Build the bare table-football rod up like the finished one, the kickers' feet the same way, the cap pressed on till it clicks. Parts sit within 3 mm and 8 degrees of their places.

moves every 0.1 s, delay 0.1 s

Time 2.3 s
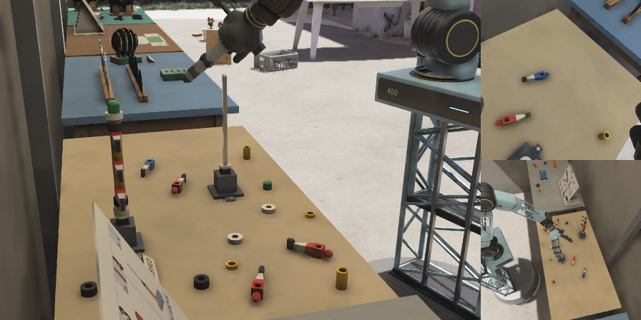C521 R482569607443563553553479582152t500408676i530590678m500590678r470590678e588438605

hold
Ri500503499r500503499
Ri500513494r500513494
Ri500520490r500520490
Ri500528483r500528483
Ri500522485r500522485
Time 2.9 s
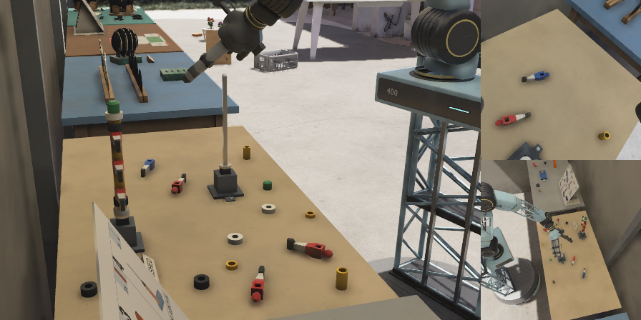C521 R482569607443563553553479582152t500408676i530606671m500590678r470606671e588438605

Ri500512491r500512491
Ri500506495r500506495
Ri500503497r500503497
hold
R505499494501502502500t500504500m500497500
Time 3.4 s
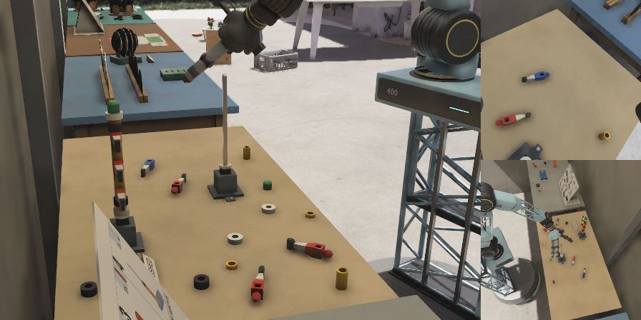C521 R482569607443563553553479582152t500407676i530623659m500590678r470623659e588438605

R512497485504504506500t500507500m500493500
R522499473506505510500t500510500m500490500
R532503464508504513500t500510499m500490499
R536512461507500512500t500510499m500490499
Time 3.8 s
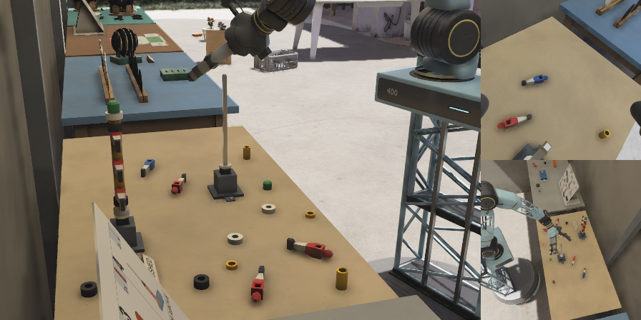C521 R487568600441555558559480578145t500414676i530621660m500583679r470621660e587439601

R534522461505494510500t500508500m500490500
R527532463502489505500t500507500m500490500
R518539464500486500500t500506500m500489500
R512541464498485495500t500507500m500489500
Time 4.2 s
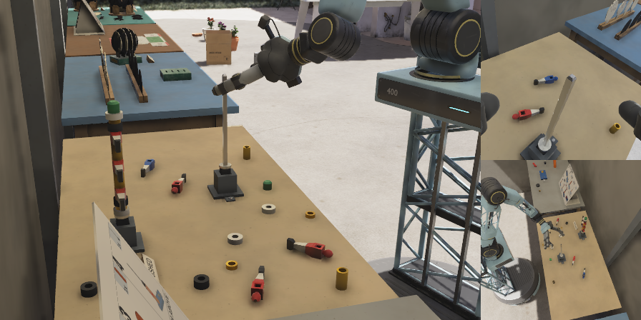C521 R501576583429542557555483582122t500425676i530621660m500570678r470621660e581445587

R508540463496485492500t500507500m500489500
R506538462495485491500t500508499m500489500
R504537460495486490500t500508499m500488500
R503535458495486489500t500509499m500488497e483512494
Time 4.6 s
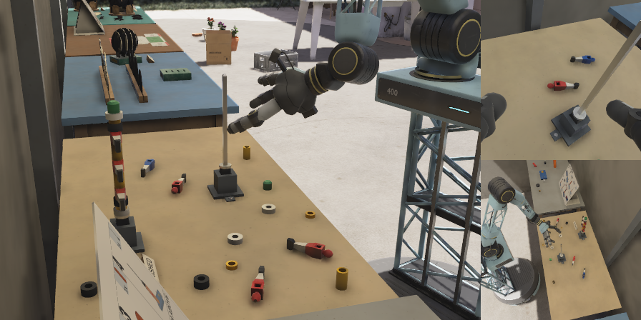C521 R504594566423551538534483592101t500432676i530621660m500557678r470621660e574451579

R503533456495486489500t500509500m500488492e483512496
R503530455494487489500t500509500m500489487
R503527452494487489500t500509500m500490485
R502521458495488491500t500509500m500496493
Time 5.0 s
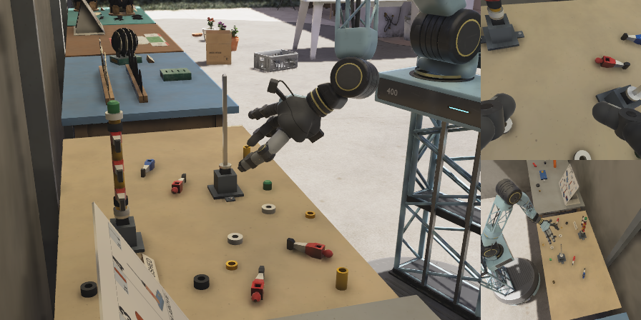C521 R506609547426564520513485598075t500442676i530621660m500540670r470621660e566457575

R501515467496490493500t500510495m500497495
R501509480498494496500t500511490m500498498
R500503492499498498500t500512485
R500500498499499499500t500510488m500500499
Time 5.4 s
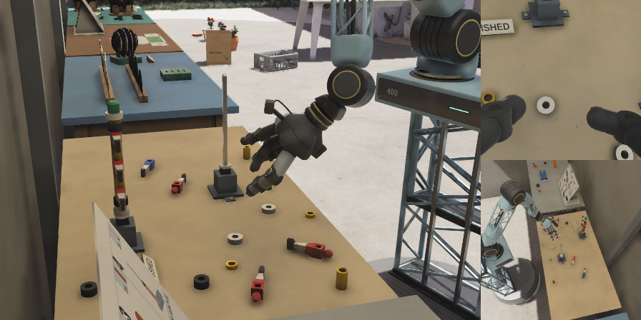C521 R507617532431572507499489599056t500454672i530621660m500534661r470621660e563461573

Rt500506499i500502498m500494498r500502498
Rt500497503i500504497m500500501r500504497
Rt500499498m500501500
R498504500t500501497m500500499
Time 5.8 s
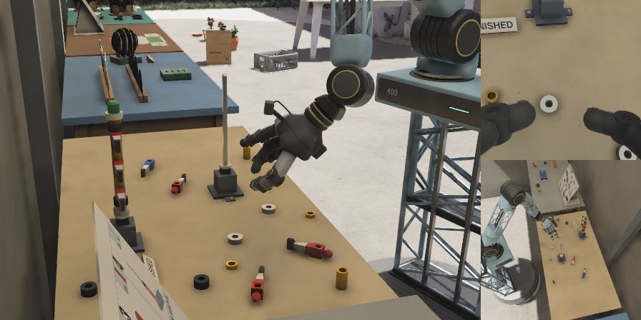C521 R507617532432573506498490599044t500463663i530621660m500531659r470621660e563461573

R496512500t500504498i500498502m500493497r500498502
R493524500t500499500i500501499m500501501r500501499
R490533500t500500498
R489537499
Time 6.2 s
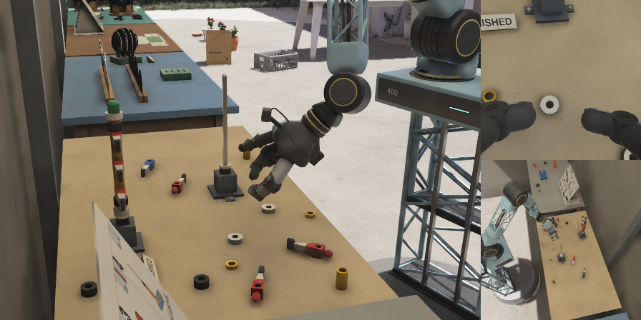C521 R505622532432573506498490599041t500464660i530624658m500529658r470624658e559465571

R489537499i500503497m500502500r500503497
R491532499
R493524500
R497513500
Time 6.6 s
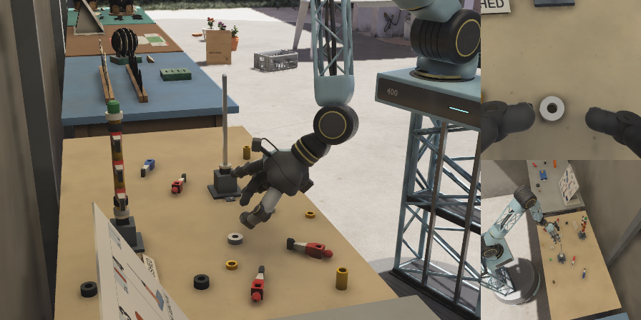C521 R500638531432573506498490599046t500464658i530622659m500533660r470622659e548478565

R499505500
hold
hold
R500501500t500499500i500503497r500503497
R499508499t500503500m500497500
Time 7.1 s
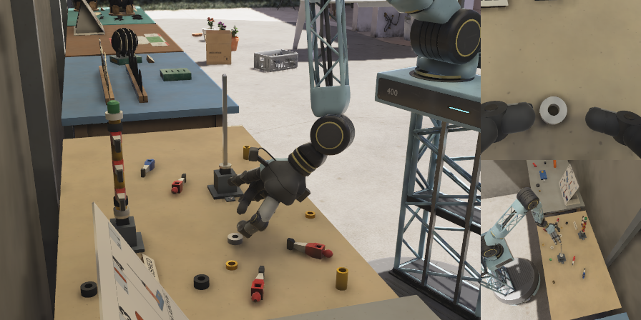C521 R499641531432573506498490599046t500464658i530622659m500533660r470622659e546482564

R496516498501500500500t500501500i500502498m500498499r500502498
R495519497t500504499i500500499m500492498r500500499
R496517498501500500500t500501499i500503497m500499500r500503497
R497514500t500502500i500505496r500505496
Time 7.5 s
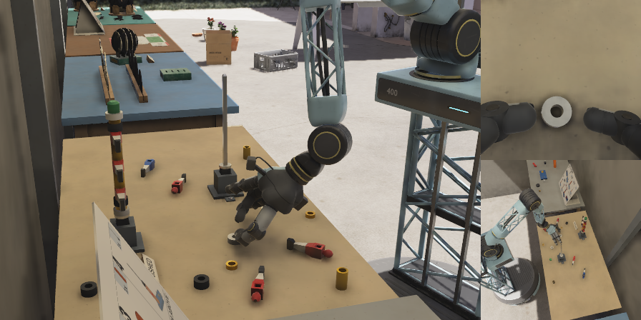C521 R498647530432573507498489599041t500465658i530620661m500530659r470620661e543487561

R497512501i500505496r500505496
Ri500505496r500505496
R500501500
R500501500i500501499r500501499
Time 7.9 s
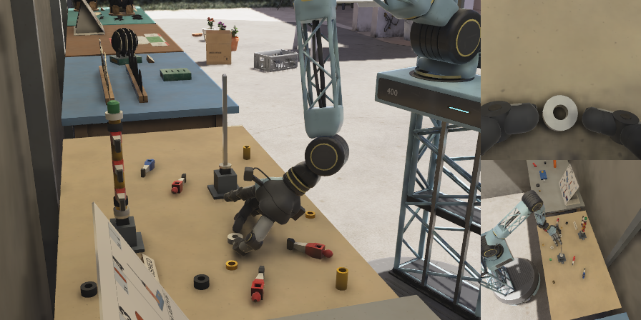C521 R497652530432573507498489599040t500467658i530624658m500530660r470624658e541491560

hold
Rt500502500m500499500
Rt500505500m500496500
hold
Rm500496500
Rt500503500m500496500
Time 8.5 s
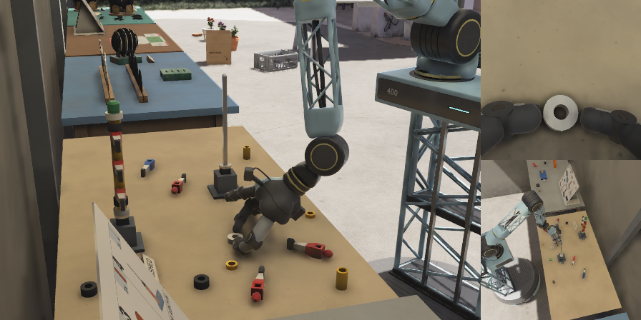C521 R497652530432573507498489599034t500471658i530625657m500528660r470625657e541491560

Rm500496500
Rt500503500m500496500
Rt500503500m500496500
Rt500500499i500499501m500498499r500499501
R500500500t500503498i500496503m500493497r500496503
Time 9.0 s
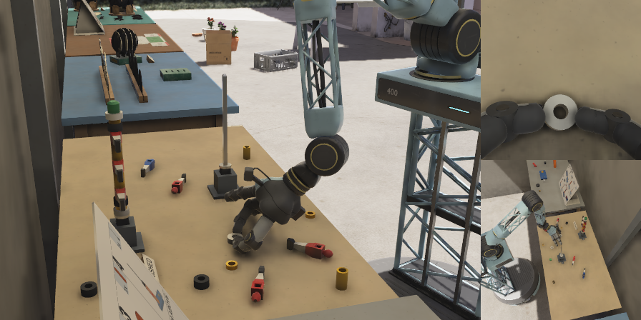C521 R497652530432573507498489599027t500473658i530625657m500523660r470625657e541491560

Rt500506497i500493506m500488495r500493506
Rt500504498i500493506m500492496r500493506
R500498500i500492506m500493497r500492506
R500491500i500492506m500492497r500492506e501493506
R500481501t500505497i500492506m500491496r500492506
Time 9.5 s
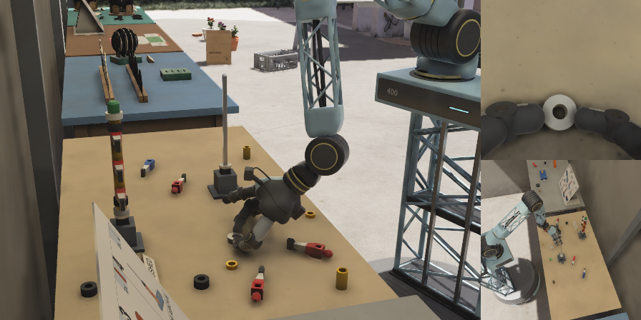C521 R497651530432573507498488599026t500473658i530615665m500522660r470617663e541491560

R499474503499501502500t500505498i500492505m500492497r500492505
R501470507500501503500t500502499i500492505m500496498r500492505
R501468517500502507500i500493504r500492505
R502466528500504511500i500493504r500492505
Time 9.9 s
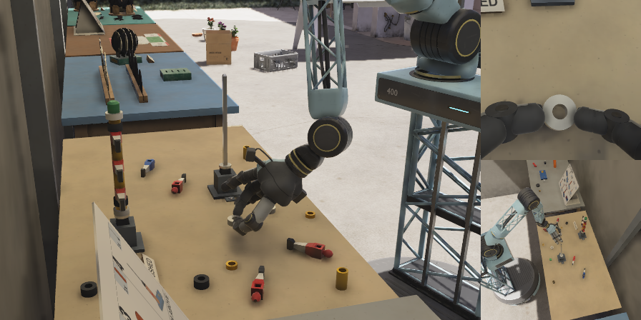C521 R497639533429570508499489599026t500473658i530606671m500522660r470607670e545483564

R503465534501506511500t500505498i500494503m500493497r500492505
R504464536501507509500t500506498i500495502m500492497r500494503
R505462536501509505500t500507497i500496502m500490496
R505461535501511501500i500496502m500489495r500498501
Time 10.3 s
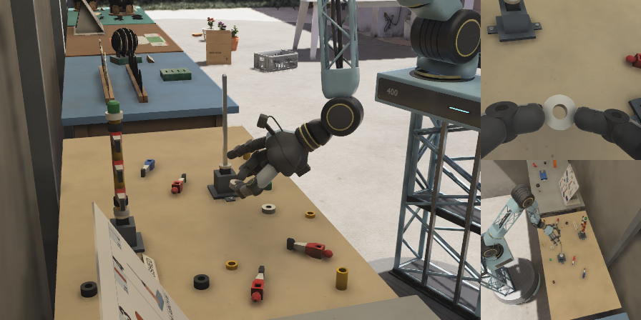C521 R499624547421560514509489599026t500473658i530598675m500522660r470599675e552473568

R505461534500512497500t500508497m500487495r500497501
R504461533499512495500t500509496m500486493
R504460533499513493500
R504459533498512492500i500499500r500499500
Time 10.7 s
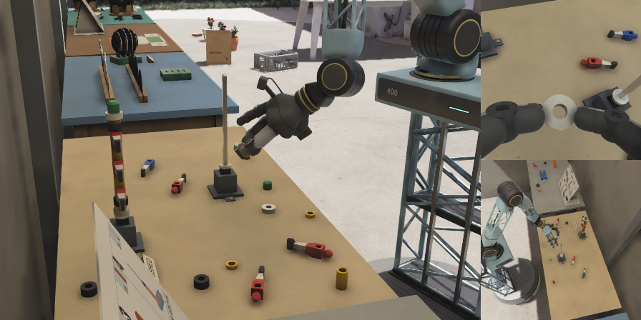C521 R501607562427563526525489596026t500473658i530596676m500522660r470595676e564457580

R504459532498510493500
R503459533498508494500
R501459532499506495500
R499458532499503496500
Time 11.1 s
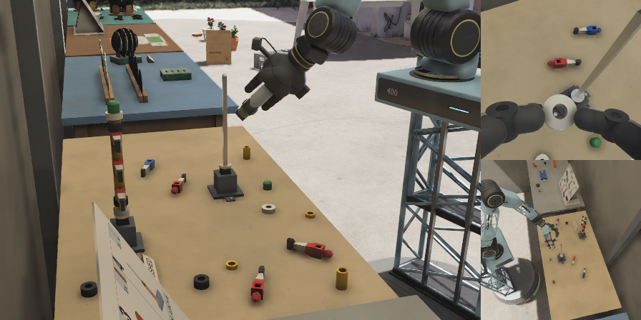C521 R503589577438571533537489592026t500473658i530594676m500522660r470594676e583442595

R498458532499499498500
R497460530500497499500t500508497m500488495
R498467524501496500500t500507497m500489495
R498477517500497500500t500508496m500488494
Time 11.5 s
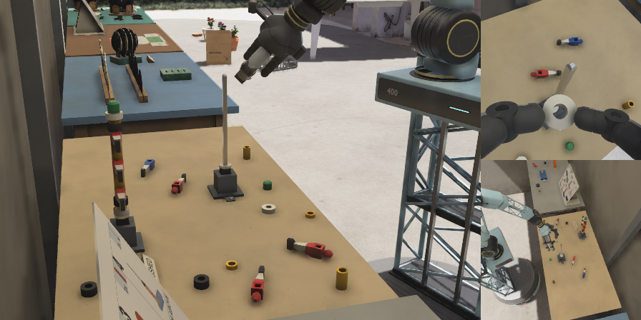C521 R502572590439573532535489593026t500473658i530595676m500522660r470595676e604433608

R499488509t500507497m500489495
R499496503t500505498i500499500m500493497r500499501
R499500500501500500500
hold
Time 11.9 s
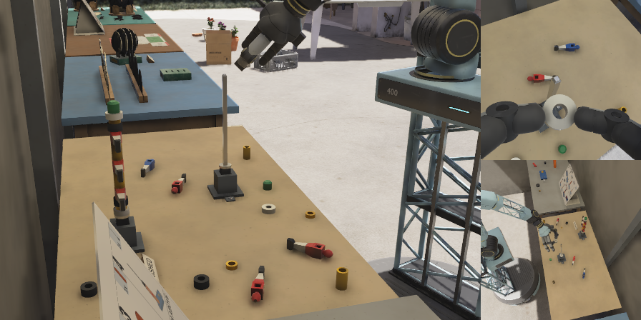C521 R502567594438573530533489594026t500473658i530594676m500522660r470594676e612432611

R499500501i500501500
R491503503
R483505505
R478506506499500500500
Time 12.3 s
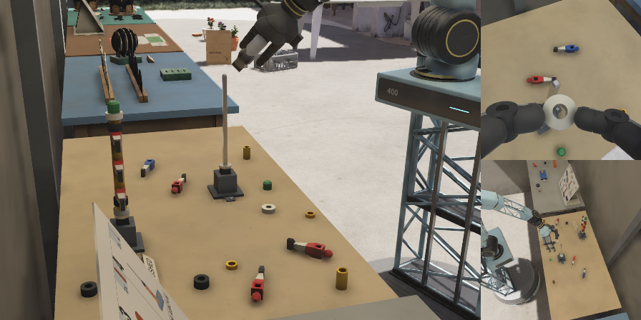C521 R499568594438573531533488594026t500473658i530595676m500522660r470594677e611432611

R478506507
R483507505m500492497r500501499
R489508503m500493497
R495508502500500500500
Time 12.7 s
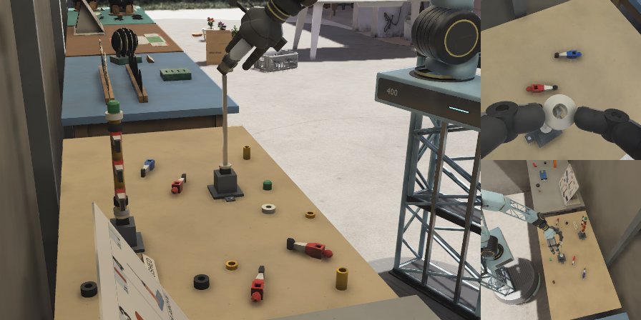C521 R491571597439573530533489594026t500473658i530595676m500522660r470594677e603433610

R499510501
R500517500
R500525500
R500535500
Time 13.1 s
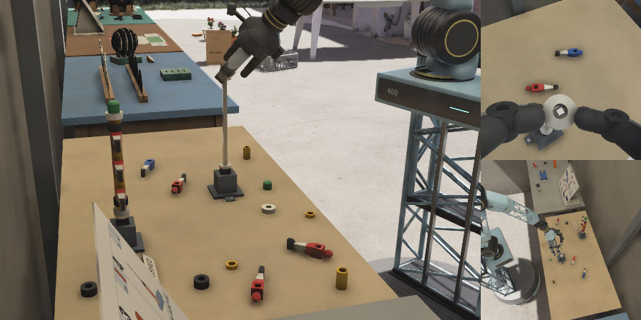C521 R490577597439573530533489594026t500473658i530595676m500522660r470595676e597435609

R500543500e458516493
R501547500
R501547501
R501546499
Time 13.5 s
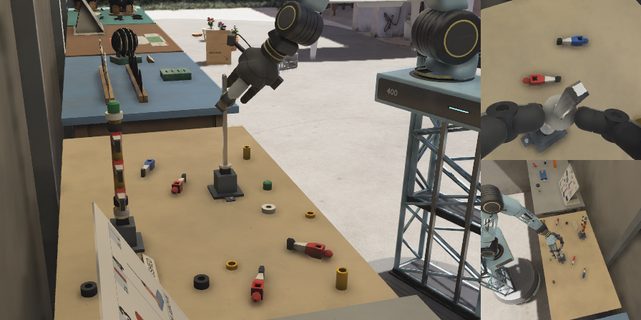C521 R490596597439573530533489594026t500473658i530595676m500522660r470595676e580442606

R500546499m500491496
R500547500m500493497
R500546501m500491496
R501542500i500499500m500493497r500499500
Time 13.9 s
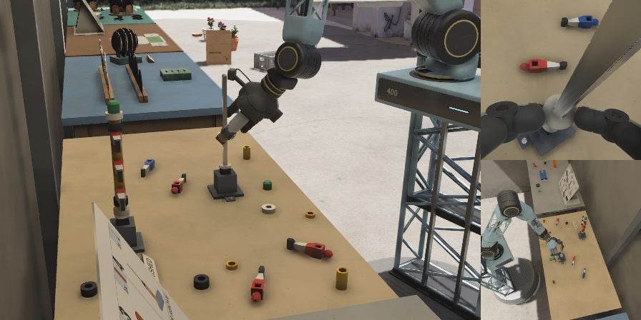C521 R490616597439573530533489594026t500474658i530595676m500522660r470595676e560454601

R501537500
R501527500e474523500
R500516500i500501500r500501500
R500507500
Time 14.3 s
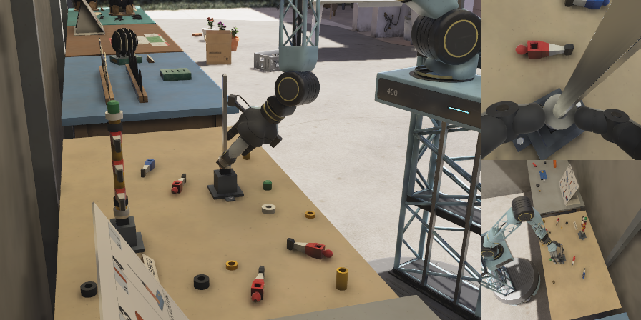C521 R490631597439573530533489594025t500474658i530594676m500522660r470593676e545467599

hold
hold
hold
R501499500t500503499m500494498
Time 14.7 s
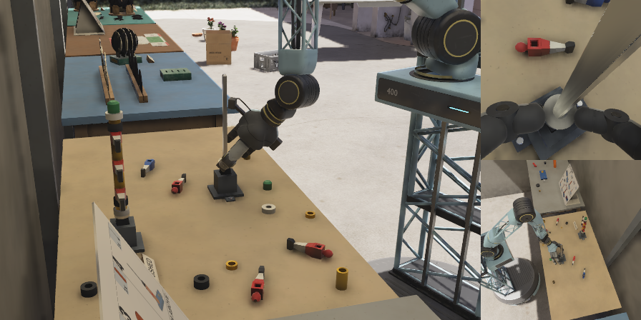C521 R490632597439573530533489594025t500474658i530595676m500522660r470595676e543468599

R503499499t500501499m500498499
R511497497t500499500m500501500
R521495493
R531495487500501500500t500498500i500507497m500504500r500507497
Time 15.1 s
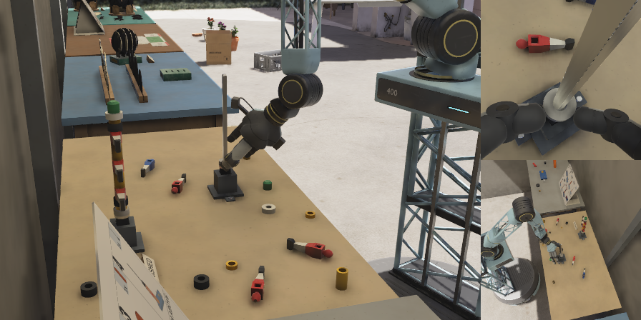C521 R493631596439573530533489594025t500474658i530595676m500522660r470595676e544468599

R538498480500502499500t500495500i500517491m500506500r500518490
R540504475500504499500t500497500i500518489r500520488
R540509472500506500500i500515490m500503500r500518488
R539513470500507500500i500513490r500513491
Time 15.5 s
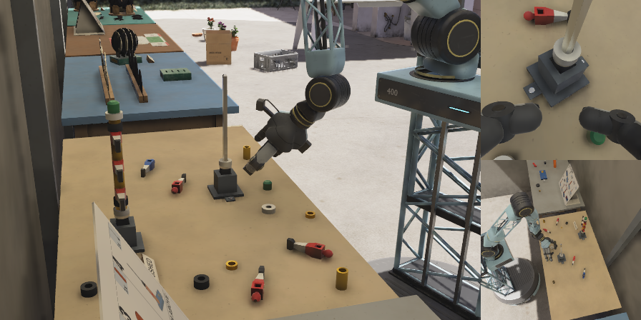C521 R510631587440573532537490592034t500470658i530611668m500528660r470612667e547467591

R539513470500506500500i500511491r500509493
R539512470500506500500r500505496
R538512470500506499500i500505496r500502498e501518467
R538512470500506499500r500503497e501518468
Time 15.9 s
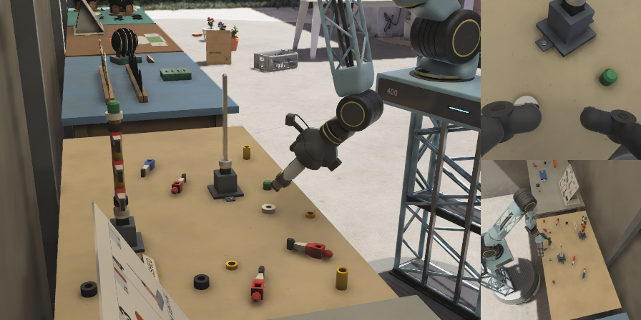C521 R527637574443573537545490589035t500470658i530623658m500528660r470622659e547474575

R537511472500506499500e503518469
R530509477500505500500r500503497
R521508483500503500500r500504496
R511504492
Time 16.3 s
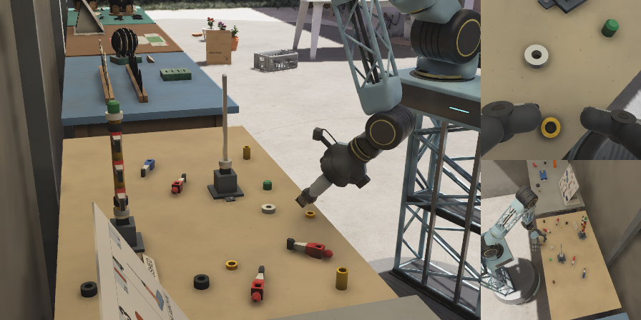C521 R541641562446573541552491585035t500470658i530625657m500528660r470622660e548481561

hold
hold
R499500500
hold
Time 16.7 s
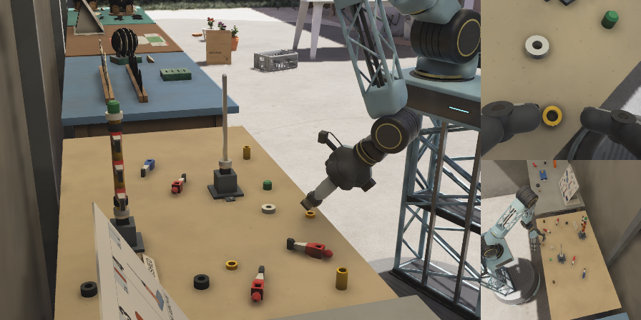C521 R543642561447574542553490585035t500470658i530625657m500528660r470622659e549483558

hold
R500508499m500499500r500503497
R499516497500501500500t500502499i500498502m500496498r500502498
R498519498t500501500i500499500m500498500r500503497
R499517500m500498499r500503497
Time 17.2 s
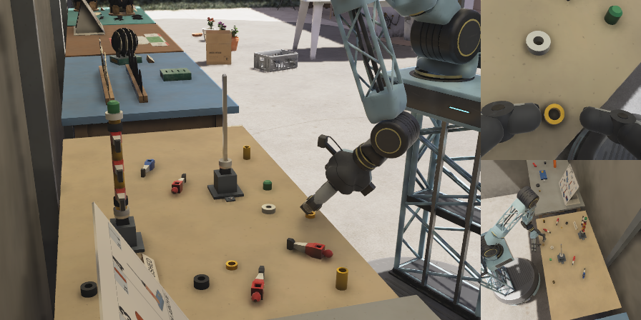C521 R543645560447574542553490584034t500470658i530625657m500527660r470621660e547486557

R499514501t500504499i500498502m500495498r500501499
R498511501t500499500i500503497m500500501r500504497
Rt500502500i500504497m500497500r500503497
Rt500500501i500505496m500502501r500504496
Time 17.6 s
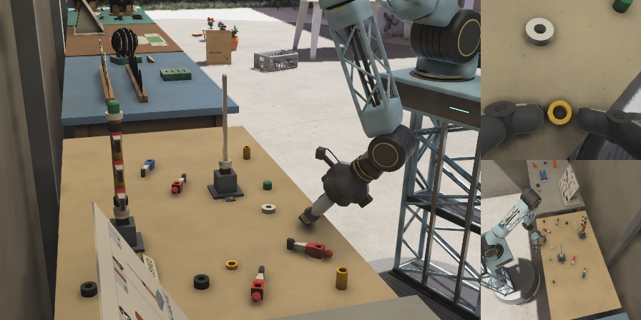C521 R542652561447574542553490584028t500472657i530620661m500524659r470620661e544492554

R500500500
Ri500502498
Rt500502500m500498501
Rt500506500m500495501
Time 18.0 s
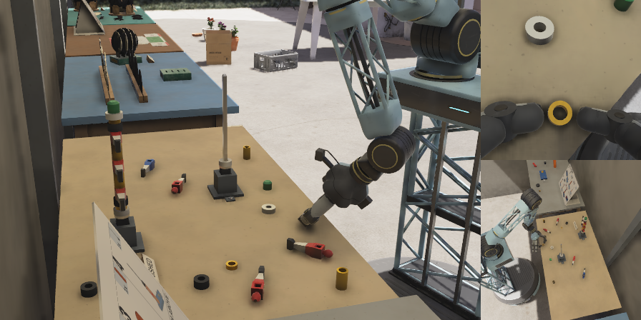C521 R542652561447574542553490584030t500472658i530623659m500525660r470624657e544493553

Rm500495500
Rm500494500
Rt500503500m500494500
Rt500503500m500495500
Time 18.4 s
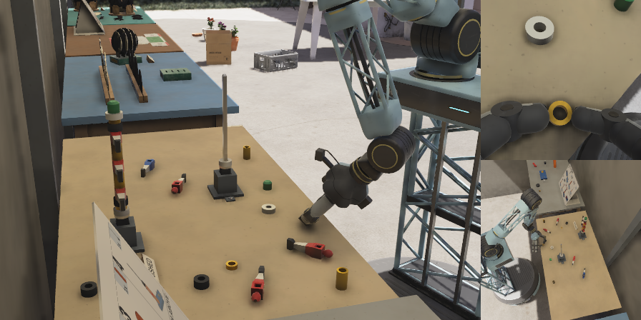C521 R542652561447574542553490584018t500477658i530623659m500519660r470624657e544493553

Rt500503500m500494500
Rt500501499i500502498m500496498r500500501
Rt500504496i500499501m500490494r500495505
Rt500508494i500495504m500485490r500493506
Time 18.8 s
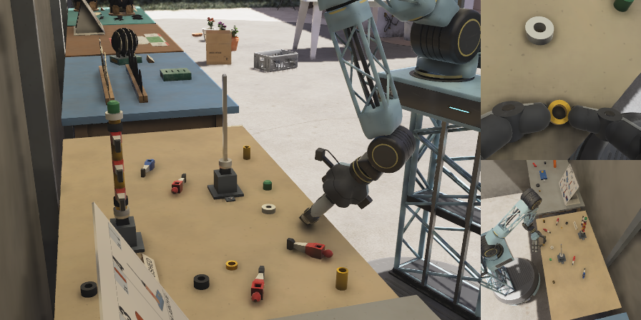C521 R542652561447574542553490584016t500478659i530622659m500517661r470625657e544493554

R500499500i500492507m500485490r500491508
R500490500t500511495i500491507m500483491r500492507
R499480500i500492506r500492506
R497473502i500492505m500484491r500493505
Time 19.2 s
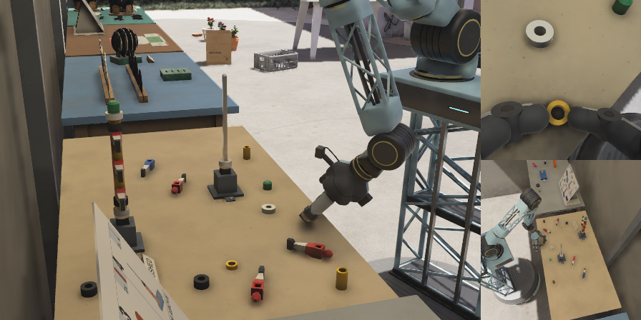C521 R542649561447574542553490584016t500477659i530614666m500516660r470615665e545491554

R493468504500499500500t500511494r500495503
R483464508500498500500i500495503e512461532
R474461512500497500500i500493504e512458541
R470460516500497500500
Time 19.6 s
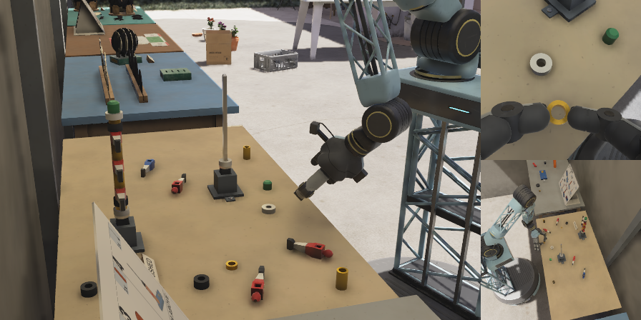C521 R536635563446574541551490585016t500477659i530606671m500516661r470603673e550477564

R470458517500497500500
R472457518500497500500i500496502r500505497
R473457520500497500500
R475457522
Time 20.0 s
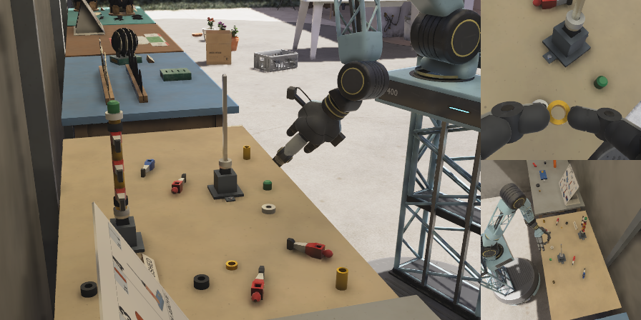C521 R524616571445574538547490588016t500477659i530600674m500516661r470604673e560459582

R477457523500498501500i500498501
R477456523500497501500
R477456523500497500500
R477456522500497500500
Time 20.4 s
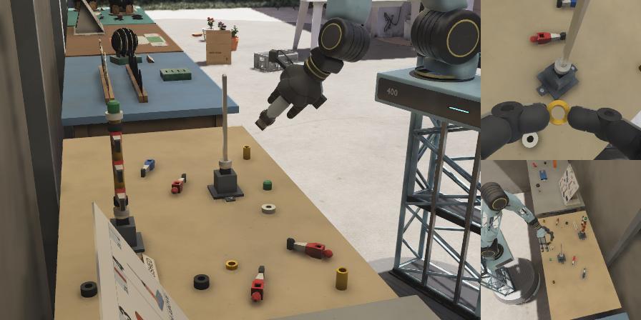C521 R514597581443574536544490589016t500477659i530598675m500516661r470607671e577444598

R476457521500496501500
R475457521500495501500
R475459520500494500500
R479466516500495500500
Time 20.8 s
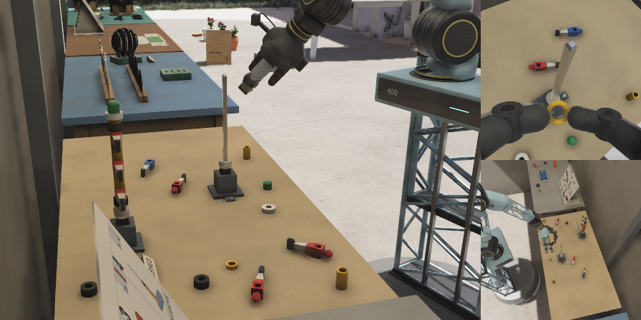C521 R503578590441574532538490592016t500477659i530598676m500516661r470607671e597435609

R484475512500496501500
R491487506
hold
hold
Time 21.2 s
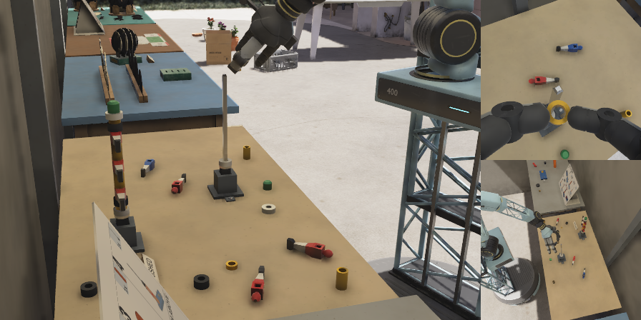C521 R498569595439574529533491594016t500477659i530598676m500516661r470607671e607432613

hold
R492501504499500500500
R483502507498500501500
R482504507497500501500
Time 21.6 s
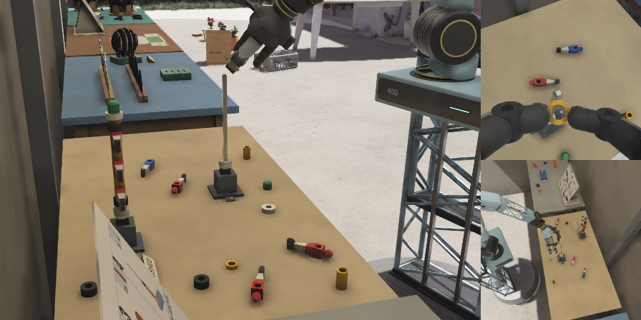C521 R495570596439574528533492594016t500477659i530598676m500516661r470607671e606433613

R487505505498500501500
R494506502
R498509501
R500513501
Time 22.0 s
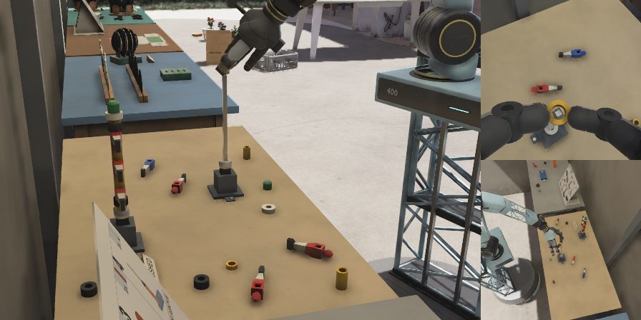C521 R490572597438574526533494594016t500477659i530598676m500516661r470607671e601434613

R500520501
R500531500
R500540500e459514499
R500545500e453518500
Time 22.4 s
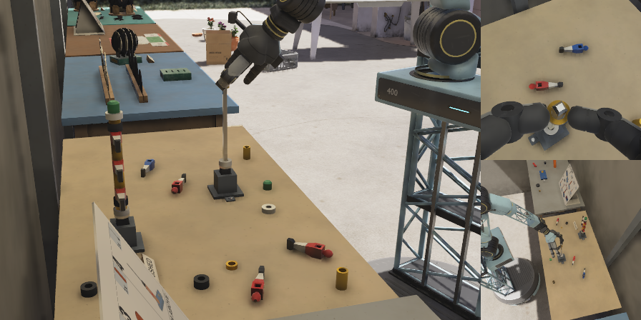C521 R490583598438574527533494594016t500477659i530598676m500516661r470607671e592436612

R500546501e451521498
R501546500e451524497
R501546499e450527497
R501546500
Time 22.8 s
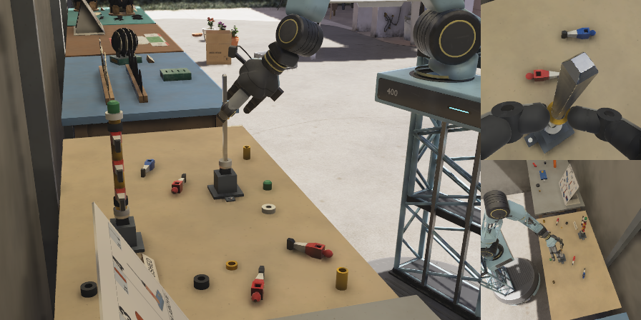C521 R490603598438574527533494594016t500477659i530598676m500516661r470607671e571446612

R501545500
R501542500
R500537500
R500526500
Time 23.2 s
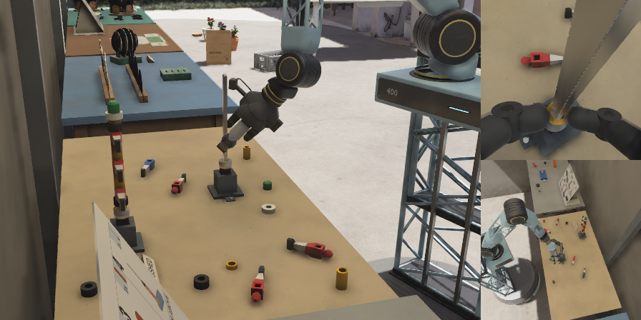C521 R490623598438574527533494594015t500477659i530598676m500516661r470607671e551459610

R501516500
R501506500
hold
R500500500
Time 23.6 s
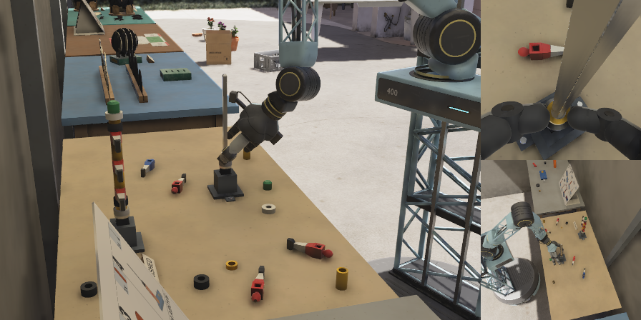C521 R490629598438574526533494594015t500478659i530598676m500516661r470607671e543467609

hold
Rt500508496i500499500m500488494
R501499500t500503499m500496498
R503499499t500499500i500501500m500501500
R511497497i500501500
R520494493t500498500m500502500
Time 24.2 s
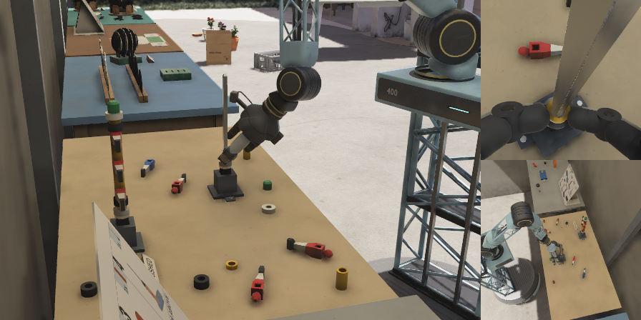C521 R491629597438574526533494594015t500477659i530598675m500516661r470607671e543466609

R523493487500499500500t500497500i500509495m500505500r500506496
R520496480500497500500t500495500i500515491m500507500r500507495
R513501470500495498500t500492500i500519487m500509500r500513490
R506505460500494498500t500490500i500517488m500511500e497504484
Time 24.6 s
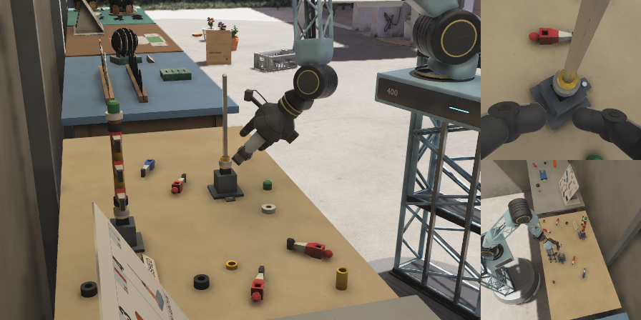C521 R500627590437574524530494595025t500474659i530608670m500522661r470612668e546464605

R501507454500492498500t500491501i500512490m500509500r500509493
R499508451500491498500t500495500i500507494m500506499
R497508448500491499500i500503497r500504496
R496509448501492500500t500500499i500503497r500503497
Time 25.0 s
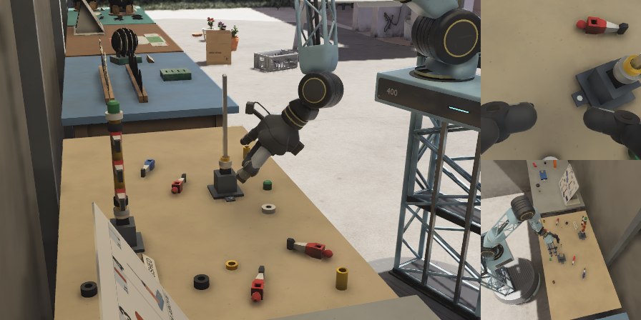C521 R501629570437576517518493598043t500465659i530620661m500532660r470622660e545467597

R494509449501492501500
R494509450500492502500
R493509450500492503500i500503497r500501499
R492509450500492504500i500503497
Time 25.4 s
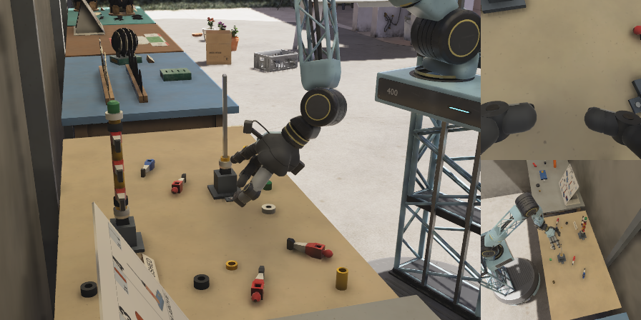C521 R498634547434574511507492599044t500465658i530619662m500532660r470624657e542474584

R491509449500492503500i500503497e493521476
R490508450500491503500i500503497
R489508450500491503500
R489508450500491503500i500505496
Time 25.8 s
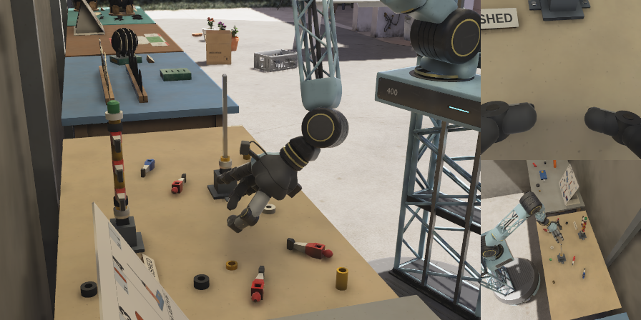C521 R493637525430571503495491599044t500465658i530616664m500532660r470625657e540482573

R488506450500491502500
R486505451499490501500i500505496
R486504451499490501500i500505496
R486504453500490501500i500504496
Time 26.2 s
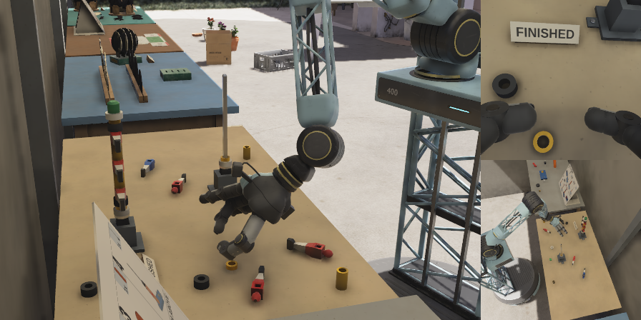C521 R488640503428569494482490598044t500465658i530621661m500532660r470625657e539490564

R488503461500491501500
R491502472499493501500i500504496
R495500487
R498500496
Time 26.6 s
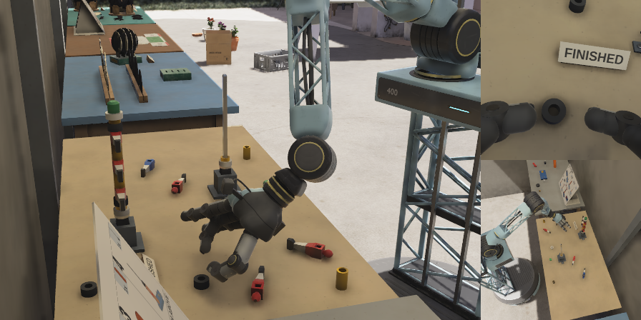C521 R483641487428568487472489595044t500465658i530621661m500532660r470625657e539496558

R500499500
hold
hold
hold
R498508500t500502500i500504497
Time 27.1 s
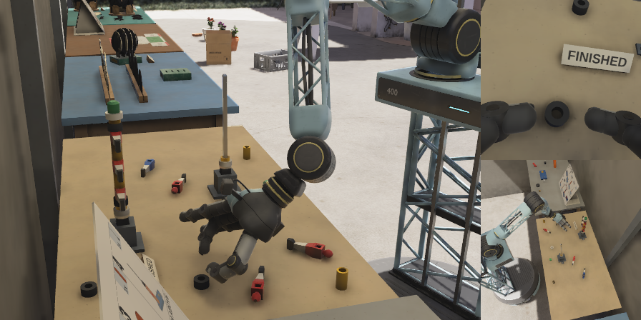C521 R483641487428568486471490595044t500465658i530621660m500532660r470625657e539496558

R496517500t500504499i500502498m500497499r500498502
R495520500t500502500i500503497m500499500r500501500
R495516500i500501499m500499500r500500501
R496513499t500503499i500498502m500496499r500497503
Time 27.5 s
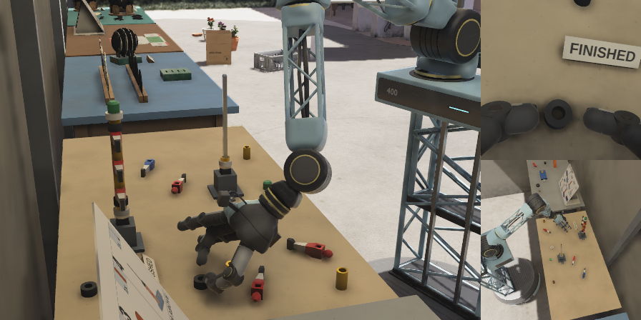C521 R481648487428568486471490595040t500468657i530624658m500531659r470625657e537501556

R498512499t500500501i500501499m500499500r500499500
R499506500m500500501r500501499
Rt500499501m500501501r500498501
Ri500501499r500497502
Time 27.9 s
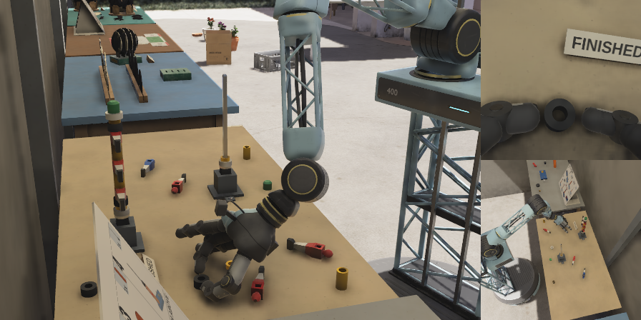C521 R480651487428568486472489595038t500468658i530624657m500530660r470623659e536505555

hold
R500501499t500502500m500498500r500504496
Rt500505500m500495500
R499502499r500505496
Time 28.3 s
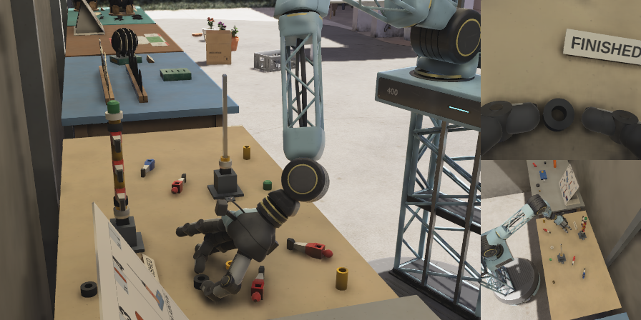C521 R480651487428568487472489595037t500469658i530625657m500529660r470620661e536504555

Rt500504500m500495500
R500501500t500503500m500495500
Rm500495500
Rt500500499m500499500
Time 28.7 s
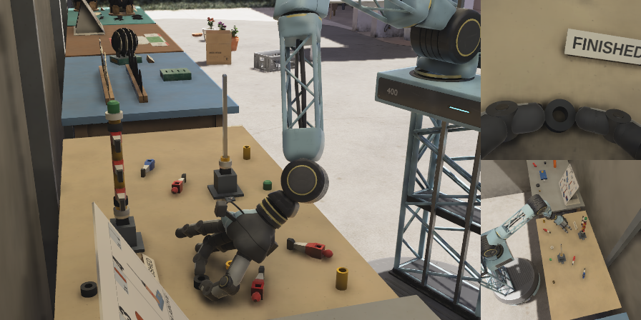C521 R480651487428568486471489595027t500473659i530625657m500523660r470624658e536505555

Rt500500498i500499501m500497498
Rt500503498i500493506m500494497r500496503
Rt500505498m500491496r500492507
R500499500t500505498i500492506r500489509
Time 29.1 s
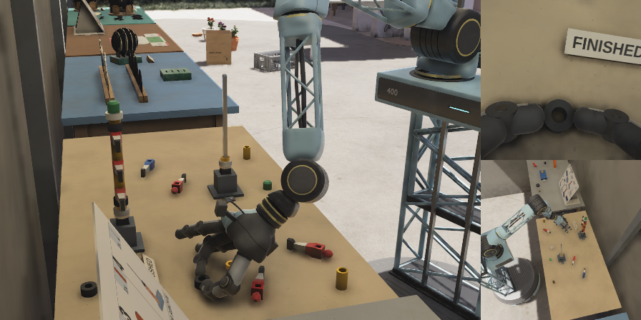C521 R480651487428568486471489595025t500473657i530621660m500521659r470623659e536505555

R500491499t500506498i500492506m500491497r500489509
R500482500i500492506r500490508e502485510
R500473503t500507498i500492505r500492506e504480512
R500470509499501500500t500505498i500492505m500494498e506475514
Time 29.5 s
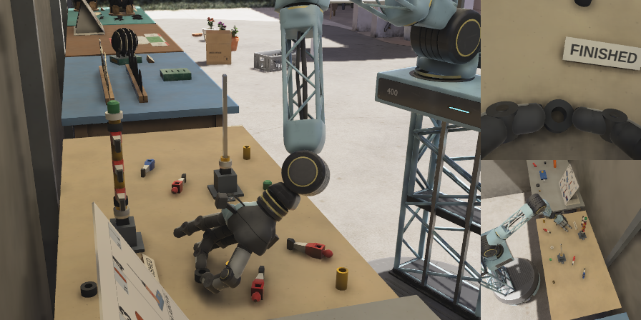C521 R480646487428568486471489595024t500474658i530612667m500521659r470612668e536502556

R503470520500504500500t500503499i500492505m500497499
R505471531500506500500i500492505r500501499
R506471538500506500500i500494503m500495498
R507471542500507500500t500504498m500494497r500501499
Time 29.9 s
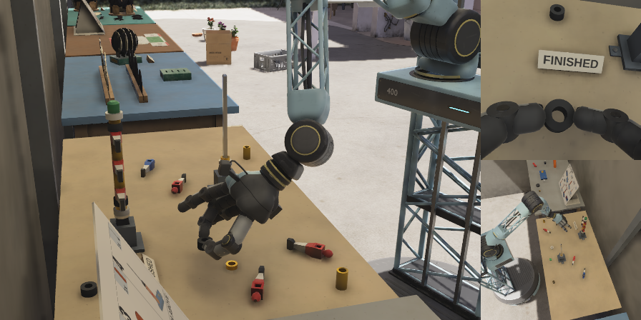C521 R482633497428568490477490597025t500474658i530602673m500522660r470608670e540490563

R508470543500508500500i500496501m500493497r500502499
R509469542501508500500t500505498i500496502m500492496r500502499
R509467541501508500500m500491496
R510466540501508500500t500506498i500497501m500490496
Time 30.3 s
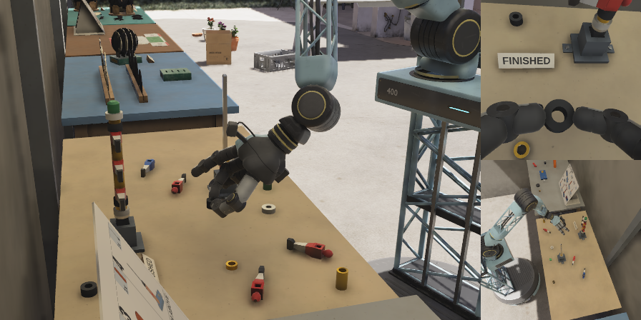C521 R486620515427568497487490599024t500474658i530597675m500521660r470608670e546475573

R511465539501508500500i500498501
R512464537501507500500t500507497
R512463537501507499500
R512463536501508499500
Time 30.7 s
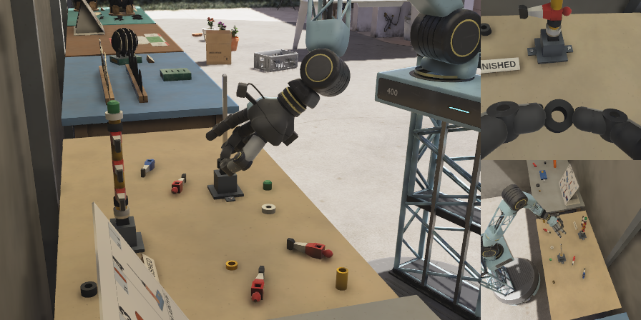C521 R491605532427568505498490599024t500474658i530595676m500521660r470607671e558460583

R512463536500508500500
R512464537500508500500
R511466540501508500500
R509468541501508500500
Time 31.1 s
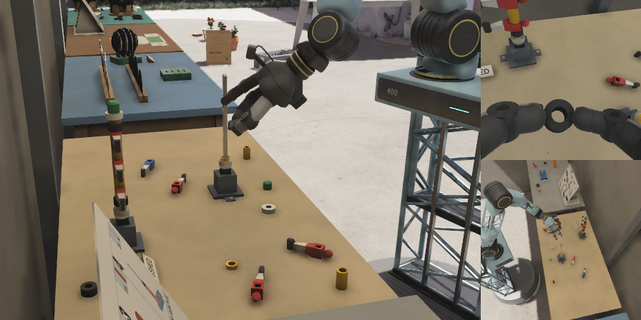C521 R497589548428568513509491599024t500474658i530595676m500521660r470607671e574446594

R506471543501508500500
R504474546501508499500
R502478548500508499500
R499481549500508500500
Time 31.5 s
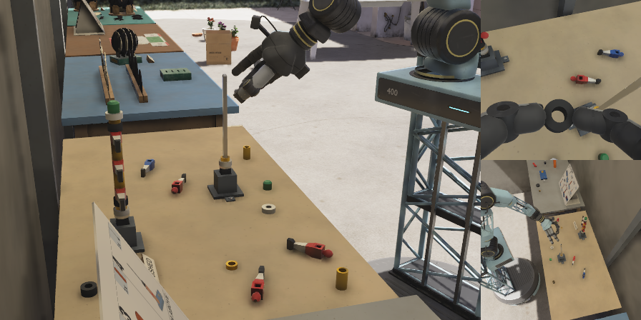C521 R499577568430569521520490598024t500474658i530595676m500521660r470607671e591437603

R498484550501508500500t500506498m500492497
R497486548501507500500t500504498m500495498
R498489539500506500500t500503499i500503499r500502499
R499492529500505500500i500504498m500495498r500503498
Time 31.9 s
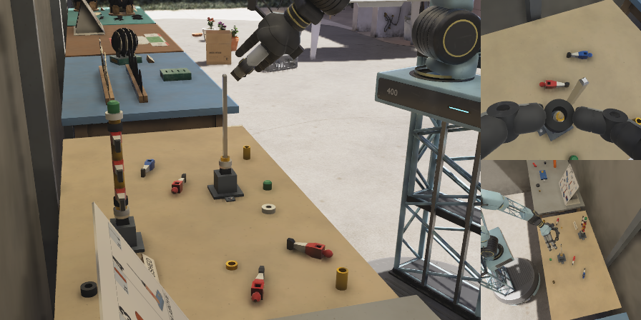C521 R499571589433568528530490595024t500474658i530595676m500521660r470607671e604433610

R499496515i500504498
Ri500504498r500503498
hold
Ri500503499
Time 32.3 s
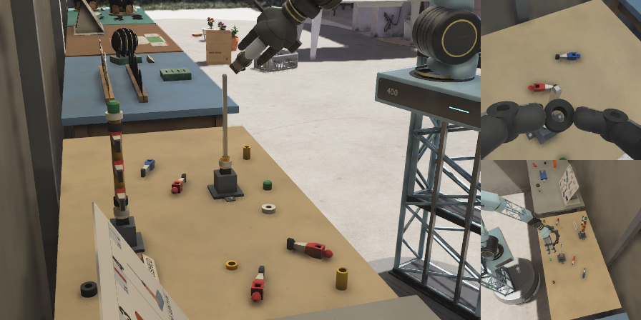C521 R499569595434569530532490594024t500474658i530600674m500521660r470611669e607432612

R498500500
R491501503
R483502505500500499500
R479503507500500498500
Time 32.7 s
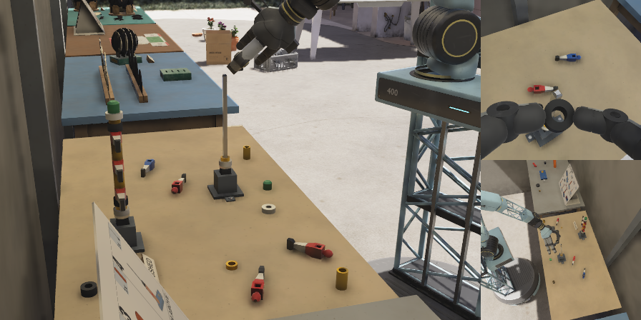C521 R496569595434569530532490594024t500474658i530602673m500521660r470611668e606433612

R481504507
R488505504
R496508501
R500510500
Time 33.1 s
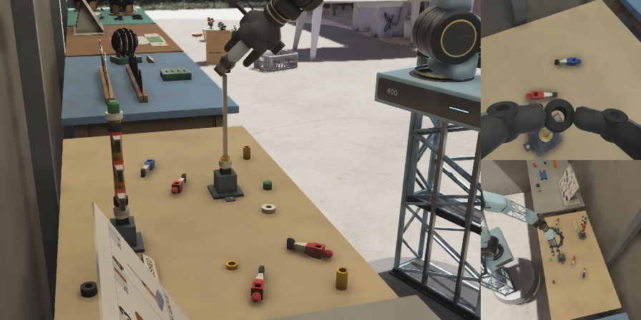C521 R489571598435570530532489594024t500474658i530602673m500521660r470611668e600434612

R500514500e485504502
R500526500
R500538501
R500544500
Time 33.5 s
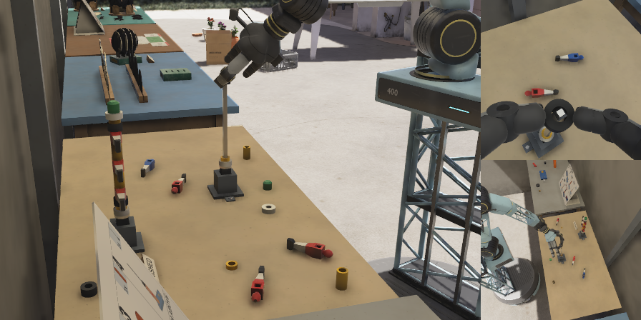C521 R489581598435570530532489594024t500474658i530602673m500521660r470611668e592436612

R501545500
R501546500
R501547500
R501547500
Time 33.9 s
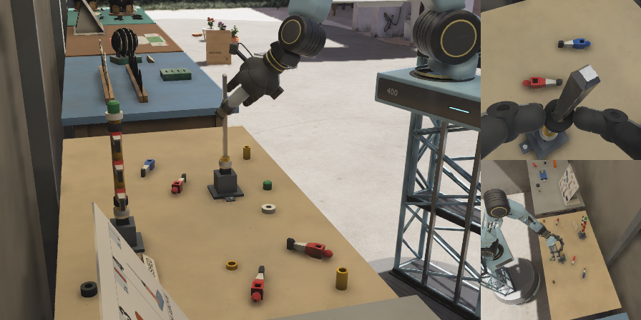C521 R489601598435570530532489594024t500474658i530602673m500521660r470611668e572445609

R501546500e452533497
R500543500i500500499
R500538500
R501527500r500501499
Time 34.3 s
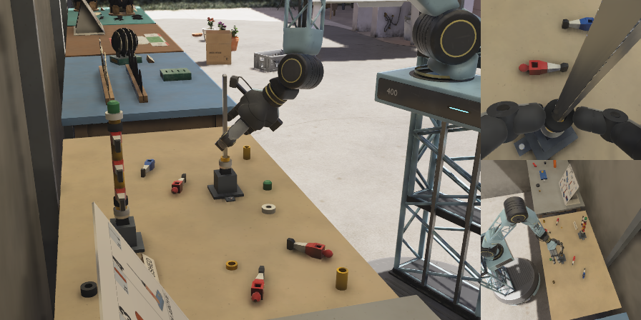C521 R489620598435570530532489594024t500474658i530602673m500521660r470611668e551460607

R501516500
R500507500
R500502500
hold
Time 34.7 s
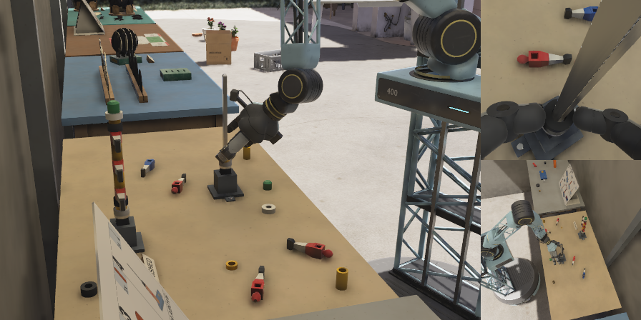C521 R489627597435570530532489594024t500474658i530602672m500521660r470609670e543467606

hold
R501499500t500502499m500496498r500503498
R503499499t500501500m500499500r500501499
R512496496t500499500m500501500r500501500
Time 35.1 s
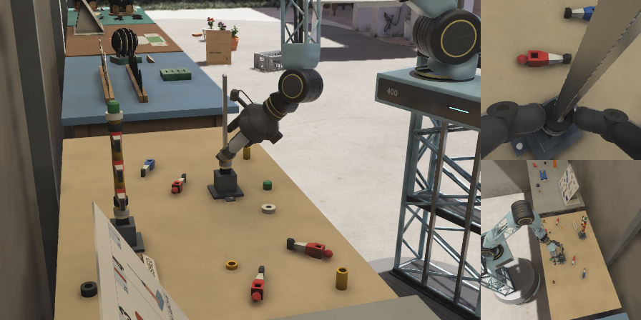C521 R490626598435570530532489594025t500474658i530602672m500522660r470609670e543467606

R522494491
R528494485500501499500t500497500i500506497m500504500r500506496
R529498477t500495500i500513492m500507500r500511492
R527504466499502498500t500496500i500514491r500512491
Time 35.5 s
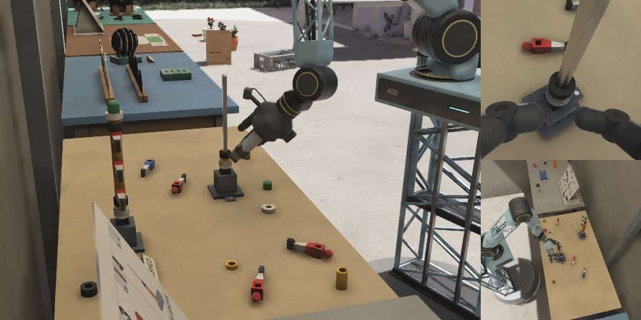C521 R499624592436570530533490594028t500472658i530605671m500524660r470611668e546464603

R525509459499503498500i500513491e497510472
R523510454i500510492r500506495e495514469
R524510453500502499500i500507494r500505496e497514466
R524508452500503499500i500505496e499514464
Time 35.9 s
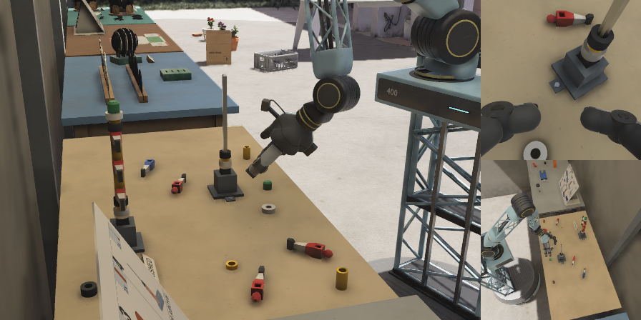C521 R510628574438572531535490593036t500469658i530621660m500529660r470622660e546468590

R524507452500503500500e501515464
R524506452500503501500r500503498e502516464
R524506452500503501500
R524507452500503501500
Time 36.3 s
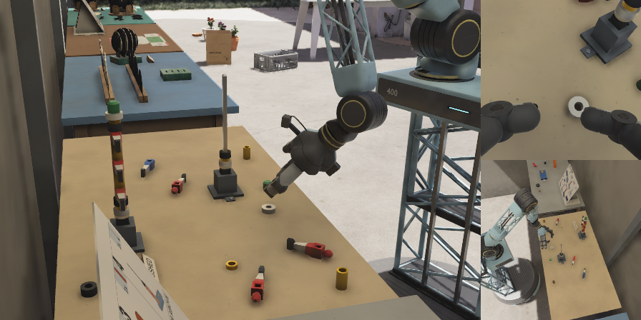C521 R521631553439571534540490591037t500469658i530625657m500529660r470623658e546475575

R524509453500503501500r500501499
R524510453500503501500
R524511453500503501500
R524514454e505526466
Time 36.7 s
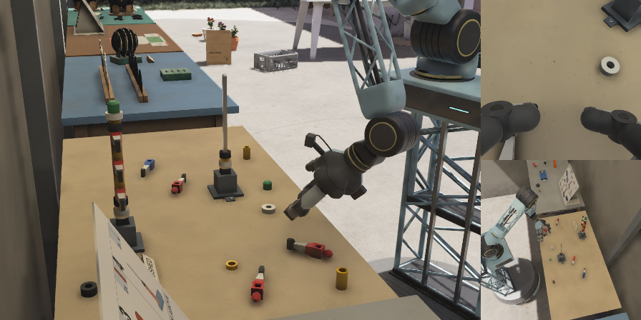C521 R531635532440570538545491589037t500469658i530625657m500529660r470625657e549483558

R523516456499502500500
R518514465499502500500
R514510475
R507505487499500500500
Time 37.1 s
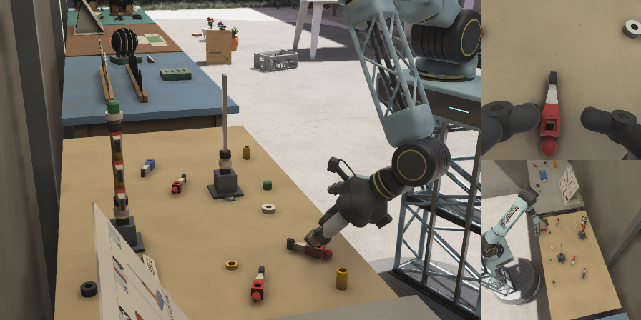C521 R540641515441570539548491587037t500469658i530625657m500529660r470625657e551494544

R502501496
hold
R500499500500500500500
R500500500
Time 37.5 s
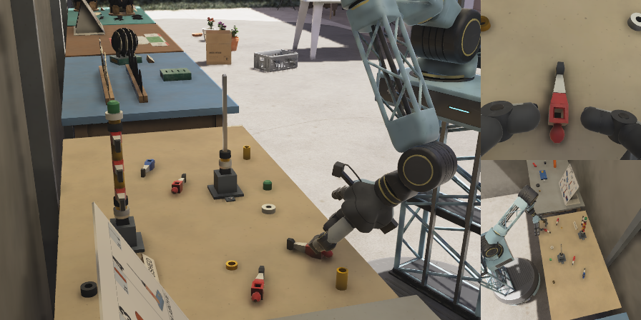C521 R541641513441570539548492588037t500469658i530625657m500529660r470625657e552496542

R500501500t500502500m500498500
R499508502t500502499m500498499r500499501
R498515503500499500500t500504498i500497502m500494498r500496504
R497518503t500500499i500500499m500499500r500501500
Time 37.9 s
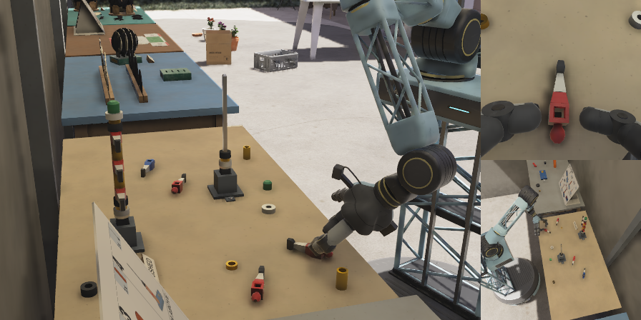C521 R541644513441570539548491588034t500470658i530625657m500527660r470624657e552497541

R497516502t500502499i500499501m500497499r500499501
R498513502t500500501i500502498m500501501r500501499
R499511502i500501500m500499500
R499506501m500501501r500502498
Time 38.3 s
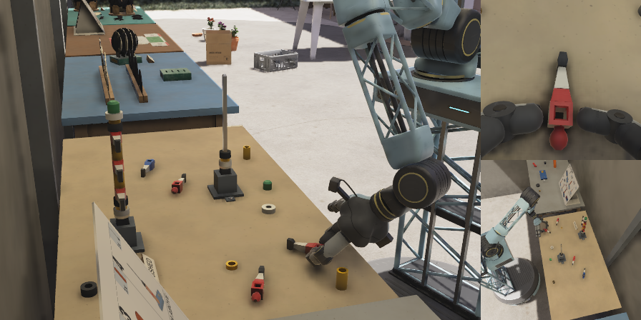C521 R540650514440570539547491588030t500471658i530624658m500525659r470623659e551502539

R499502500
Rr500503497
hold
Rt500502500m500498500r500502498
Rt500506500m500495500
hold
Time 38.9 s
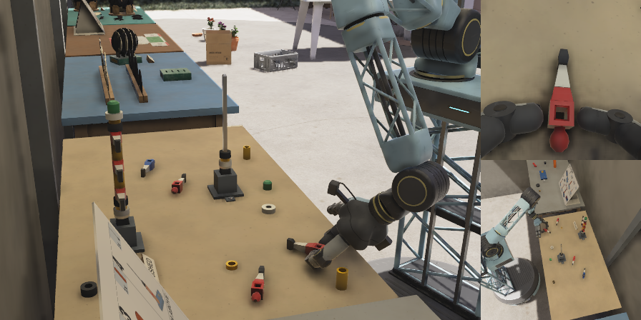C521 R540652514440570539547491588029t500472658i530625657m500525660r470622660e550503538

Rm500495500r500503497
Rt500503500m500495500
Rt500503500m500495500
Rt500500499m500498499
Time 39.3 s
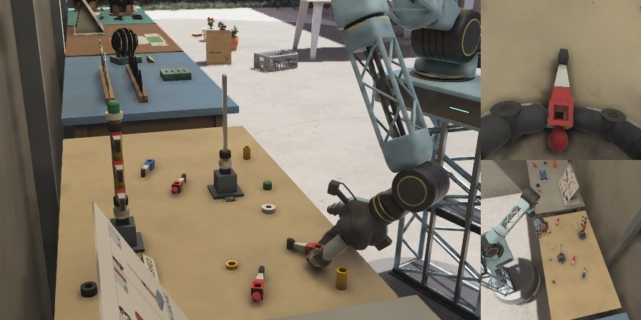C521 R540652514440570539547491588019t500477658i530624657m500519660r470621660e550503538

Rt500503497i500497503m500493496r500501499
Rt500506496i500493506m500488493r500497503
Rt500507496i500493506m500487493r500493505
R500498500t500509496i500492506m500487494r500492506
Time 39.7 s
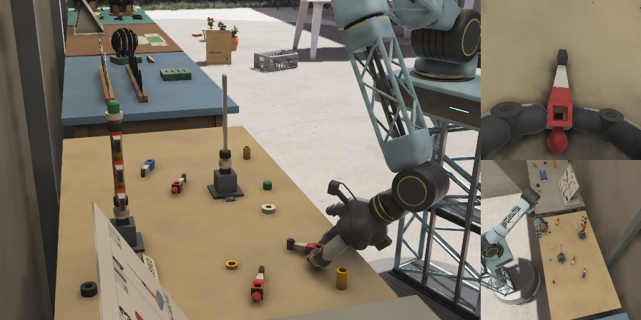C521 R540652514440570539547491588017t500477657i530620661m500517659r470619663e550503538

R500490500i500492506m500487494r500492506
R499480500i500492506r500492506
R497472501500498500500i500492505r500492505e501477515
R494468503500496500500i500492505
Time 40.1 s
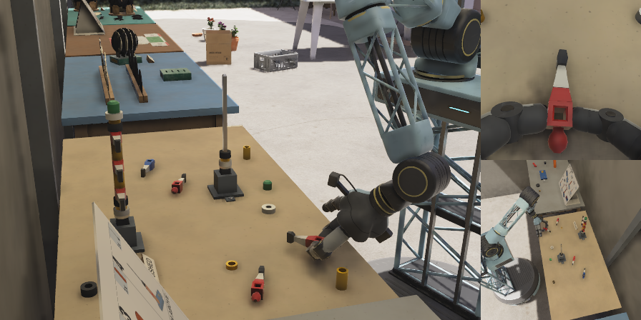C521 R540646514440570538547492588016t500478657i530611668m500517659r470610669e551500540

R484464507500493500500r500496503
R475460510500488500500i500493504r500494503
R469458512500485500500r500496502
R468458513500484499500r500502499
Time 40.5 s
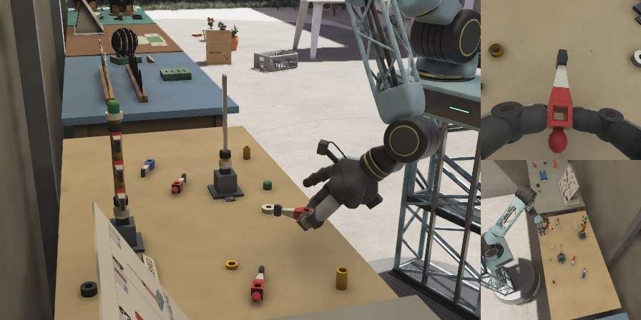C521 R531629517435570530534491594016t500478657i530603673m500517659r470603673e552485551

R469459513499484499500i500497501
R468459514499484500500
R468460515500483500500i500497501
R469461515500482499500i500496501
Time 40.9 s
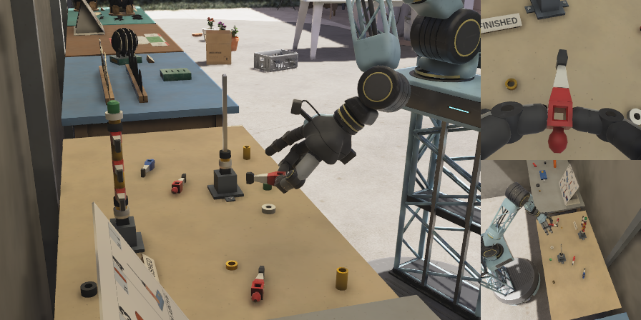C521 R517611523431571513510492599016t500478657i530598675m500517659r470606672e557466571

R470463516499483498500e522465552
R471464516499483498500e525469549
R471465516500482499500e529472544
R472465515500482499500
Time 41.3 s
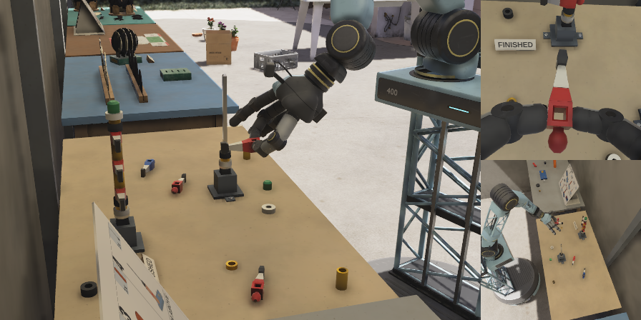C521 R504596530432573495483491598016t500478657i530594676m500517659r470606672e567450593

R472466515500483498500
R471466516500483498500
R471467516500483498500
R474469515500483498500
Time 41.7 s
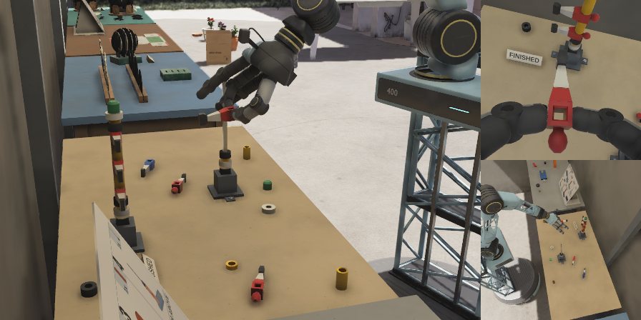C521 R492581536437575478458491590016t500478657i530594676m500517659r470606671e581441607

R481478511500488499500
R489487507500493500500
R493491505500495500500
R493492505500495500500
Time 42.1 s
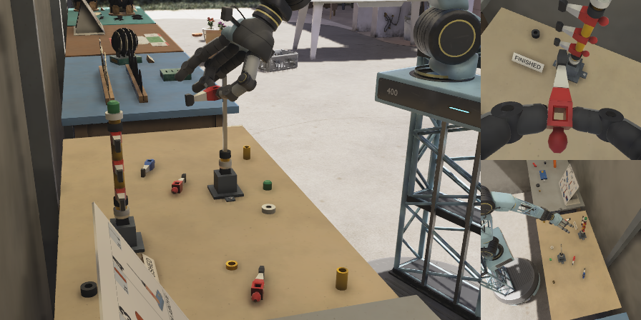C521 R485572541443576469443491582016t500478657i530595676m500517659r470606671e589437612

R493492505500495500500
R493493505500495499500e509498490
R492490506500494499500e511497486
R487483511500489500500e510498492
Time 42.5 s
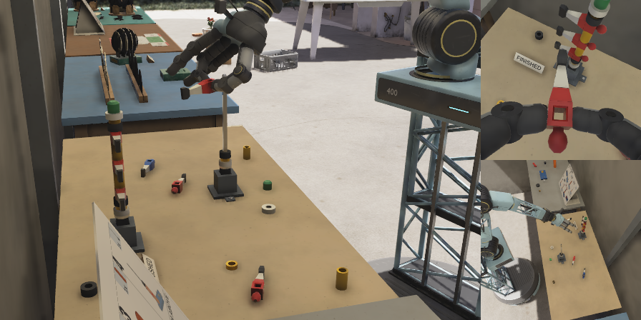C521 R483569543446576464437492577016t500478657i530594676m500517659r470606671e591437611

R483479519500485500500e504499502
R484480524500483499500e498500509
R487482525500482499500
R490485526500482500500
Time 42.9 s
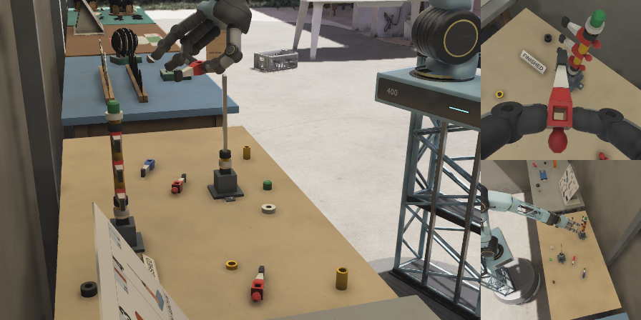C521 R477561551456577453421492561016t500478657i530594676m500517659r470606671e594436610

R493488528500482500500
R497493529499482500500
R500497531499483500500
R505501534498483500500
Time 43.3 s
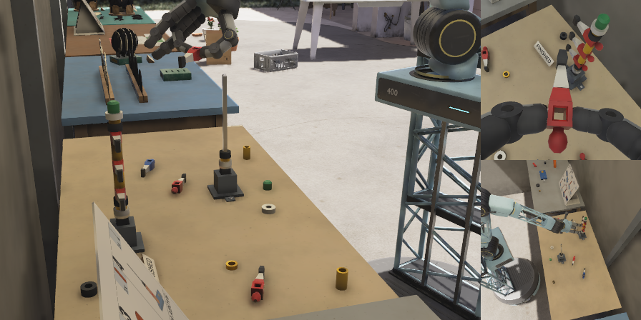C521 R475557563470577443408491537016t500478657i530594676m500517659r470606671e590437615

R509504537498482501500
R514509539497482501500
R517513541497482500500
R520515542497482499500
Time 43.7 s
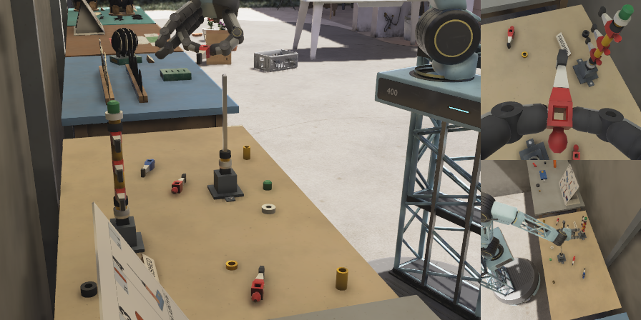C521 R480559579485575435401491512016t500478657i530595676m500517659r470606671e585439622

R520517542497482499500
R520517542497482499500
R520516540497483499500
R516513532498486499500
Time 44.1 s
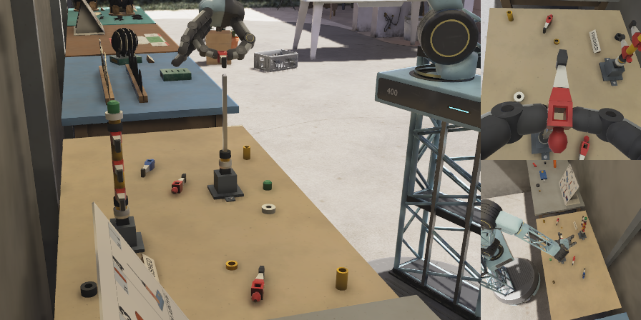C521 R490566597503572430401491486016t500478657i530595676m500517659r470606671e577443630

R511509523499490499500
R506505511
hold
hold
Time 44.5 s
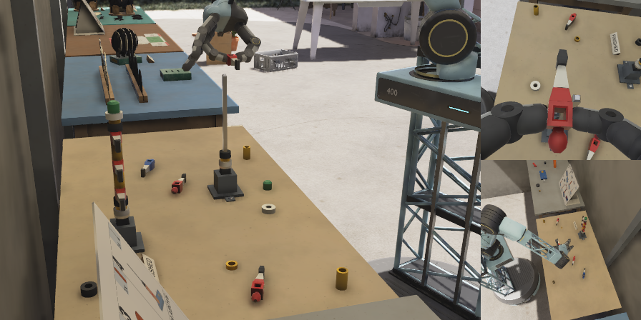C521 R494569606512570430404491474016t500478657i530595676m500517659r470606671e572446635

hold
R500500500500499500500
hold
R497501494
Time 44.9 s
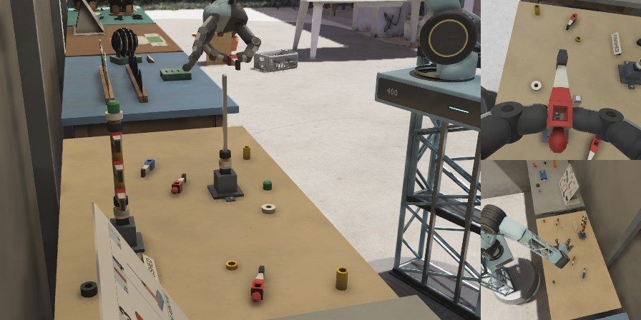C521 R494569606513570430404491474016t500478657i530595676m500517659r470606671e572446635

R493502485
R490503480
R491504482
R494506489
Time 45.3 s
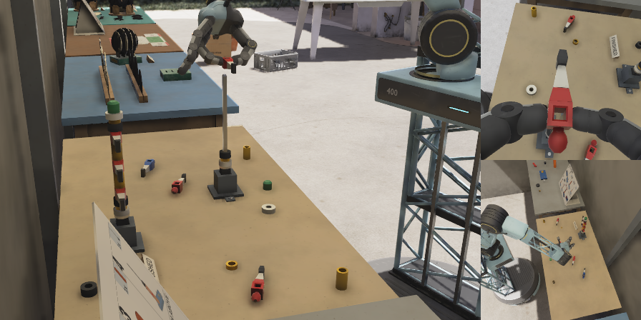C521 R491570599513570430404492473016t500478657i530595676m500517659r470606671e570447634

R497508495
R500513498
R501518500
R500528500
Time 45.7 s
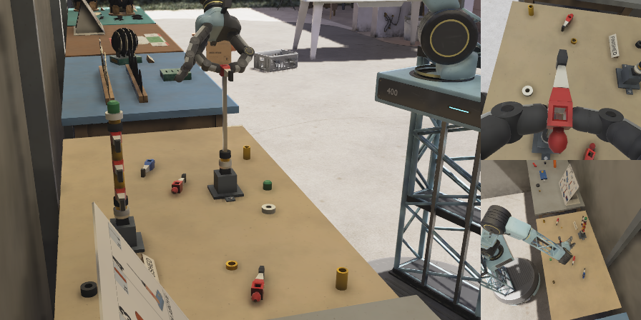C521 R490575597513570430404492473016t500478657i530595676m500517659r470606671e567449633

R500540500
R500548500
R500549500
R501549500
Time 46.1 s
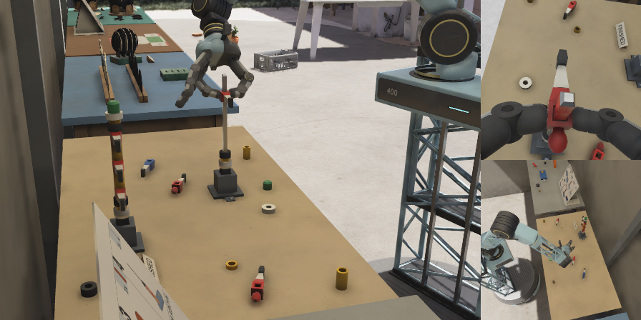C521 R490593597513570430404492473016t500478657i530595676m500517659r470606671e557455636

R501550500
R500548501
R500544501
R500535500
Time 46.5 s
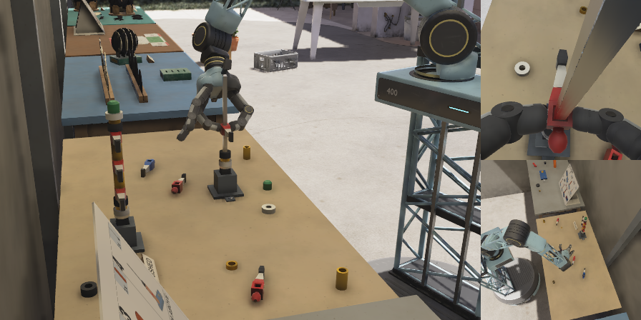C521 R490614597514570430404492473016t500478657i530595676m500517659r470606671e545467640

R501523500
R500511500
hold
R500500500
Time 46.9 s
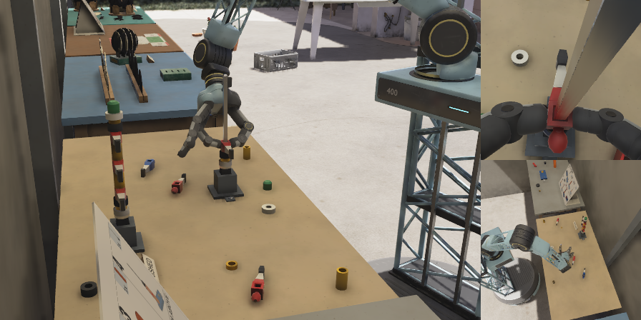C521 R490623597513570430404492473016t500478657i530595676m500517659r470606671e538474642

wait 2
Rt500508497
R500499501t500504498m500494497r500501499
R499498503t500499500m500499500r500501500
R497493511m500501500r500501500
R495488521t500499500
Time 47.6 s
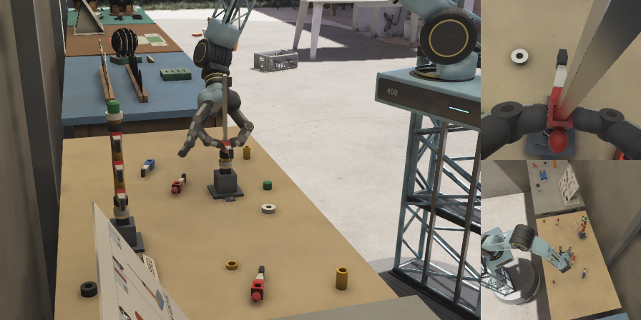C521 R490622598513570430404491473018t500477657i530595676m500518660r470605672e539474642

R495488529500503500500m500500499
R497493532500507500500t500498500i500507497m500503500r500504497
R503500531500512500500t500494500i500518490m500507500r500511492
R507506529500516499500t500492500i500518490m500509500r500509493
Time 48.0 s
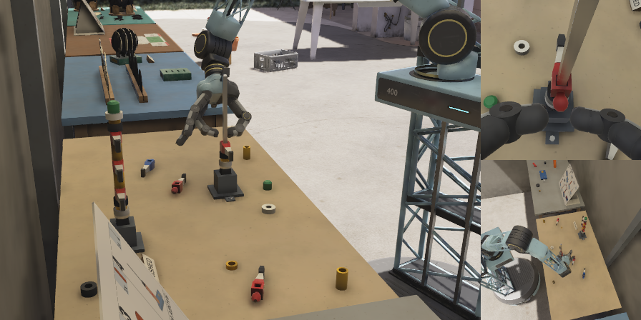C521 R488618609509571430403491478020t500476657i530596675m500519659r470606672e542472647

R510510528500518499500t500494500i500516490m500507500r500515488
R510511529500518499500i500512492e510497518
R511510530500518500500i500510492r500510492
R511510531500518499500t500500501i500507494r500508494
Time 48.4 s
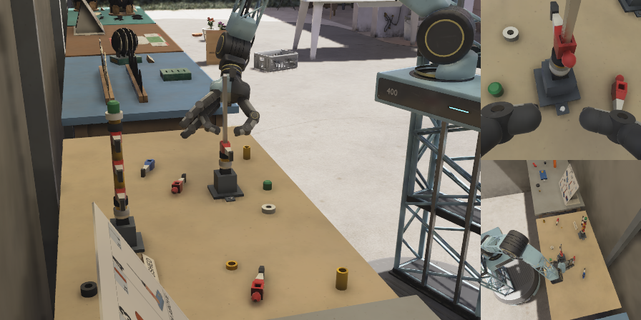C521 R491622621492570429400493504035t500470657i530617663m500528660r470616665e547470655

R512510533500519499500i500505496r500508493
R512510533500518499500r500505495
R513510533500518499500
R512511533500518499500
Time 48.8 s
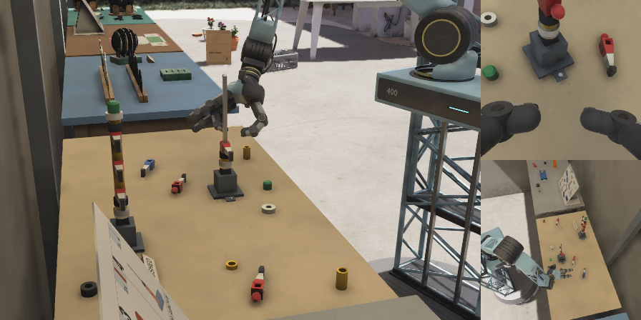C521 R496626636474570434405494531036t500469658i530625657m500528660r470624657e552470665

R512513533500518499500
R512516532500518499500
R512519531500518500500
R510519529501518500500
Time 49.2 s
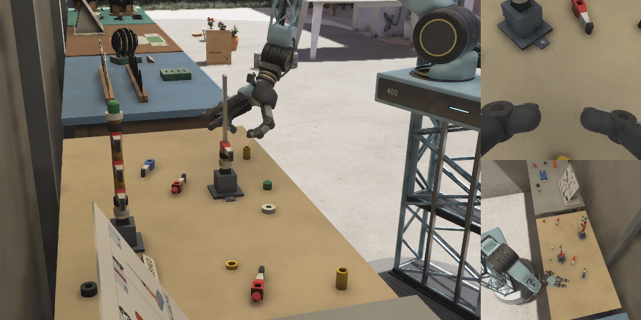C521 R501632650458570443417495556036t500469658i530625657m500528660r470625657e556472675

R509517524501515499500
R506512517500511499500
R503506509500506500500
R501502503
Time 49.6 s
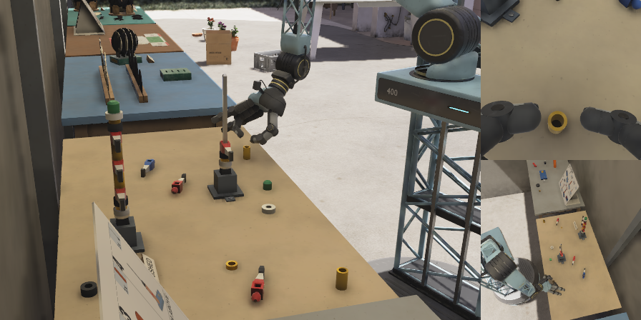C521 R505639661447571453431496573036t500469658i530625657m500528660r470625657e558476683

hold
hold
R501508499t500502500m500499501
R501517497m500499500r500500501
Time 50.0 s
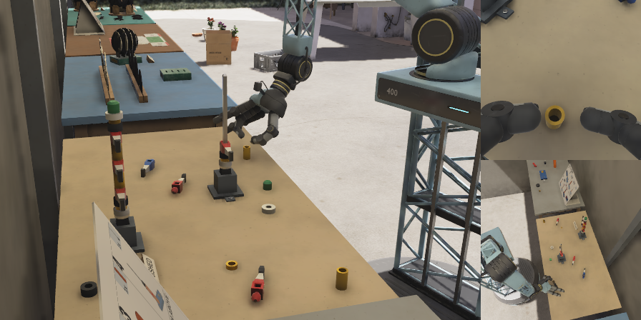C521 R505640662446571455433495574036t500469658i530625657m500528660r470625657e558477684

R500520497t500503498i500498502m500495498r500496503
R500517497t500500499i500499500m500499500r500500501
R499514497t500502499i500499501m500496499r500498502
R499512498t500500501i500501499m500501501r500502498
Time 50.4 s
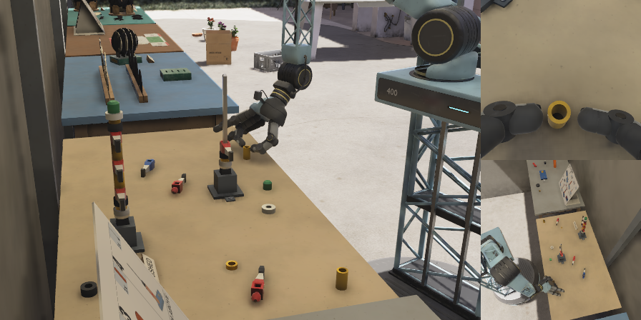C521 R505647661446571454432496574030t500472657i530623658m500525659r470622659e554484687

R499507499m500498500r500501500
Ri500503497m500501501r500501499
hold
Ri500503497
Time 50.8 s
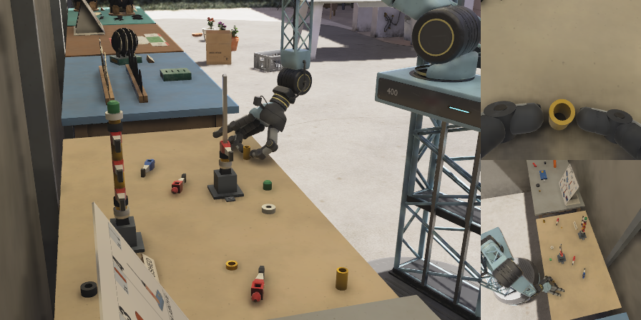C521 R505651660446571455432495573030t500472658i530622659m500525660r470625657e552487688

Rt500502500i500503497m500498500
Rt500505500m500495500
Rt500505500i500503497
Rt500504500m500495500
Rt500503500m500495500
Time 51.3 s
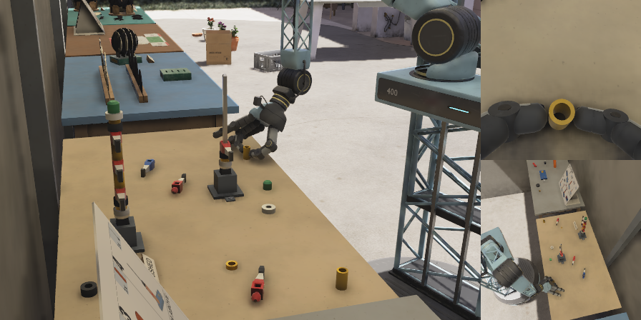C521 R505651660446571455432495573022t500476658i530621660m500521660r470625657e552486688

Rt500503500m500495500
Rt500499500m500499500
Rt500501498i500502498m500496497r500497503
Rt500504497i500498502m500492495r500493506
R500500500t500506496i500494505m500490494
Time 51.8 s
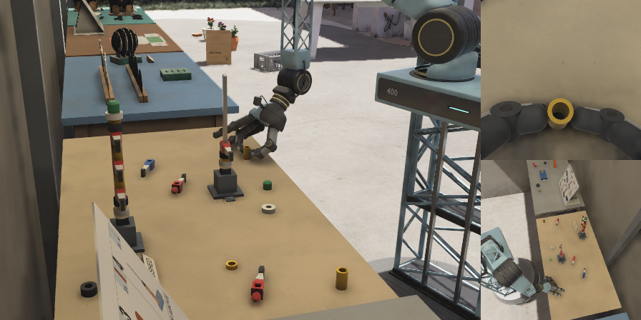C521 R505650660446571455432495574019t500476658i530621660m500518660r470624657e552486688

R500498500i500492506m500491496r500493506
R500491499t500507497i500492506m500490496r500492506
R500482499i500494504r500492506
R498474496500502499500t500506498i500494504m500492497r500492506
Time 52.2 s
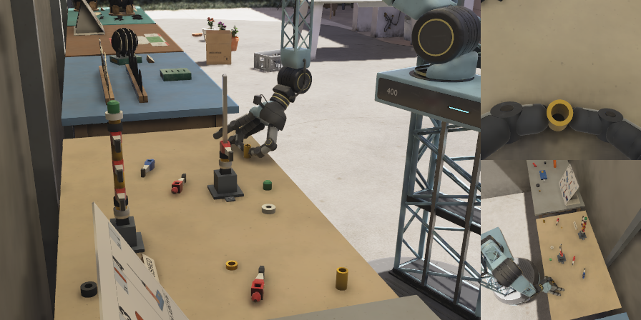C521 R505649660446571455433495574016t500477657i530613667m500517659r470618662e553485687

R494470493501504498500t500503499i500494504m500495498r500492505
R488472486503508496500i500494503r500492505
R483476481504512494500m500494498r500492505
R480478477505514493500t500504498i500497502m500493497r500492505
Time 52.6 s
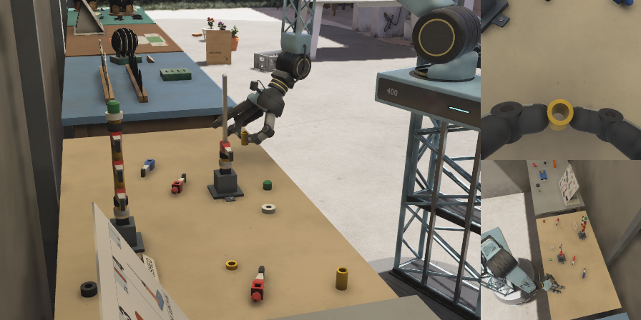C521 R502637657445573460438496578017t500477657i530606671m500517659r470608669e557472677

R479477475505515493500t500505498i500495503m500491496r500492505
R479476476505516492500t500506498r500493504
R480474478504516492500t500507497i500498501m500489495
R482469484503516493500i500499500r500498501e520473461
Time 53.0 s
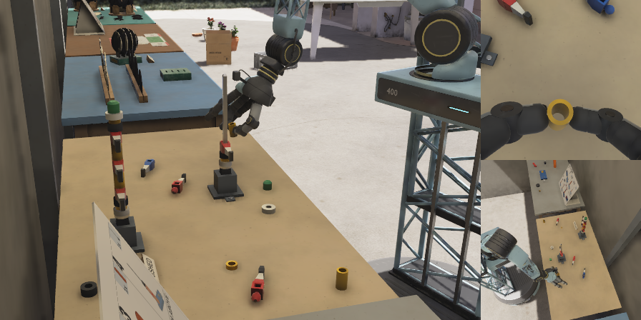C521 R493627648446581478456496590016t500478657i530600675m500517660r470599675e559460656

R484464489503517494500t500507497r500499500e526474468
R488458495502517495500i500499500m500489495r500499500
R491454501501517496500i500497501r500499500
R495452509501515497500r500498501
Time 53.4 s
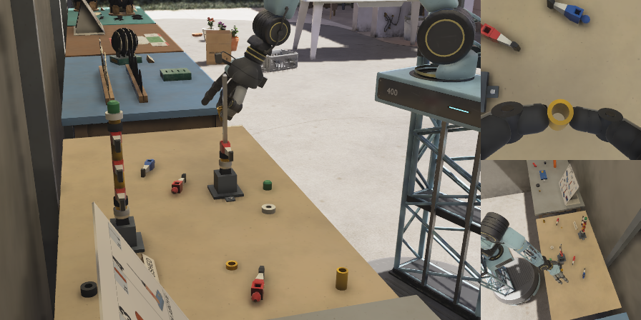C521 R486612643450587494480496598016t500478657i530599675m500517659r470597676e570448642

R498452512501514498500i500497501
R501451513500513499500
R504451509500513501500
R507453500500513502500
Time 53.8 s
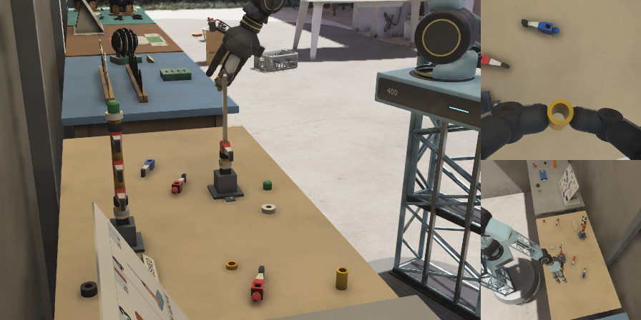C521 R485591647453588505502496600016t500478657i530595676m500517660r470595676e588439641

R509459487500511503500
R508472478501509504500
R508482473501506505500e522493475
R508485468501505505500e520495479
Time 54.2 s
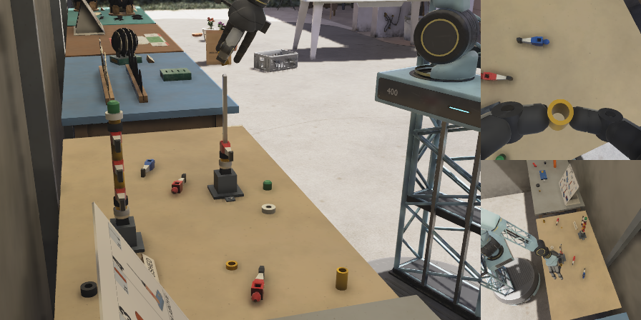C521 R488574644451586513519496598016t500478657i530595676m500517660r470595677e604433630

R509489468502504505500i500499500e517496482
R508494468501503504500t500506498
R507497468501503504500t500505498m500491496r500499500
R508498466501503505500t500503499m500495498
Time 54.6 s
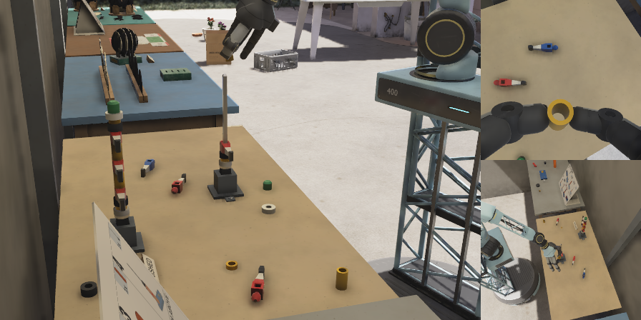C521 R492569630445582518525495597016t500478657i530594676m500517660r470595677e612431622

R509499459501502505500i500502500r500501499
R510498455502502506500i500503499r500503499
R511498451502503506500r500503499
R511499451502503506500
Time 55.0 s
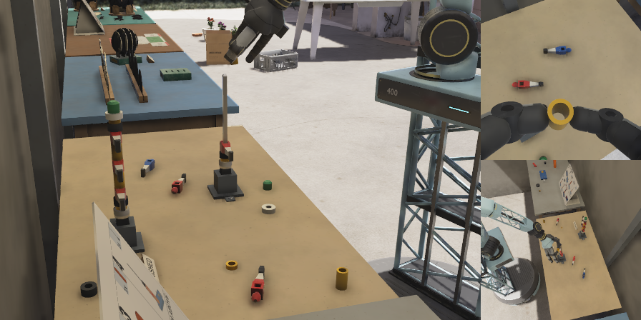C521 R495568613440577522529495596017t500478658i530596676m500517660r470595676e614431618

R509499459501502505500m500493497
R506499471501501504500m500494497
R503500485
hold
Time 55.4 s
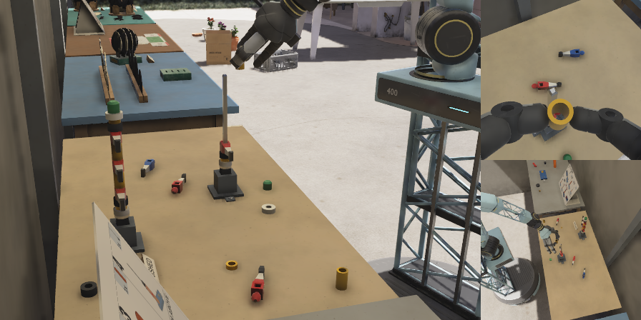C521 R499567595435571526533495594017t500478658i530597675m500517660r470597676e611432615

R500500500i500501500
hold
R498500501
R490501504
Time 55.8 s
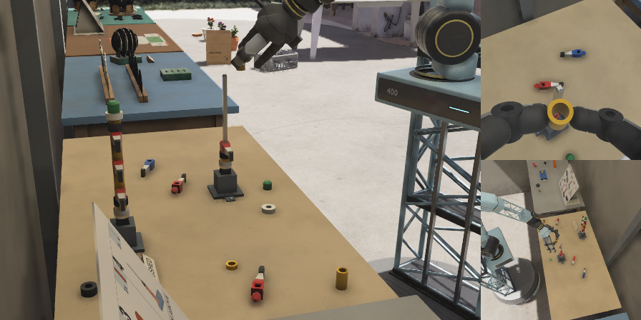C521 R499567594434571526533495594017t500478658i530598675m500517660r470597676e610432615

R482502507
R478503508500500501500
R480504507
R488505504
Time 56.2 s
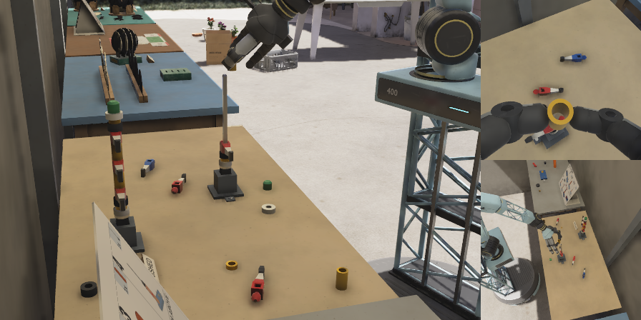C521 R493568597434571526533496594017t500478658i530598675m500517660r470597676e605433616

R496508502
R499510501
R500515500
R500526500e471509504
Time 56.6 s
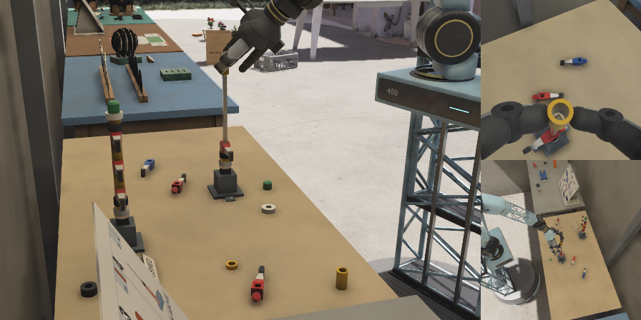C521 R489571598434570526533496594017t500478658i530598675m500517660r470597676e599434616

R501537500
R500544500
R500547500
R501548500
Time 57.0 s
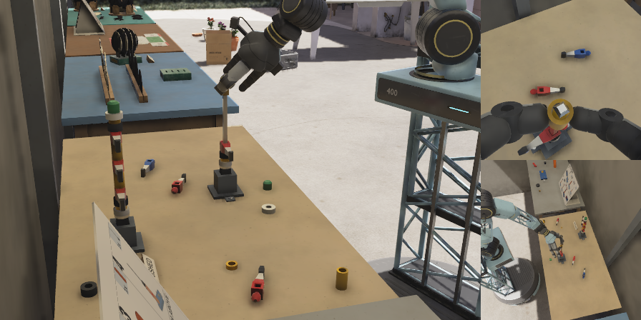C521 R489586598434570526533496594017t500478658i530598675m500517660r470597676e583440618

R501547500i500499500m500493497
R500543500m500494497e450531503
R500538500t500503499
R500527501i500501500r500501499
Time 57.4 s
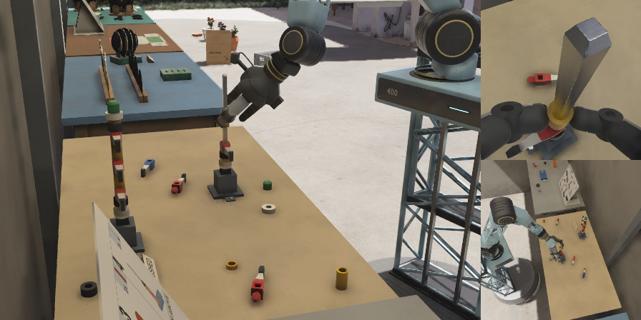C521 R489607598434570526533496594017t500478658i530597675m500517660r470597676e560452618

R501516500
R501506500
hold
R500500500
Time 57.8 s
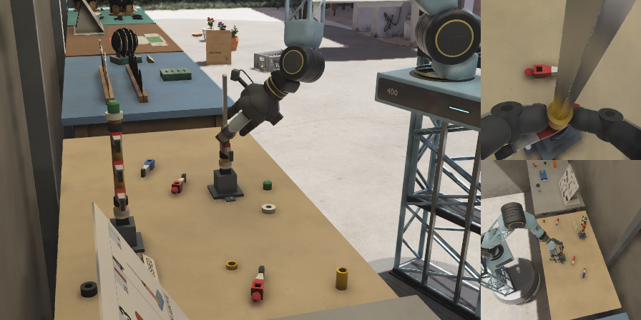C521 R489615598434570526533496594017t500477658i530598675m500517660r470598675e551458618

hold
Rt500502499m500496498
R501499500t500501500m500499500
R504498499t500499500m500501500
R512496496
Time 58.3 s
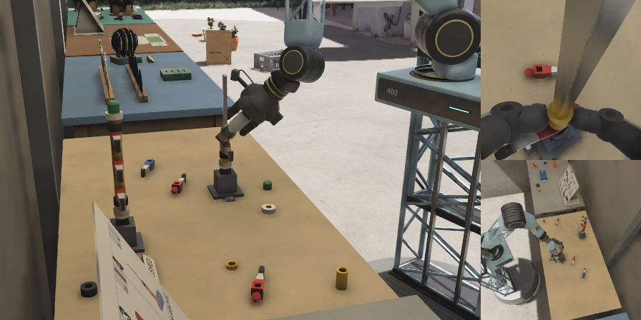C521 R490615598434570526533496594018t500477658i530598675m500518660r470598675e551458618

R520495492t500499500
R524494486t500497500i500508496m500504500r500508496
R522496479501498501500t500494500i500516490m500507500r500517490
R515501468501495502500t500492500i500516490m500510500r500519488
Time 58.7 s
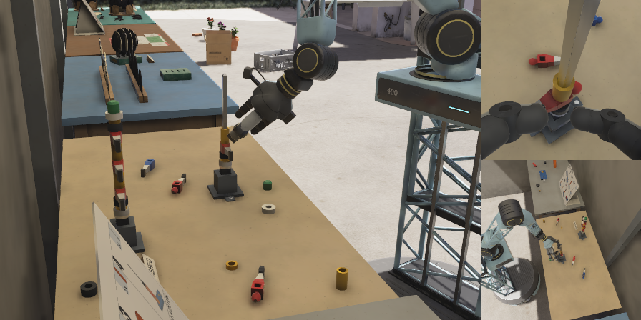C521 R498613593433570526532496595022t500475658i530602673m500520660r470602673e554456615

R509506459501494502500t500495500i500515490m500507500r500517488
R505508453501493502500i500512490r500511492e484516475
R505508450501491503500i500509493r500507495e484519473
R506509450501489504500i500506495r500503497e484520471
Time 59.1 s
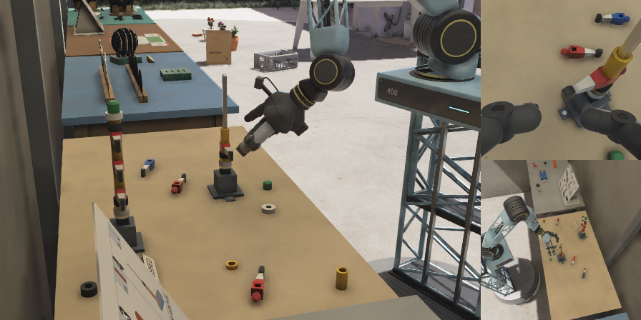C521 R502615574429567520523495597035t500470658i530620661m500528660r470623659e551460605

R506510450501486505500r500501499e485521471
R506512451501482506500r500503498e484523473
R506513454500478507500r500505496e482526477
R505514458499475508500r500502498e481527483
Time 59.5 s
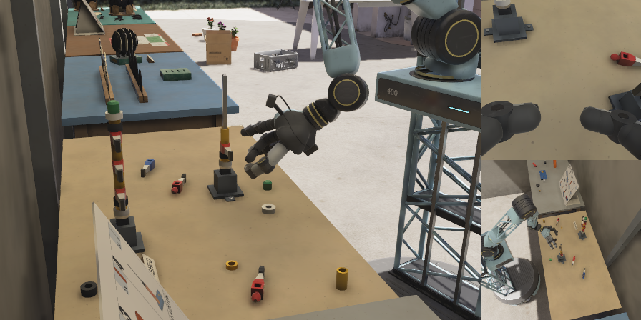C521 R504619552421561504500494600036t500469658i530625657m500528660r470623658e544469593

R504514463499474508500e480527489
R504514469498473508500r500500499
R504513472497473507500
R503513473496473506500r500504496
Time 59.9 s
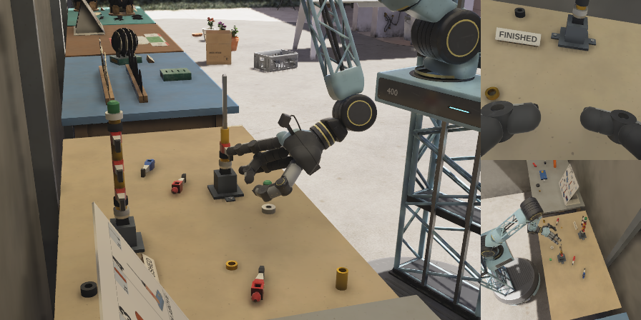C521 R506625536419552472464493593036t500469658i530625657m500528660r470621660e536480587

R502513472496472505500
R502514469497472503500r500505496
R501514466498472502500r500505496
R501513461501473500500r500503497
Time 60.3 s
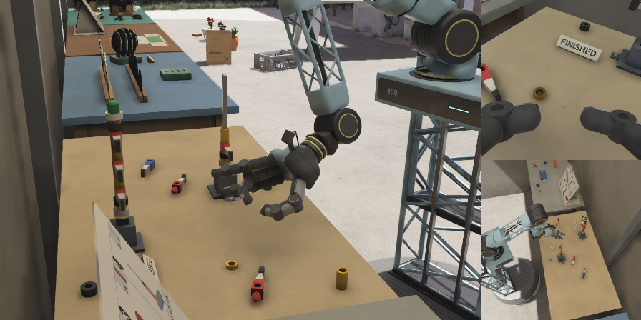C521 R507631521434545441431492572036t500469658i530624657m500528660r470623658e528489590

R500513457504474497500
R499512453507475495500r500501499e505494496
R498511452510477495500r500503497e508493490
R498510451513480495500e508494487
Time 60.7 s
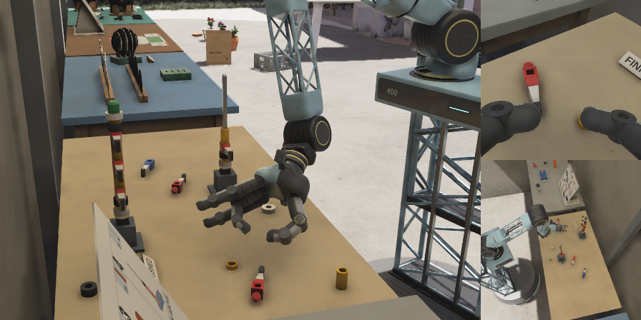C521 R508637501461552424409492541036t500469658i530624657m500528660r470622659e527491590

R498509453514482496500
R498506461512485497500
R498504474509490499500
R499501488505495500500
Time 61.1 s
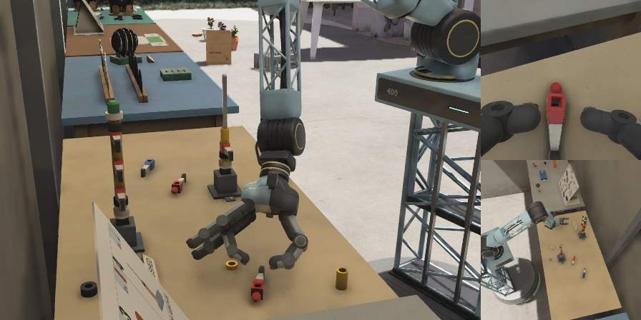C521 R508641483482567428402491516036t500469658i530624657m500528660r470622659e529491584

R500500496
hold
hold
R500508497t500502500m500498500r500502498
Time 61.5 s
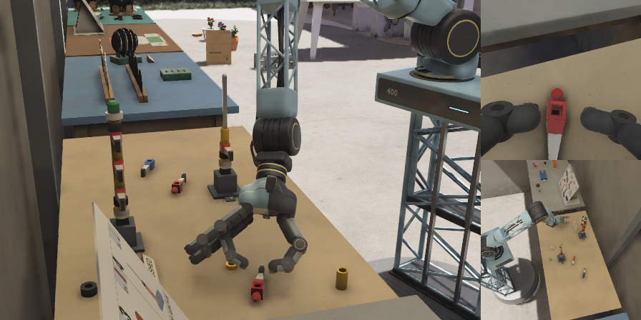C521 R507641481484569429401491513036t500469658i530624657m500528660r470622659e529492583

R499516495500501500500t500502499m500497499
R499518494500502499500t500501500m500499500
R500515495t500501499m500498499
R499513497t500503499i500497503m500495498r500500499
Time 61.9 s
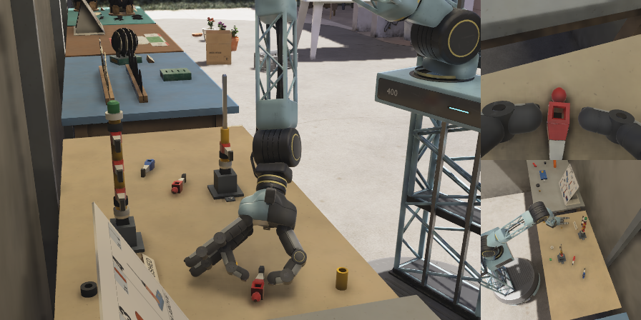C521 R507648478484569430401492515033t500471658i530624657m500527660r470621660e528496580

R499511498t500499500i500500499m500499500r500503497
R500507499t500502500i500499500m500498500r500503497
Rt500500501i500502498m500502502r500504496
Rm500502501r500504496
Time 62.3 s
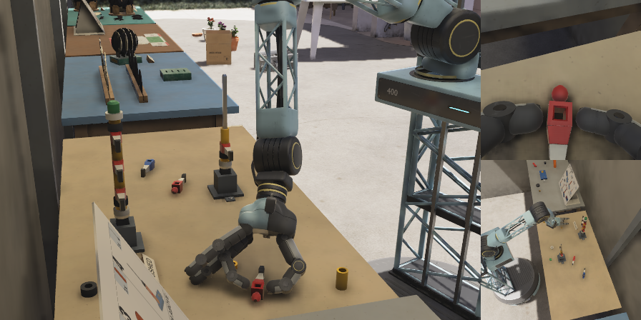C521 R507651478483569430402490515029t500472657i530623658m500524659r470621660e527499577

R500501500499500499500r500505495
hold
Rr500506494
Rt500502500m500498500r500505495
R500501501t500506500m500495500r500504497
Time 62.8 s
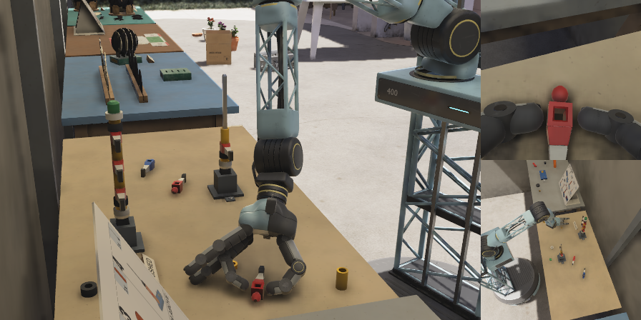C521 R507651477482569430402490515031t500472658i530625657m500526660r470622660e527499576

Rt500505500r500503497
Rt500504500m500495500
Rt500503500m500495500
Rt500503500m500495500
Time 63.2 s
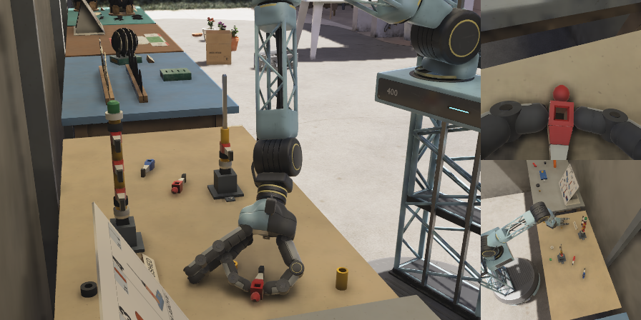C521 R507651478483569429402490515021t500476658i530625657m500521660r470625657e527500577

Rt500499499m500498499
Rt500503497i500495504m500493496r500495504
Rt500506496i500493506m500488493r500493506
Rt500508496i500493506m500487493r500493506
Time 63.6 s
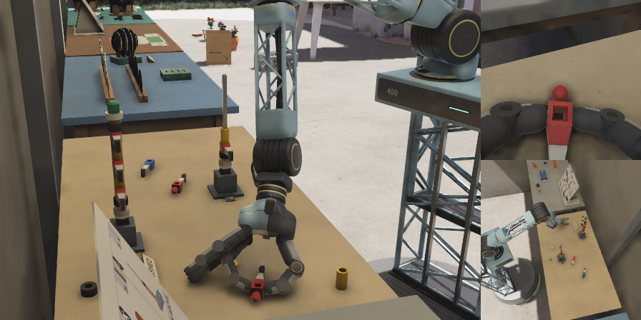C521 R507651478483569429402491515018t500477657i530622659m500518659r470624657e527500577

R501499500t500509496i500492506m500487494r500492506
R501492499i500492506r500492506
R501482500i500492506r500492506
R500475503500502499500t500507497i500492505m500489495r500492506
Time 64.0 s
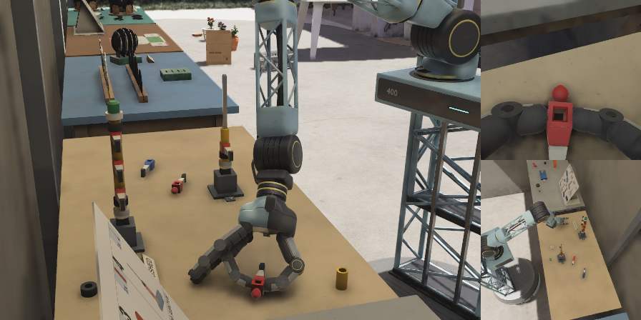C521 R507649478483569429402491515016t500478657i530613666m500518659r470617663e527499577

R499473509499506500500t500504499i500492505m500493498r500492505
R499475517498512500500i500492505m500494498r500492505
R497478526497518500500i500492505r500492505e529468486
R496479532497523501500t500505498m500491496r500492504e532469481
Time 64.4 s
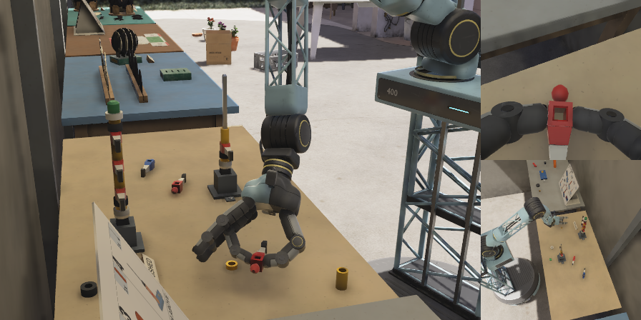C521 R507638483474567431404492528017t500478658i530603672m500518660r470608669e533488579

R496480535497526502500t500506497i500497501m500490495r500492504
R495479538498527503500t500507497i500499500m500489495r500493504
R494478538499527503500t500508496i500499500m500487493
R494475537500527502500i500497501m500486493r500496503
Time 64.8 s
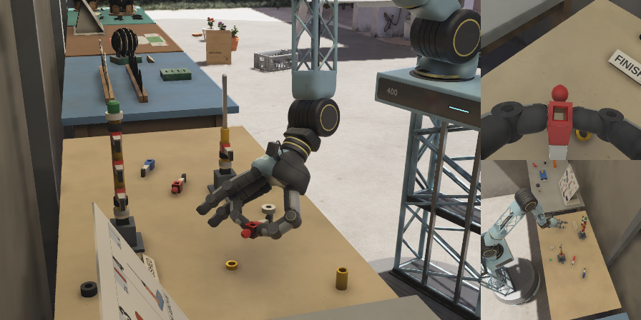C521 R504628499449563442421492561017t500478658i530599675m500518660r470599674e546475572

R494472536500528501500i500496501r500496502
R494470536501528501500i500497501
R494468536501528501500
R493468534501527500500
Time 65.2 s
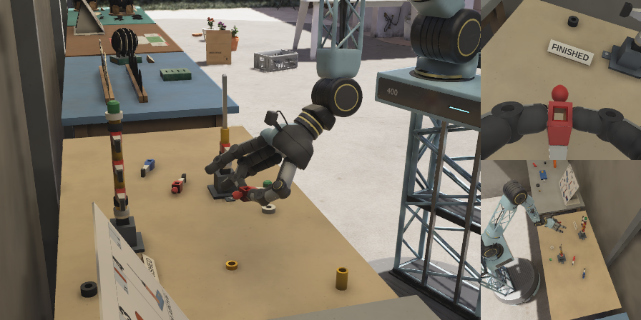C521 R501616515429562466452492587016t500478657i530595676m500517660r470594676e561464569

R493469532502525499500
R494469530502524498500
R494469529502523498500
R493469528501523498500
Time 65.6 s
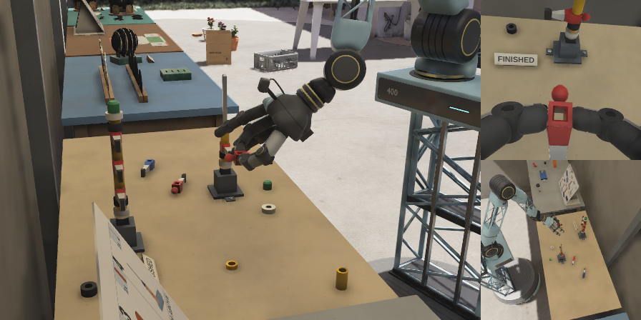C521 R498602530423564494485492599016t500478657i530595676m500517660r470594676e577453571

R492470528501523498500
R493471529501523498500e508489519
R492470531500525498500e502491521
R490470535500527498500e502493517
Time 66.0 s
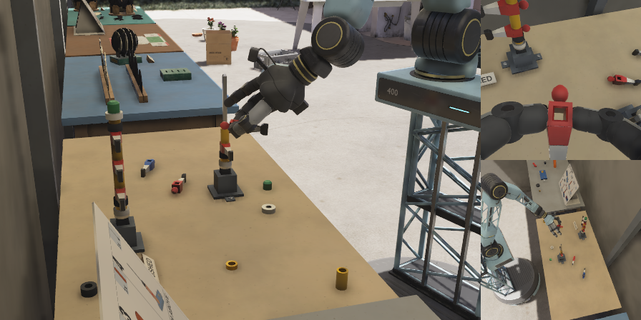C521 R496589543428566519519492598016t500478657i530595676m500517660r470594676e585447577

R490471535500527498500
R490474535500527498500
R489478536500528498500
R489481537501528499500
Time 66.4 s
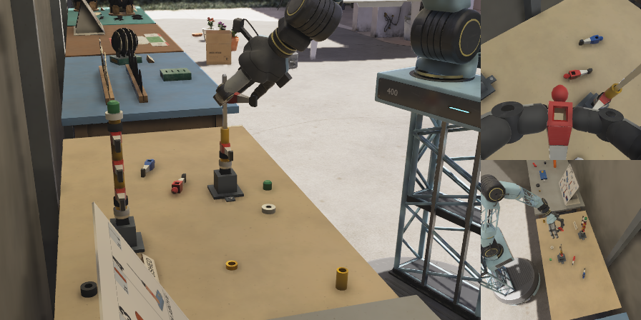C521 R492578560443569545555492583016t500478657i530595676m500517660r470594676e586444583

R489485537501528499500
R489488537500527499500
R489490537501527500500
R489492537501527500500t500507497m500488494
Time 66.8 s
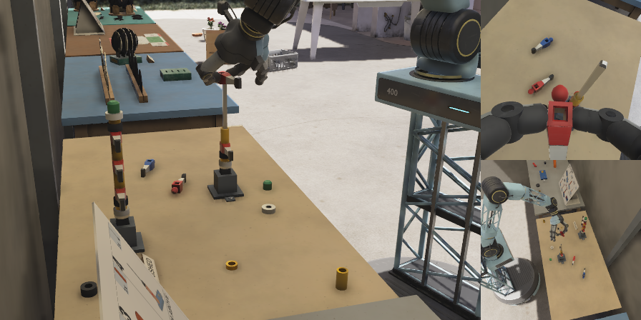C521 R488571576466570563584491554016t500478657i530595676m500517660r470594676e581446585

R491494530501522500500m500487493
R493495523501516500500t500508496m500486493
R496496513501509500500t500506497i500499501m500490495
Rt500503499m500494497r500499500
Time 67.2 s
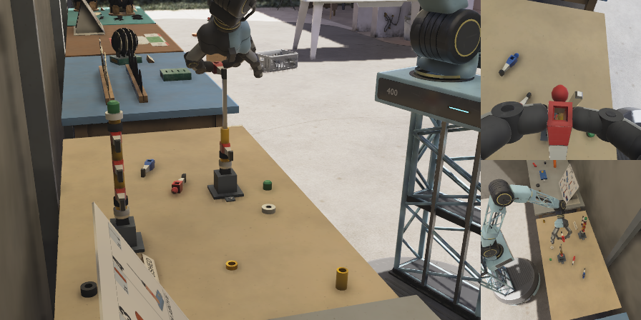C521 R486569589486569571596491527016t500478657i530595676m500517660r470594676e573449586

hold
hold
R504501509499500501500r500501500
R509502518499500502500
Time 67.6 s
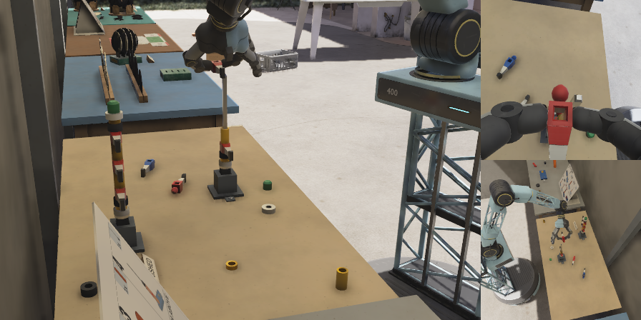C521 R486569589487569571596491526017t500477658i530594677m500518660r470593676e572449586

R511502521499500503500
R509504518499500503500
R505507511
R502508505499500500500
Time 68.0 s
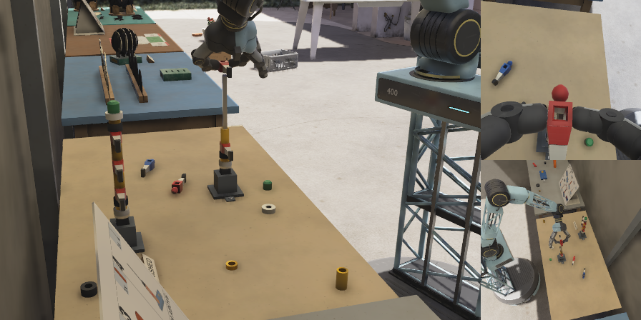C521 R490570597484569570596495526017t500477658i530594677m500518660r470594676e576446590

R500511501
R500516500
R500527500
R501538499
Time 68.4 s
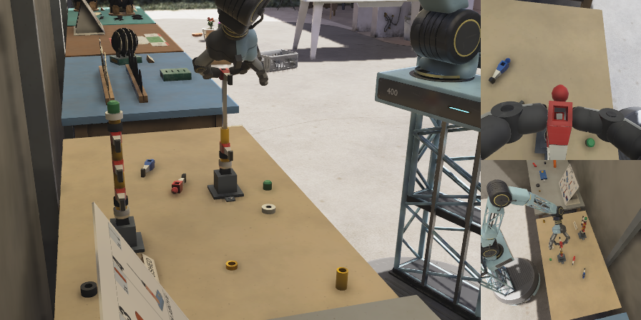C521 R490576598484570570596495526017t500477658i530594677m500518660r470594676e575447589

R501545500
R500546500t500504498i500501499m500493497
R500544500t500505498m500491496
R500540500t500506497m500490495
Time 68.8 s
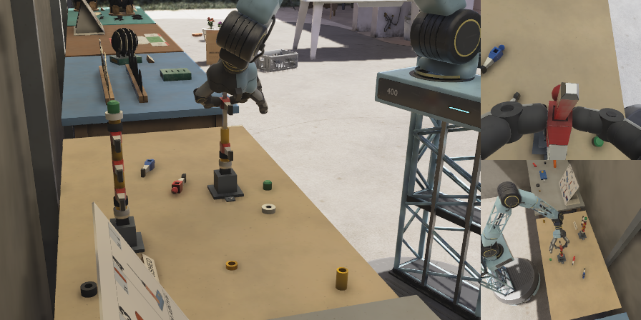C521 R490596598485570570596495526017t500477658i530594677m500518660r470594676e565455583

R501528501t500507497m500489495
R501517500t500508496m500487493
R500507500m500486493
R500502500t500505497i500499500m500490495
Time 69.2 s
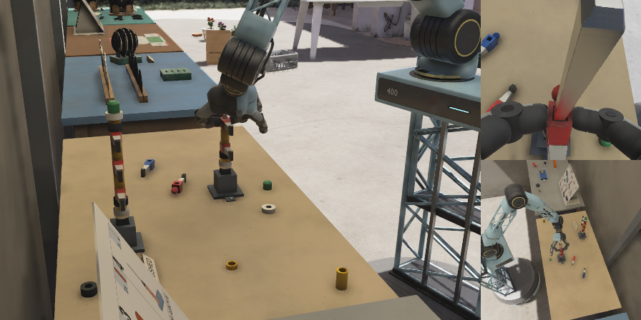C521 R490607598484570570596495526016t500478658i530595676m500517660r470594676e558462579

Rt500503499i500499501m500494498r500499500
hold
Rt500503499m500496498r500501500
R500500499t500501499i500500499m500498499r500501500
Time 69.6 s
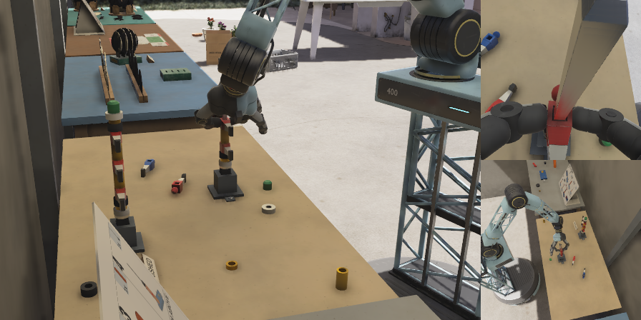C521 R490607598484570570596495527017t500477658i530594677m500518660r470593677e557462579

R501498497t500500499i500500499m500500499
R503494489t500499500
R506488480500499500500m500500499
R512481469500495500500t500499500m500501500
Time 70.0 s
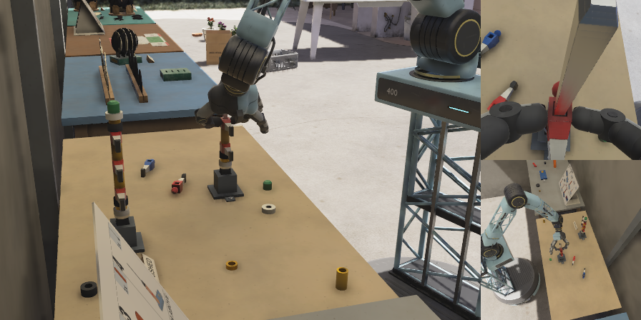C521 R491605595484570570596495527020t500476658i530594676m500519660r470595676e558462578

R518477462500489500500t500497500i500507497m500504500r500507497
R523476462500482500500t500493500i500515493m500508500r500517491
R526478465500477500500t500493500i500522488m500508500r500519489
R527480466500474500500t500496500r500516490
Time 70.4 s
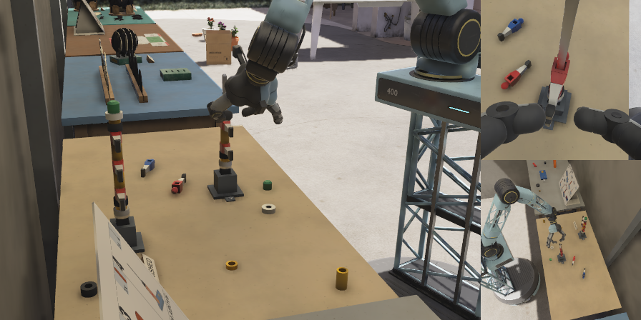C521 R498596579470570565589495546028t500472658i530604671m500524660r470605671e569455577

R527482465500473500500t500498500i500515489r500513490
R527489464500473500500i500509492m500502500r500510492
R525496464500473501500i500507494
R523504463500473501500
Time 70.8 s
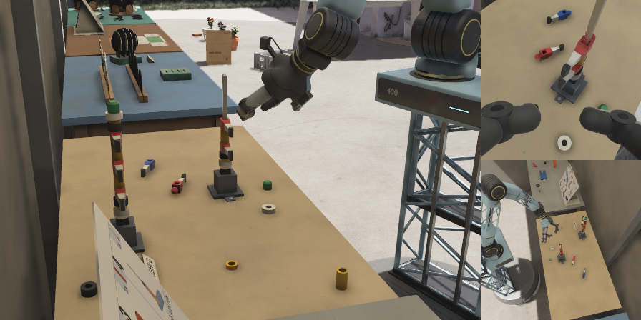C521 R510589563447570548563495577036t500469657i530622660m500528660r470620661e585446579

R523511463500473500500r500503497
R522518463500473500500r500502498
R521523463500473501500r500502498
R519527463500474501500r500504496
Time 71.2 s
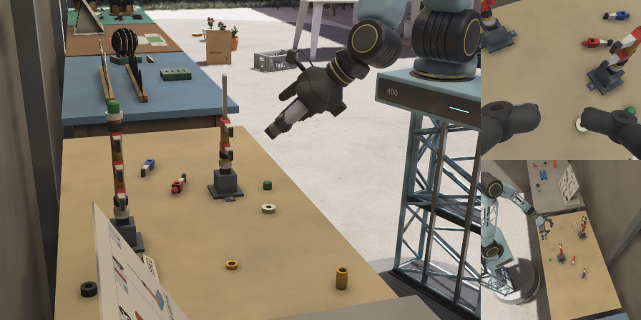C521 R519595546431569523527495596036t500469658i530625657m500529660r470622660e592444576

R518530463499474501500
R518531463499474501500
R518532463499474501500
R518531463499473500500
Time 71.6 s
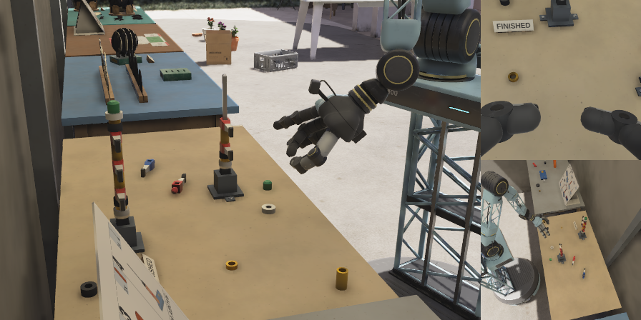C521 R527608528426567495489495599036t500469658i530625657m500529660r470622659e588450567

R518531463499473499500
R518531463499473499500
R517531463499473499500
R517530463499473499500
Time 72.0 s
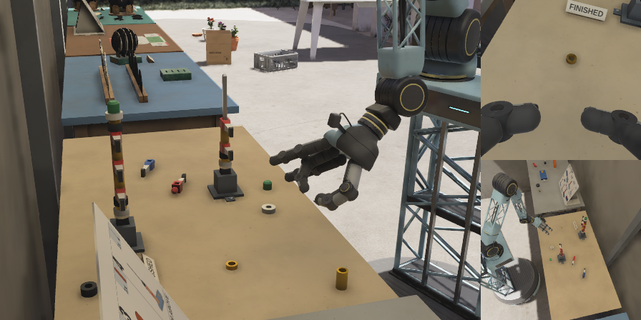C521 R536621511434568467451494587036t500469658i530625657m500529660r470622659e579460557

R518528462499473498500
R518528462500473498500
R517527464500474498500
R513523471500478498500
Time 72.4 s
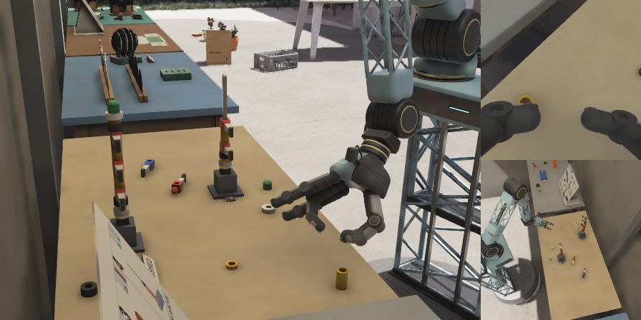C521 R545634494453569445421495561036t500469658i530625657m500529660r470622659e567471552

R509517478500484499500
R504509489500491499500
hold
hold
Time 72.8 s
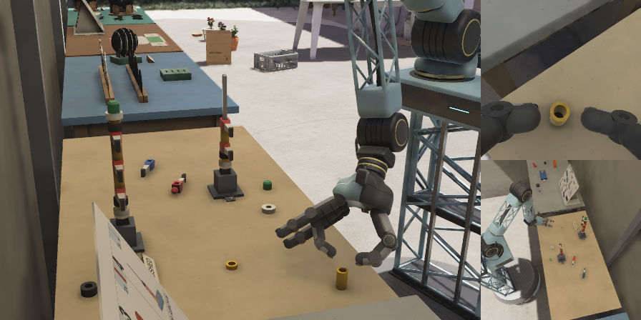C521 R549640486466570438410495544036t500469658i530625657m500529660r470622659e560478551

R499500500
hold
hold
R499508499t500503500m500497500r500503497
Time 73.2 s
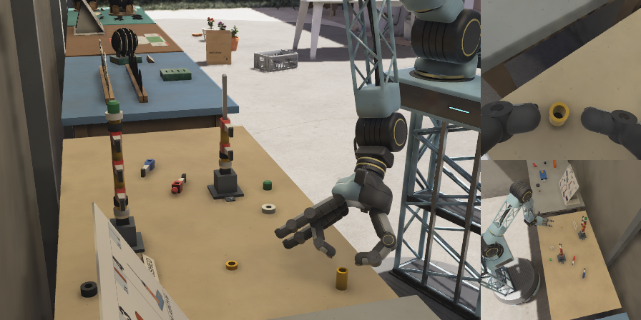C521 R548640486466570437410496544036t500469658i530625657m500529660r470622659e559478551

R498516497t500502499i500499500m500497499r500502498
R498519496t500501500i500500499m500499500r500503497
R498516496i500501499m500499500r500503497
R499513497t500503499i500497503m500495498r500501499
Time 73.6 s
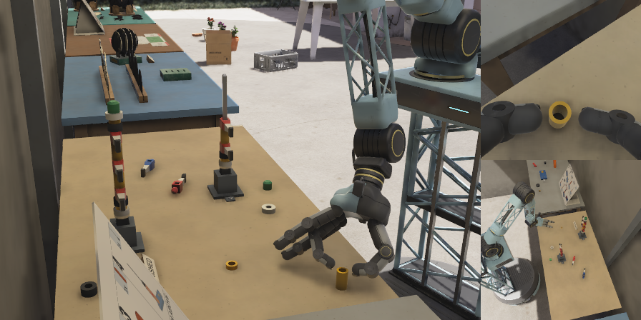C521 R548646485466570437410496544033t500471657i530623657m500527659r470621660e556484548

R499511498t500499500i500501500m500500501r500504497e499511491
R499506499t500502499i500498502m500496499r500503498e501506494
Rt500500501i500502498m500502502e500502498
R500501501i500501499m500501501r500502498
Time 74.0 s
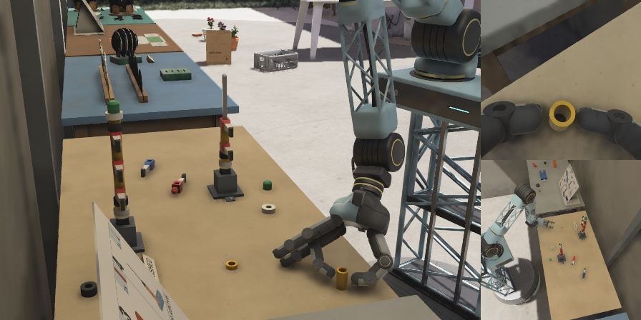C521 R547650484466570438410495544029t500472657i530623658m500524659r470624658e556488545

Rm500502501r500502498
Rt500502500m500498500
Rt500505500m500495500r500502498
Rt500505500
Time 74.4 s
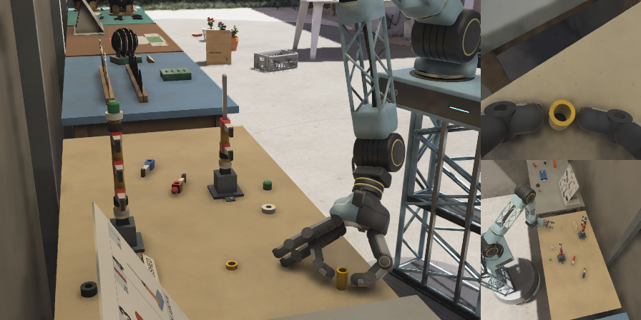C521 R548650484466570438410495544029t500472658i530625657m500524660r470623658e556488545

Rt500504500m500495500
Rt500503500m500495500
Rt500503500m500495500
Rt500499500m500499500r500501499
Rt500501498i500497503m500496497r500499500
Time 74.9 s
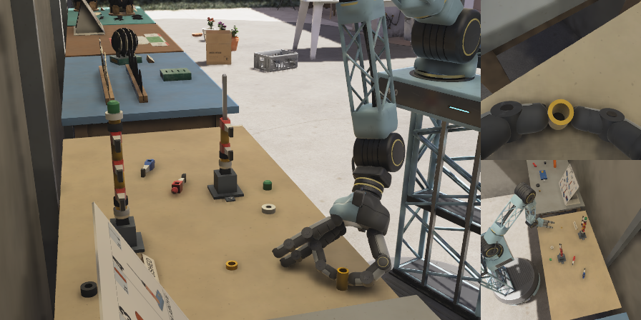C521 R548650484466570438410495544018t500477658i530625657m500518661r470623658e556488545

Rt500504497i500493506m500492495r500496503
Rt500506496i500493506m500490494r500492506
R500499500t500506497i500492506m500491496r500491508
R501491500t500507497i500492506m500490496r500490508
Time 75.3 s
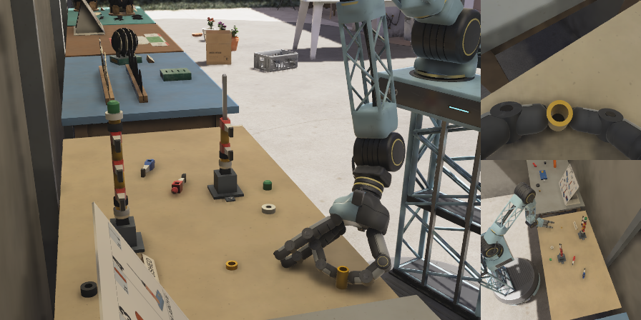C521 R547650485465571438410494544016t500477657i530619662m500517659r470619662e556488545

R501482500i500492506r500491506
R498474503499499499500t500507498i500492505r500494504
R494471509499498500500t500504499i500492505m500493498r500496503
R489472522498495501500t500502500i500492505m500496499r500494504
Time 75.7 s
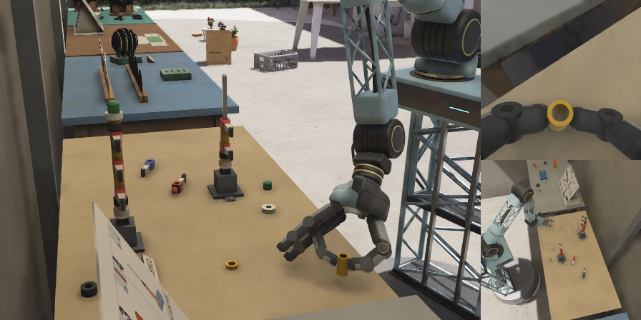C521 R547641486466570437410495543016t500478657i530609669m500517659r470609669e558481549

R484474533497492501500i500492505r500496502e485479545
R480476539496491500500t500503499m500494497r500499500e490479543
R479477541496490500500t500505498m500492496r500499500e499479535
R480476540496490501500t500506497m500491495r500496502e498481538
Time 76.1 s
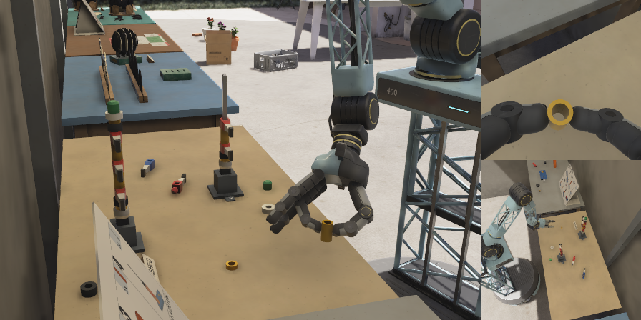C521 R540630500473567431406495533017t500477658i530600674m500517660r470605672e555471565

R480476541496491501500m500490495r500494503e493482547
R479474541497492500500t500507497m500489495r500495503
R479472541498492500500r500496502
R479469542498493500500m500489495r500497501
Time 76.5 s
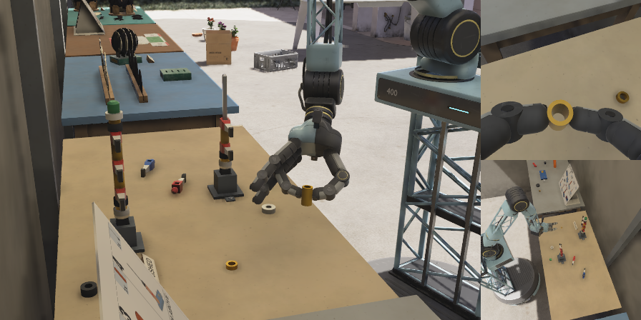C521 R532619518481564425402495521016t500478657i530600675m500517660r470600674e554462584

R480467541498494500500t500507497
R480466540499494500500r500498501e520478539
R480466539499494500500e524479532
R480465539500495500500e526481527
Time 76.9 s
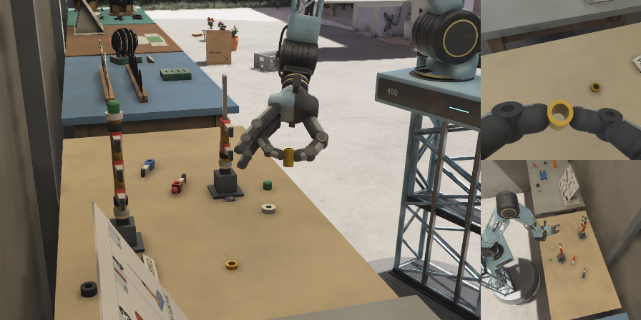C521 R524605536488562423401495512016t500478658i530600675m500517660r470597676e561452605

R480464539500496499500
R481463537500496499500
R481463537500496500500
R481463537500497500500
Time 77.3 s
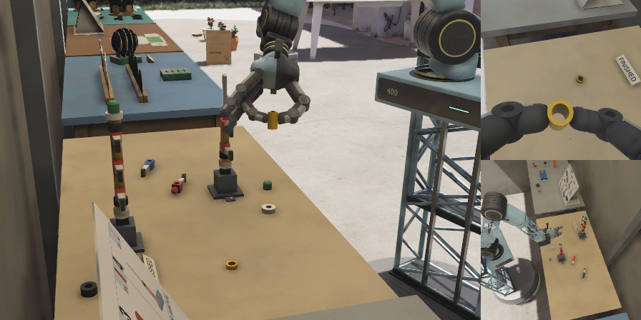C521 R516589553493563423400496506016t500478658i530600675m500517660r470596676e572444615

R481463537501498500500
R480465538501498500500
R480466539501499500500
R480468541501501500500
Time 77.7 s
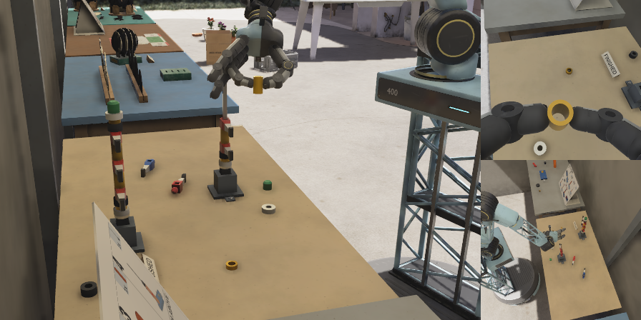C521 R508574570495564423400495503016t500478658i530600675m500517660r470596676e583439620

R480471543501503500500
R481479543502505500500
R482489541502508499500
R483499537503512499500
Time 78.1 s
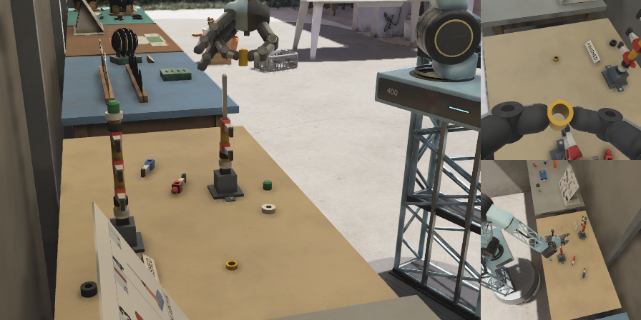C521 R500563589490566426400495509016t500478658i530600675m500517660r470596676e588437623

R485508535503515499500t500506498m500490496r500499500
R488511530503514500500t500505498i500499500m500491497
R491510524503512500500t500506497m500490495r500499500
R494506515502508500500t500507497i500499500m500489494
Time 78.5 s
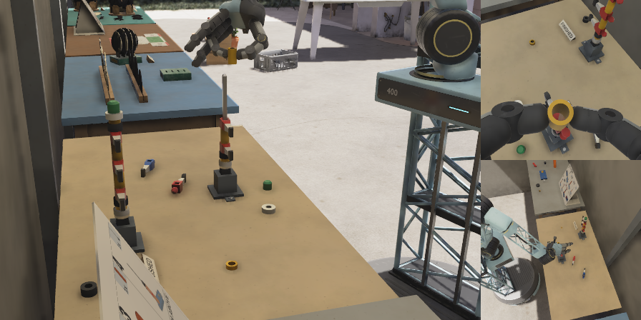C521 R494566604477569431404496528016t500478658i530599675m500517660r470595676e588438625

Ri500498501m500488494
R499501501501501500500t500506497i500497501m500490495
R500500499t500504498i500497501m500494497
Rt500503499m500495498r500501500
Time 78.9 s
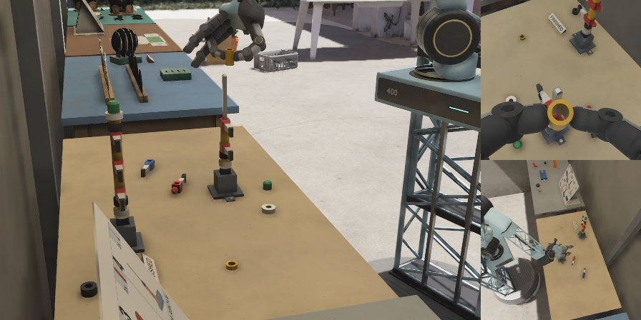C521 R493567607474570434406496533016t500478658i530596676m500517660r470594676e589437626

R499500494i500501500r500502499
R496501486i500502499r500502499
R494502481500500499500m500494497r500502499
R493503480
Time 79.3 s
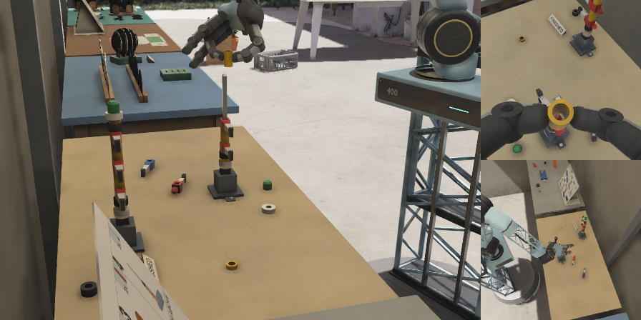C521 R492568602474570434406496533017t500478658i530596676m500518660r470596676e589437625

R494504485e496502500
R497506492501500500500
R500508498
R500509499
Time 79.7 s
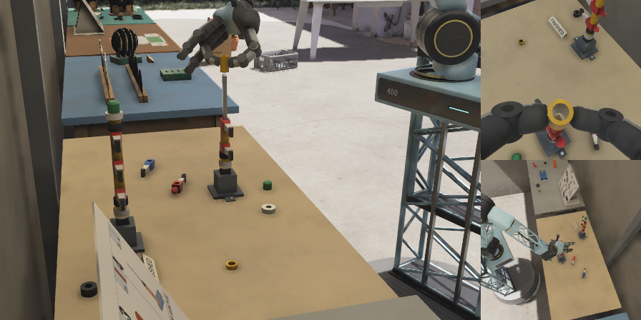C521 R490570597474571435406496533017t500478658i530597675m500518660r470597675e586438624

R500516500
R500526501
R500535500
R500541500
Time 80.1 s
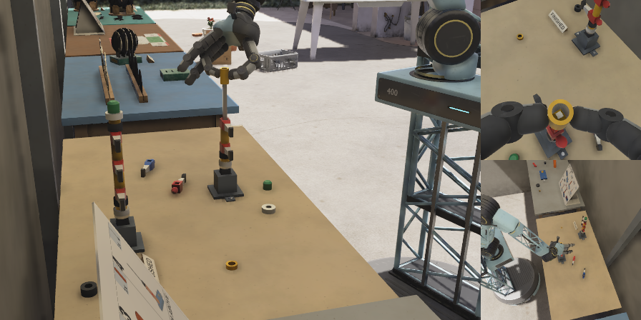C521 R490579597474571434406496533017t500478658i530597675m500518660r470597675e581441625

R501541500
R501538501
R501529501t500504498i500499500m500493497r500499500
R500518500500500500500t500503498m500494497
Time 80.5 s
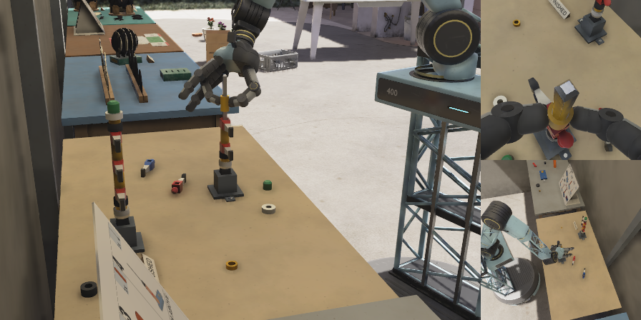C521 R490596597475571434406496533017t500478658i530597675m500518660r470597675e567448627

R500508499
R501503500i500501500r500501500
hold
hold
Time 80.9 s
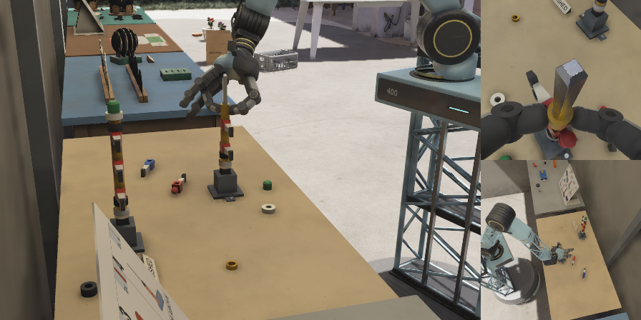C521 R490600597475571434406497533017t500477658i530597675m500517660r470597675e563450628

Rt500503499
Rt500502500m500497499
R501499503t500499500m500499500
R504496512m500501500
R506494521e507496511
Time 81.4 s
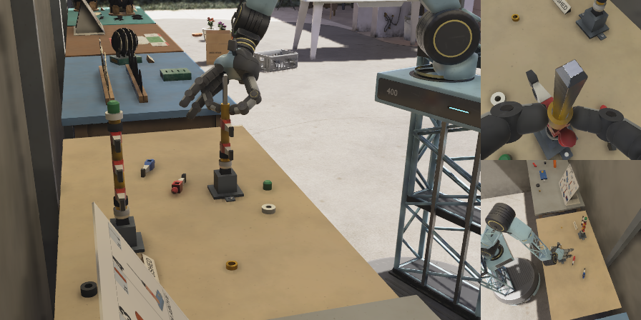C521 R490599598475571434406497533018t500476658i530597675m500518661r470597675e563450628

R504497526t500499500i500502499m500502500r500502499
R498502527500499500500t500496500i500514492m500506500r500514492
R486512526500497501500t500492500i500519489m500509500r500517490
R474521525499496501500i500519488m500509500r500516490
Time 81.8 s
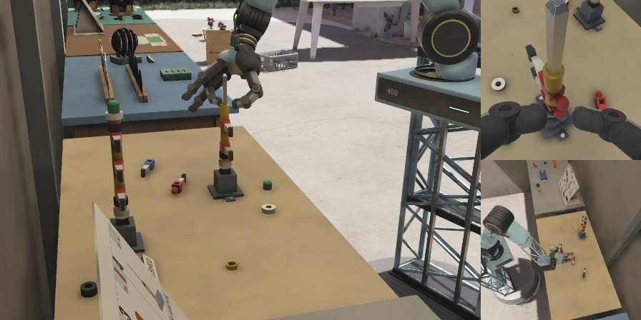C521 R491599609475571434405496532023t500475658i530604671m500521660r470604672e564450632

R467530520499495501500t500496500i500514489r500515489
R465536514500494501500i500509492r500511491
R467540504500493501500i500506495
R469544495500493502500r500504497e460542508
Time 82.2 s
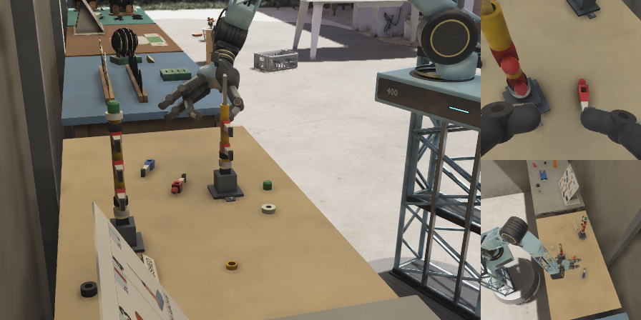C521 R477612617480570431403495523036t500469658i530622659m500529661r470622659e548463638

R471545486500493502500e464542504
R473543481500494502500e468540499
R475539476e473535494
R477533472501501502500e480527492
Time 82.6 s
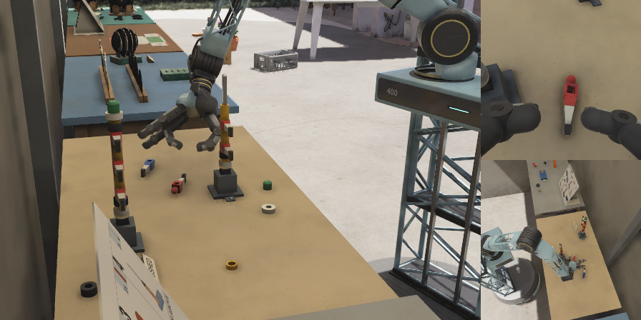C521 R464632611487569429401494513036t500469658i530624657m500529661r470625657e531482640

R482524473501505502500
R488516477500507502500i500500499
R494507487
R498502496501502501500i500501499
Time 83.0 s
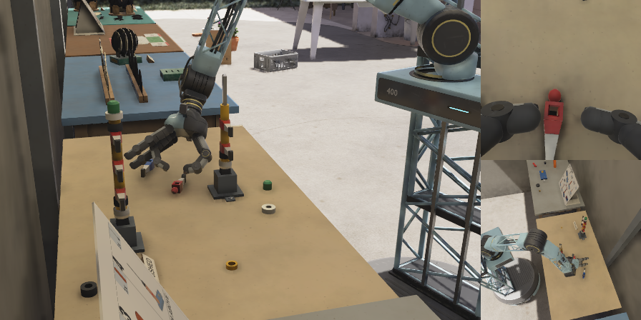C521 R457641601481569430402492518036t500469658i530623658m500529661r470624657e524492637

hold
hold
R502508498t500502500m500498500
R504516496t500501500i500499501m500497499
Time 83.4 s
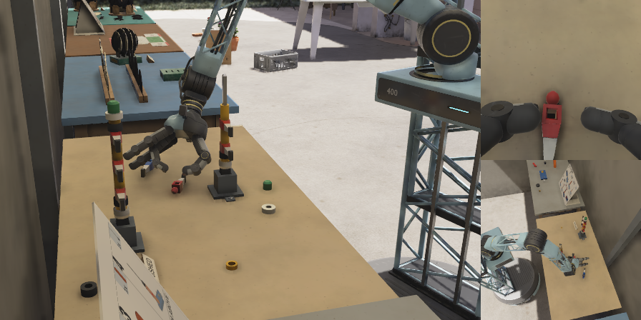C521 R457642600480570431402491519036t500469658i530625656m500529661r470625657e524492636

R503519495t500503499i500495504m500494498r500498502
R502516496500501500500t500499500i500499500m500499500r500500499
R501514497t500502499i500499501m500497499r500499500
R500512498t500501501i500503498m500501501r500502498
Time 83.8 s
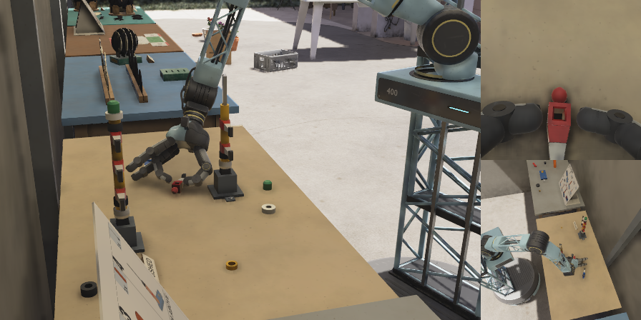C521 R458649598480570431402491520031t500471658i530622659m500525660r470623659e522497637

R499506499t500501500r500503497
Rr500499501
R500502500r500499500
Rr500500499
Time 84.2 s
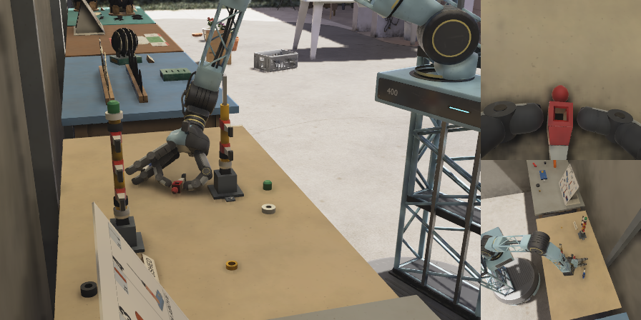C521 R458651598479570431402490520030t500472658i530625657m500525660r470622660e521499637

Rt500502500m500498500r500504496
Rt500505500m500495500r500504496
Rm500495500r500504497
Rt500504500m500495500
Rt500503500m500495500
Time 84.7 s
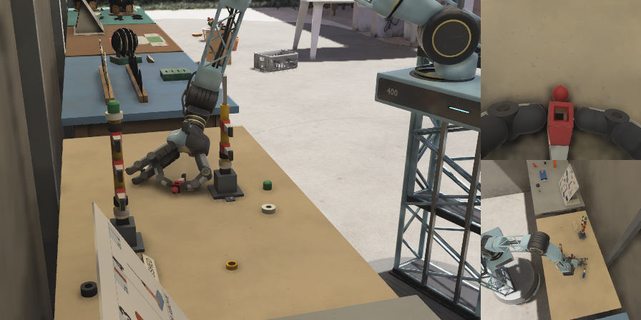C521 R458651598479570431403490520023t500475658i530625657m500522660r470622659e521499637

Rt500503500m500495500
Rt500500499m500497498
Rt500503498i500497503m500493496r500496503
Rt500506496i500493506m500488493r500493506
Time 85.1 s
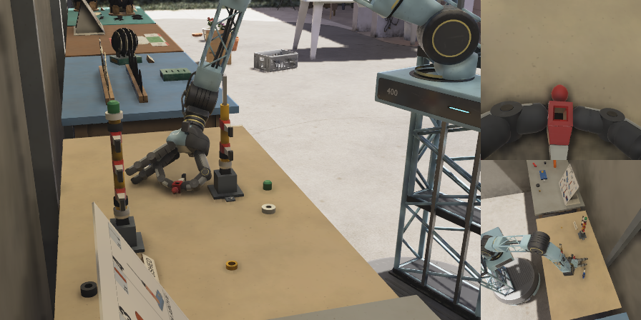C521 R458652598479570431402491520019t500477658i530625657m500519661r470625657e521499637

Rt500507496i500491508m500487493r500493506
R501499500t500509496i500492506m500487494r500493506
R501491500i500492506m500487494r500493506
R500481500i500493505r500492506e508486501
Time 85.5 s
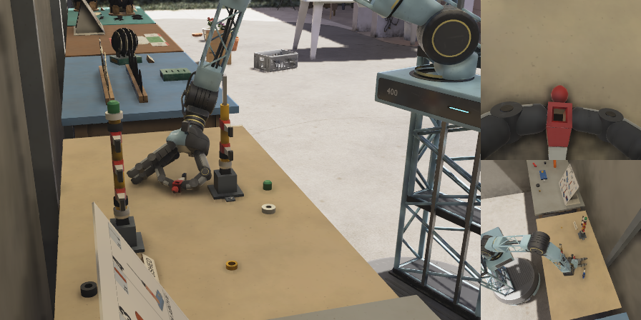C521 R458651598479570431402490520016t500477657i530616665m500517659r470623659e521499637

R499472501499501499500t500507497m500489495r500492506e512479502
R499467505498504500500t500504499i500499500m500493498r500492506e515475502
R497460510496511501500t500503499m500494498r500492505e520470508
R496455516494517501500r500492505
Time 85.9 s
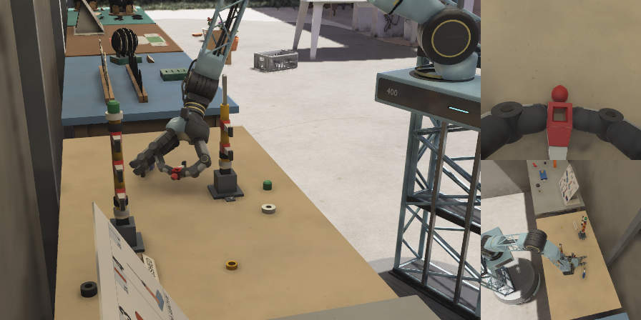C521 R458641599477569431403491523017t500478657i530606672m500518660r470613667e525490637

R496451520493520502500r500492505
R495452520493521504500t500504498m500493497r500492505
R495452520493522505500r500493504
R495452520493522505500m500492496r500496502
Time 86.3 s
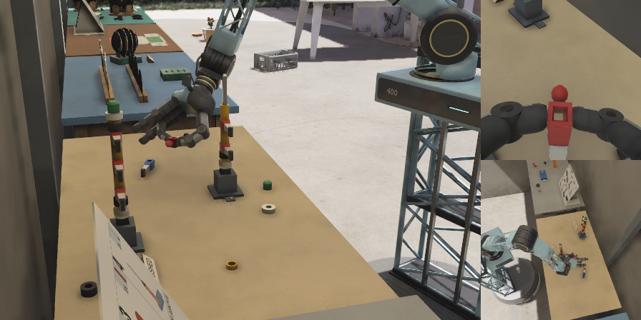C521 R455620607456561435414491550017t500477657i530602674m500518660r470603673e538475642

R496451518494523505500m500494497r500498501
R496452516495525505500m500492496r500498501
R497457512496525505500t500505498m500491496
R499462509497524504500t500507497m500489495
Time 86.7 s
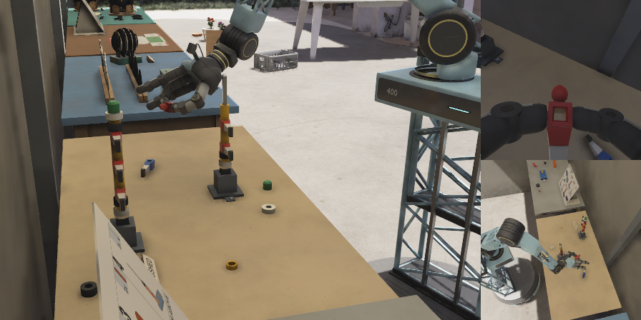C521 R453598615431552450438491578017t500477657i530601674m500518660r470599675e553460641

R500468505499522503500m500488494
R501473501500520502500t500508496m500486493
R501477498500520502500
R502480496500519501500t500509496m500486493
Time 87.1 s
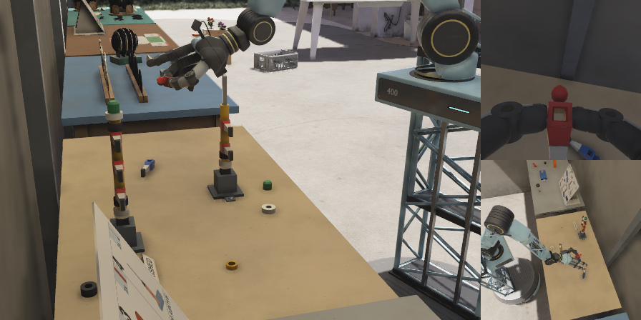C521 R452584618415547474467492594016t500478657i530601674m500517660r470598676e565449630

R503483494501517500500
R503486493501517500500
R503488492501516500500
R503490491501515499500
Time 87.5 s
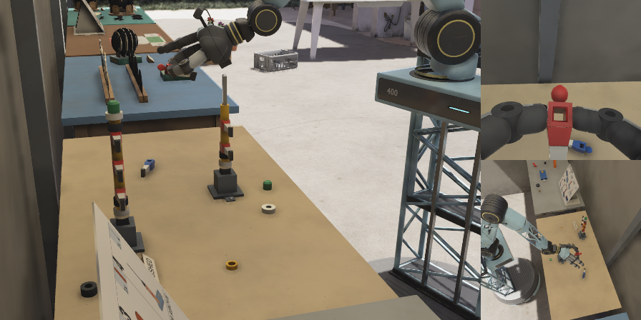C521 R454576617411546497493492599016t500478657i530601674m500517660r470598676e573444618

R504491490501514498500
R504492490501514498500
R504492489500514498500
R504494489500514498500
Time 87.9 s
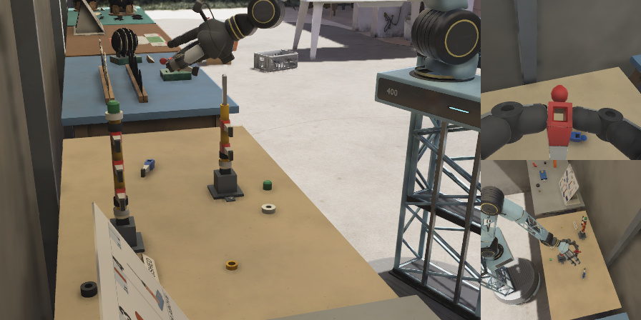C521 R456572614414548516514492599016t500478657i530601674m500517660r470598676e579442607

R505494489500514498500
R506494489501514498500
R507494488500515498500
R508496488500515498500
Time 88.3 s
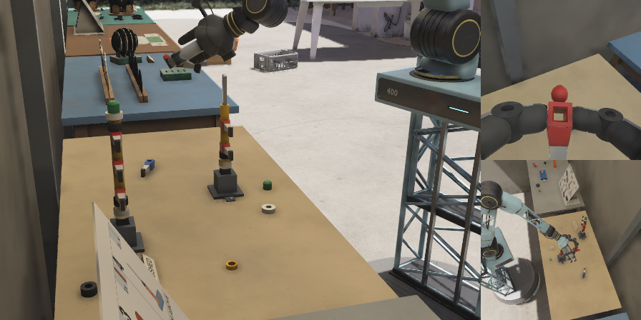C521 R459569611420550533534492594016t500478657i530601674m500517660r470598676e583442597

R508496487500515497500e499503488
R508497487499515497500e495503495
R512498485498518497500e490504500
R516498483498521496500e486506502
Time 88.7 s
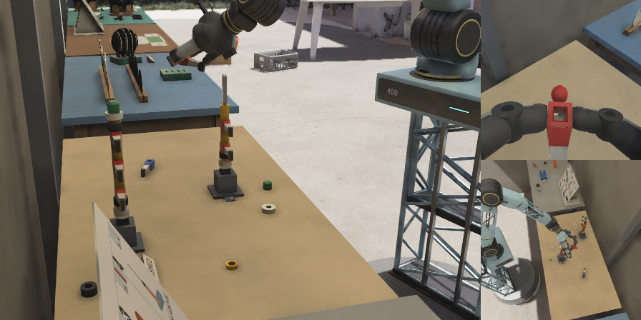C521 R463567606431554549554492584016t500478657i530601674m500517660r470598676e583442593

R520499480497523495500e486508496
R524501478496525495500e485509490
R527503476495527494500e483511490
R527504476494528495500e483511491
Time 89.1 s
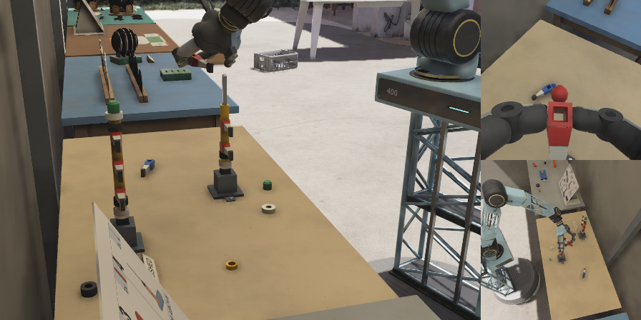C521 R473567599454560565578492562016t500478657i530601674m500517660r470598676e578445592

R525503479494525496500
R520502483495520497500
R512502489497513498500
R504501496499506499500
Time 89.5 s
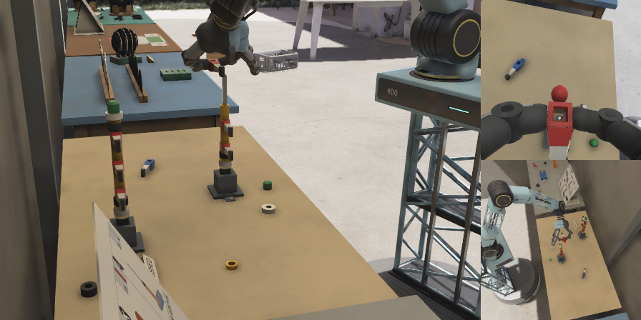C521 R485568590482568571595492532016t500478657i530601674m500517660r470598676e573448589

R500500499t500508497m500487494r500499500
Rt500505498i500506496m500491496
Rt500504498m500493497r500499500
Rr500498501
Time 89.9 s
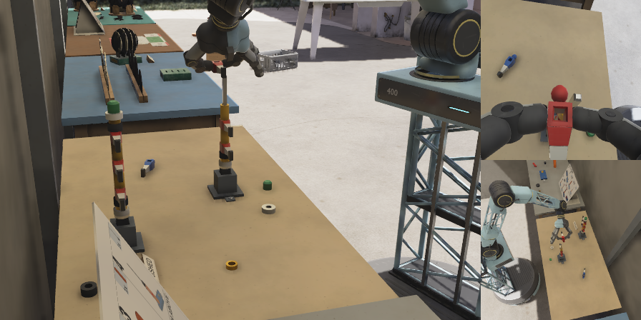C521 R486569589487569571596491527016t500478657i530601674m500517660r470596676e572449588

R500500501
R503501508499501501500
R507501515499501502500
R509501520499501503500
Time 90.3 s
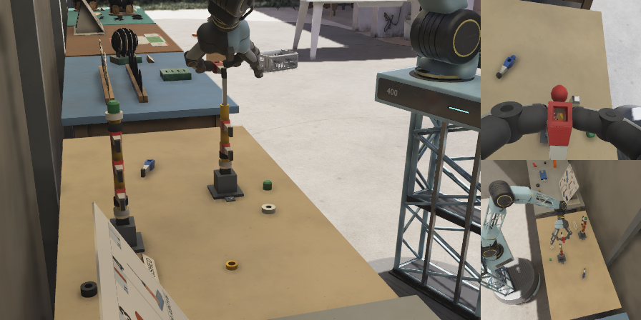C521 R487569591487570571596492526017t500477658i530602674m500518660r470595677e572449589

R509502519499501503500
R506505513
R503507507
R501509502
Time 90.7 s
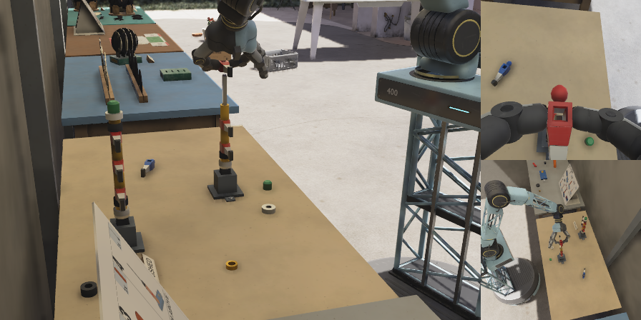C521 R490571598485570570597496525017t500477658i530602674m500518660r470595677e576446592

R500511500
R500519500
R500528500
R500534500
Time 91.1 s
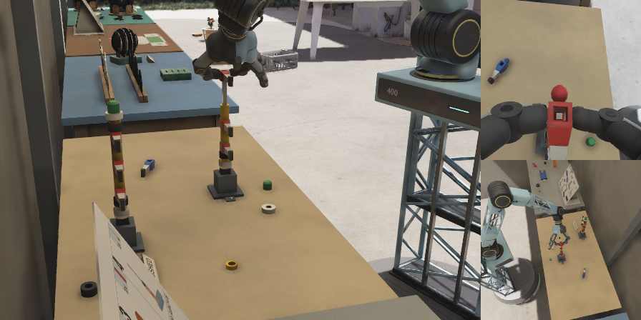C521 R490578598485570570597495525017t500477658i530602674m500518660r470595677e573448590

R501534500
R501526500i500506496
R500516500t500505498m500491496
R500506500m500492496
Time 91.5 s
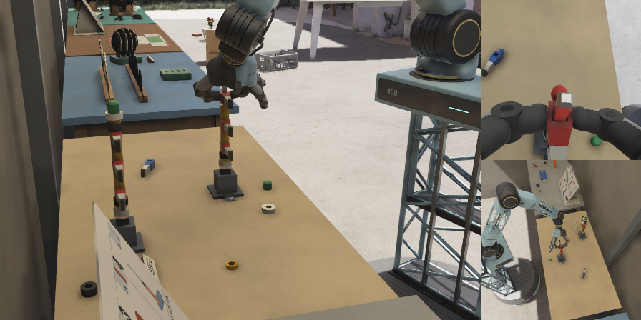C521 R490590598485570570597495525017t500477657i530602674m500518660r470595677e565454586

Rm500493497
R500500500
hold
Rt500503499i500505497m500494498
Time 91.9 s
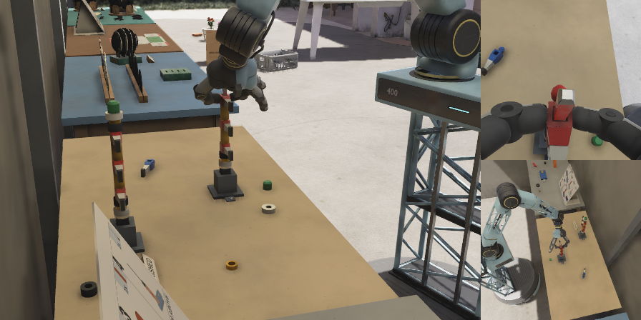C521 R490591598485570570597495525017t500477658i530603674m500518660r470595677e565454586

R500500499t500501499i500502499m500498499
R501499497t500499500i500499500m500500499
R503494489i500498501m500501500
R505488480t500499500
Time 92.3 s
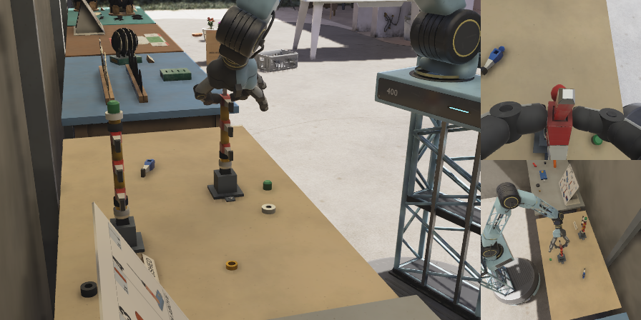C521 R490591597485570570597495525019t500476658i530603674m500519660r470595677e565454586

R504483471500497500500t500499500i500497502m500501500
R502480467501493500500t500497500i500505497m500504500r500509496
R497480468502488501500t500494500i500514491m500507499r500517491
R493483471502484501500t500491501i500518487m500510500r500521487
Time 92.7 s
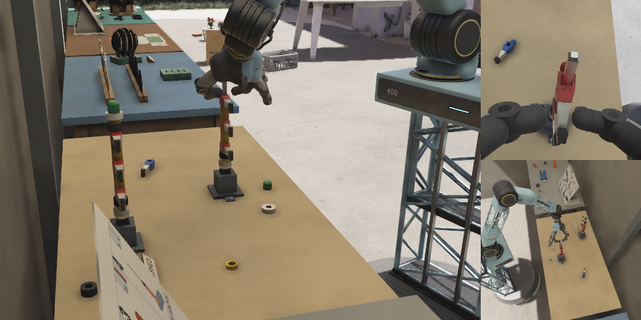C521 R491583584480569569595495532023t500475658i530604673m500521661r470599675e569452584

R491484473502483500500t500490502m500510500r500517488
R490484473502482501500t500493501i500509492r500513489
R490485472502482501500t500497500i500506494r500509493
R491488471502482501500t500499499i500505496r500506495
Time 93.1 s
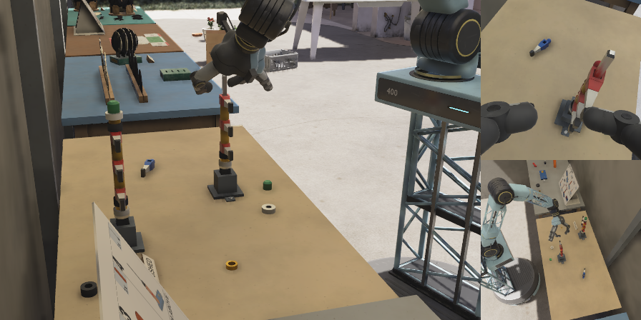C521 R487576572462567564583495555043t500466659i530620661m500532660r470620661e575449582

R490492468501482501500
R490497463501482501500
R490503458501481501500
R490509455500481501500
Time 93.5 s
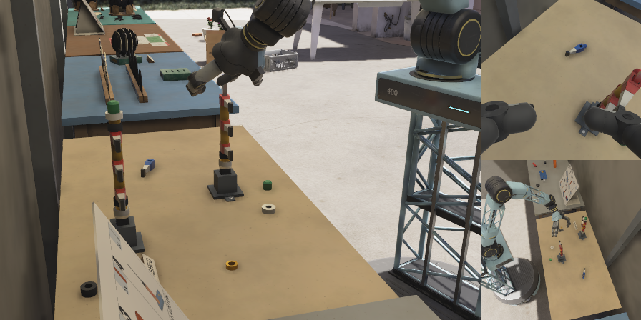C521 R482574557446565553565493575044t500465658i530625657m500532660r470624657e578448581

R491513453500482501500
R491517452500483500500
R491521451500484500500
R492523452499485500500
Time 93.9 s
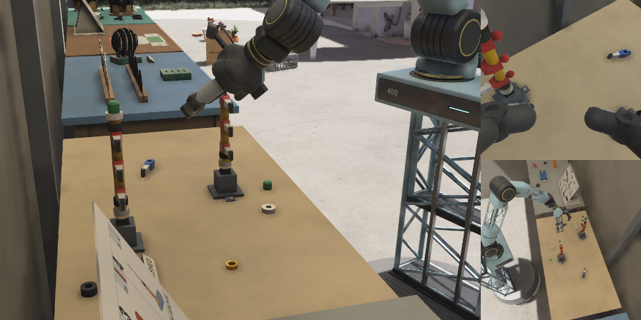C521 R477580536434565538544492590044t500465658i530624658m500532660r470624657e575452574

R492524453499486500500
R492525453499486500500
R493527454500487499500
R493528454500488499500
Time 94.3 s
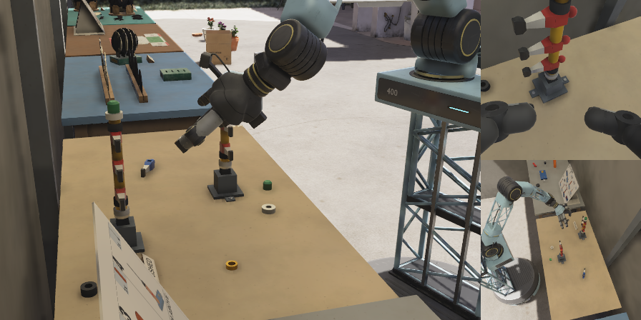C521 R474590514428565524524492597044t500465658i530624658m500532660r470624657e569460565

R492529454499488499500
R492529455499488500500
R491530457499487500500
R490531457499487499500
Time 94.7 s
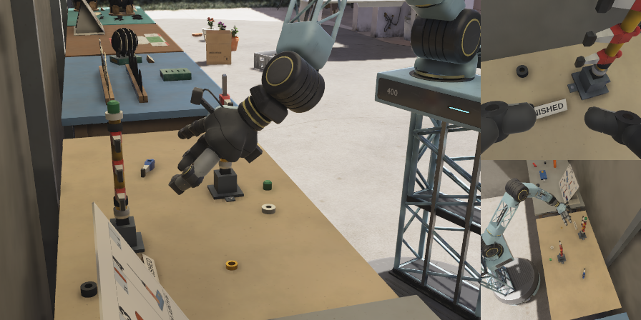C521 R470602494425566511507491599044t500465658i530624658m500532660r470624657e563471556

R487532458500487499500
R485533460500487499500
R481534463499486500500
R477535468499485500500
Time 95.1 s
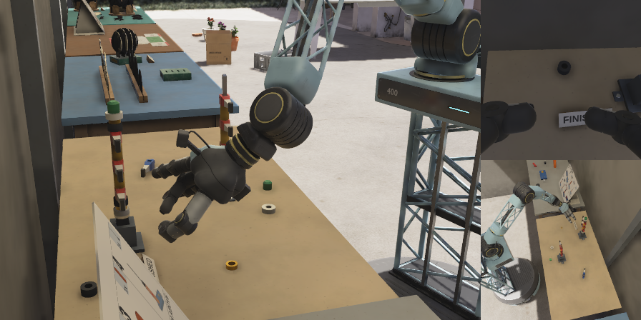C521 R464616476426567498488490599044t500465658i530624658m500532660r470624657e556484548

R473534478500486500500
R469531489500488500500
R465526503499490500500
R462523517499491500500
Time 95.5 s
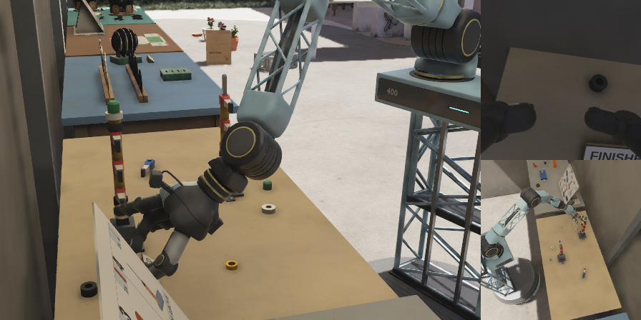C521 R452630467428567484470489595044t500465658i530624658m500532660r470624657e548498544

R459521526499492501500
R459521530499493501500
R465518526499494500500
R473513521500495500500
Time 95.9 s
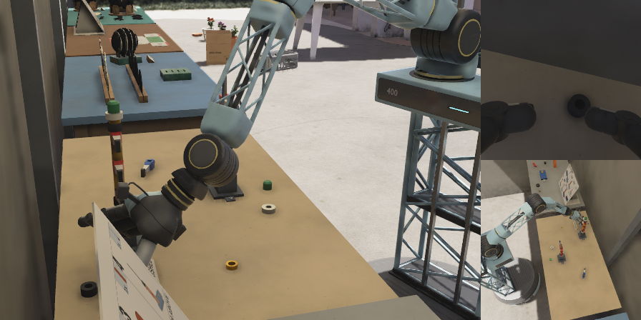C521 R436639477429567476459489591044t500465658i530624658m500532660r470624657e538507550

R485506512
R494502504
hold
hold
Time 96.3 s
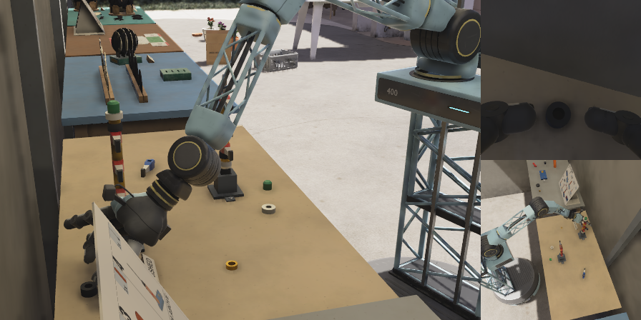C521 R430641481430567474456489589044t500465658i530624658m500532660r470624657e533510555

R500500501
hold
R499503500t500502500m500499499
R497511500t500504499i500499501m500495498r500498502
R495517500t500502500i500501499m500499500r500500499
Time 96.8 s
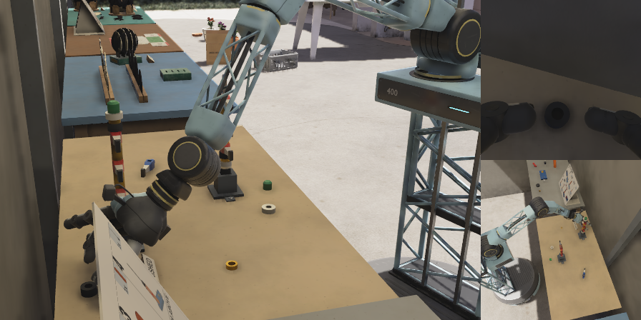C521 R430642481430567474456489589044t500465658i530624658m500532660r470624657e533511555

R495517499t500503499i500499500m500497499r500498501
R497514499t500500501i500501499m500500501r500501499
R498512499i500503497r500503497
R498509499r500503497
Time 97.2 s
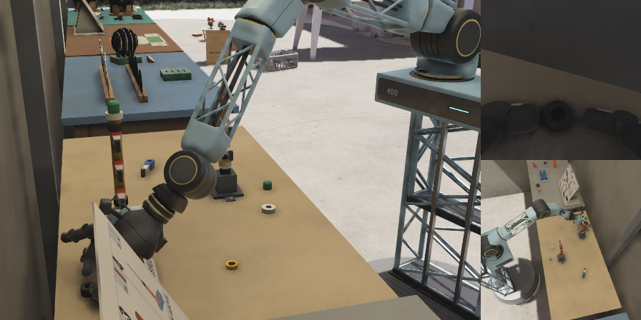C521 R428649481430567474456489589038t500468657i530621660m500529659r470619662e531517555

Ri500504496r500503497
R500502500499500500500r500503497
hold
R500501500r500504496
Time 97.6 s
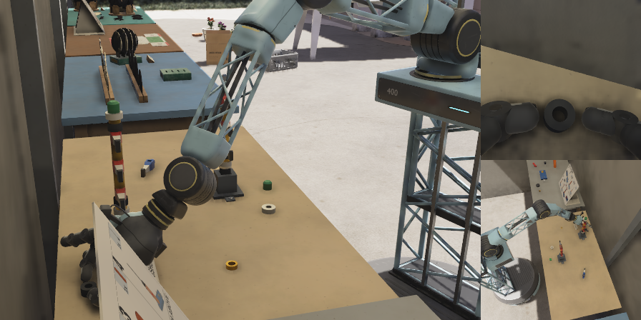C521 R428651480430567475456488589039t500467658i530622659m500530660r470621660e530519554

Rt500504500i500503497m500497500
Rt500506500m500495500r500503497
R500502500i500503497m500495500
Rm500495500
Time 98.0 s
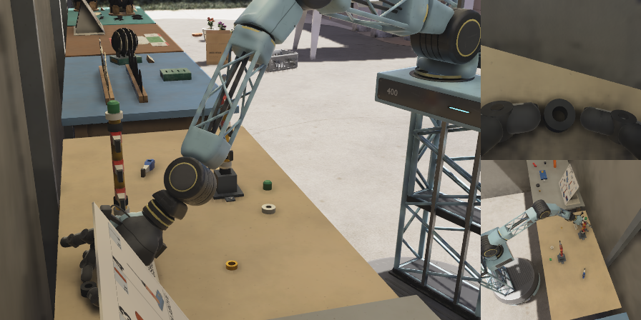C521 R428651480430567475456488589034t500470658i530621660m500528660r470622660e530519554

Rt500503500m500495500
Rm500495500
Rt500499499m500499500
Rt500501498i500503498m500497498r500502499
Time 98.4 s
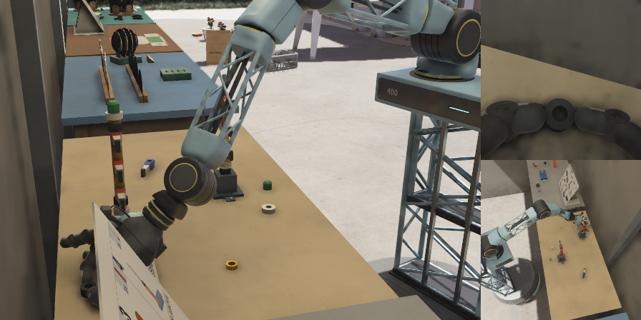C521 R428651480430567475456488589026t500473659i530621660m500523661r470622659e530519553

Rt500503497i500499501m500493496r500498502
Rt500505497i500494505m500491495r500493506
R500496500i500492506m500492496
R500487500t500506498i500491507m500491497r500490508
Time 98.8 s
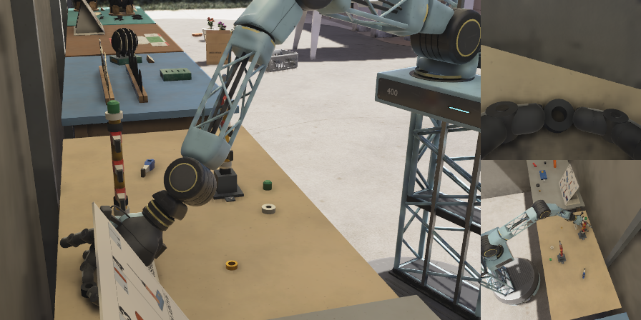C521 R428651480430567475456488589024t500473657i530620661m500521659r470623659e530519554

R501478499i500493505r500490508
R504473498499501500500t500505499i500492505m500493498r500492506
R513473493500504500500t500503499i500494504m500496499
R525476486500508499500t500502499i500495503m500497499r500498501
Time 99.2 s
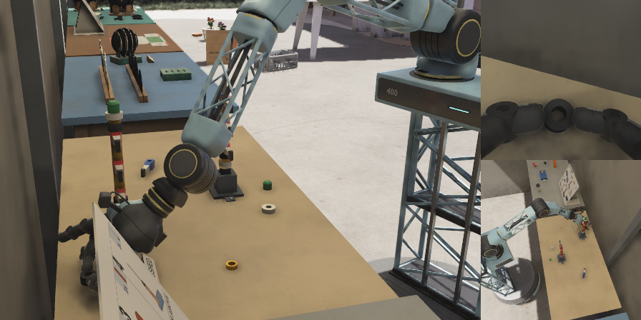C521 R429643480430566474457489590024t500474658i530610669m500521659r470611668e532513554

R535477480500510499500t500503499i500496502m500495498
R541478477501512499500m500494497
R542477481502513499500t500504498i500496502m500493497r500502498
R541475489501513499500t500505498i500495502m500492496
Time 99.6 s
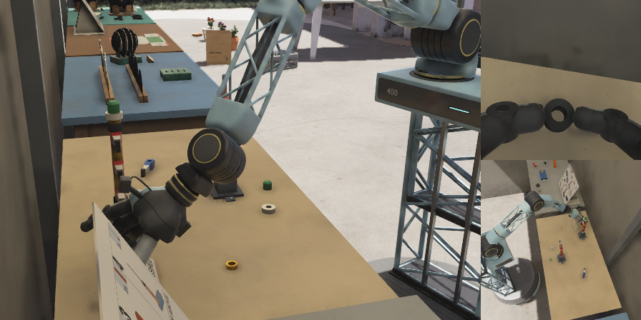C521 R442633473428567483469490595024t500474658i530604672m500521660r470605672e544503545

R538472502501512499500i500495503m500491496r500504497
R534468516501512499500t500506498i500495502r500505497
R530466526501511500500i500495502m500490496
R525466533501510500500i500497501
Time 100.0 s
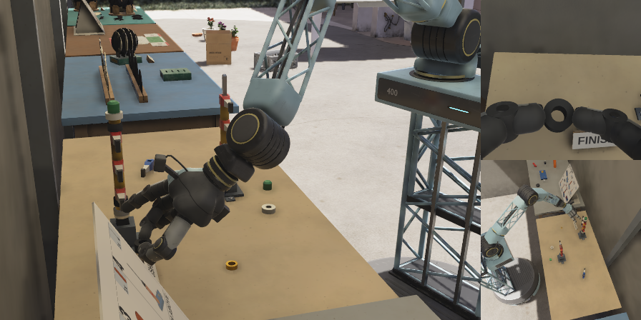C521 R458621473427568497487490599024t500474658i530598675m500521659r470603673e554492543

R521467538501509500500t500507497i500498501
R517468541501508500500
R515469543501507500500
R513470544501506500500
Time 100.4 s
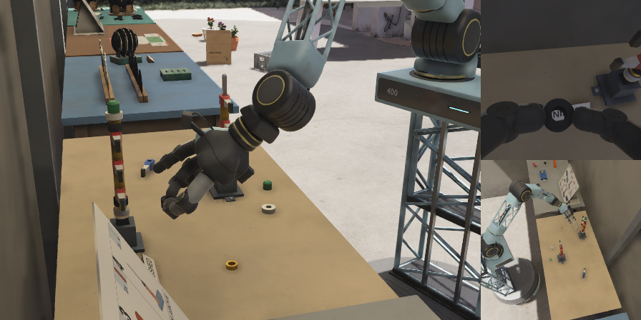C521 R468607489426567506499490599023t500474658i530595676m500521660r470608670e561476551

R513471546501506500500
R513472546501506500500
R512473546501506500500
R512474547501506500500
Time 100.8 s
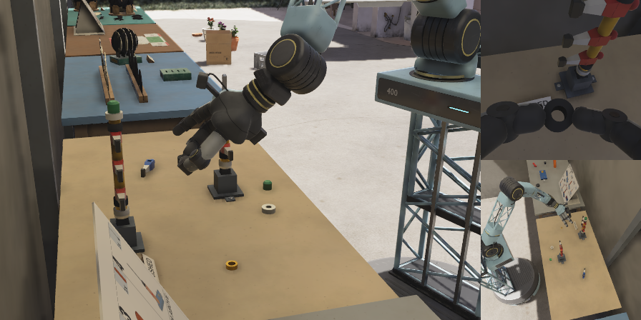C521 R474594508427567512507490599023t500474658i530594677m500521660r470608670e569462563

R513476548500506500500
R513477549500506500500
R513479550501506500500
R513481550501505500500
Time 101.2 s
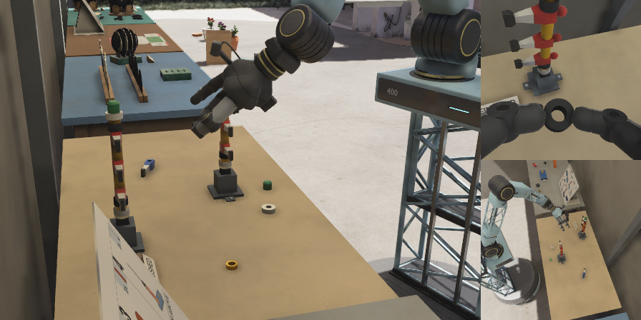C521 R479584528427567517515490598023t500474658i530594677m500521660r470608670e578451575

R514482550501505500500
R514484551501505500500
R514487551501505500500
R514490551500505499500
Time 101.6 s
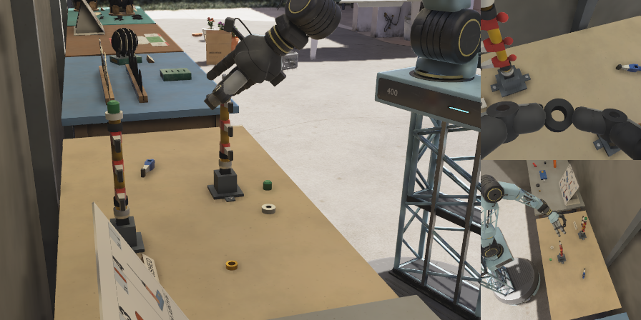C521 R486576550428566523521490597023t500474658i530594677m500521660r470608670e588442587

R514491551500505499500t500505498m500492497
R515491552501504500500m500493497
R515492551501504500500t500504498
R515493551501504500500t500504499i500501499m500495498
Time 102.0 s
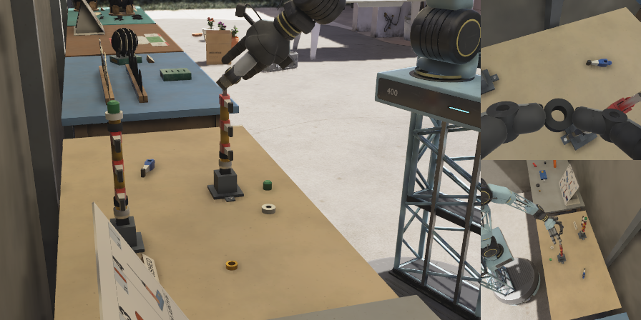C521 R492572572430566527527490596024t500474658i530594677m500521660r470608670e598436598

R513494546500504500500t500503499i500503498r500501499
R510495536500504499500i500505498r500502498
R507496524m500495498
R503498511i500503499r500505497
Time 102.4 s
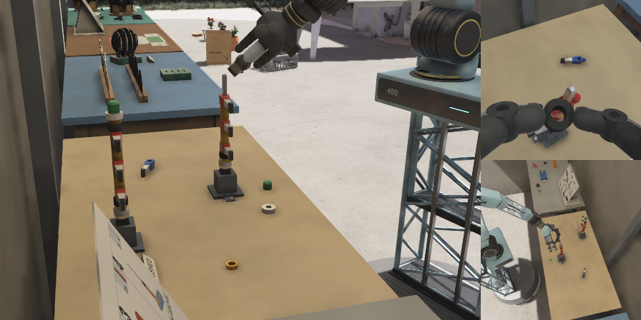C521 R498569592432567530532490594024t500474658i530597675m500521660r470606671e608433606

Ri500502499
Ri500502499r500507495
hold
R496501501
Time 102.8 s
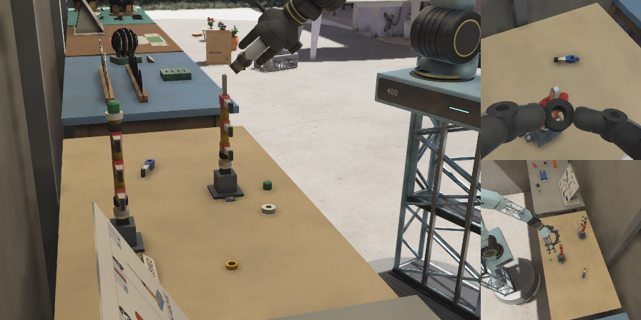C521 R499569595432567531533489594024t500474658i530600674m500521660r470608670e609432607

R487501504500500499500
R480502505499500498500
R479503506
R484505506499500499500
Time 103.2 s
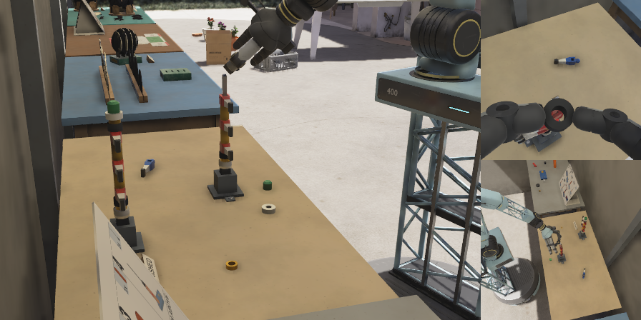C521 R494569596433568531533489594024t500474658i530601673m500521660r470607671e606433607

R492507502i500501499
R498509500
R500512500500500500500
R500518500
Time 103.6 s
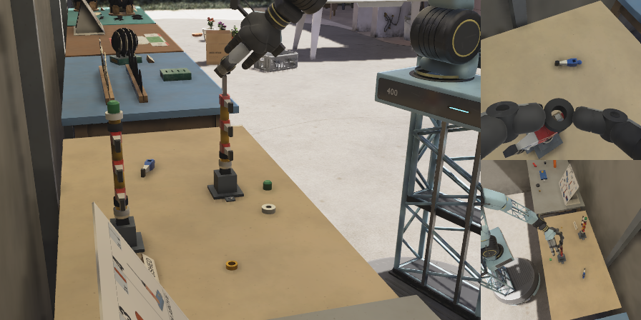C521 R490572597434569530532489594024t500474658i530602673m500521660r470607671e601434605

R500525500
R501528500
R501521500
R500511500
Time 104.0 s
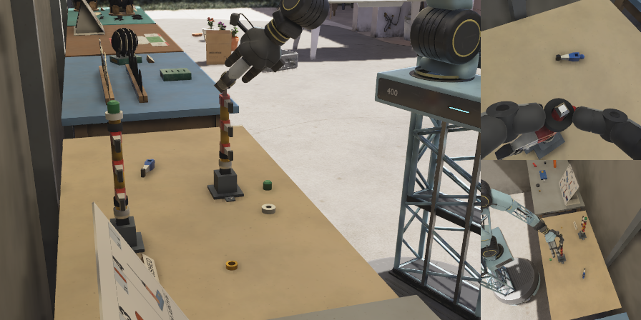C521 R490582597434569531533489594024t500474658i530602673m500521660r470607671e592437601

R500504500
R500501500
hold
hold
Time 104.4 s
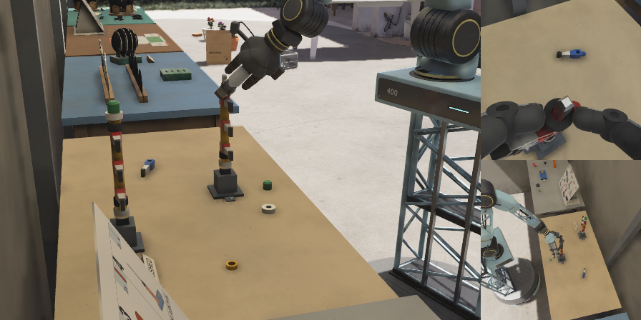C521 R490586597434569530533489594024t500474658i530602673m500521660r470607671e589439600

hold
R501500500t500502499m500497499r500503498
R503499499t500501500m500499500r500501500
R511496497t500499500m500501500
R520494493
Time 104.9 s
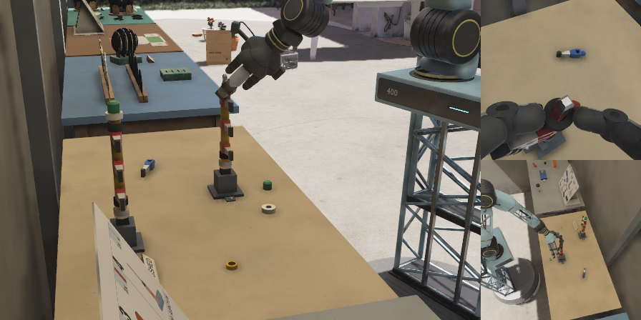C521 R490585597434569530533489594025t500474658i530602673m500522661r470608670e590438600

R525495486t500498500i500501499m500501500
R522499479t500495500i500512493m500506500r500509494
R516505470500500499500t500496500i500515491r500513491
R510510461t500498500i500514490
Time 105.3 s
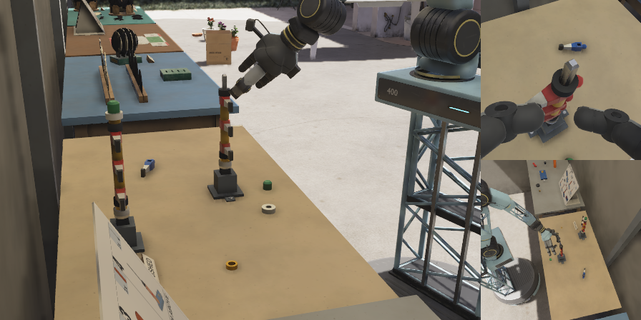C521 R499584591434569530532490594028t500472658i530605671m500523660r470610669e596437599

R507514454i500511491r500507494
R506517451500499499500i500508493r500506495
R504519451i500506495r500505496
R502523453499499499500
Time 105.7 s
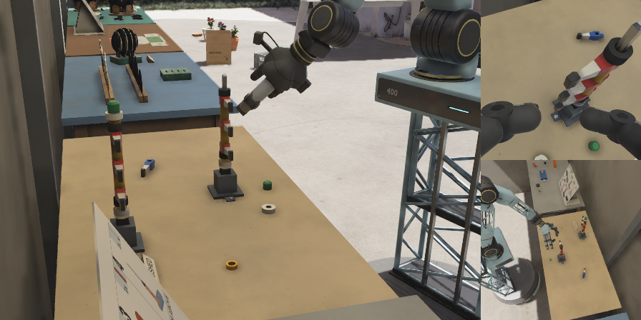C521 R503589572435570530532489594035t500470658i530621660m500528660r470621660e590440590

R500527455i500502499
R498531457499499499500
R495534460
R494536463
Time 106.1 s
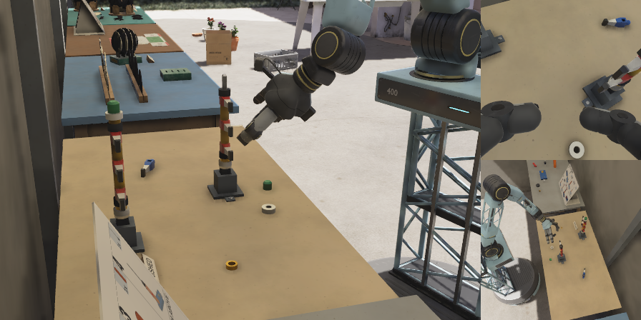C521 R503601552435571529531490594035t500470658i530625656m500528660r470624657e580450575

R493537464499499499500
R493538464
R493537463499499499500
R495535461
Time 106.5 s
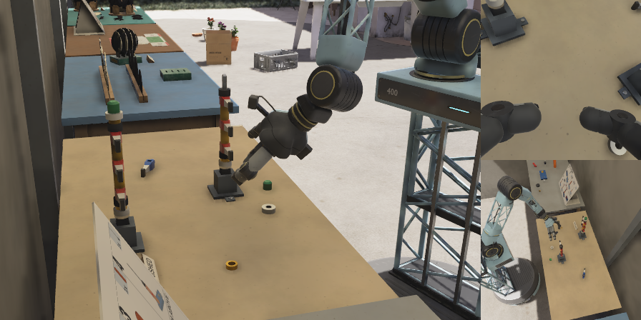C521 R500617536436571529531490595035t500470658i530625657m500528660r470624657e569464560

R496533460499498499500
R497532459
R498530457
R499528458499499499500
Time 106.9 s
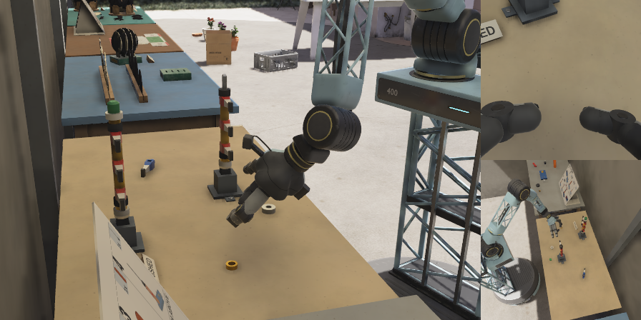C521 R498632519437572528529489595035t500470658i530625657m500528660r470624657e562479547

R499523465
R499516476
R500508487
R500502496499499500500
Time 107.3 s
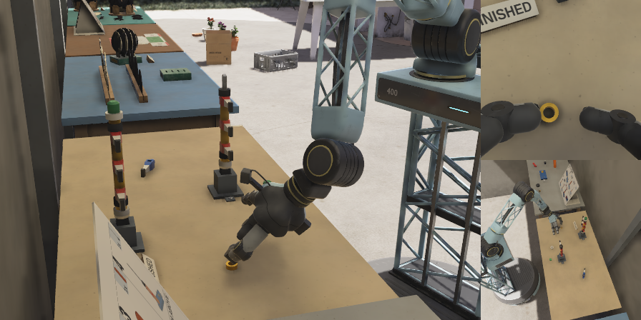C521 R497642504437573527529489595035t500470658i530625657m500528660r470624657e560491538

hold
hold
R498507500t500502500m500498500
R497514501t500502499m500497499
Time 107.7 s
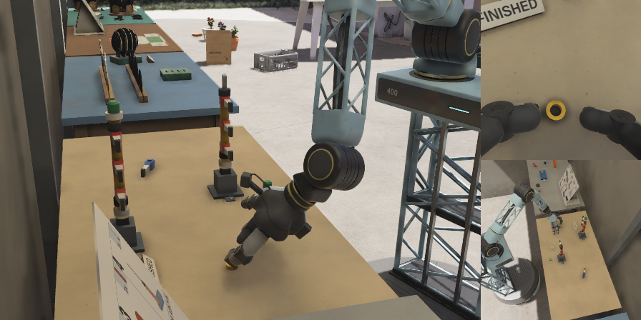C521 R497643503437573526528490595035t500470658i530625657m500528660r470624657e560491538

R496517501t500504499i500497502m500494498r500497502
R497514501t500500499i500500499m500499500r500500499
R497511501t500502499i500499500m500497499r500500499
R497509501t500500501i500502498m500502501r500503497
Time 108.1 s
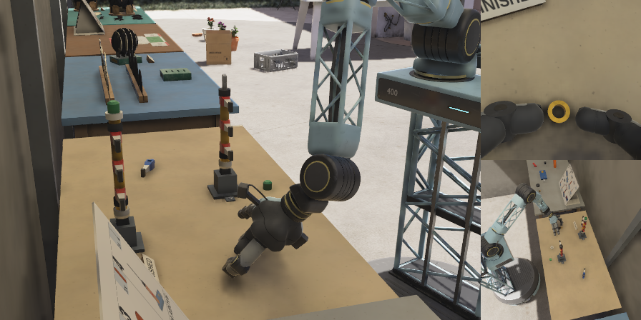C521 R496649503437573526528490595028t500472657i530622659m500524659r470620661e558496536

R498505501t500500501i500502499r500503497
Rr500501500
hold
hold
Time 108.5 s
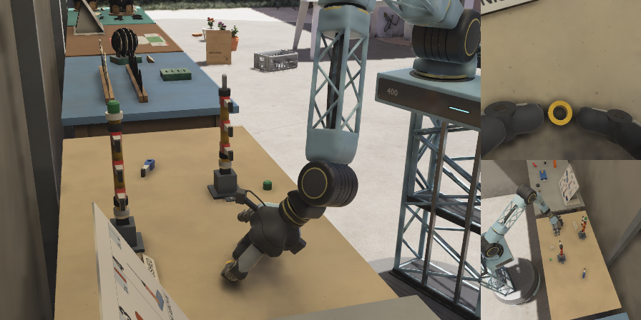C521 R495651503438573527528489595030t500472658i530626656m500525660r470620661e557498535

Rt500504500m500496500r500505496
R500501500t500506500m500495500
R500501500m500495500
Rt500504500m500495500r500501499
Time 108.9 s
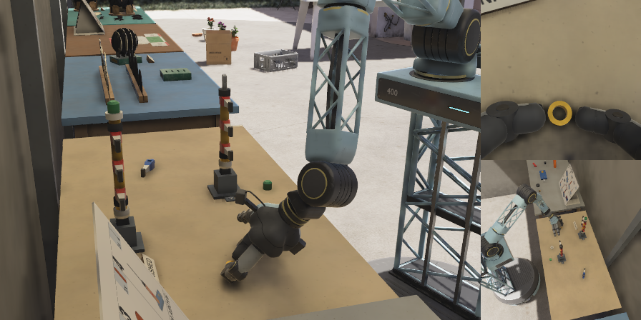C521 R495652503437573526528490595025t500475658i530625657m500523660r470624658e557499535

Rt500503500m500495500
Rt500503500m500495500
Rt500503500m500498500
Rt500502498i500498501m500495497r500498502
R500495500i500496503r500494505
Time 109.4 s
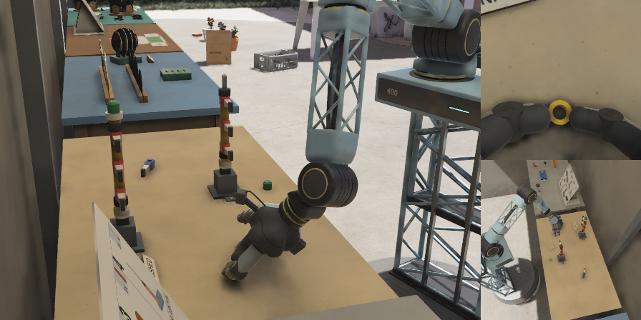C521 R495652503437573526528490595016t500478659i530625657m500518661r470625657e557499535

R500486500t500503498i500496504m500493497
R501475503i500493506r500494505
R502469506t500504498i500492506m500493497r500492506
R504466515t500505498i500492506m500492497r500492506
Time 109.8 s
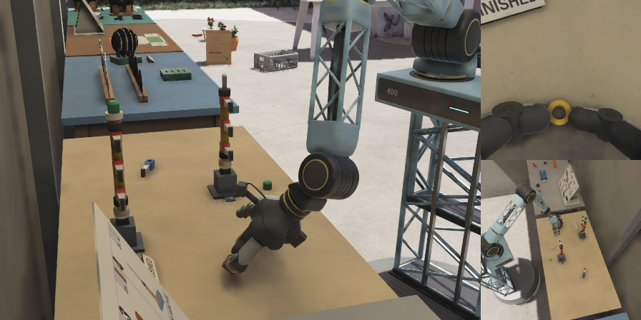C521 R495646503437573526528490595015t500478658i530620661m500517660r470619662e558494538

R508465527i500492506r500492506
R511464537i500492505r500492505
R513464540500501500500t500506497i500492505m500491496r500492505
R512465541i500492505m500490495r500493504
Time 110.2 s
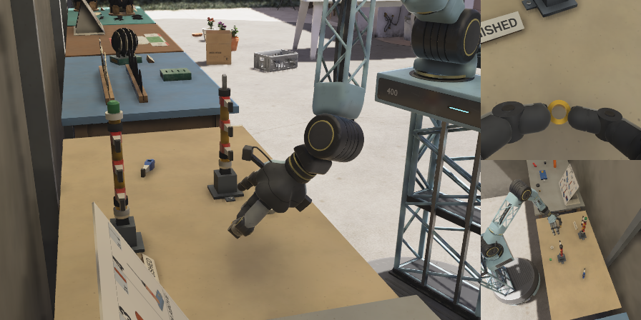C521 R499631514437573526528491596015t500478658i530610669m500517661r470609669e563478547

R511464542t500507496i500492505m500488494r500493504
R509464542t500508496m500488493
R507464542501502499500t500509495i500497501m500486492r500496502
R505464543t500510495
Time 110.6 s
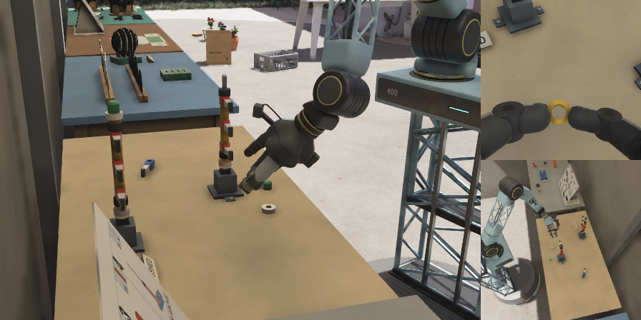C521 R504615532437573525528491596015t500478658i530600674m500517661r470601674e571462561

R502463543m500485492
R500463543500501500500i500498501m500484491r500498501
R498464542i500496502m500485492r500497501
R496465542501502500500t500509495m500487493
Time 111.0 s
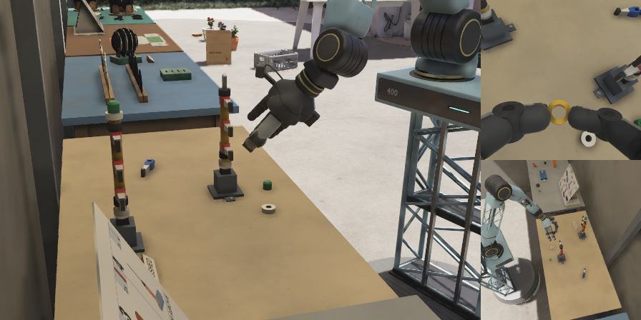C521 R505600551438574526530491595015t500478659i530599674m500517661r470599675e581448578

R495465543t500508496i500497501m500488494r500497501
R494466544t500506497i500498501m500492496r500498501
R492467545500501500500
R491470545
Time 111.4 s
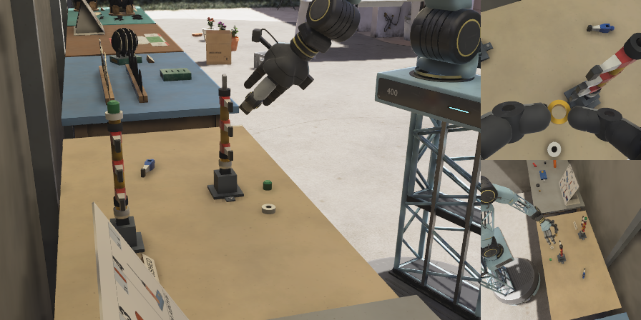C521 R503584569438574528531490595015t500478659i530595676m500517661r470595676e594438594

R488473546500501500500
R489477543500502500500
R491482534
R494488520
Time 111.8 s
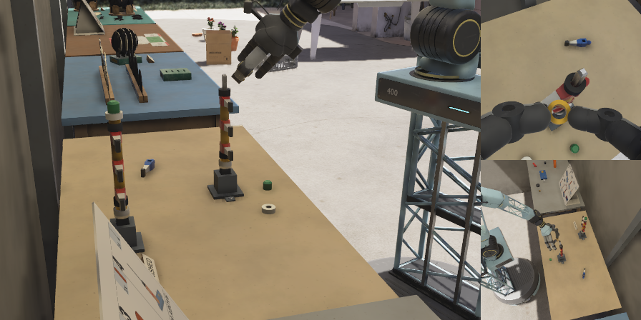C521 R499573589439574528532491594015t500478659i530595677m500517661r470594677e606433606

R497495509
hold
hold
hold
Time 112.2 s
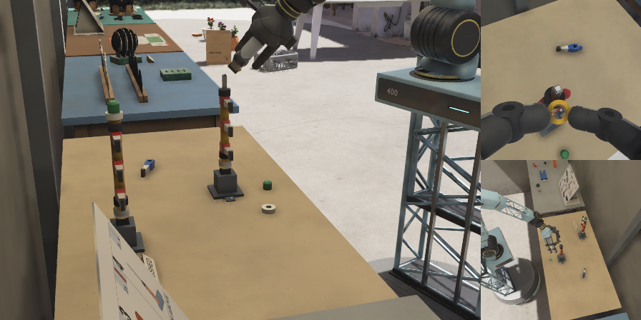C521 R498570595439574529533491594015t500478659i530595677m500517661r470594677e609432609

R491500503498500500500
R483501506495500500500
R482504507494500500500
R487505505495500500500m500491495
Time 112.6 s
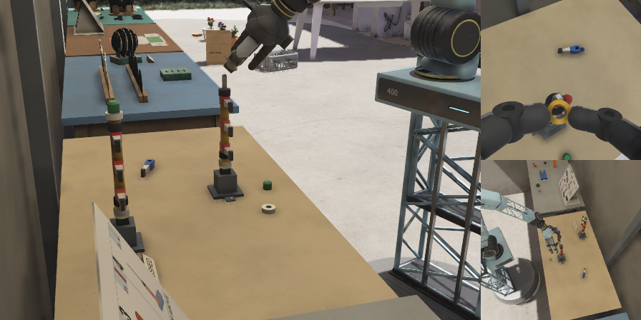C521 R494570596439575526533494594015t500478659i530594677m500517661r470594677e607433609

R493505502t500507496m500489494
R497507501t500506497m500491496
R500509500
R500509500
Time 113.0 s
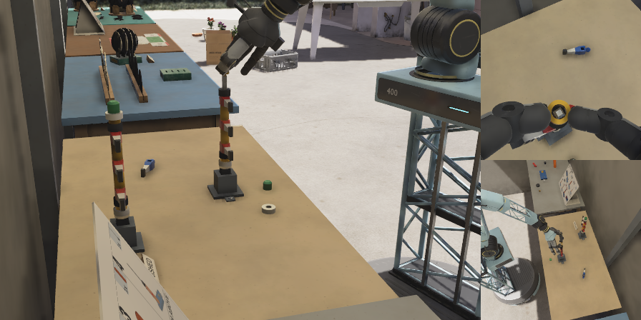C521 R490573597439576523533498594015t500478659i530594677m500517661r470594677e604433609

R500509500
R500510500
R500510500
R500510500
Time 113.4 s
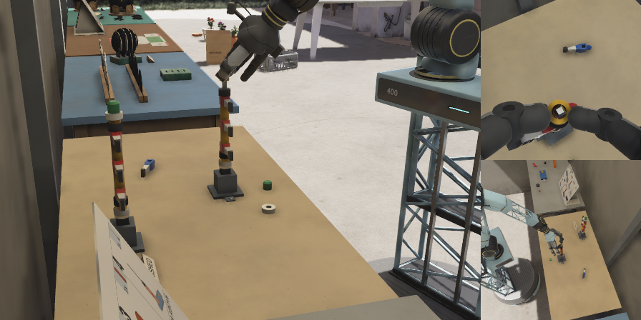C521 R490577597439576523533498594015t500478659i530594677m500517661r470594677e600434607

R501510500
R501510500
hold
R500502501
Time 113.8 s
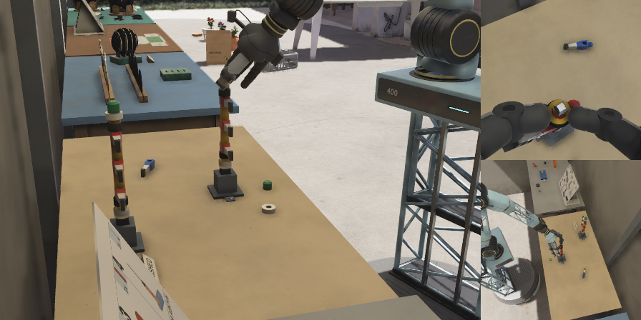C521 R490581597439576523533498594015t500478659i530594677m500517661r470594677e596436605

hold
R500500500
Rt500504498m500493497
Rt500501499m500498499
R503499499t500499500m500501500
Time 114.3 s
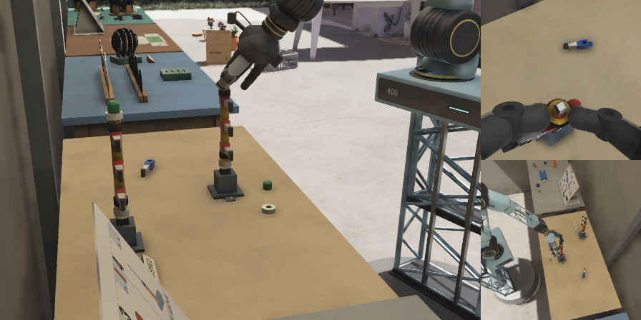C521 R490582597439576523533498594015t500478659i530594677m500517661r470594677e596436605

R511497497
R520495493t500498500m500502500
R525497489t500497500i500511494m500504500r500511494
R527502484500501500500t500494500i500517491m500507500r500519490
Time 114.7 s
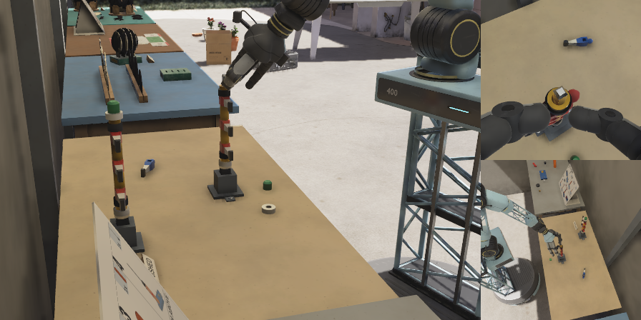C521 R495581596439576523533498594017t500478658i530594677m500518661r470594677e600435606

R525513478501502500500t500492500i500519489m500509499r500523486
R522523474501503500500t500490500i500516489m500511499r500516489
R520530470501504499500t500490501i500512491m500509499
R520534470502504500500t500494501i500510492m500506500r500505496
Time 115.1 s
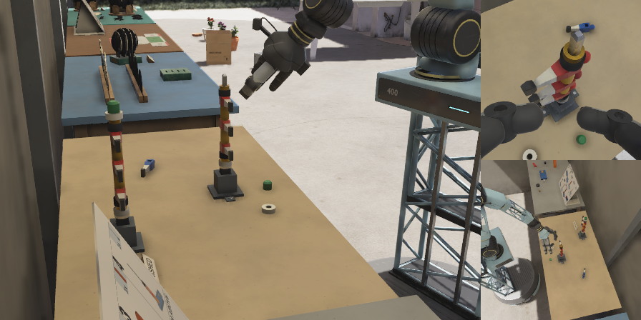C521 R506585587439575525535498594033t500470658i530614666m500527660r470616664e599435602

R517539472502501500500t500497500
R513543476502499500500i500503497r500505496
R508546484502496500500t500500499r500505496
R504549489502494501500r500504496
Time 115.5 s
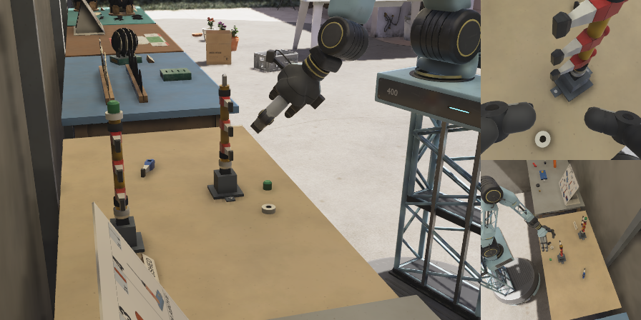C521 R513602575440574529538495592044t500465658i530624658m500532660r470620661e585443586

R503549492502494501500i500504497
R504548493501495500500
R507548495501496500500i500503497
R509547496501497500500
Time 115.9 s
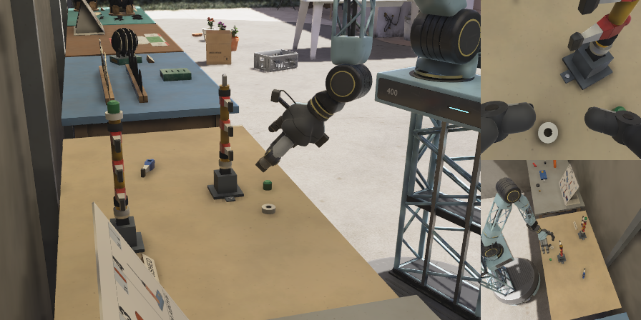C521 R515623570437573526530492595045t500465658i530624658m500532660r470624657e567459571

R510539496501498500500
R508528497501499500500
R505515499
hold
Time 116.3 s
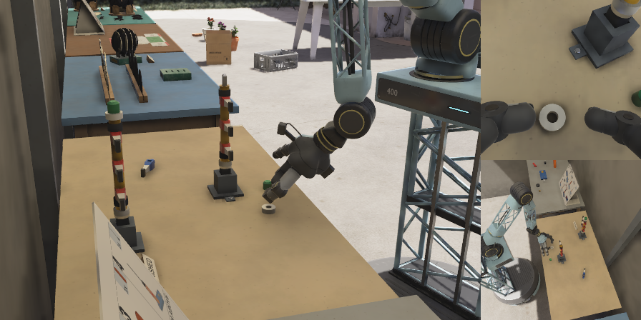C521 R518640568436572526528490596045t500465658i530625657m500532660r470624657e555475559

hold
hold
R499508499m500498500
R498516498t500503500
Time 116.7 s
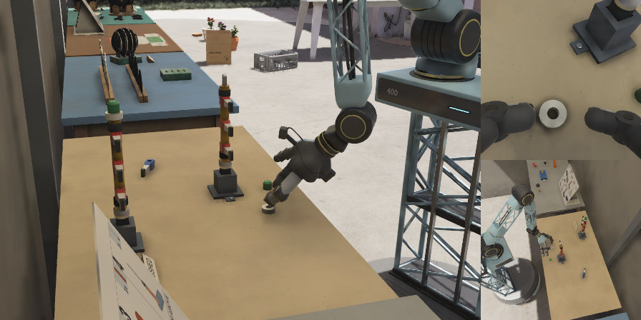C521 R519642568436573526528490596045t500465658i530625657m500532660r470624657e554477559

R497519498t500501500i500498502m500496499r500499501
R498516499500499500500t500499500i500500501m500499500r500501500
R498513500t500501500
R498511501
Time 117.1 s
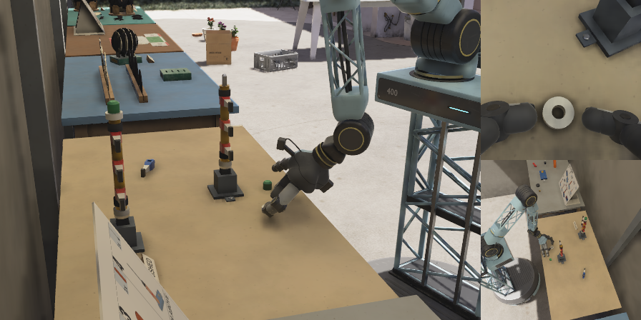C521 R518649568436573526527490596041t500466658i530624657m500530660r470625657e550484555

R499506501t500502500
R500502500i500501499
hold
R500500500r500502498
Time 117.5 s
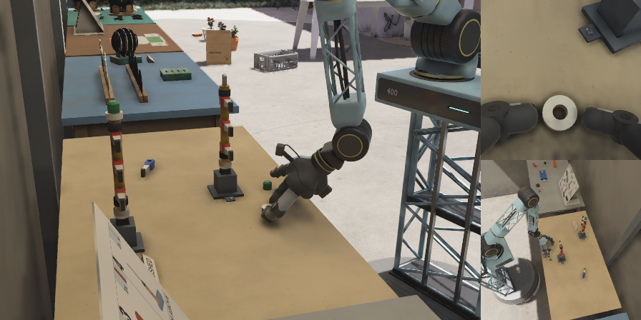C521 R517652568436573525527490596040t500467658i530623658m500530660r470624658e548487554

Rt500502500m500498500r500501499
Rt500505500m500495500
Rt500505500
Rt500505500m500495500
Rm500495500
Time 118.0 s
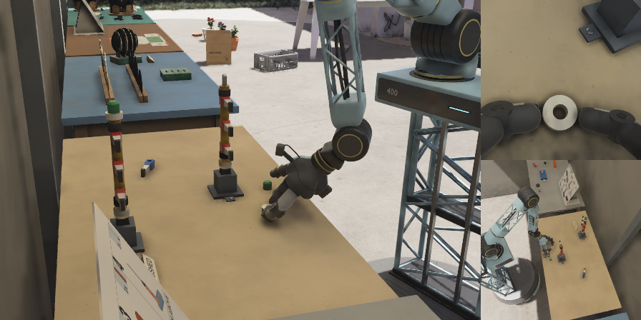C521 R517652568436573525527490596033t500470658i530623658m500526660r470624658e548487555

Rt500503500m500495500
Rt500503499m500495500
Rt500500499i500501499m500498499r500501499
R500499500t500501498i500499501m500496497r500499501
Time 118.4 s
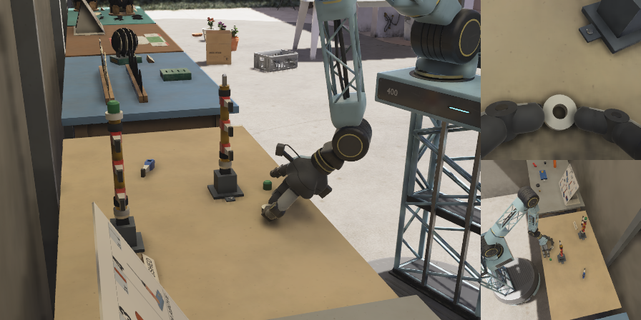C521 R517652568436573525527490596026t500473659i530623658m500522661r470623658e548487555

R499490500t500503498i500497502m500494497r500497503
R499480500i500496503r500495504
R499471502500502500500t500504498i500494505m500494498r500493505
R496466504500505500500t500505498i500492506r500492506
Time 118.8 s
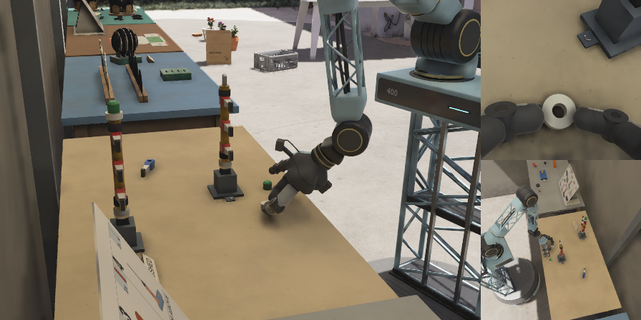C521 R517648568436573525527490596026t500472658i530620661m500521660r470620661e550482556

R491462509500510500500i500492506r500492506
R487459514500515500500i500492506m500493497r500492505
R486456515500517499500i500492505r500492505
R488452516501516500500t500505498m500491496r500492505
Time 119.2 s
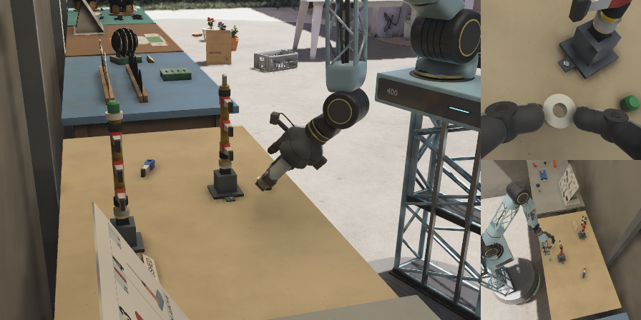C521 R514631572440573534540491591026t500473658i530612668m500522660r470610668e560467565

R492448515501514500500t500506498i500497502m500490496r500492505
R496446514501511500500t500507497i500496502m500489495r500493504
R498445512501508501500t500508496m500488494r500496502
R498446512501506501500t500509496i500498501m500486494
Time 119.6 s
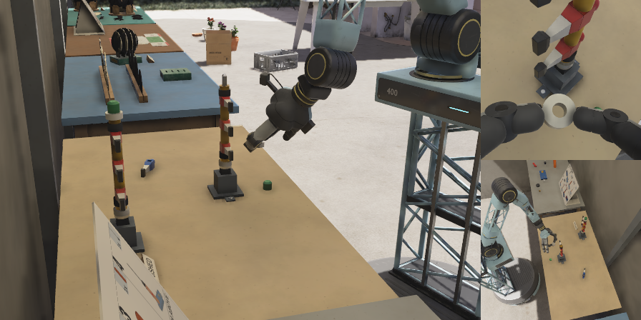C521 R510609579448573545557490581025t500473658i530605672m500521660r470601674e574451579

R494447512501506500500t500510496i500497501m500486493r500498500
R487448513501508500500i500497502r500498501
R477452513500510500500i500496502r500497501
R471457513500511500500
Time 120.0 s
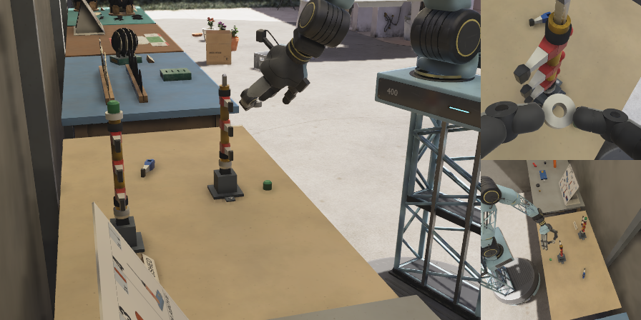C521 R508586584453572550565490575025t500473658i530601674m500521660r470598675e589440592

R473466512500509500500
R479475509500507500500
R488487504i500498500r500499500
R496496501501501500500t500507496m500489495
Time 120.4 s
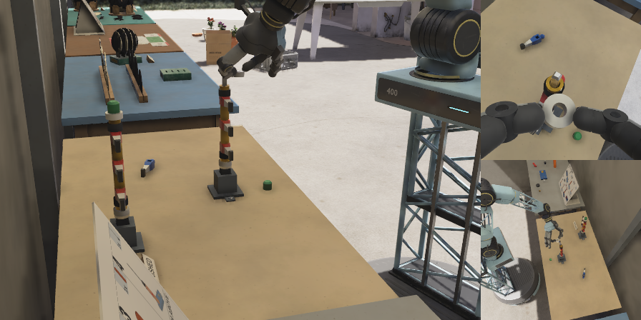C521 R498570589461573556575490566025t500473659i530598675m500521660r470595676e592438598

Rt500505498i500497501m500493497r500499501
hold
R499500501
R493501507502500499500
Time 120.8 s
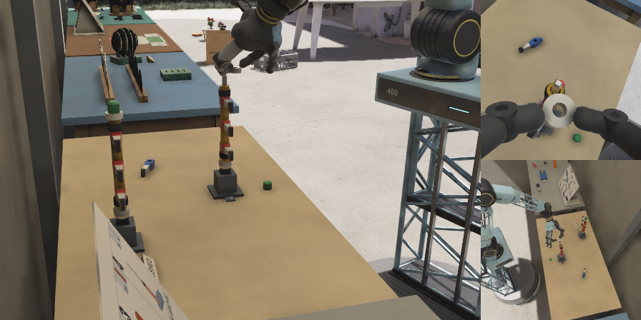C521 R497569590461573556575490565025t500473659i530595676m500521660r470595676e592438597

R488502514504500498500
R485503516505500497500
R488504514505500497500
R493506508m500492496r500500499
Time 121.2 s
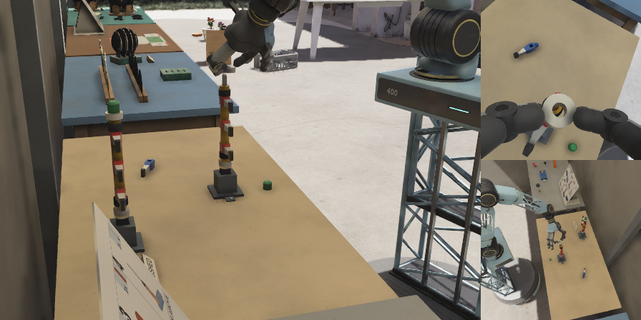C521 R492570595463571560575485564025t500473659i530594676m500521660r470594677e588440597

R497508503m500493497
R500509500
R500509499r500501500
R500509500
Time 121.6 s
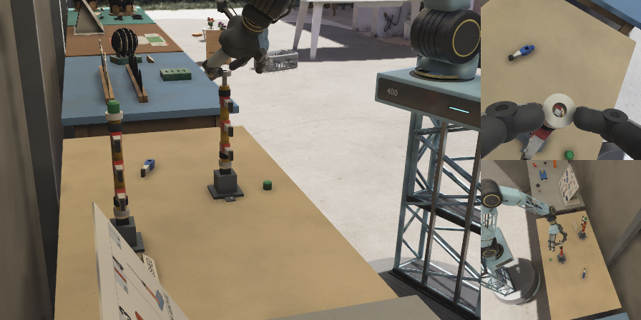C521 R491573597464570562575482564025t500473659i530594676m500521660r470594676e584442595

R500510500
R500511500
R500510500
R501506500
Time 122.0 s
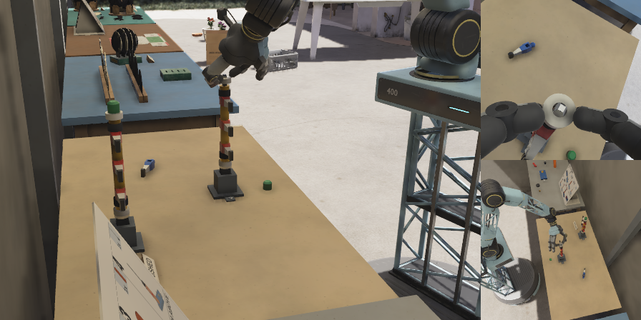C521 R490578597464570562575482564025t500473659i530594676m500521660r470595676e581443594

hold
Rm500492496
Rm500493497
Rt500504498m500494497
Rt500501499m500498499
R502500498t500499500m500501500
R507497491
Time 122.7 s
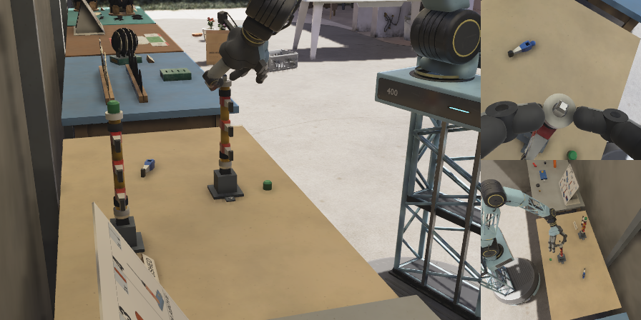C521 R491579597464570562575482564025t500473658i530594676m500522660r470595676e580444593

R514495485t500498500
R520495484t500496500i500514493m500505500r500514493
R524498488500499500500t500495500i500520489m500507500r500519489
R530505495t500497500i500520488r500518489
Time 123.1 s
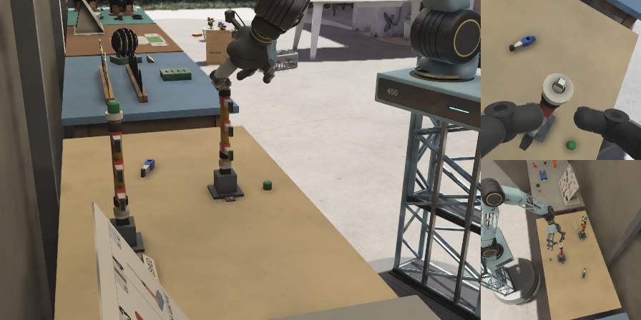C521 R496578591464570562575482564029t500471658i530597675m500523660r470598675e583442593

R536512503499498501500i500515489r500515489
R539518508499497501500i500511491r500512491
R538522511499497501500i500508493r500509493
R529528510499498501500i500505496r500505496
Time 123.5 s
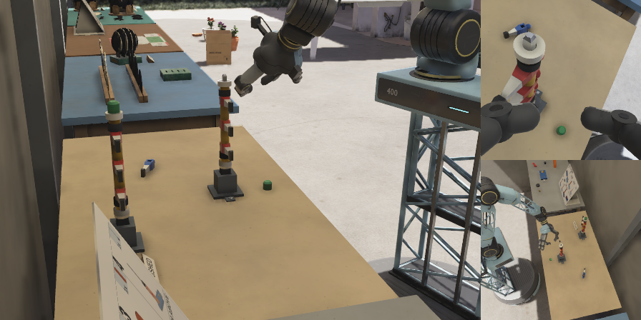C521 R511582591461570560573484567037t500468658i530619661m500529660r470619662e590440593

R519533508499498502500r500502498
R507540505500498502500r500501499
R498546503500498502500e460524475
R491548502499498502500
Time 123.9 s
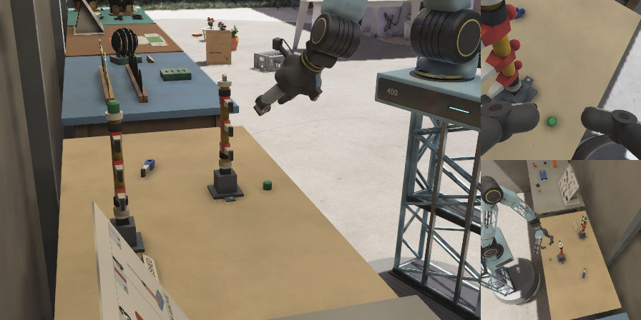C521 R520597595456569557571487570038t500468658i530624657m500529660r470624658e584443587

R488548503499498502500
R490548504499497502500
R494549506498496502500
R502547511497494501500
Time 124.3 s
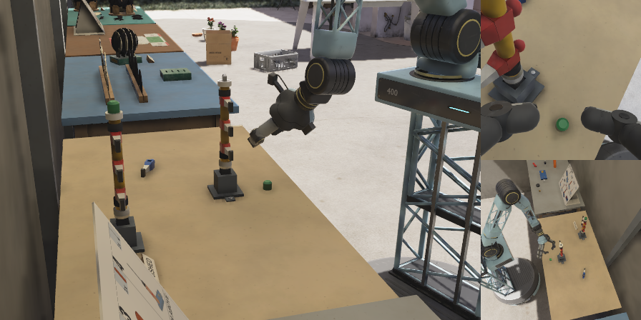C521 R515618596452568556569489572038t500468658i530624657m500529660r470625657e565458575

R508544514497493500500
R510535512497494500500
R508525509497495500500
R505512505
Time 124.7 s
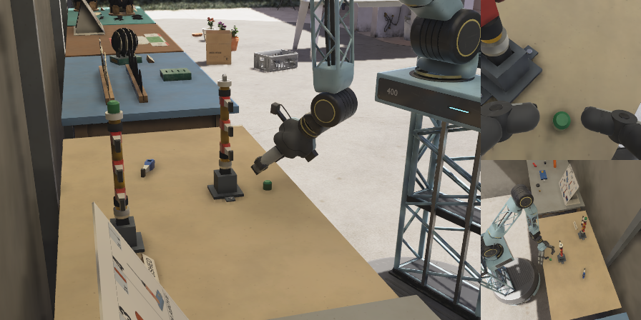C521 R517637600447570549563493578038t500468658i530624657m500529660r470625657e551473568

R502504502
hold
hold
hold
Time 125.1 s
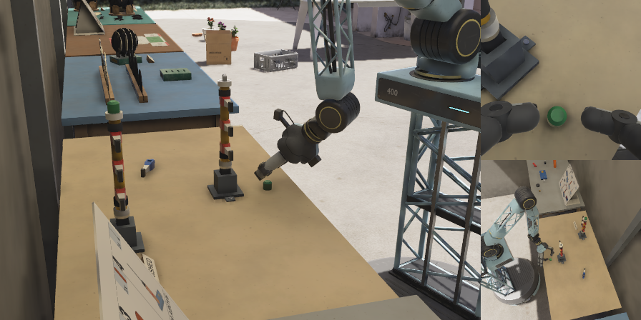C521 R519640602446570546561494579038t500468658i530624657m500529660r470625657e548476568

hold
R498508501t500501499m500499499
R497516502t500503499i500498502m500496498r500498502
R496518503t500502500i500500499m500498500r500500499
R497515503t500501500i500499500m500498500r500499500
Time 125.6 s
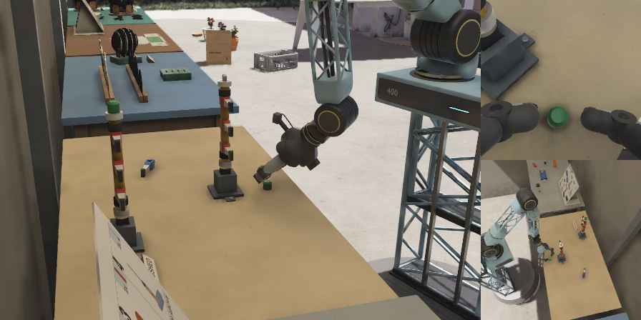C521 R518644602446571546561494579036t500469658i530624657m500528660r470624657e545480567

R498513503t500503499i500497502m500496499r500497503
R498511502t500500499i500502499m500499500r500501499
R499506501t500501500m500501501r500501499
R500502500r500501499
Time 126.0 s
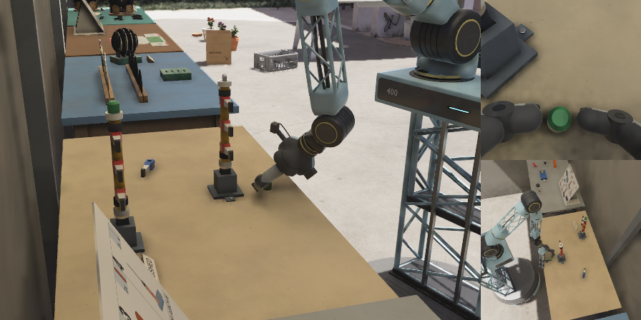C521 R517650603446570546561494579030t500471657i530623658m500525659r470624658e541486566

Rr500505496
Rm500501500r500505496
Rt500502500m500498500
Rt500505500m500495500
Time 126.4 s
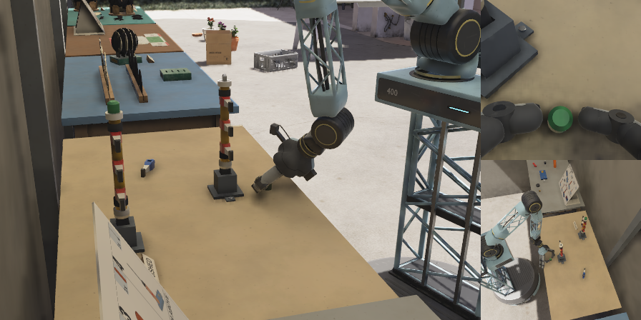C521 R516650603446570546561494579032t500471658i530625657m500527660r470624657e541487566

hold
Rt500504500m500495500r500501499
Rt500503500m500495500
Rt500503500m500495500
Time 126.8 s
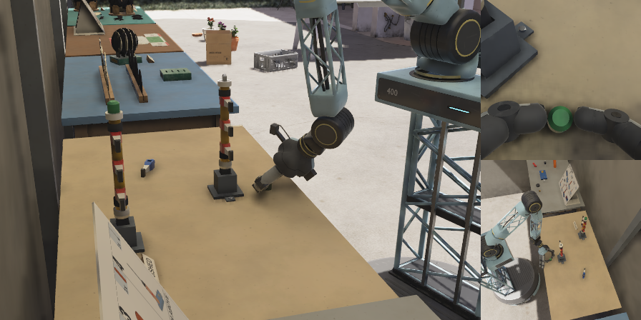C521 R517650603446570546561494579023t500475658i530625657m500522660r470623658e541487566

Rt500503500m500495500
Rt500499499m500499499
Rt500503498i500498502m500493496r500499500
Rt500507495i500494505m500487492r500496503
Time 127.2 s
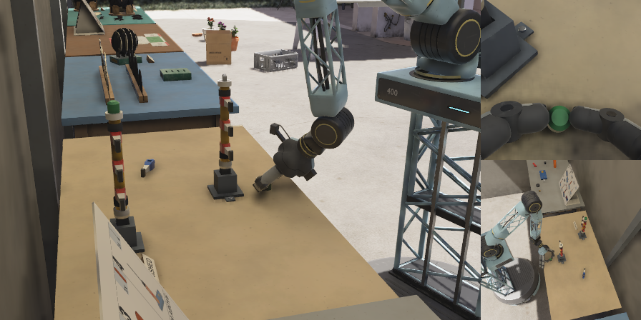C521 R517650603446570546561494579018t500477658i530625657m500518661r470623659e541487566

R500498500t500511494i500491508m500483490r500493506
R500489500i500492507m500484492r500494505
R500480500t500508497i500492506m500487495r500494504
R500472499t500506498i500492506m500492497r500494504
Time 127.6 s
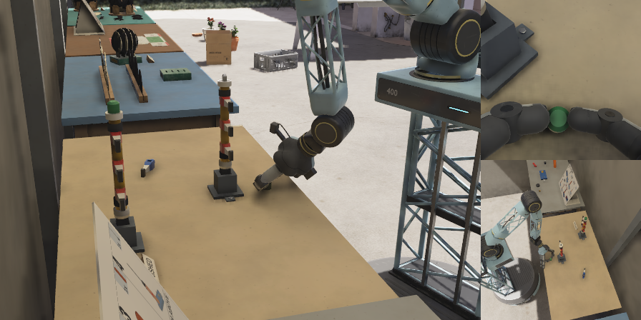C521 R516648603446571546561494579016t500477657i530617664m500516659r470614666e542485566

R498466495i500494504
R497460489499502499500r500494503
R496456484499504499500r500495503
R496453482499504499500t500507497i500497502m500490495r500495503
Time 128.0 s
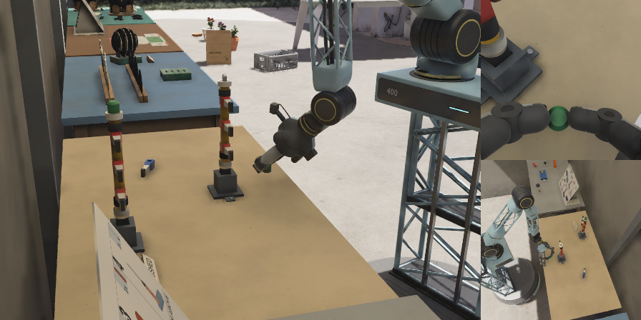C521 R516634601447571546561494579015t500478658i530608670m500516660r470607670e553469571

R498451483500504499500t500508496i500496503m500487493r500494503
R500448487500505500500t500510495i500496502m500485492r500496502
R502446491501505500500t500511494i500499500m500483490r500497501
R500446494501504501500t500512493i500502499m500481488r500497501
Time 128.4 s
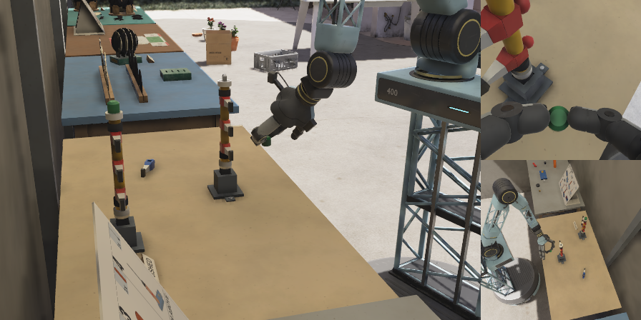C521 R515612594451572549566494575015t500478658i530605672m500516660r470600674e573451580

R496446496501504501500i500498501r500496501
R487448498501505501500i500497502r500496502
R477451498501505500500i500501499r500497501
R467455498501504500500
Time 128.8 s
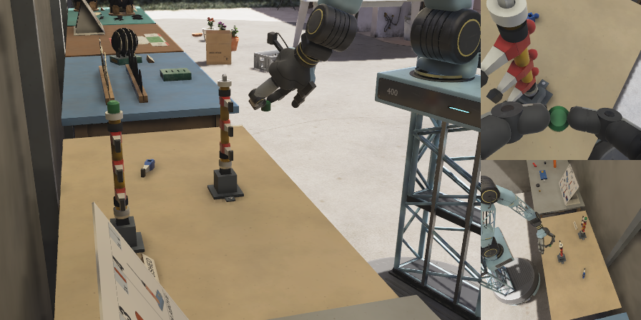C521 R514589592453571552571495570015t500478658i530601675m500516660r470596675e591440592

R462459498501504501500
R465467499501503501500
R472475499501502500500
R483485500m500481489
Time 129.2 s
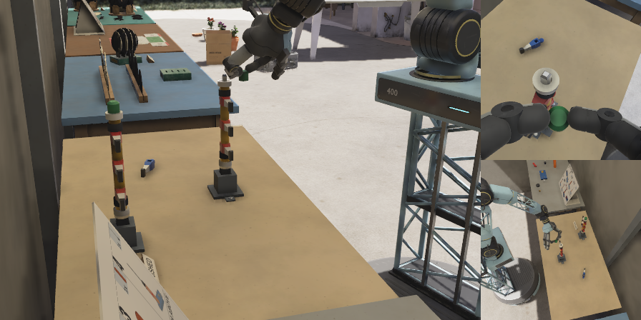C521 R499571591456571555575494566015t500478658i530602674m500516660r470594676e595437597

R494494500500501501500t500509496i500504497m500487493r500499501
R499499500t500507496m500489494
Rt500505497m500492496
Ri500506496
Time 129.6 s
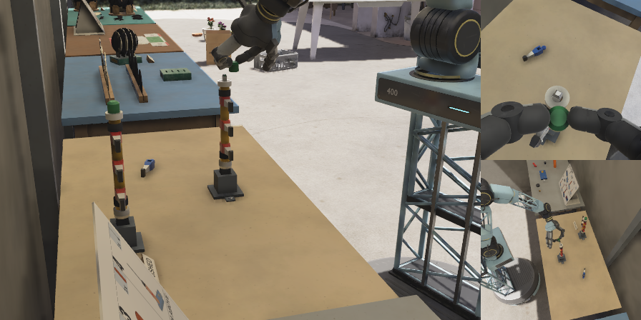C521 R495567591457571556576494565015t500478658i530601674m500516660r470594677e594437598

R496501505
R490501513498500500500r500501499
R486503516497500500500
R488504516
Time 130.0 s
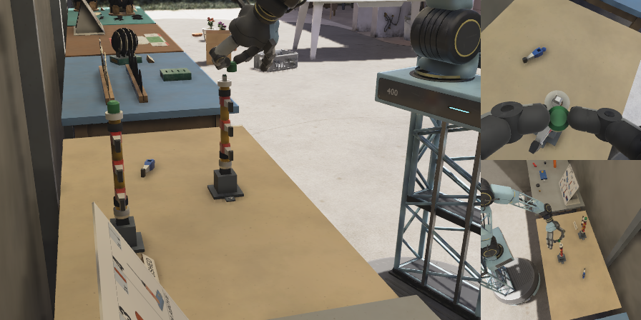C521 R493567594457571556576495565015t500478658i530602674m500516660r470593677e594437598

R492506509499500501500
R497508504
R500509501499500500500
R500509500
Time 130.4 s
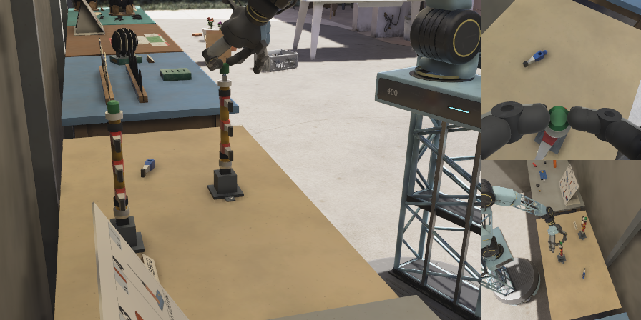C521 R489570598457572554576497565015t500478658i530602674m500516660r470594676e591438599

R500508500
R500508500
R500508500
R500508501t500506497m500491495
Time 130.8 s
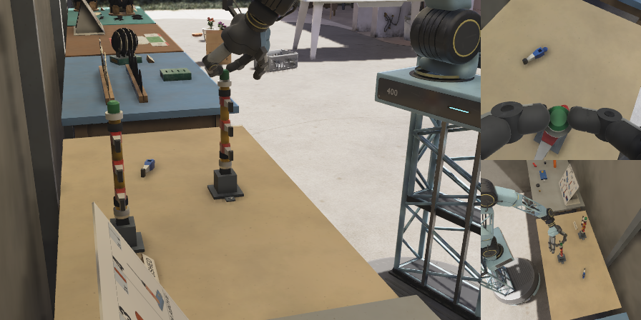C521 R489574598457572554576497565016t500478658i530602674m500517660r470594676e589439598

R499511501t500507497i500506496m500489495
R499513501t500508497m500487494
R500513501t500509497m500484493
Rt500511496m500482492
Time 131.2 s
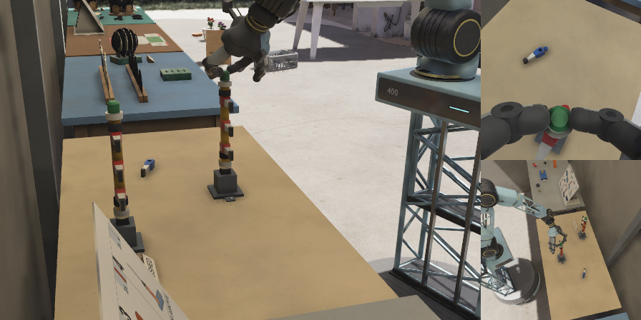C521 R489575598457573554576497565016t500478656i530603674m500517658r470594676e588439597

Rt500512495m500480490
hold
hold
hold
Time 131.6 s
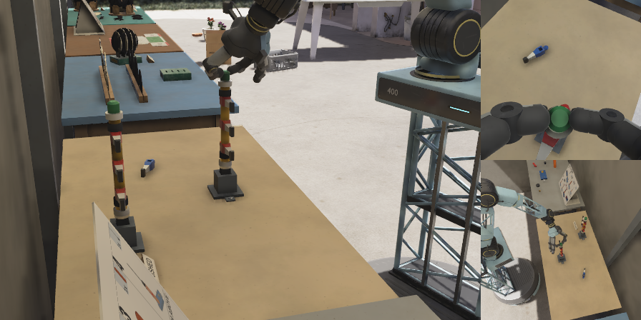C521 R489575598457573553576497565017t500478656i530603673m500518658r470594676e588440597

hold
R499506501
R500502501
R500498501
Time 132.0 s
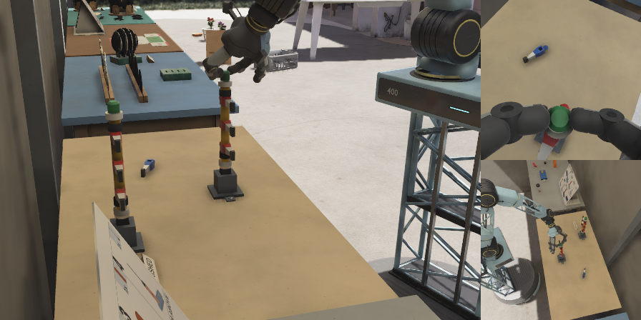C521 R489575598457573553576497565016t500478656i530603673m500518658r470594676e588440597

R501496500
R500497500
Rt500509495i500504497m500485492r500499501
Rt500510495m500484491
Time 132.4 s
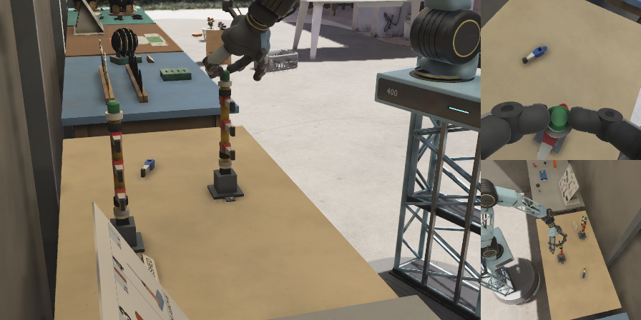C521 R489574598457573554576497565016t500478657i530603673m500517660r470594676e589439598

Rt500511494i500505497m500482490
Rt500512493m500480488r500501500
R500501499
R500502499t500514493m500479488
R500502500
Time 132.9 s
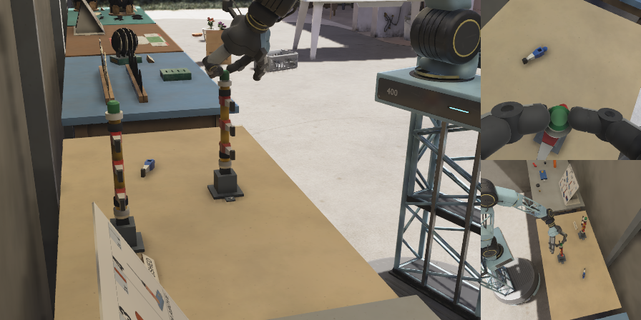C521 R489574598457573554576497565016t500478657i530607671m500517660r470595677e589439598

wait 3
R501502500t500507497m500488495
R501501499t500500499m500499500
R501501498t500499500m500501500
R502500498t500499500
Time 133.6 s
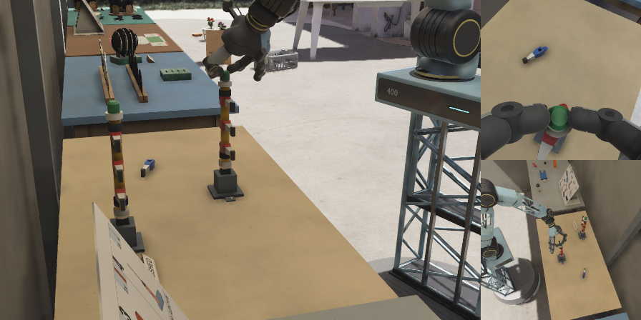C521 R490574598457573554576497565016t500478658i530607671m500517660r470595677e589439597

R507496493t500499500m500501500
R513490486t500498500m500501500
R520481478t500495500i500504497m500506500r500507496
R525474471t500492500i500508495m500509500r500517491
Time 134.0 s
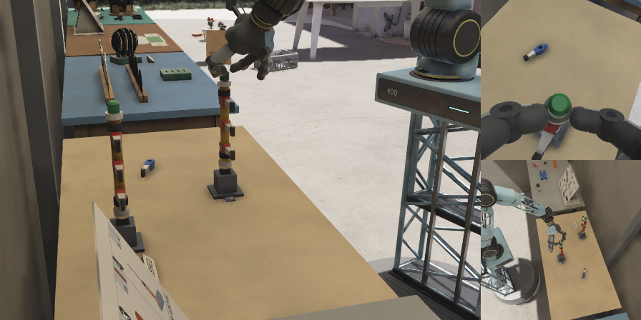C521 R492572595457573554576497565018t500476657i530607671m500518660r470595677e591438598

R527470469t500490501i500506496m500512500r500519489
R525469471t500489502i500512491m500512500r500516489
R520474477t500489507m500512505
R515481483t500490509i500508493m500510509r500506495
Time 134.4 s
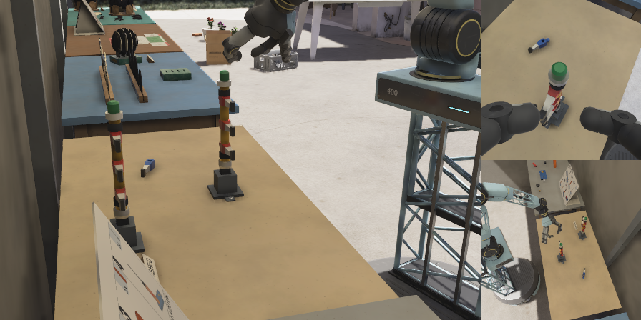C521 R503560582457572553576497565040t500467658i530615665m500530660r470613667e602435600

R507490491t500494506i500506495m500507508r500507495
hold
hold
Rt500498501r500506494
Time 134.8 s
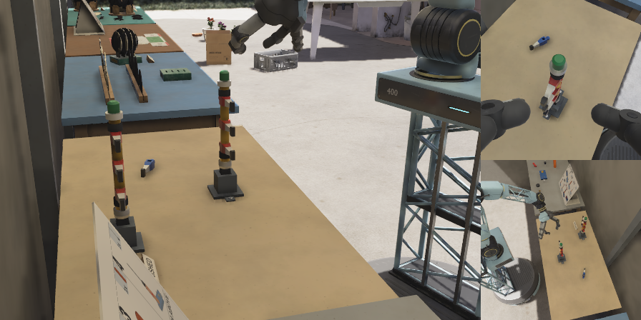C521 R507555577457573554576497565060t500458666i530624658m500541669r470618663e606434601

R501500500t500501499r500506495
hold
Rt500501499
hold
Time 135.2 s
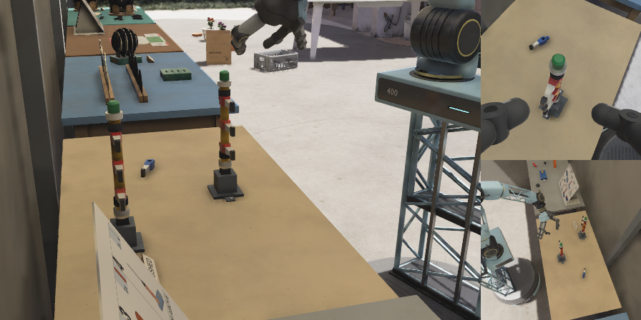C521 R508555577457573554576497565060t500458667i530625657m500541669r470624657e606434601

hold
hold
hold
hold
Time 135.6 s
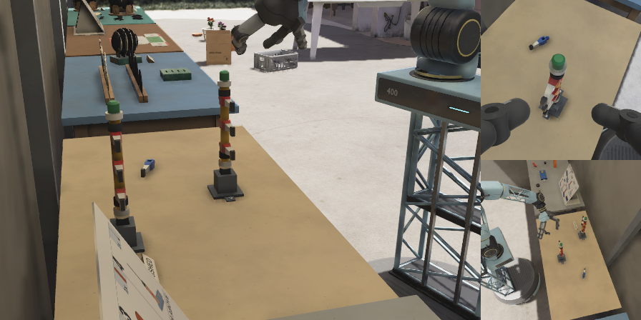C521 R508555577457573554576497565060t500458666i530625657m500541669r470625657e606434601

hold
hold
hold
hold
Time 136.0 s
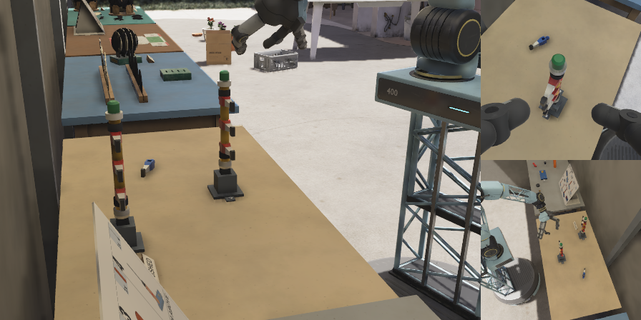C521 R508555577457573554576497565060t500458666i530625657m500541669r470625657e606434601

done
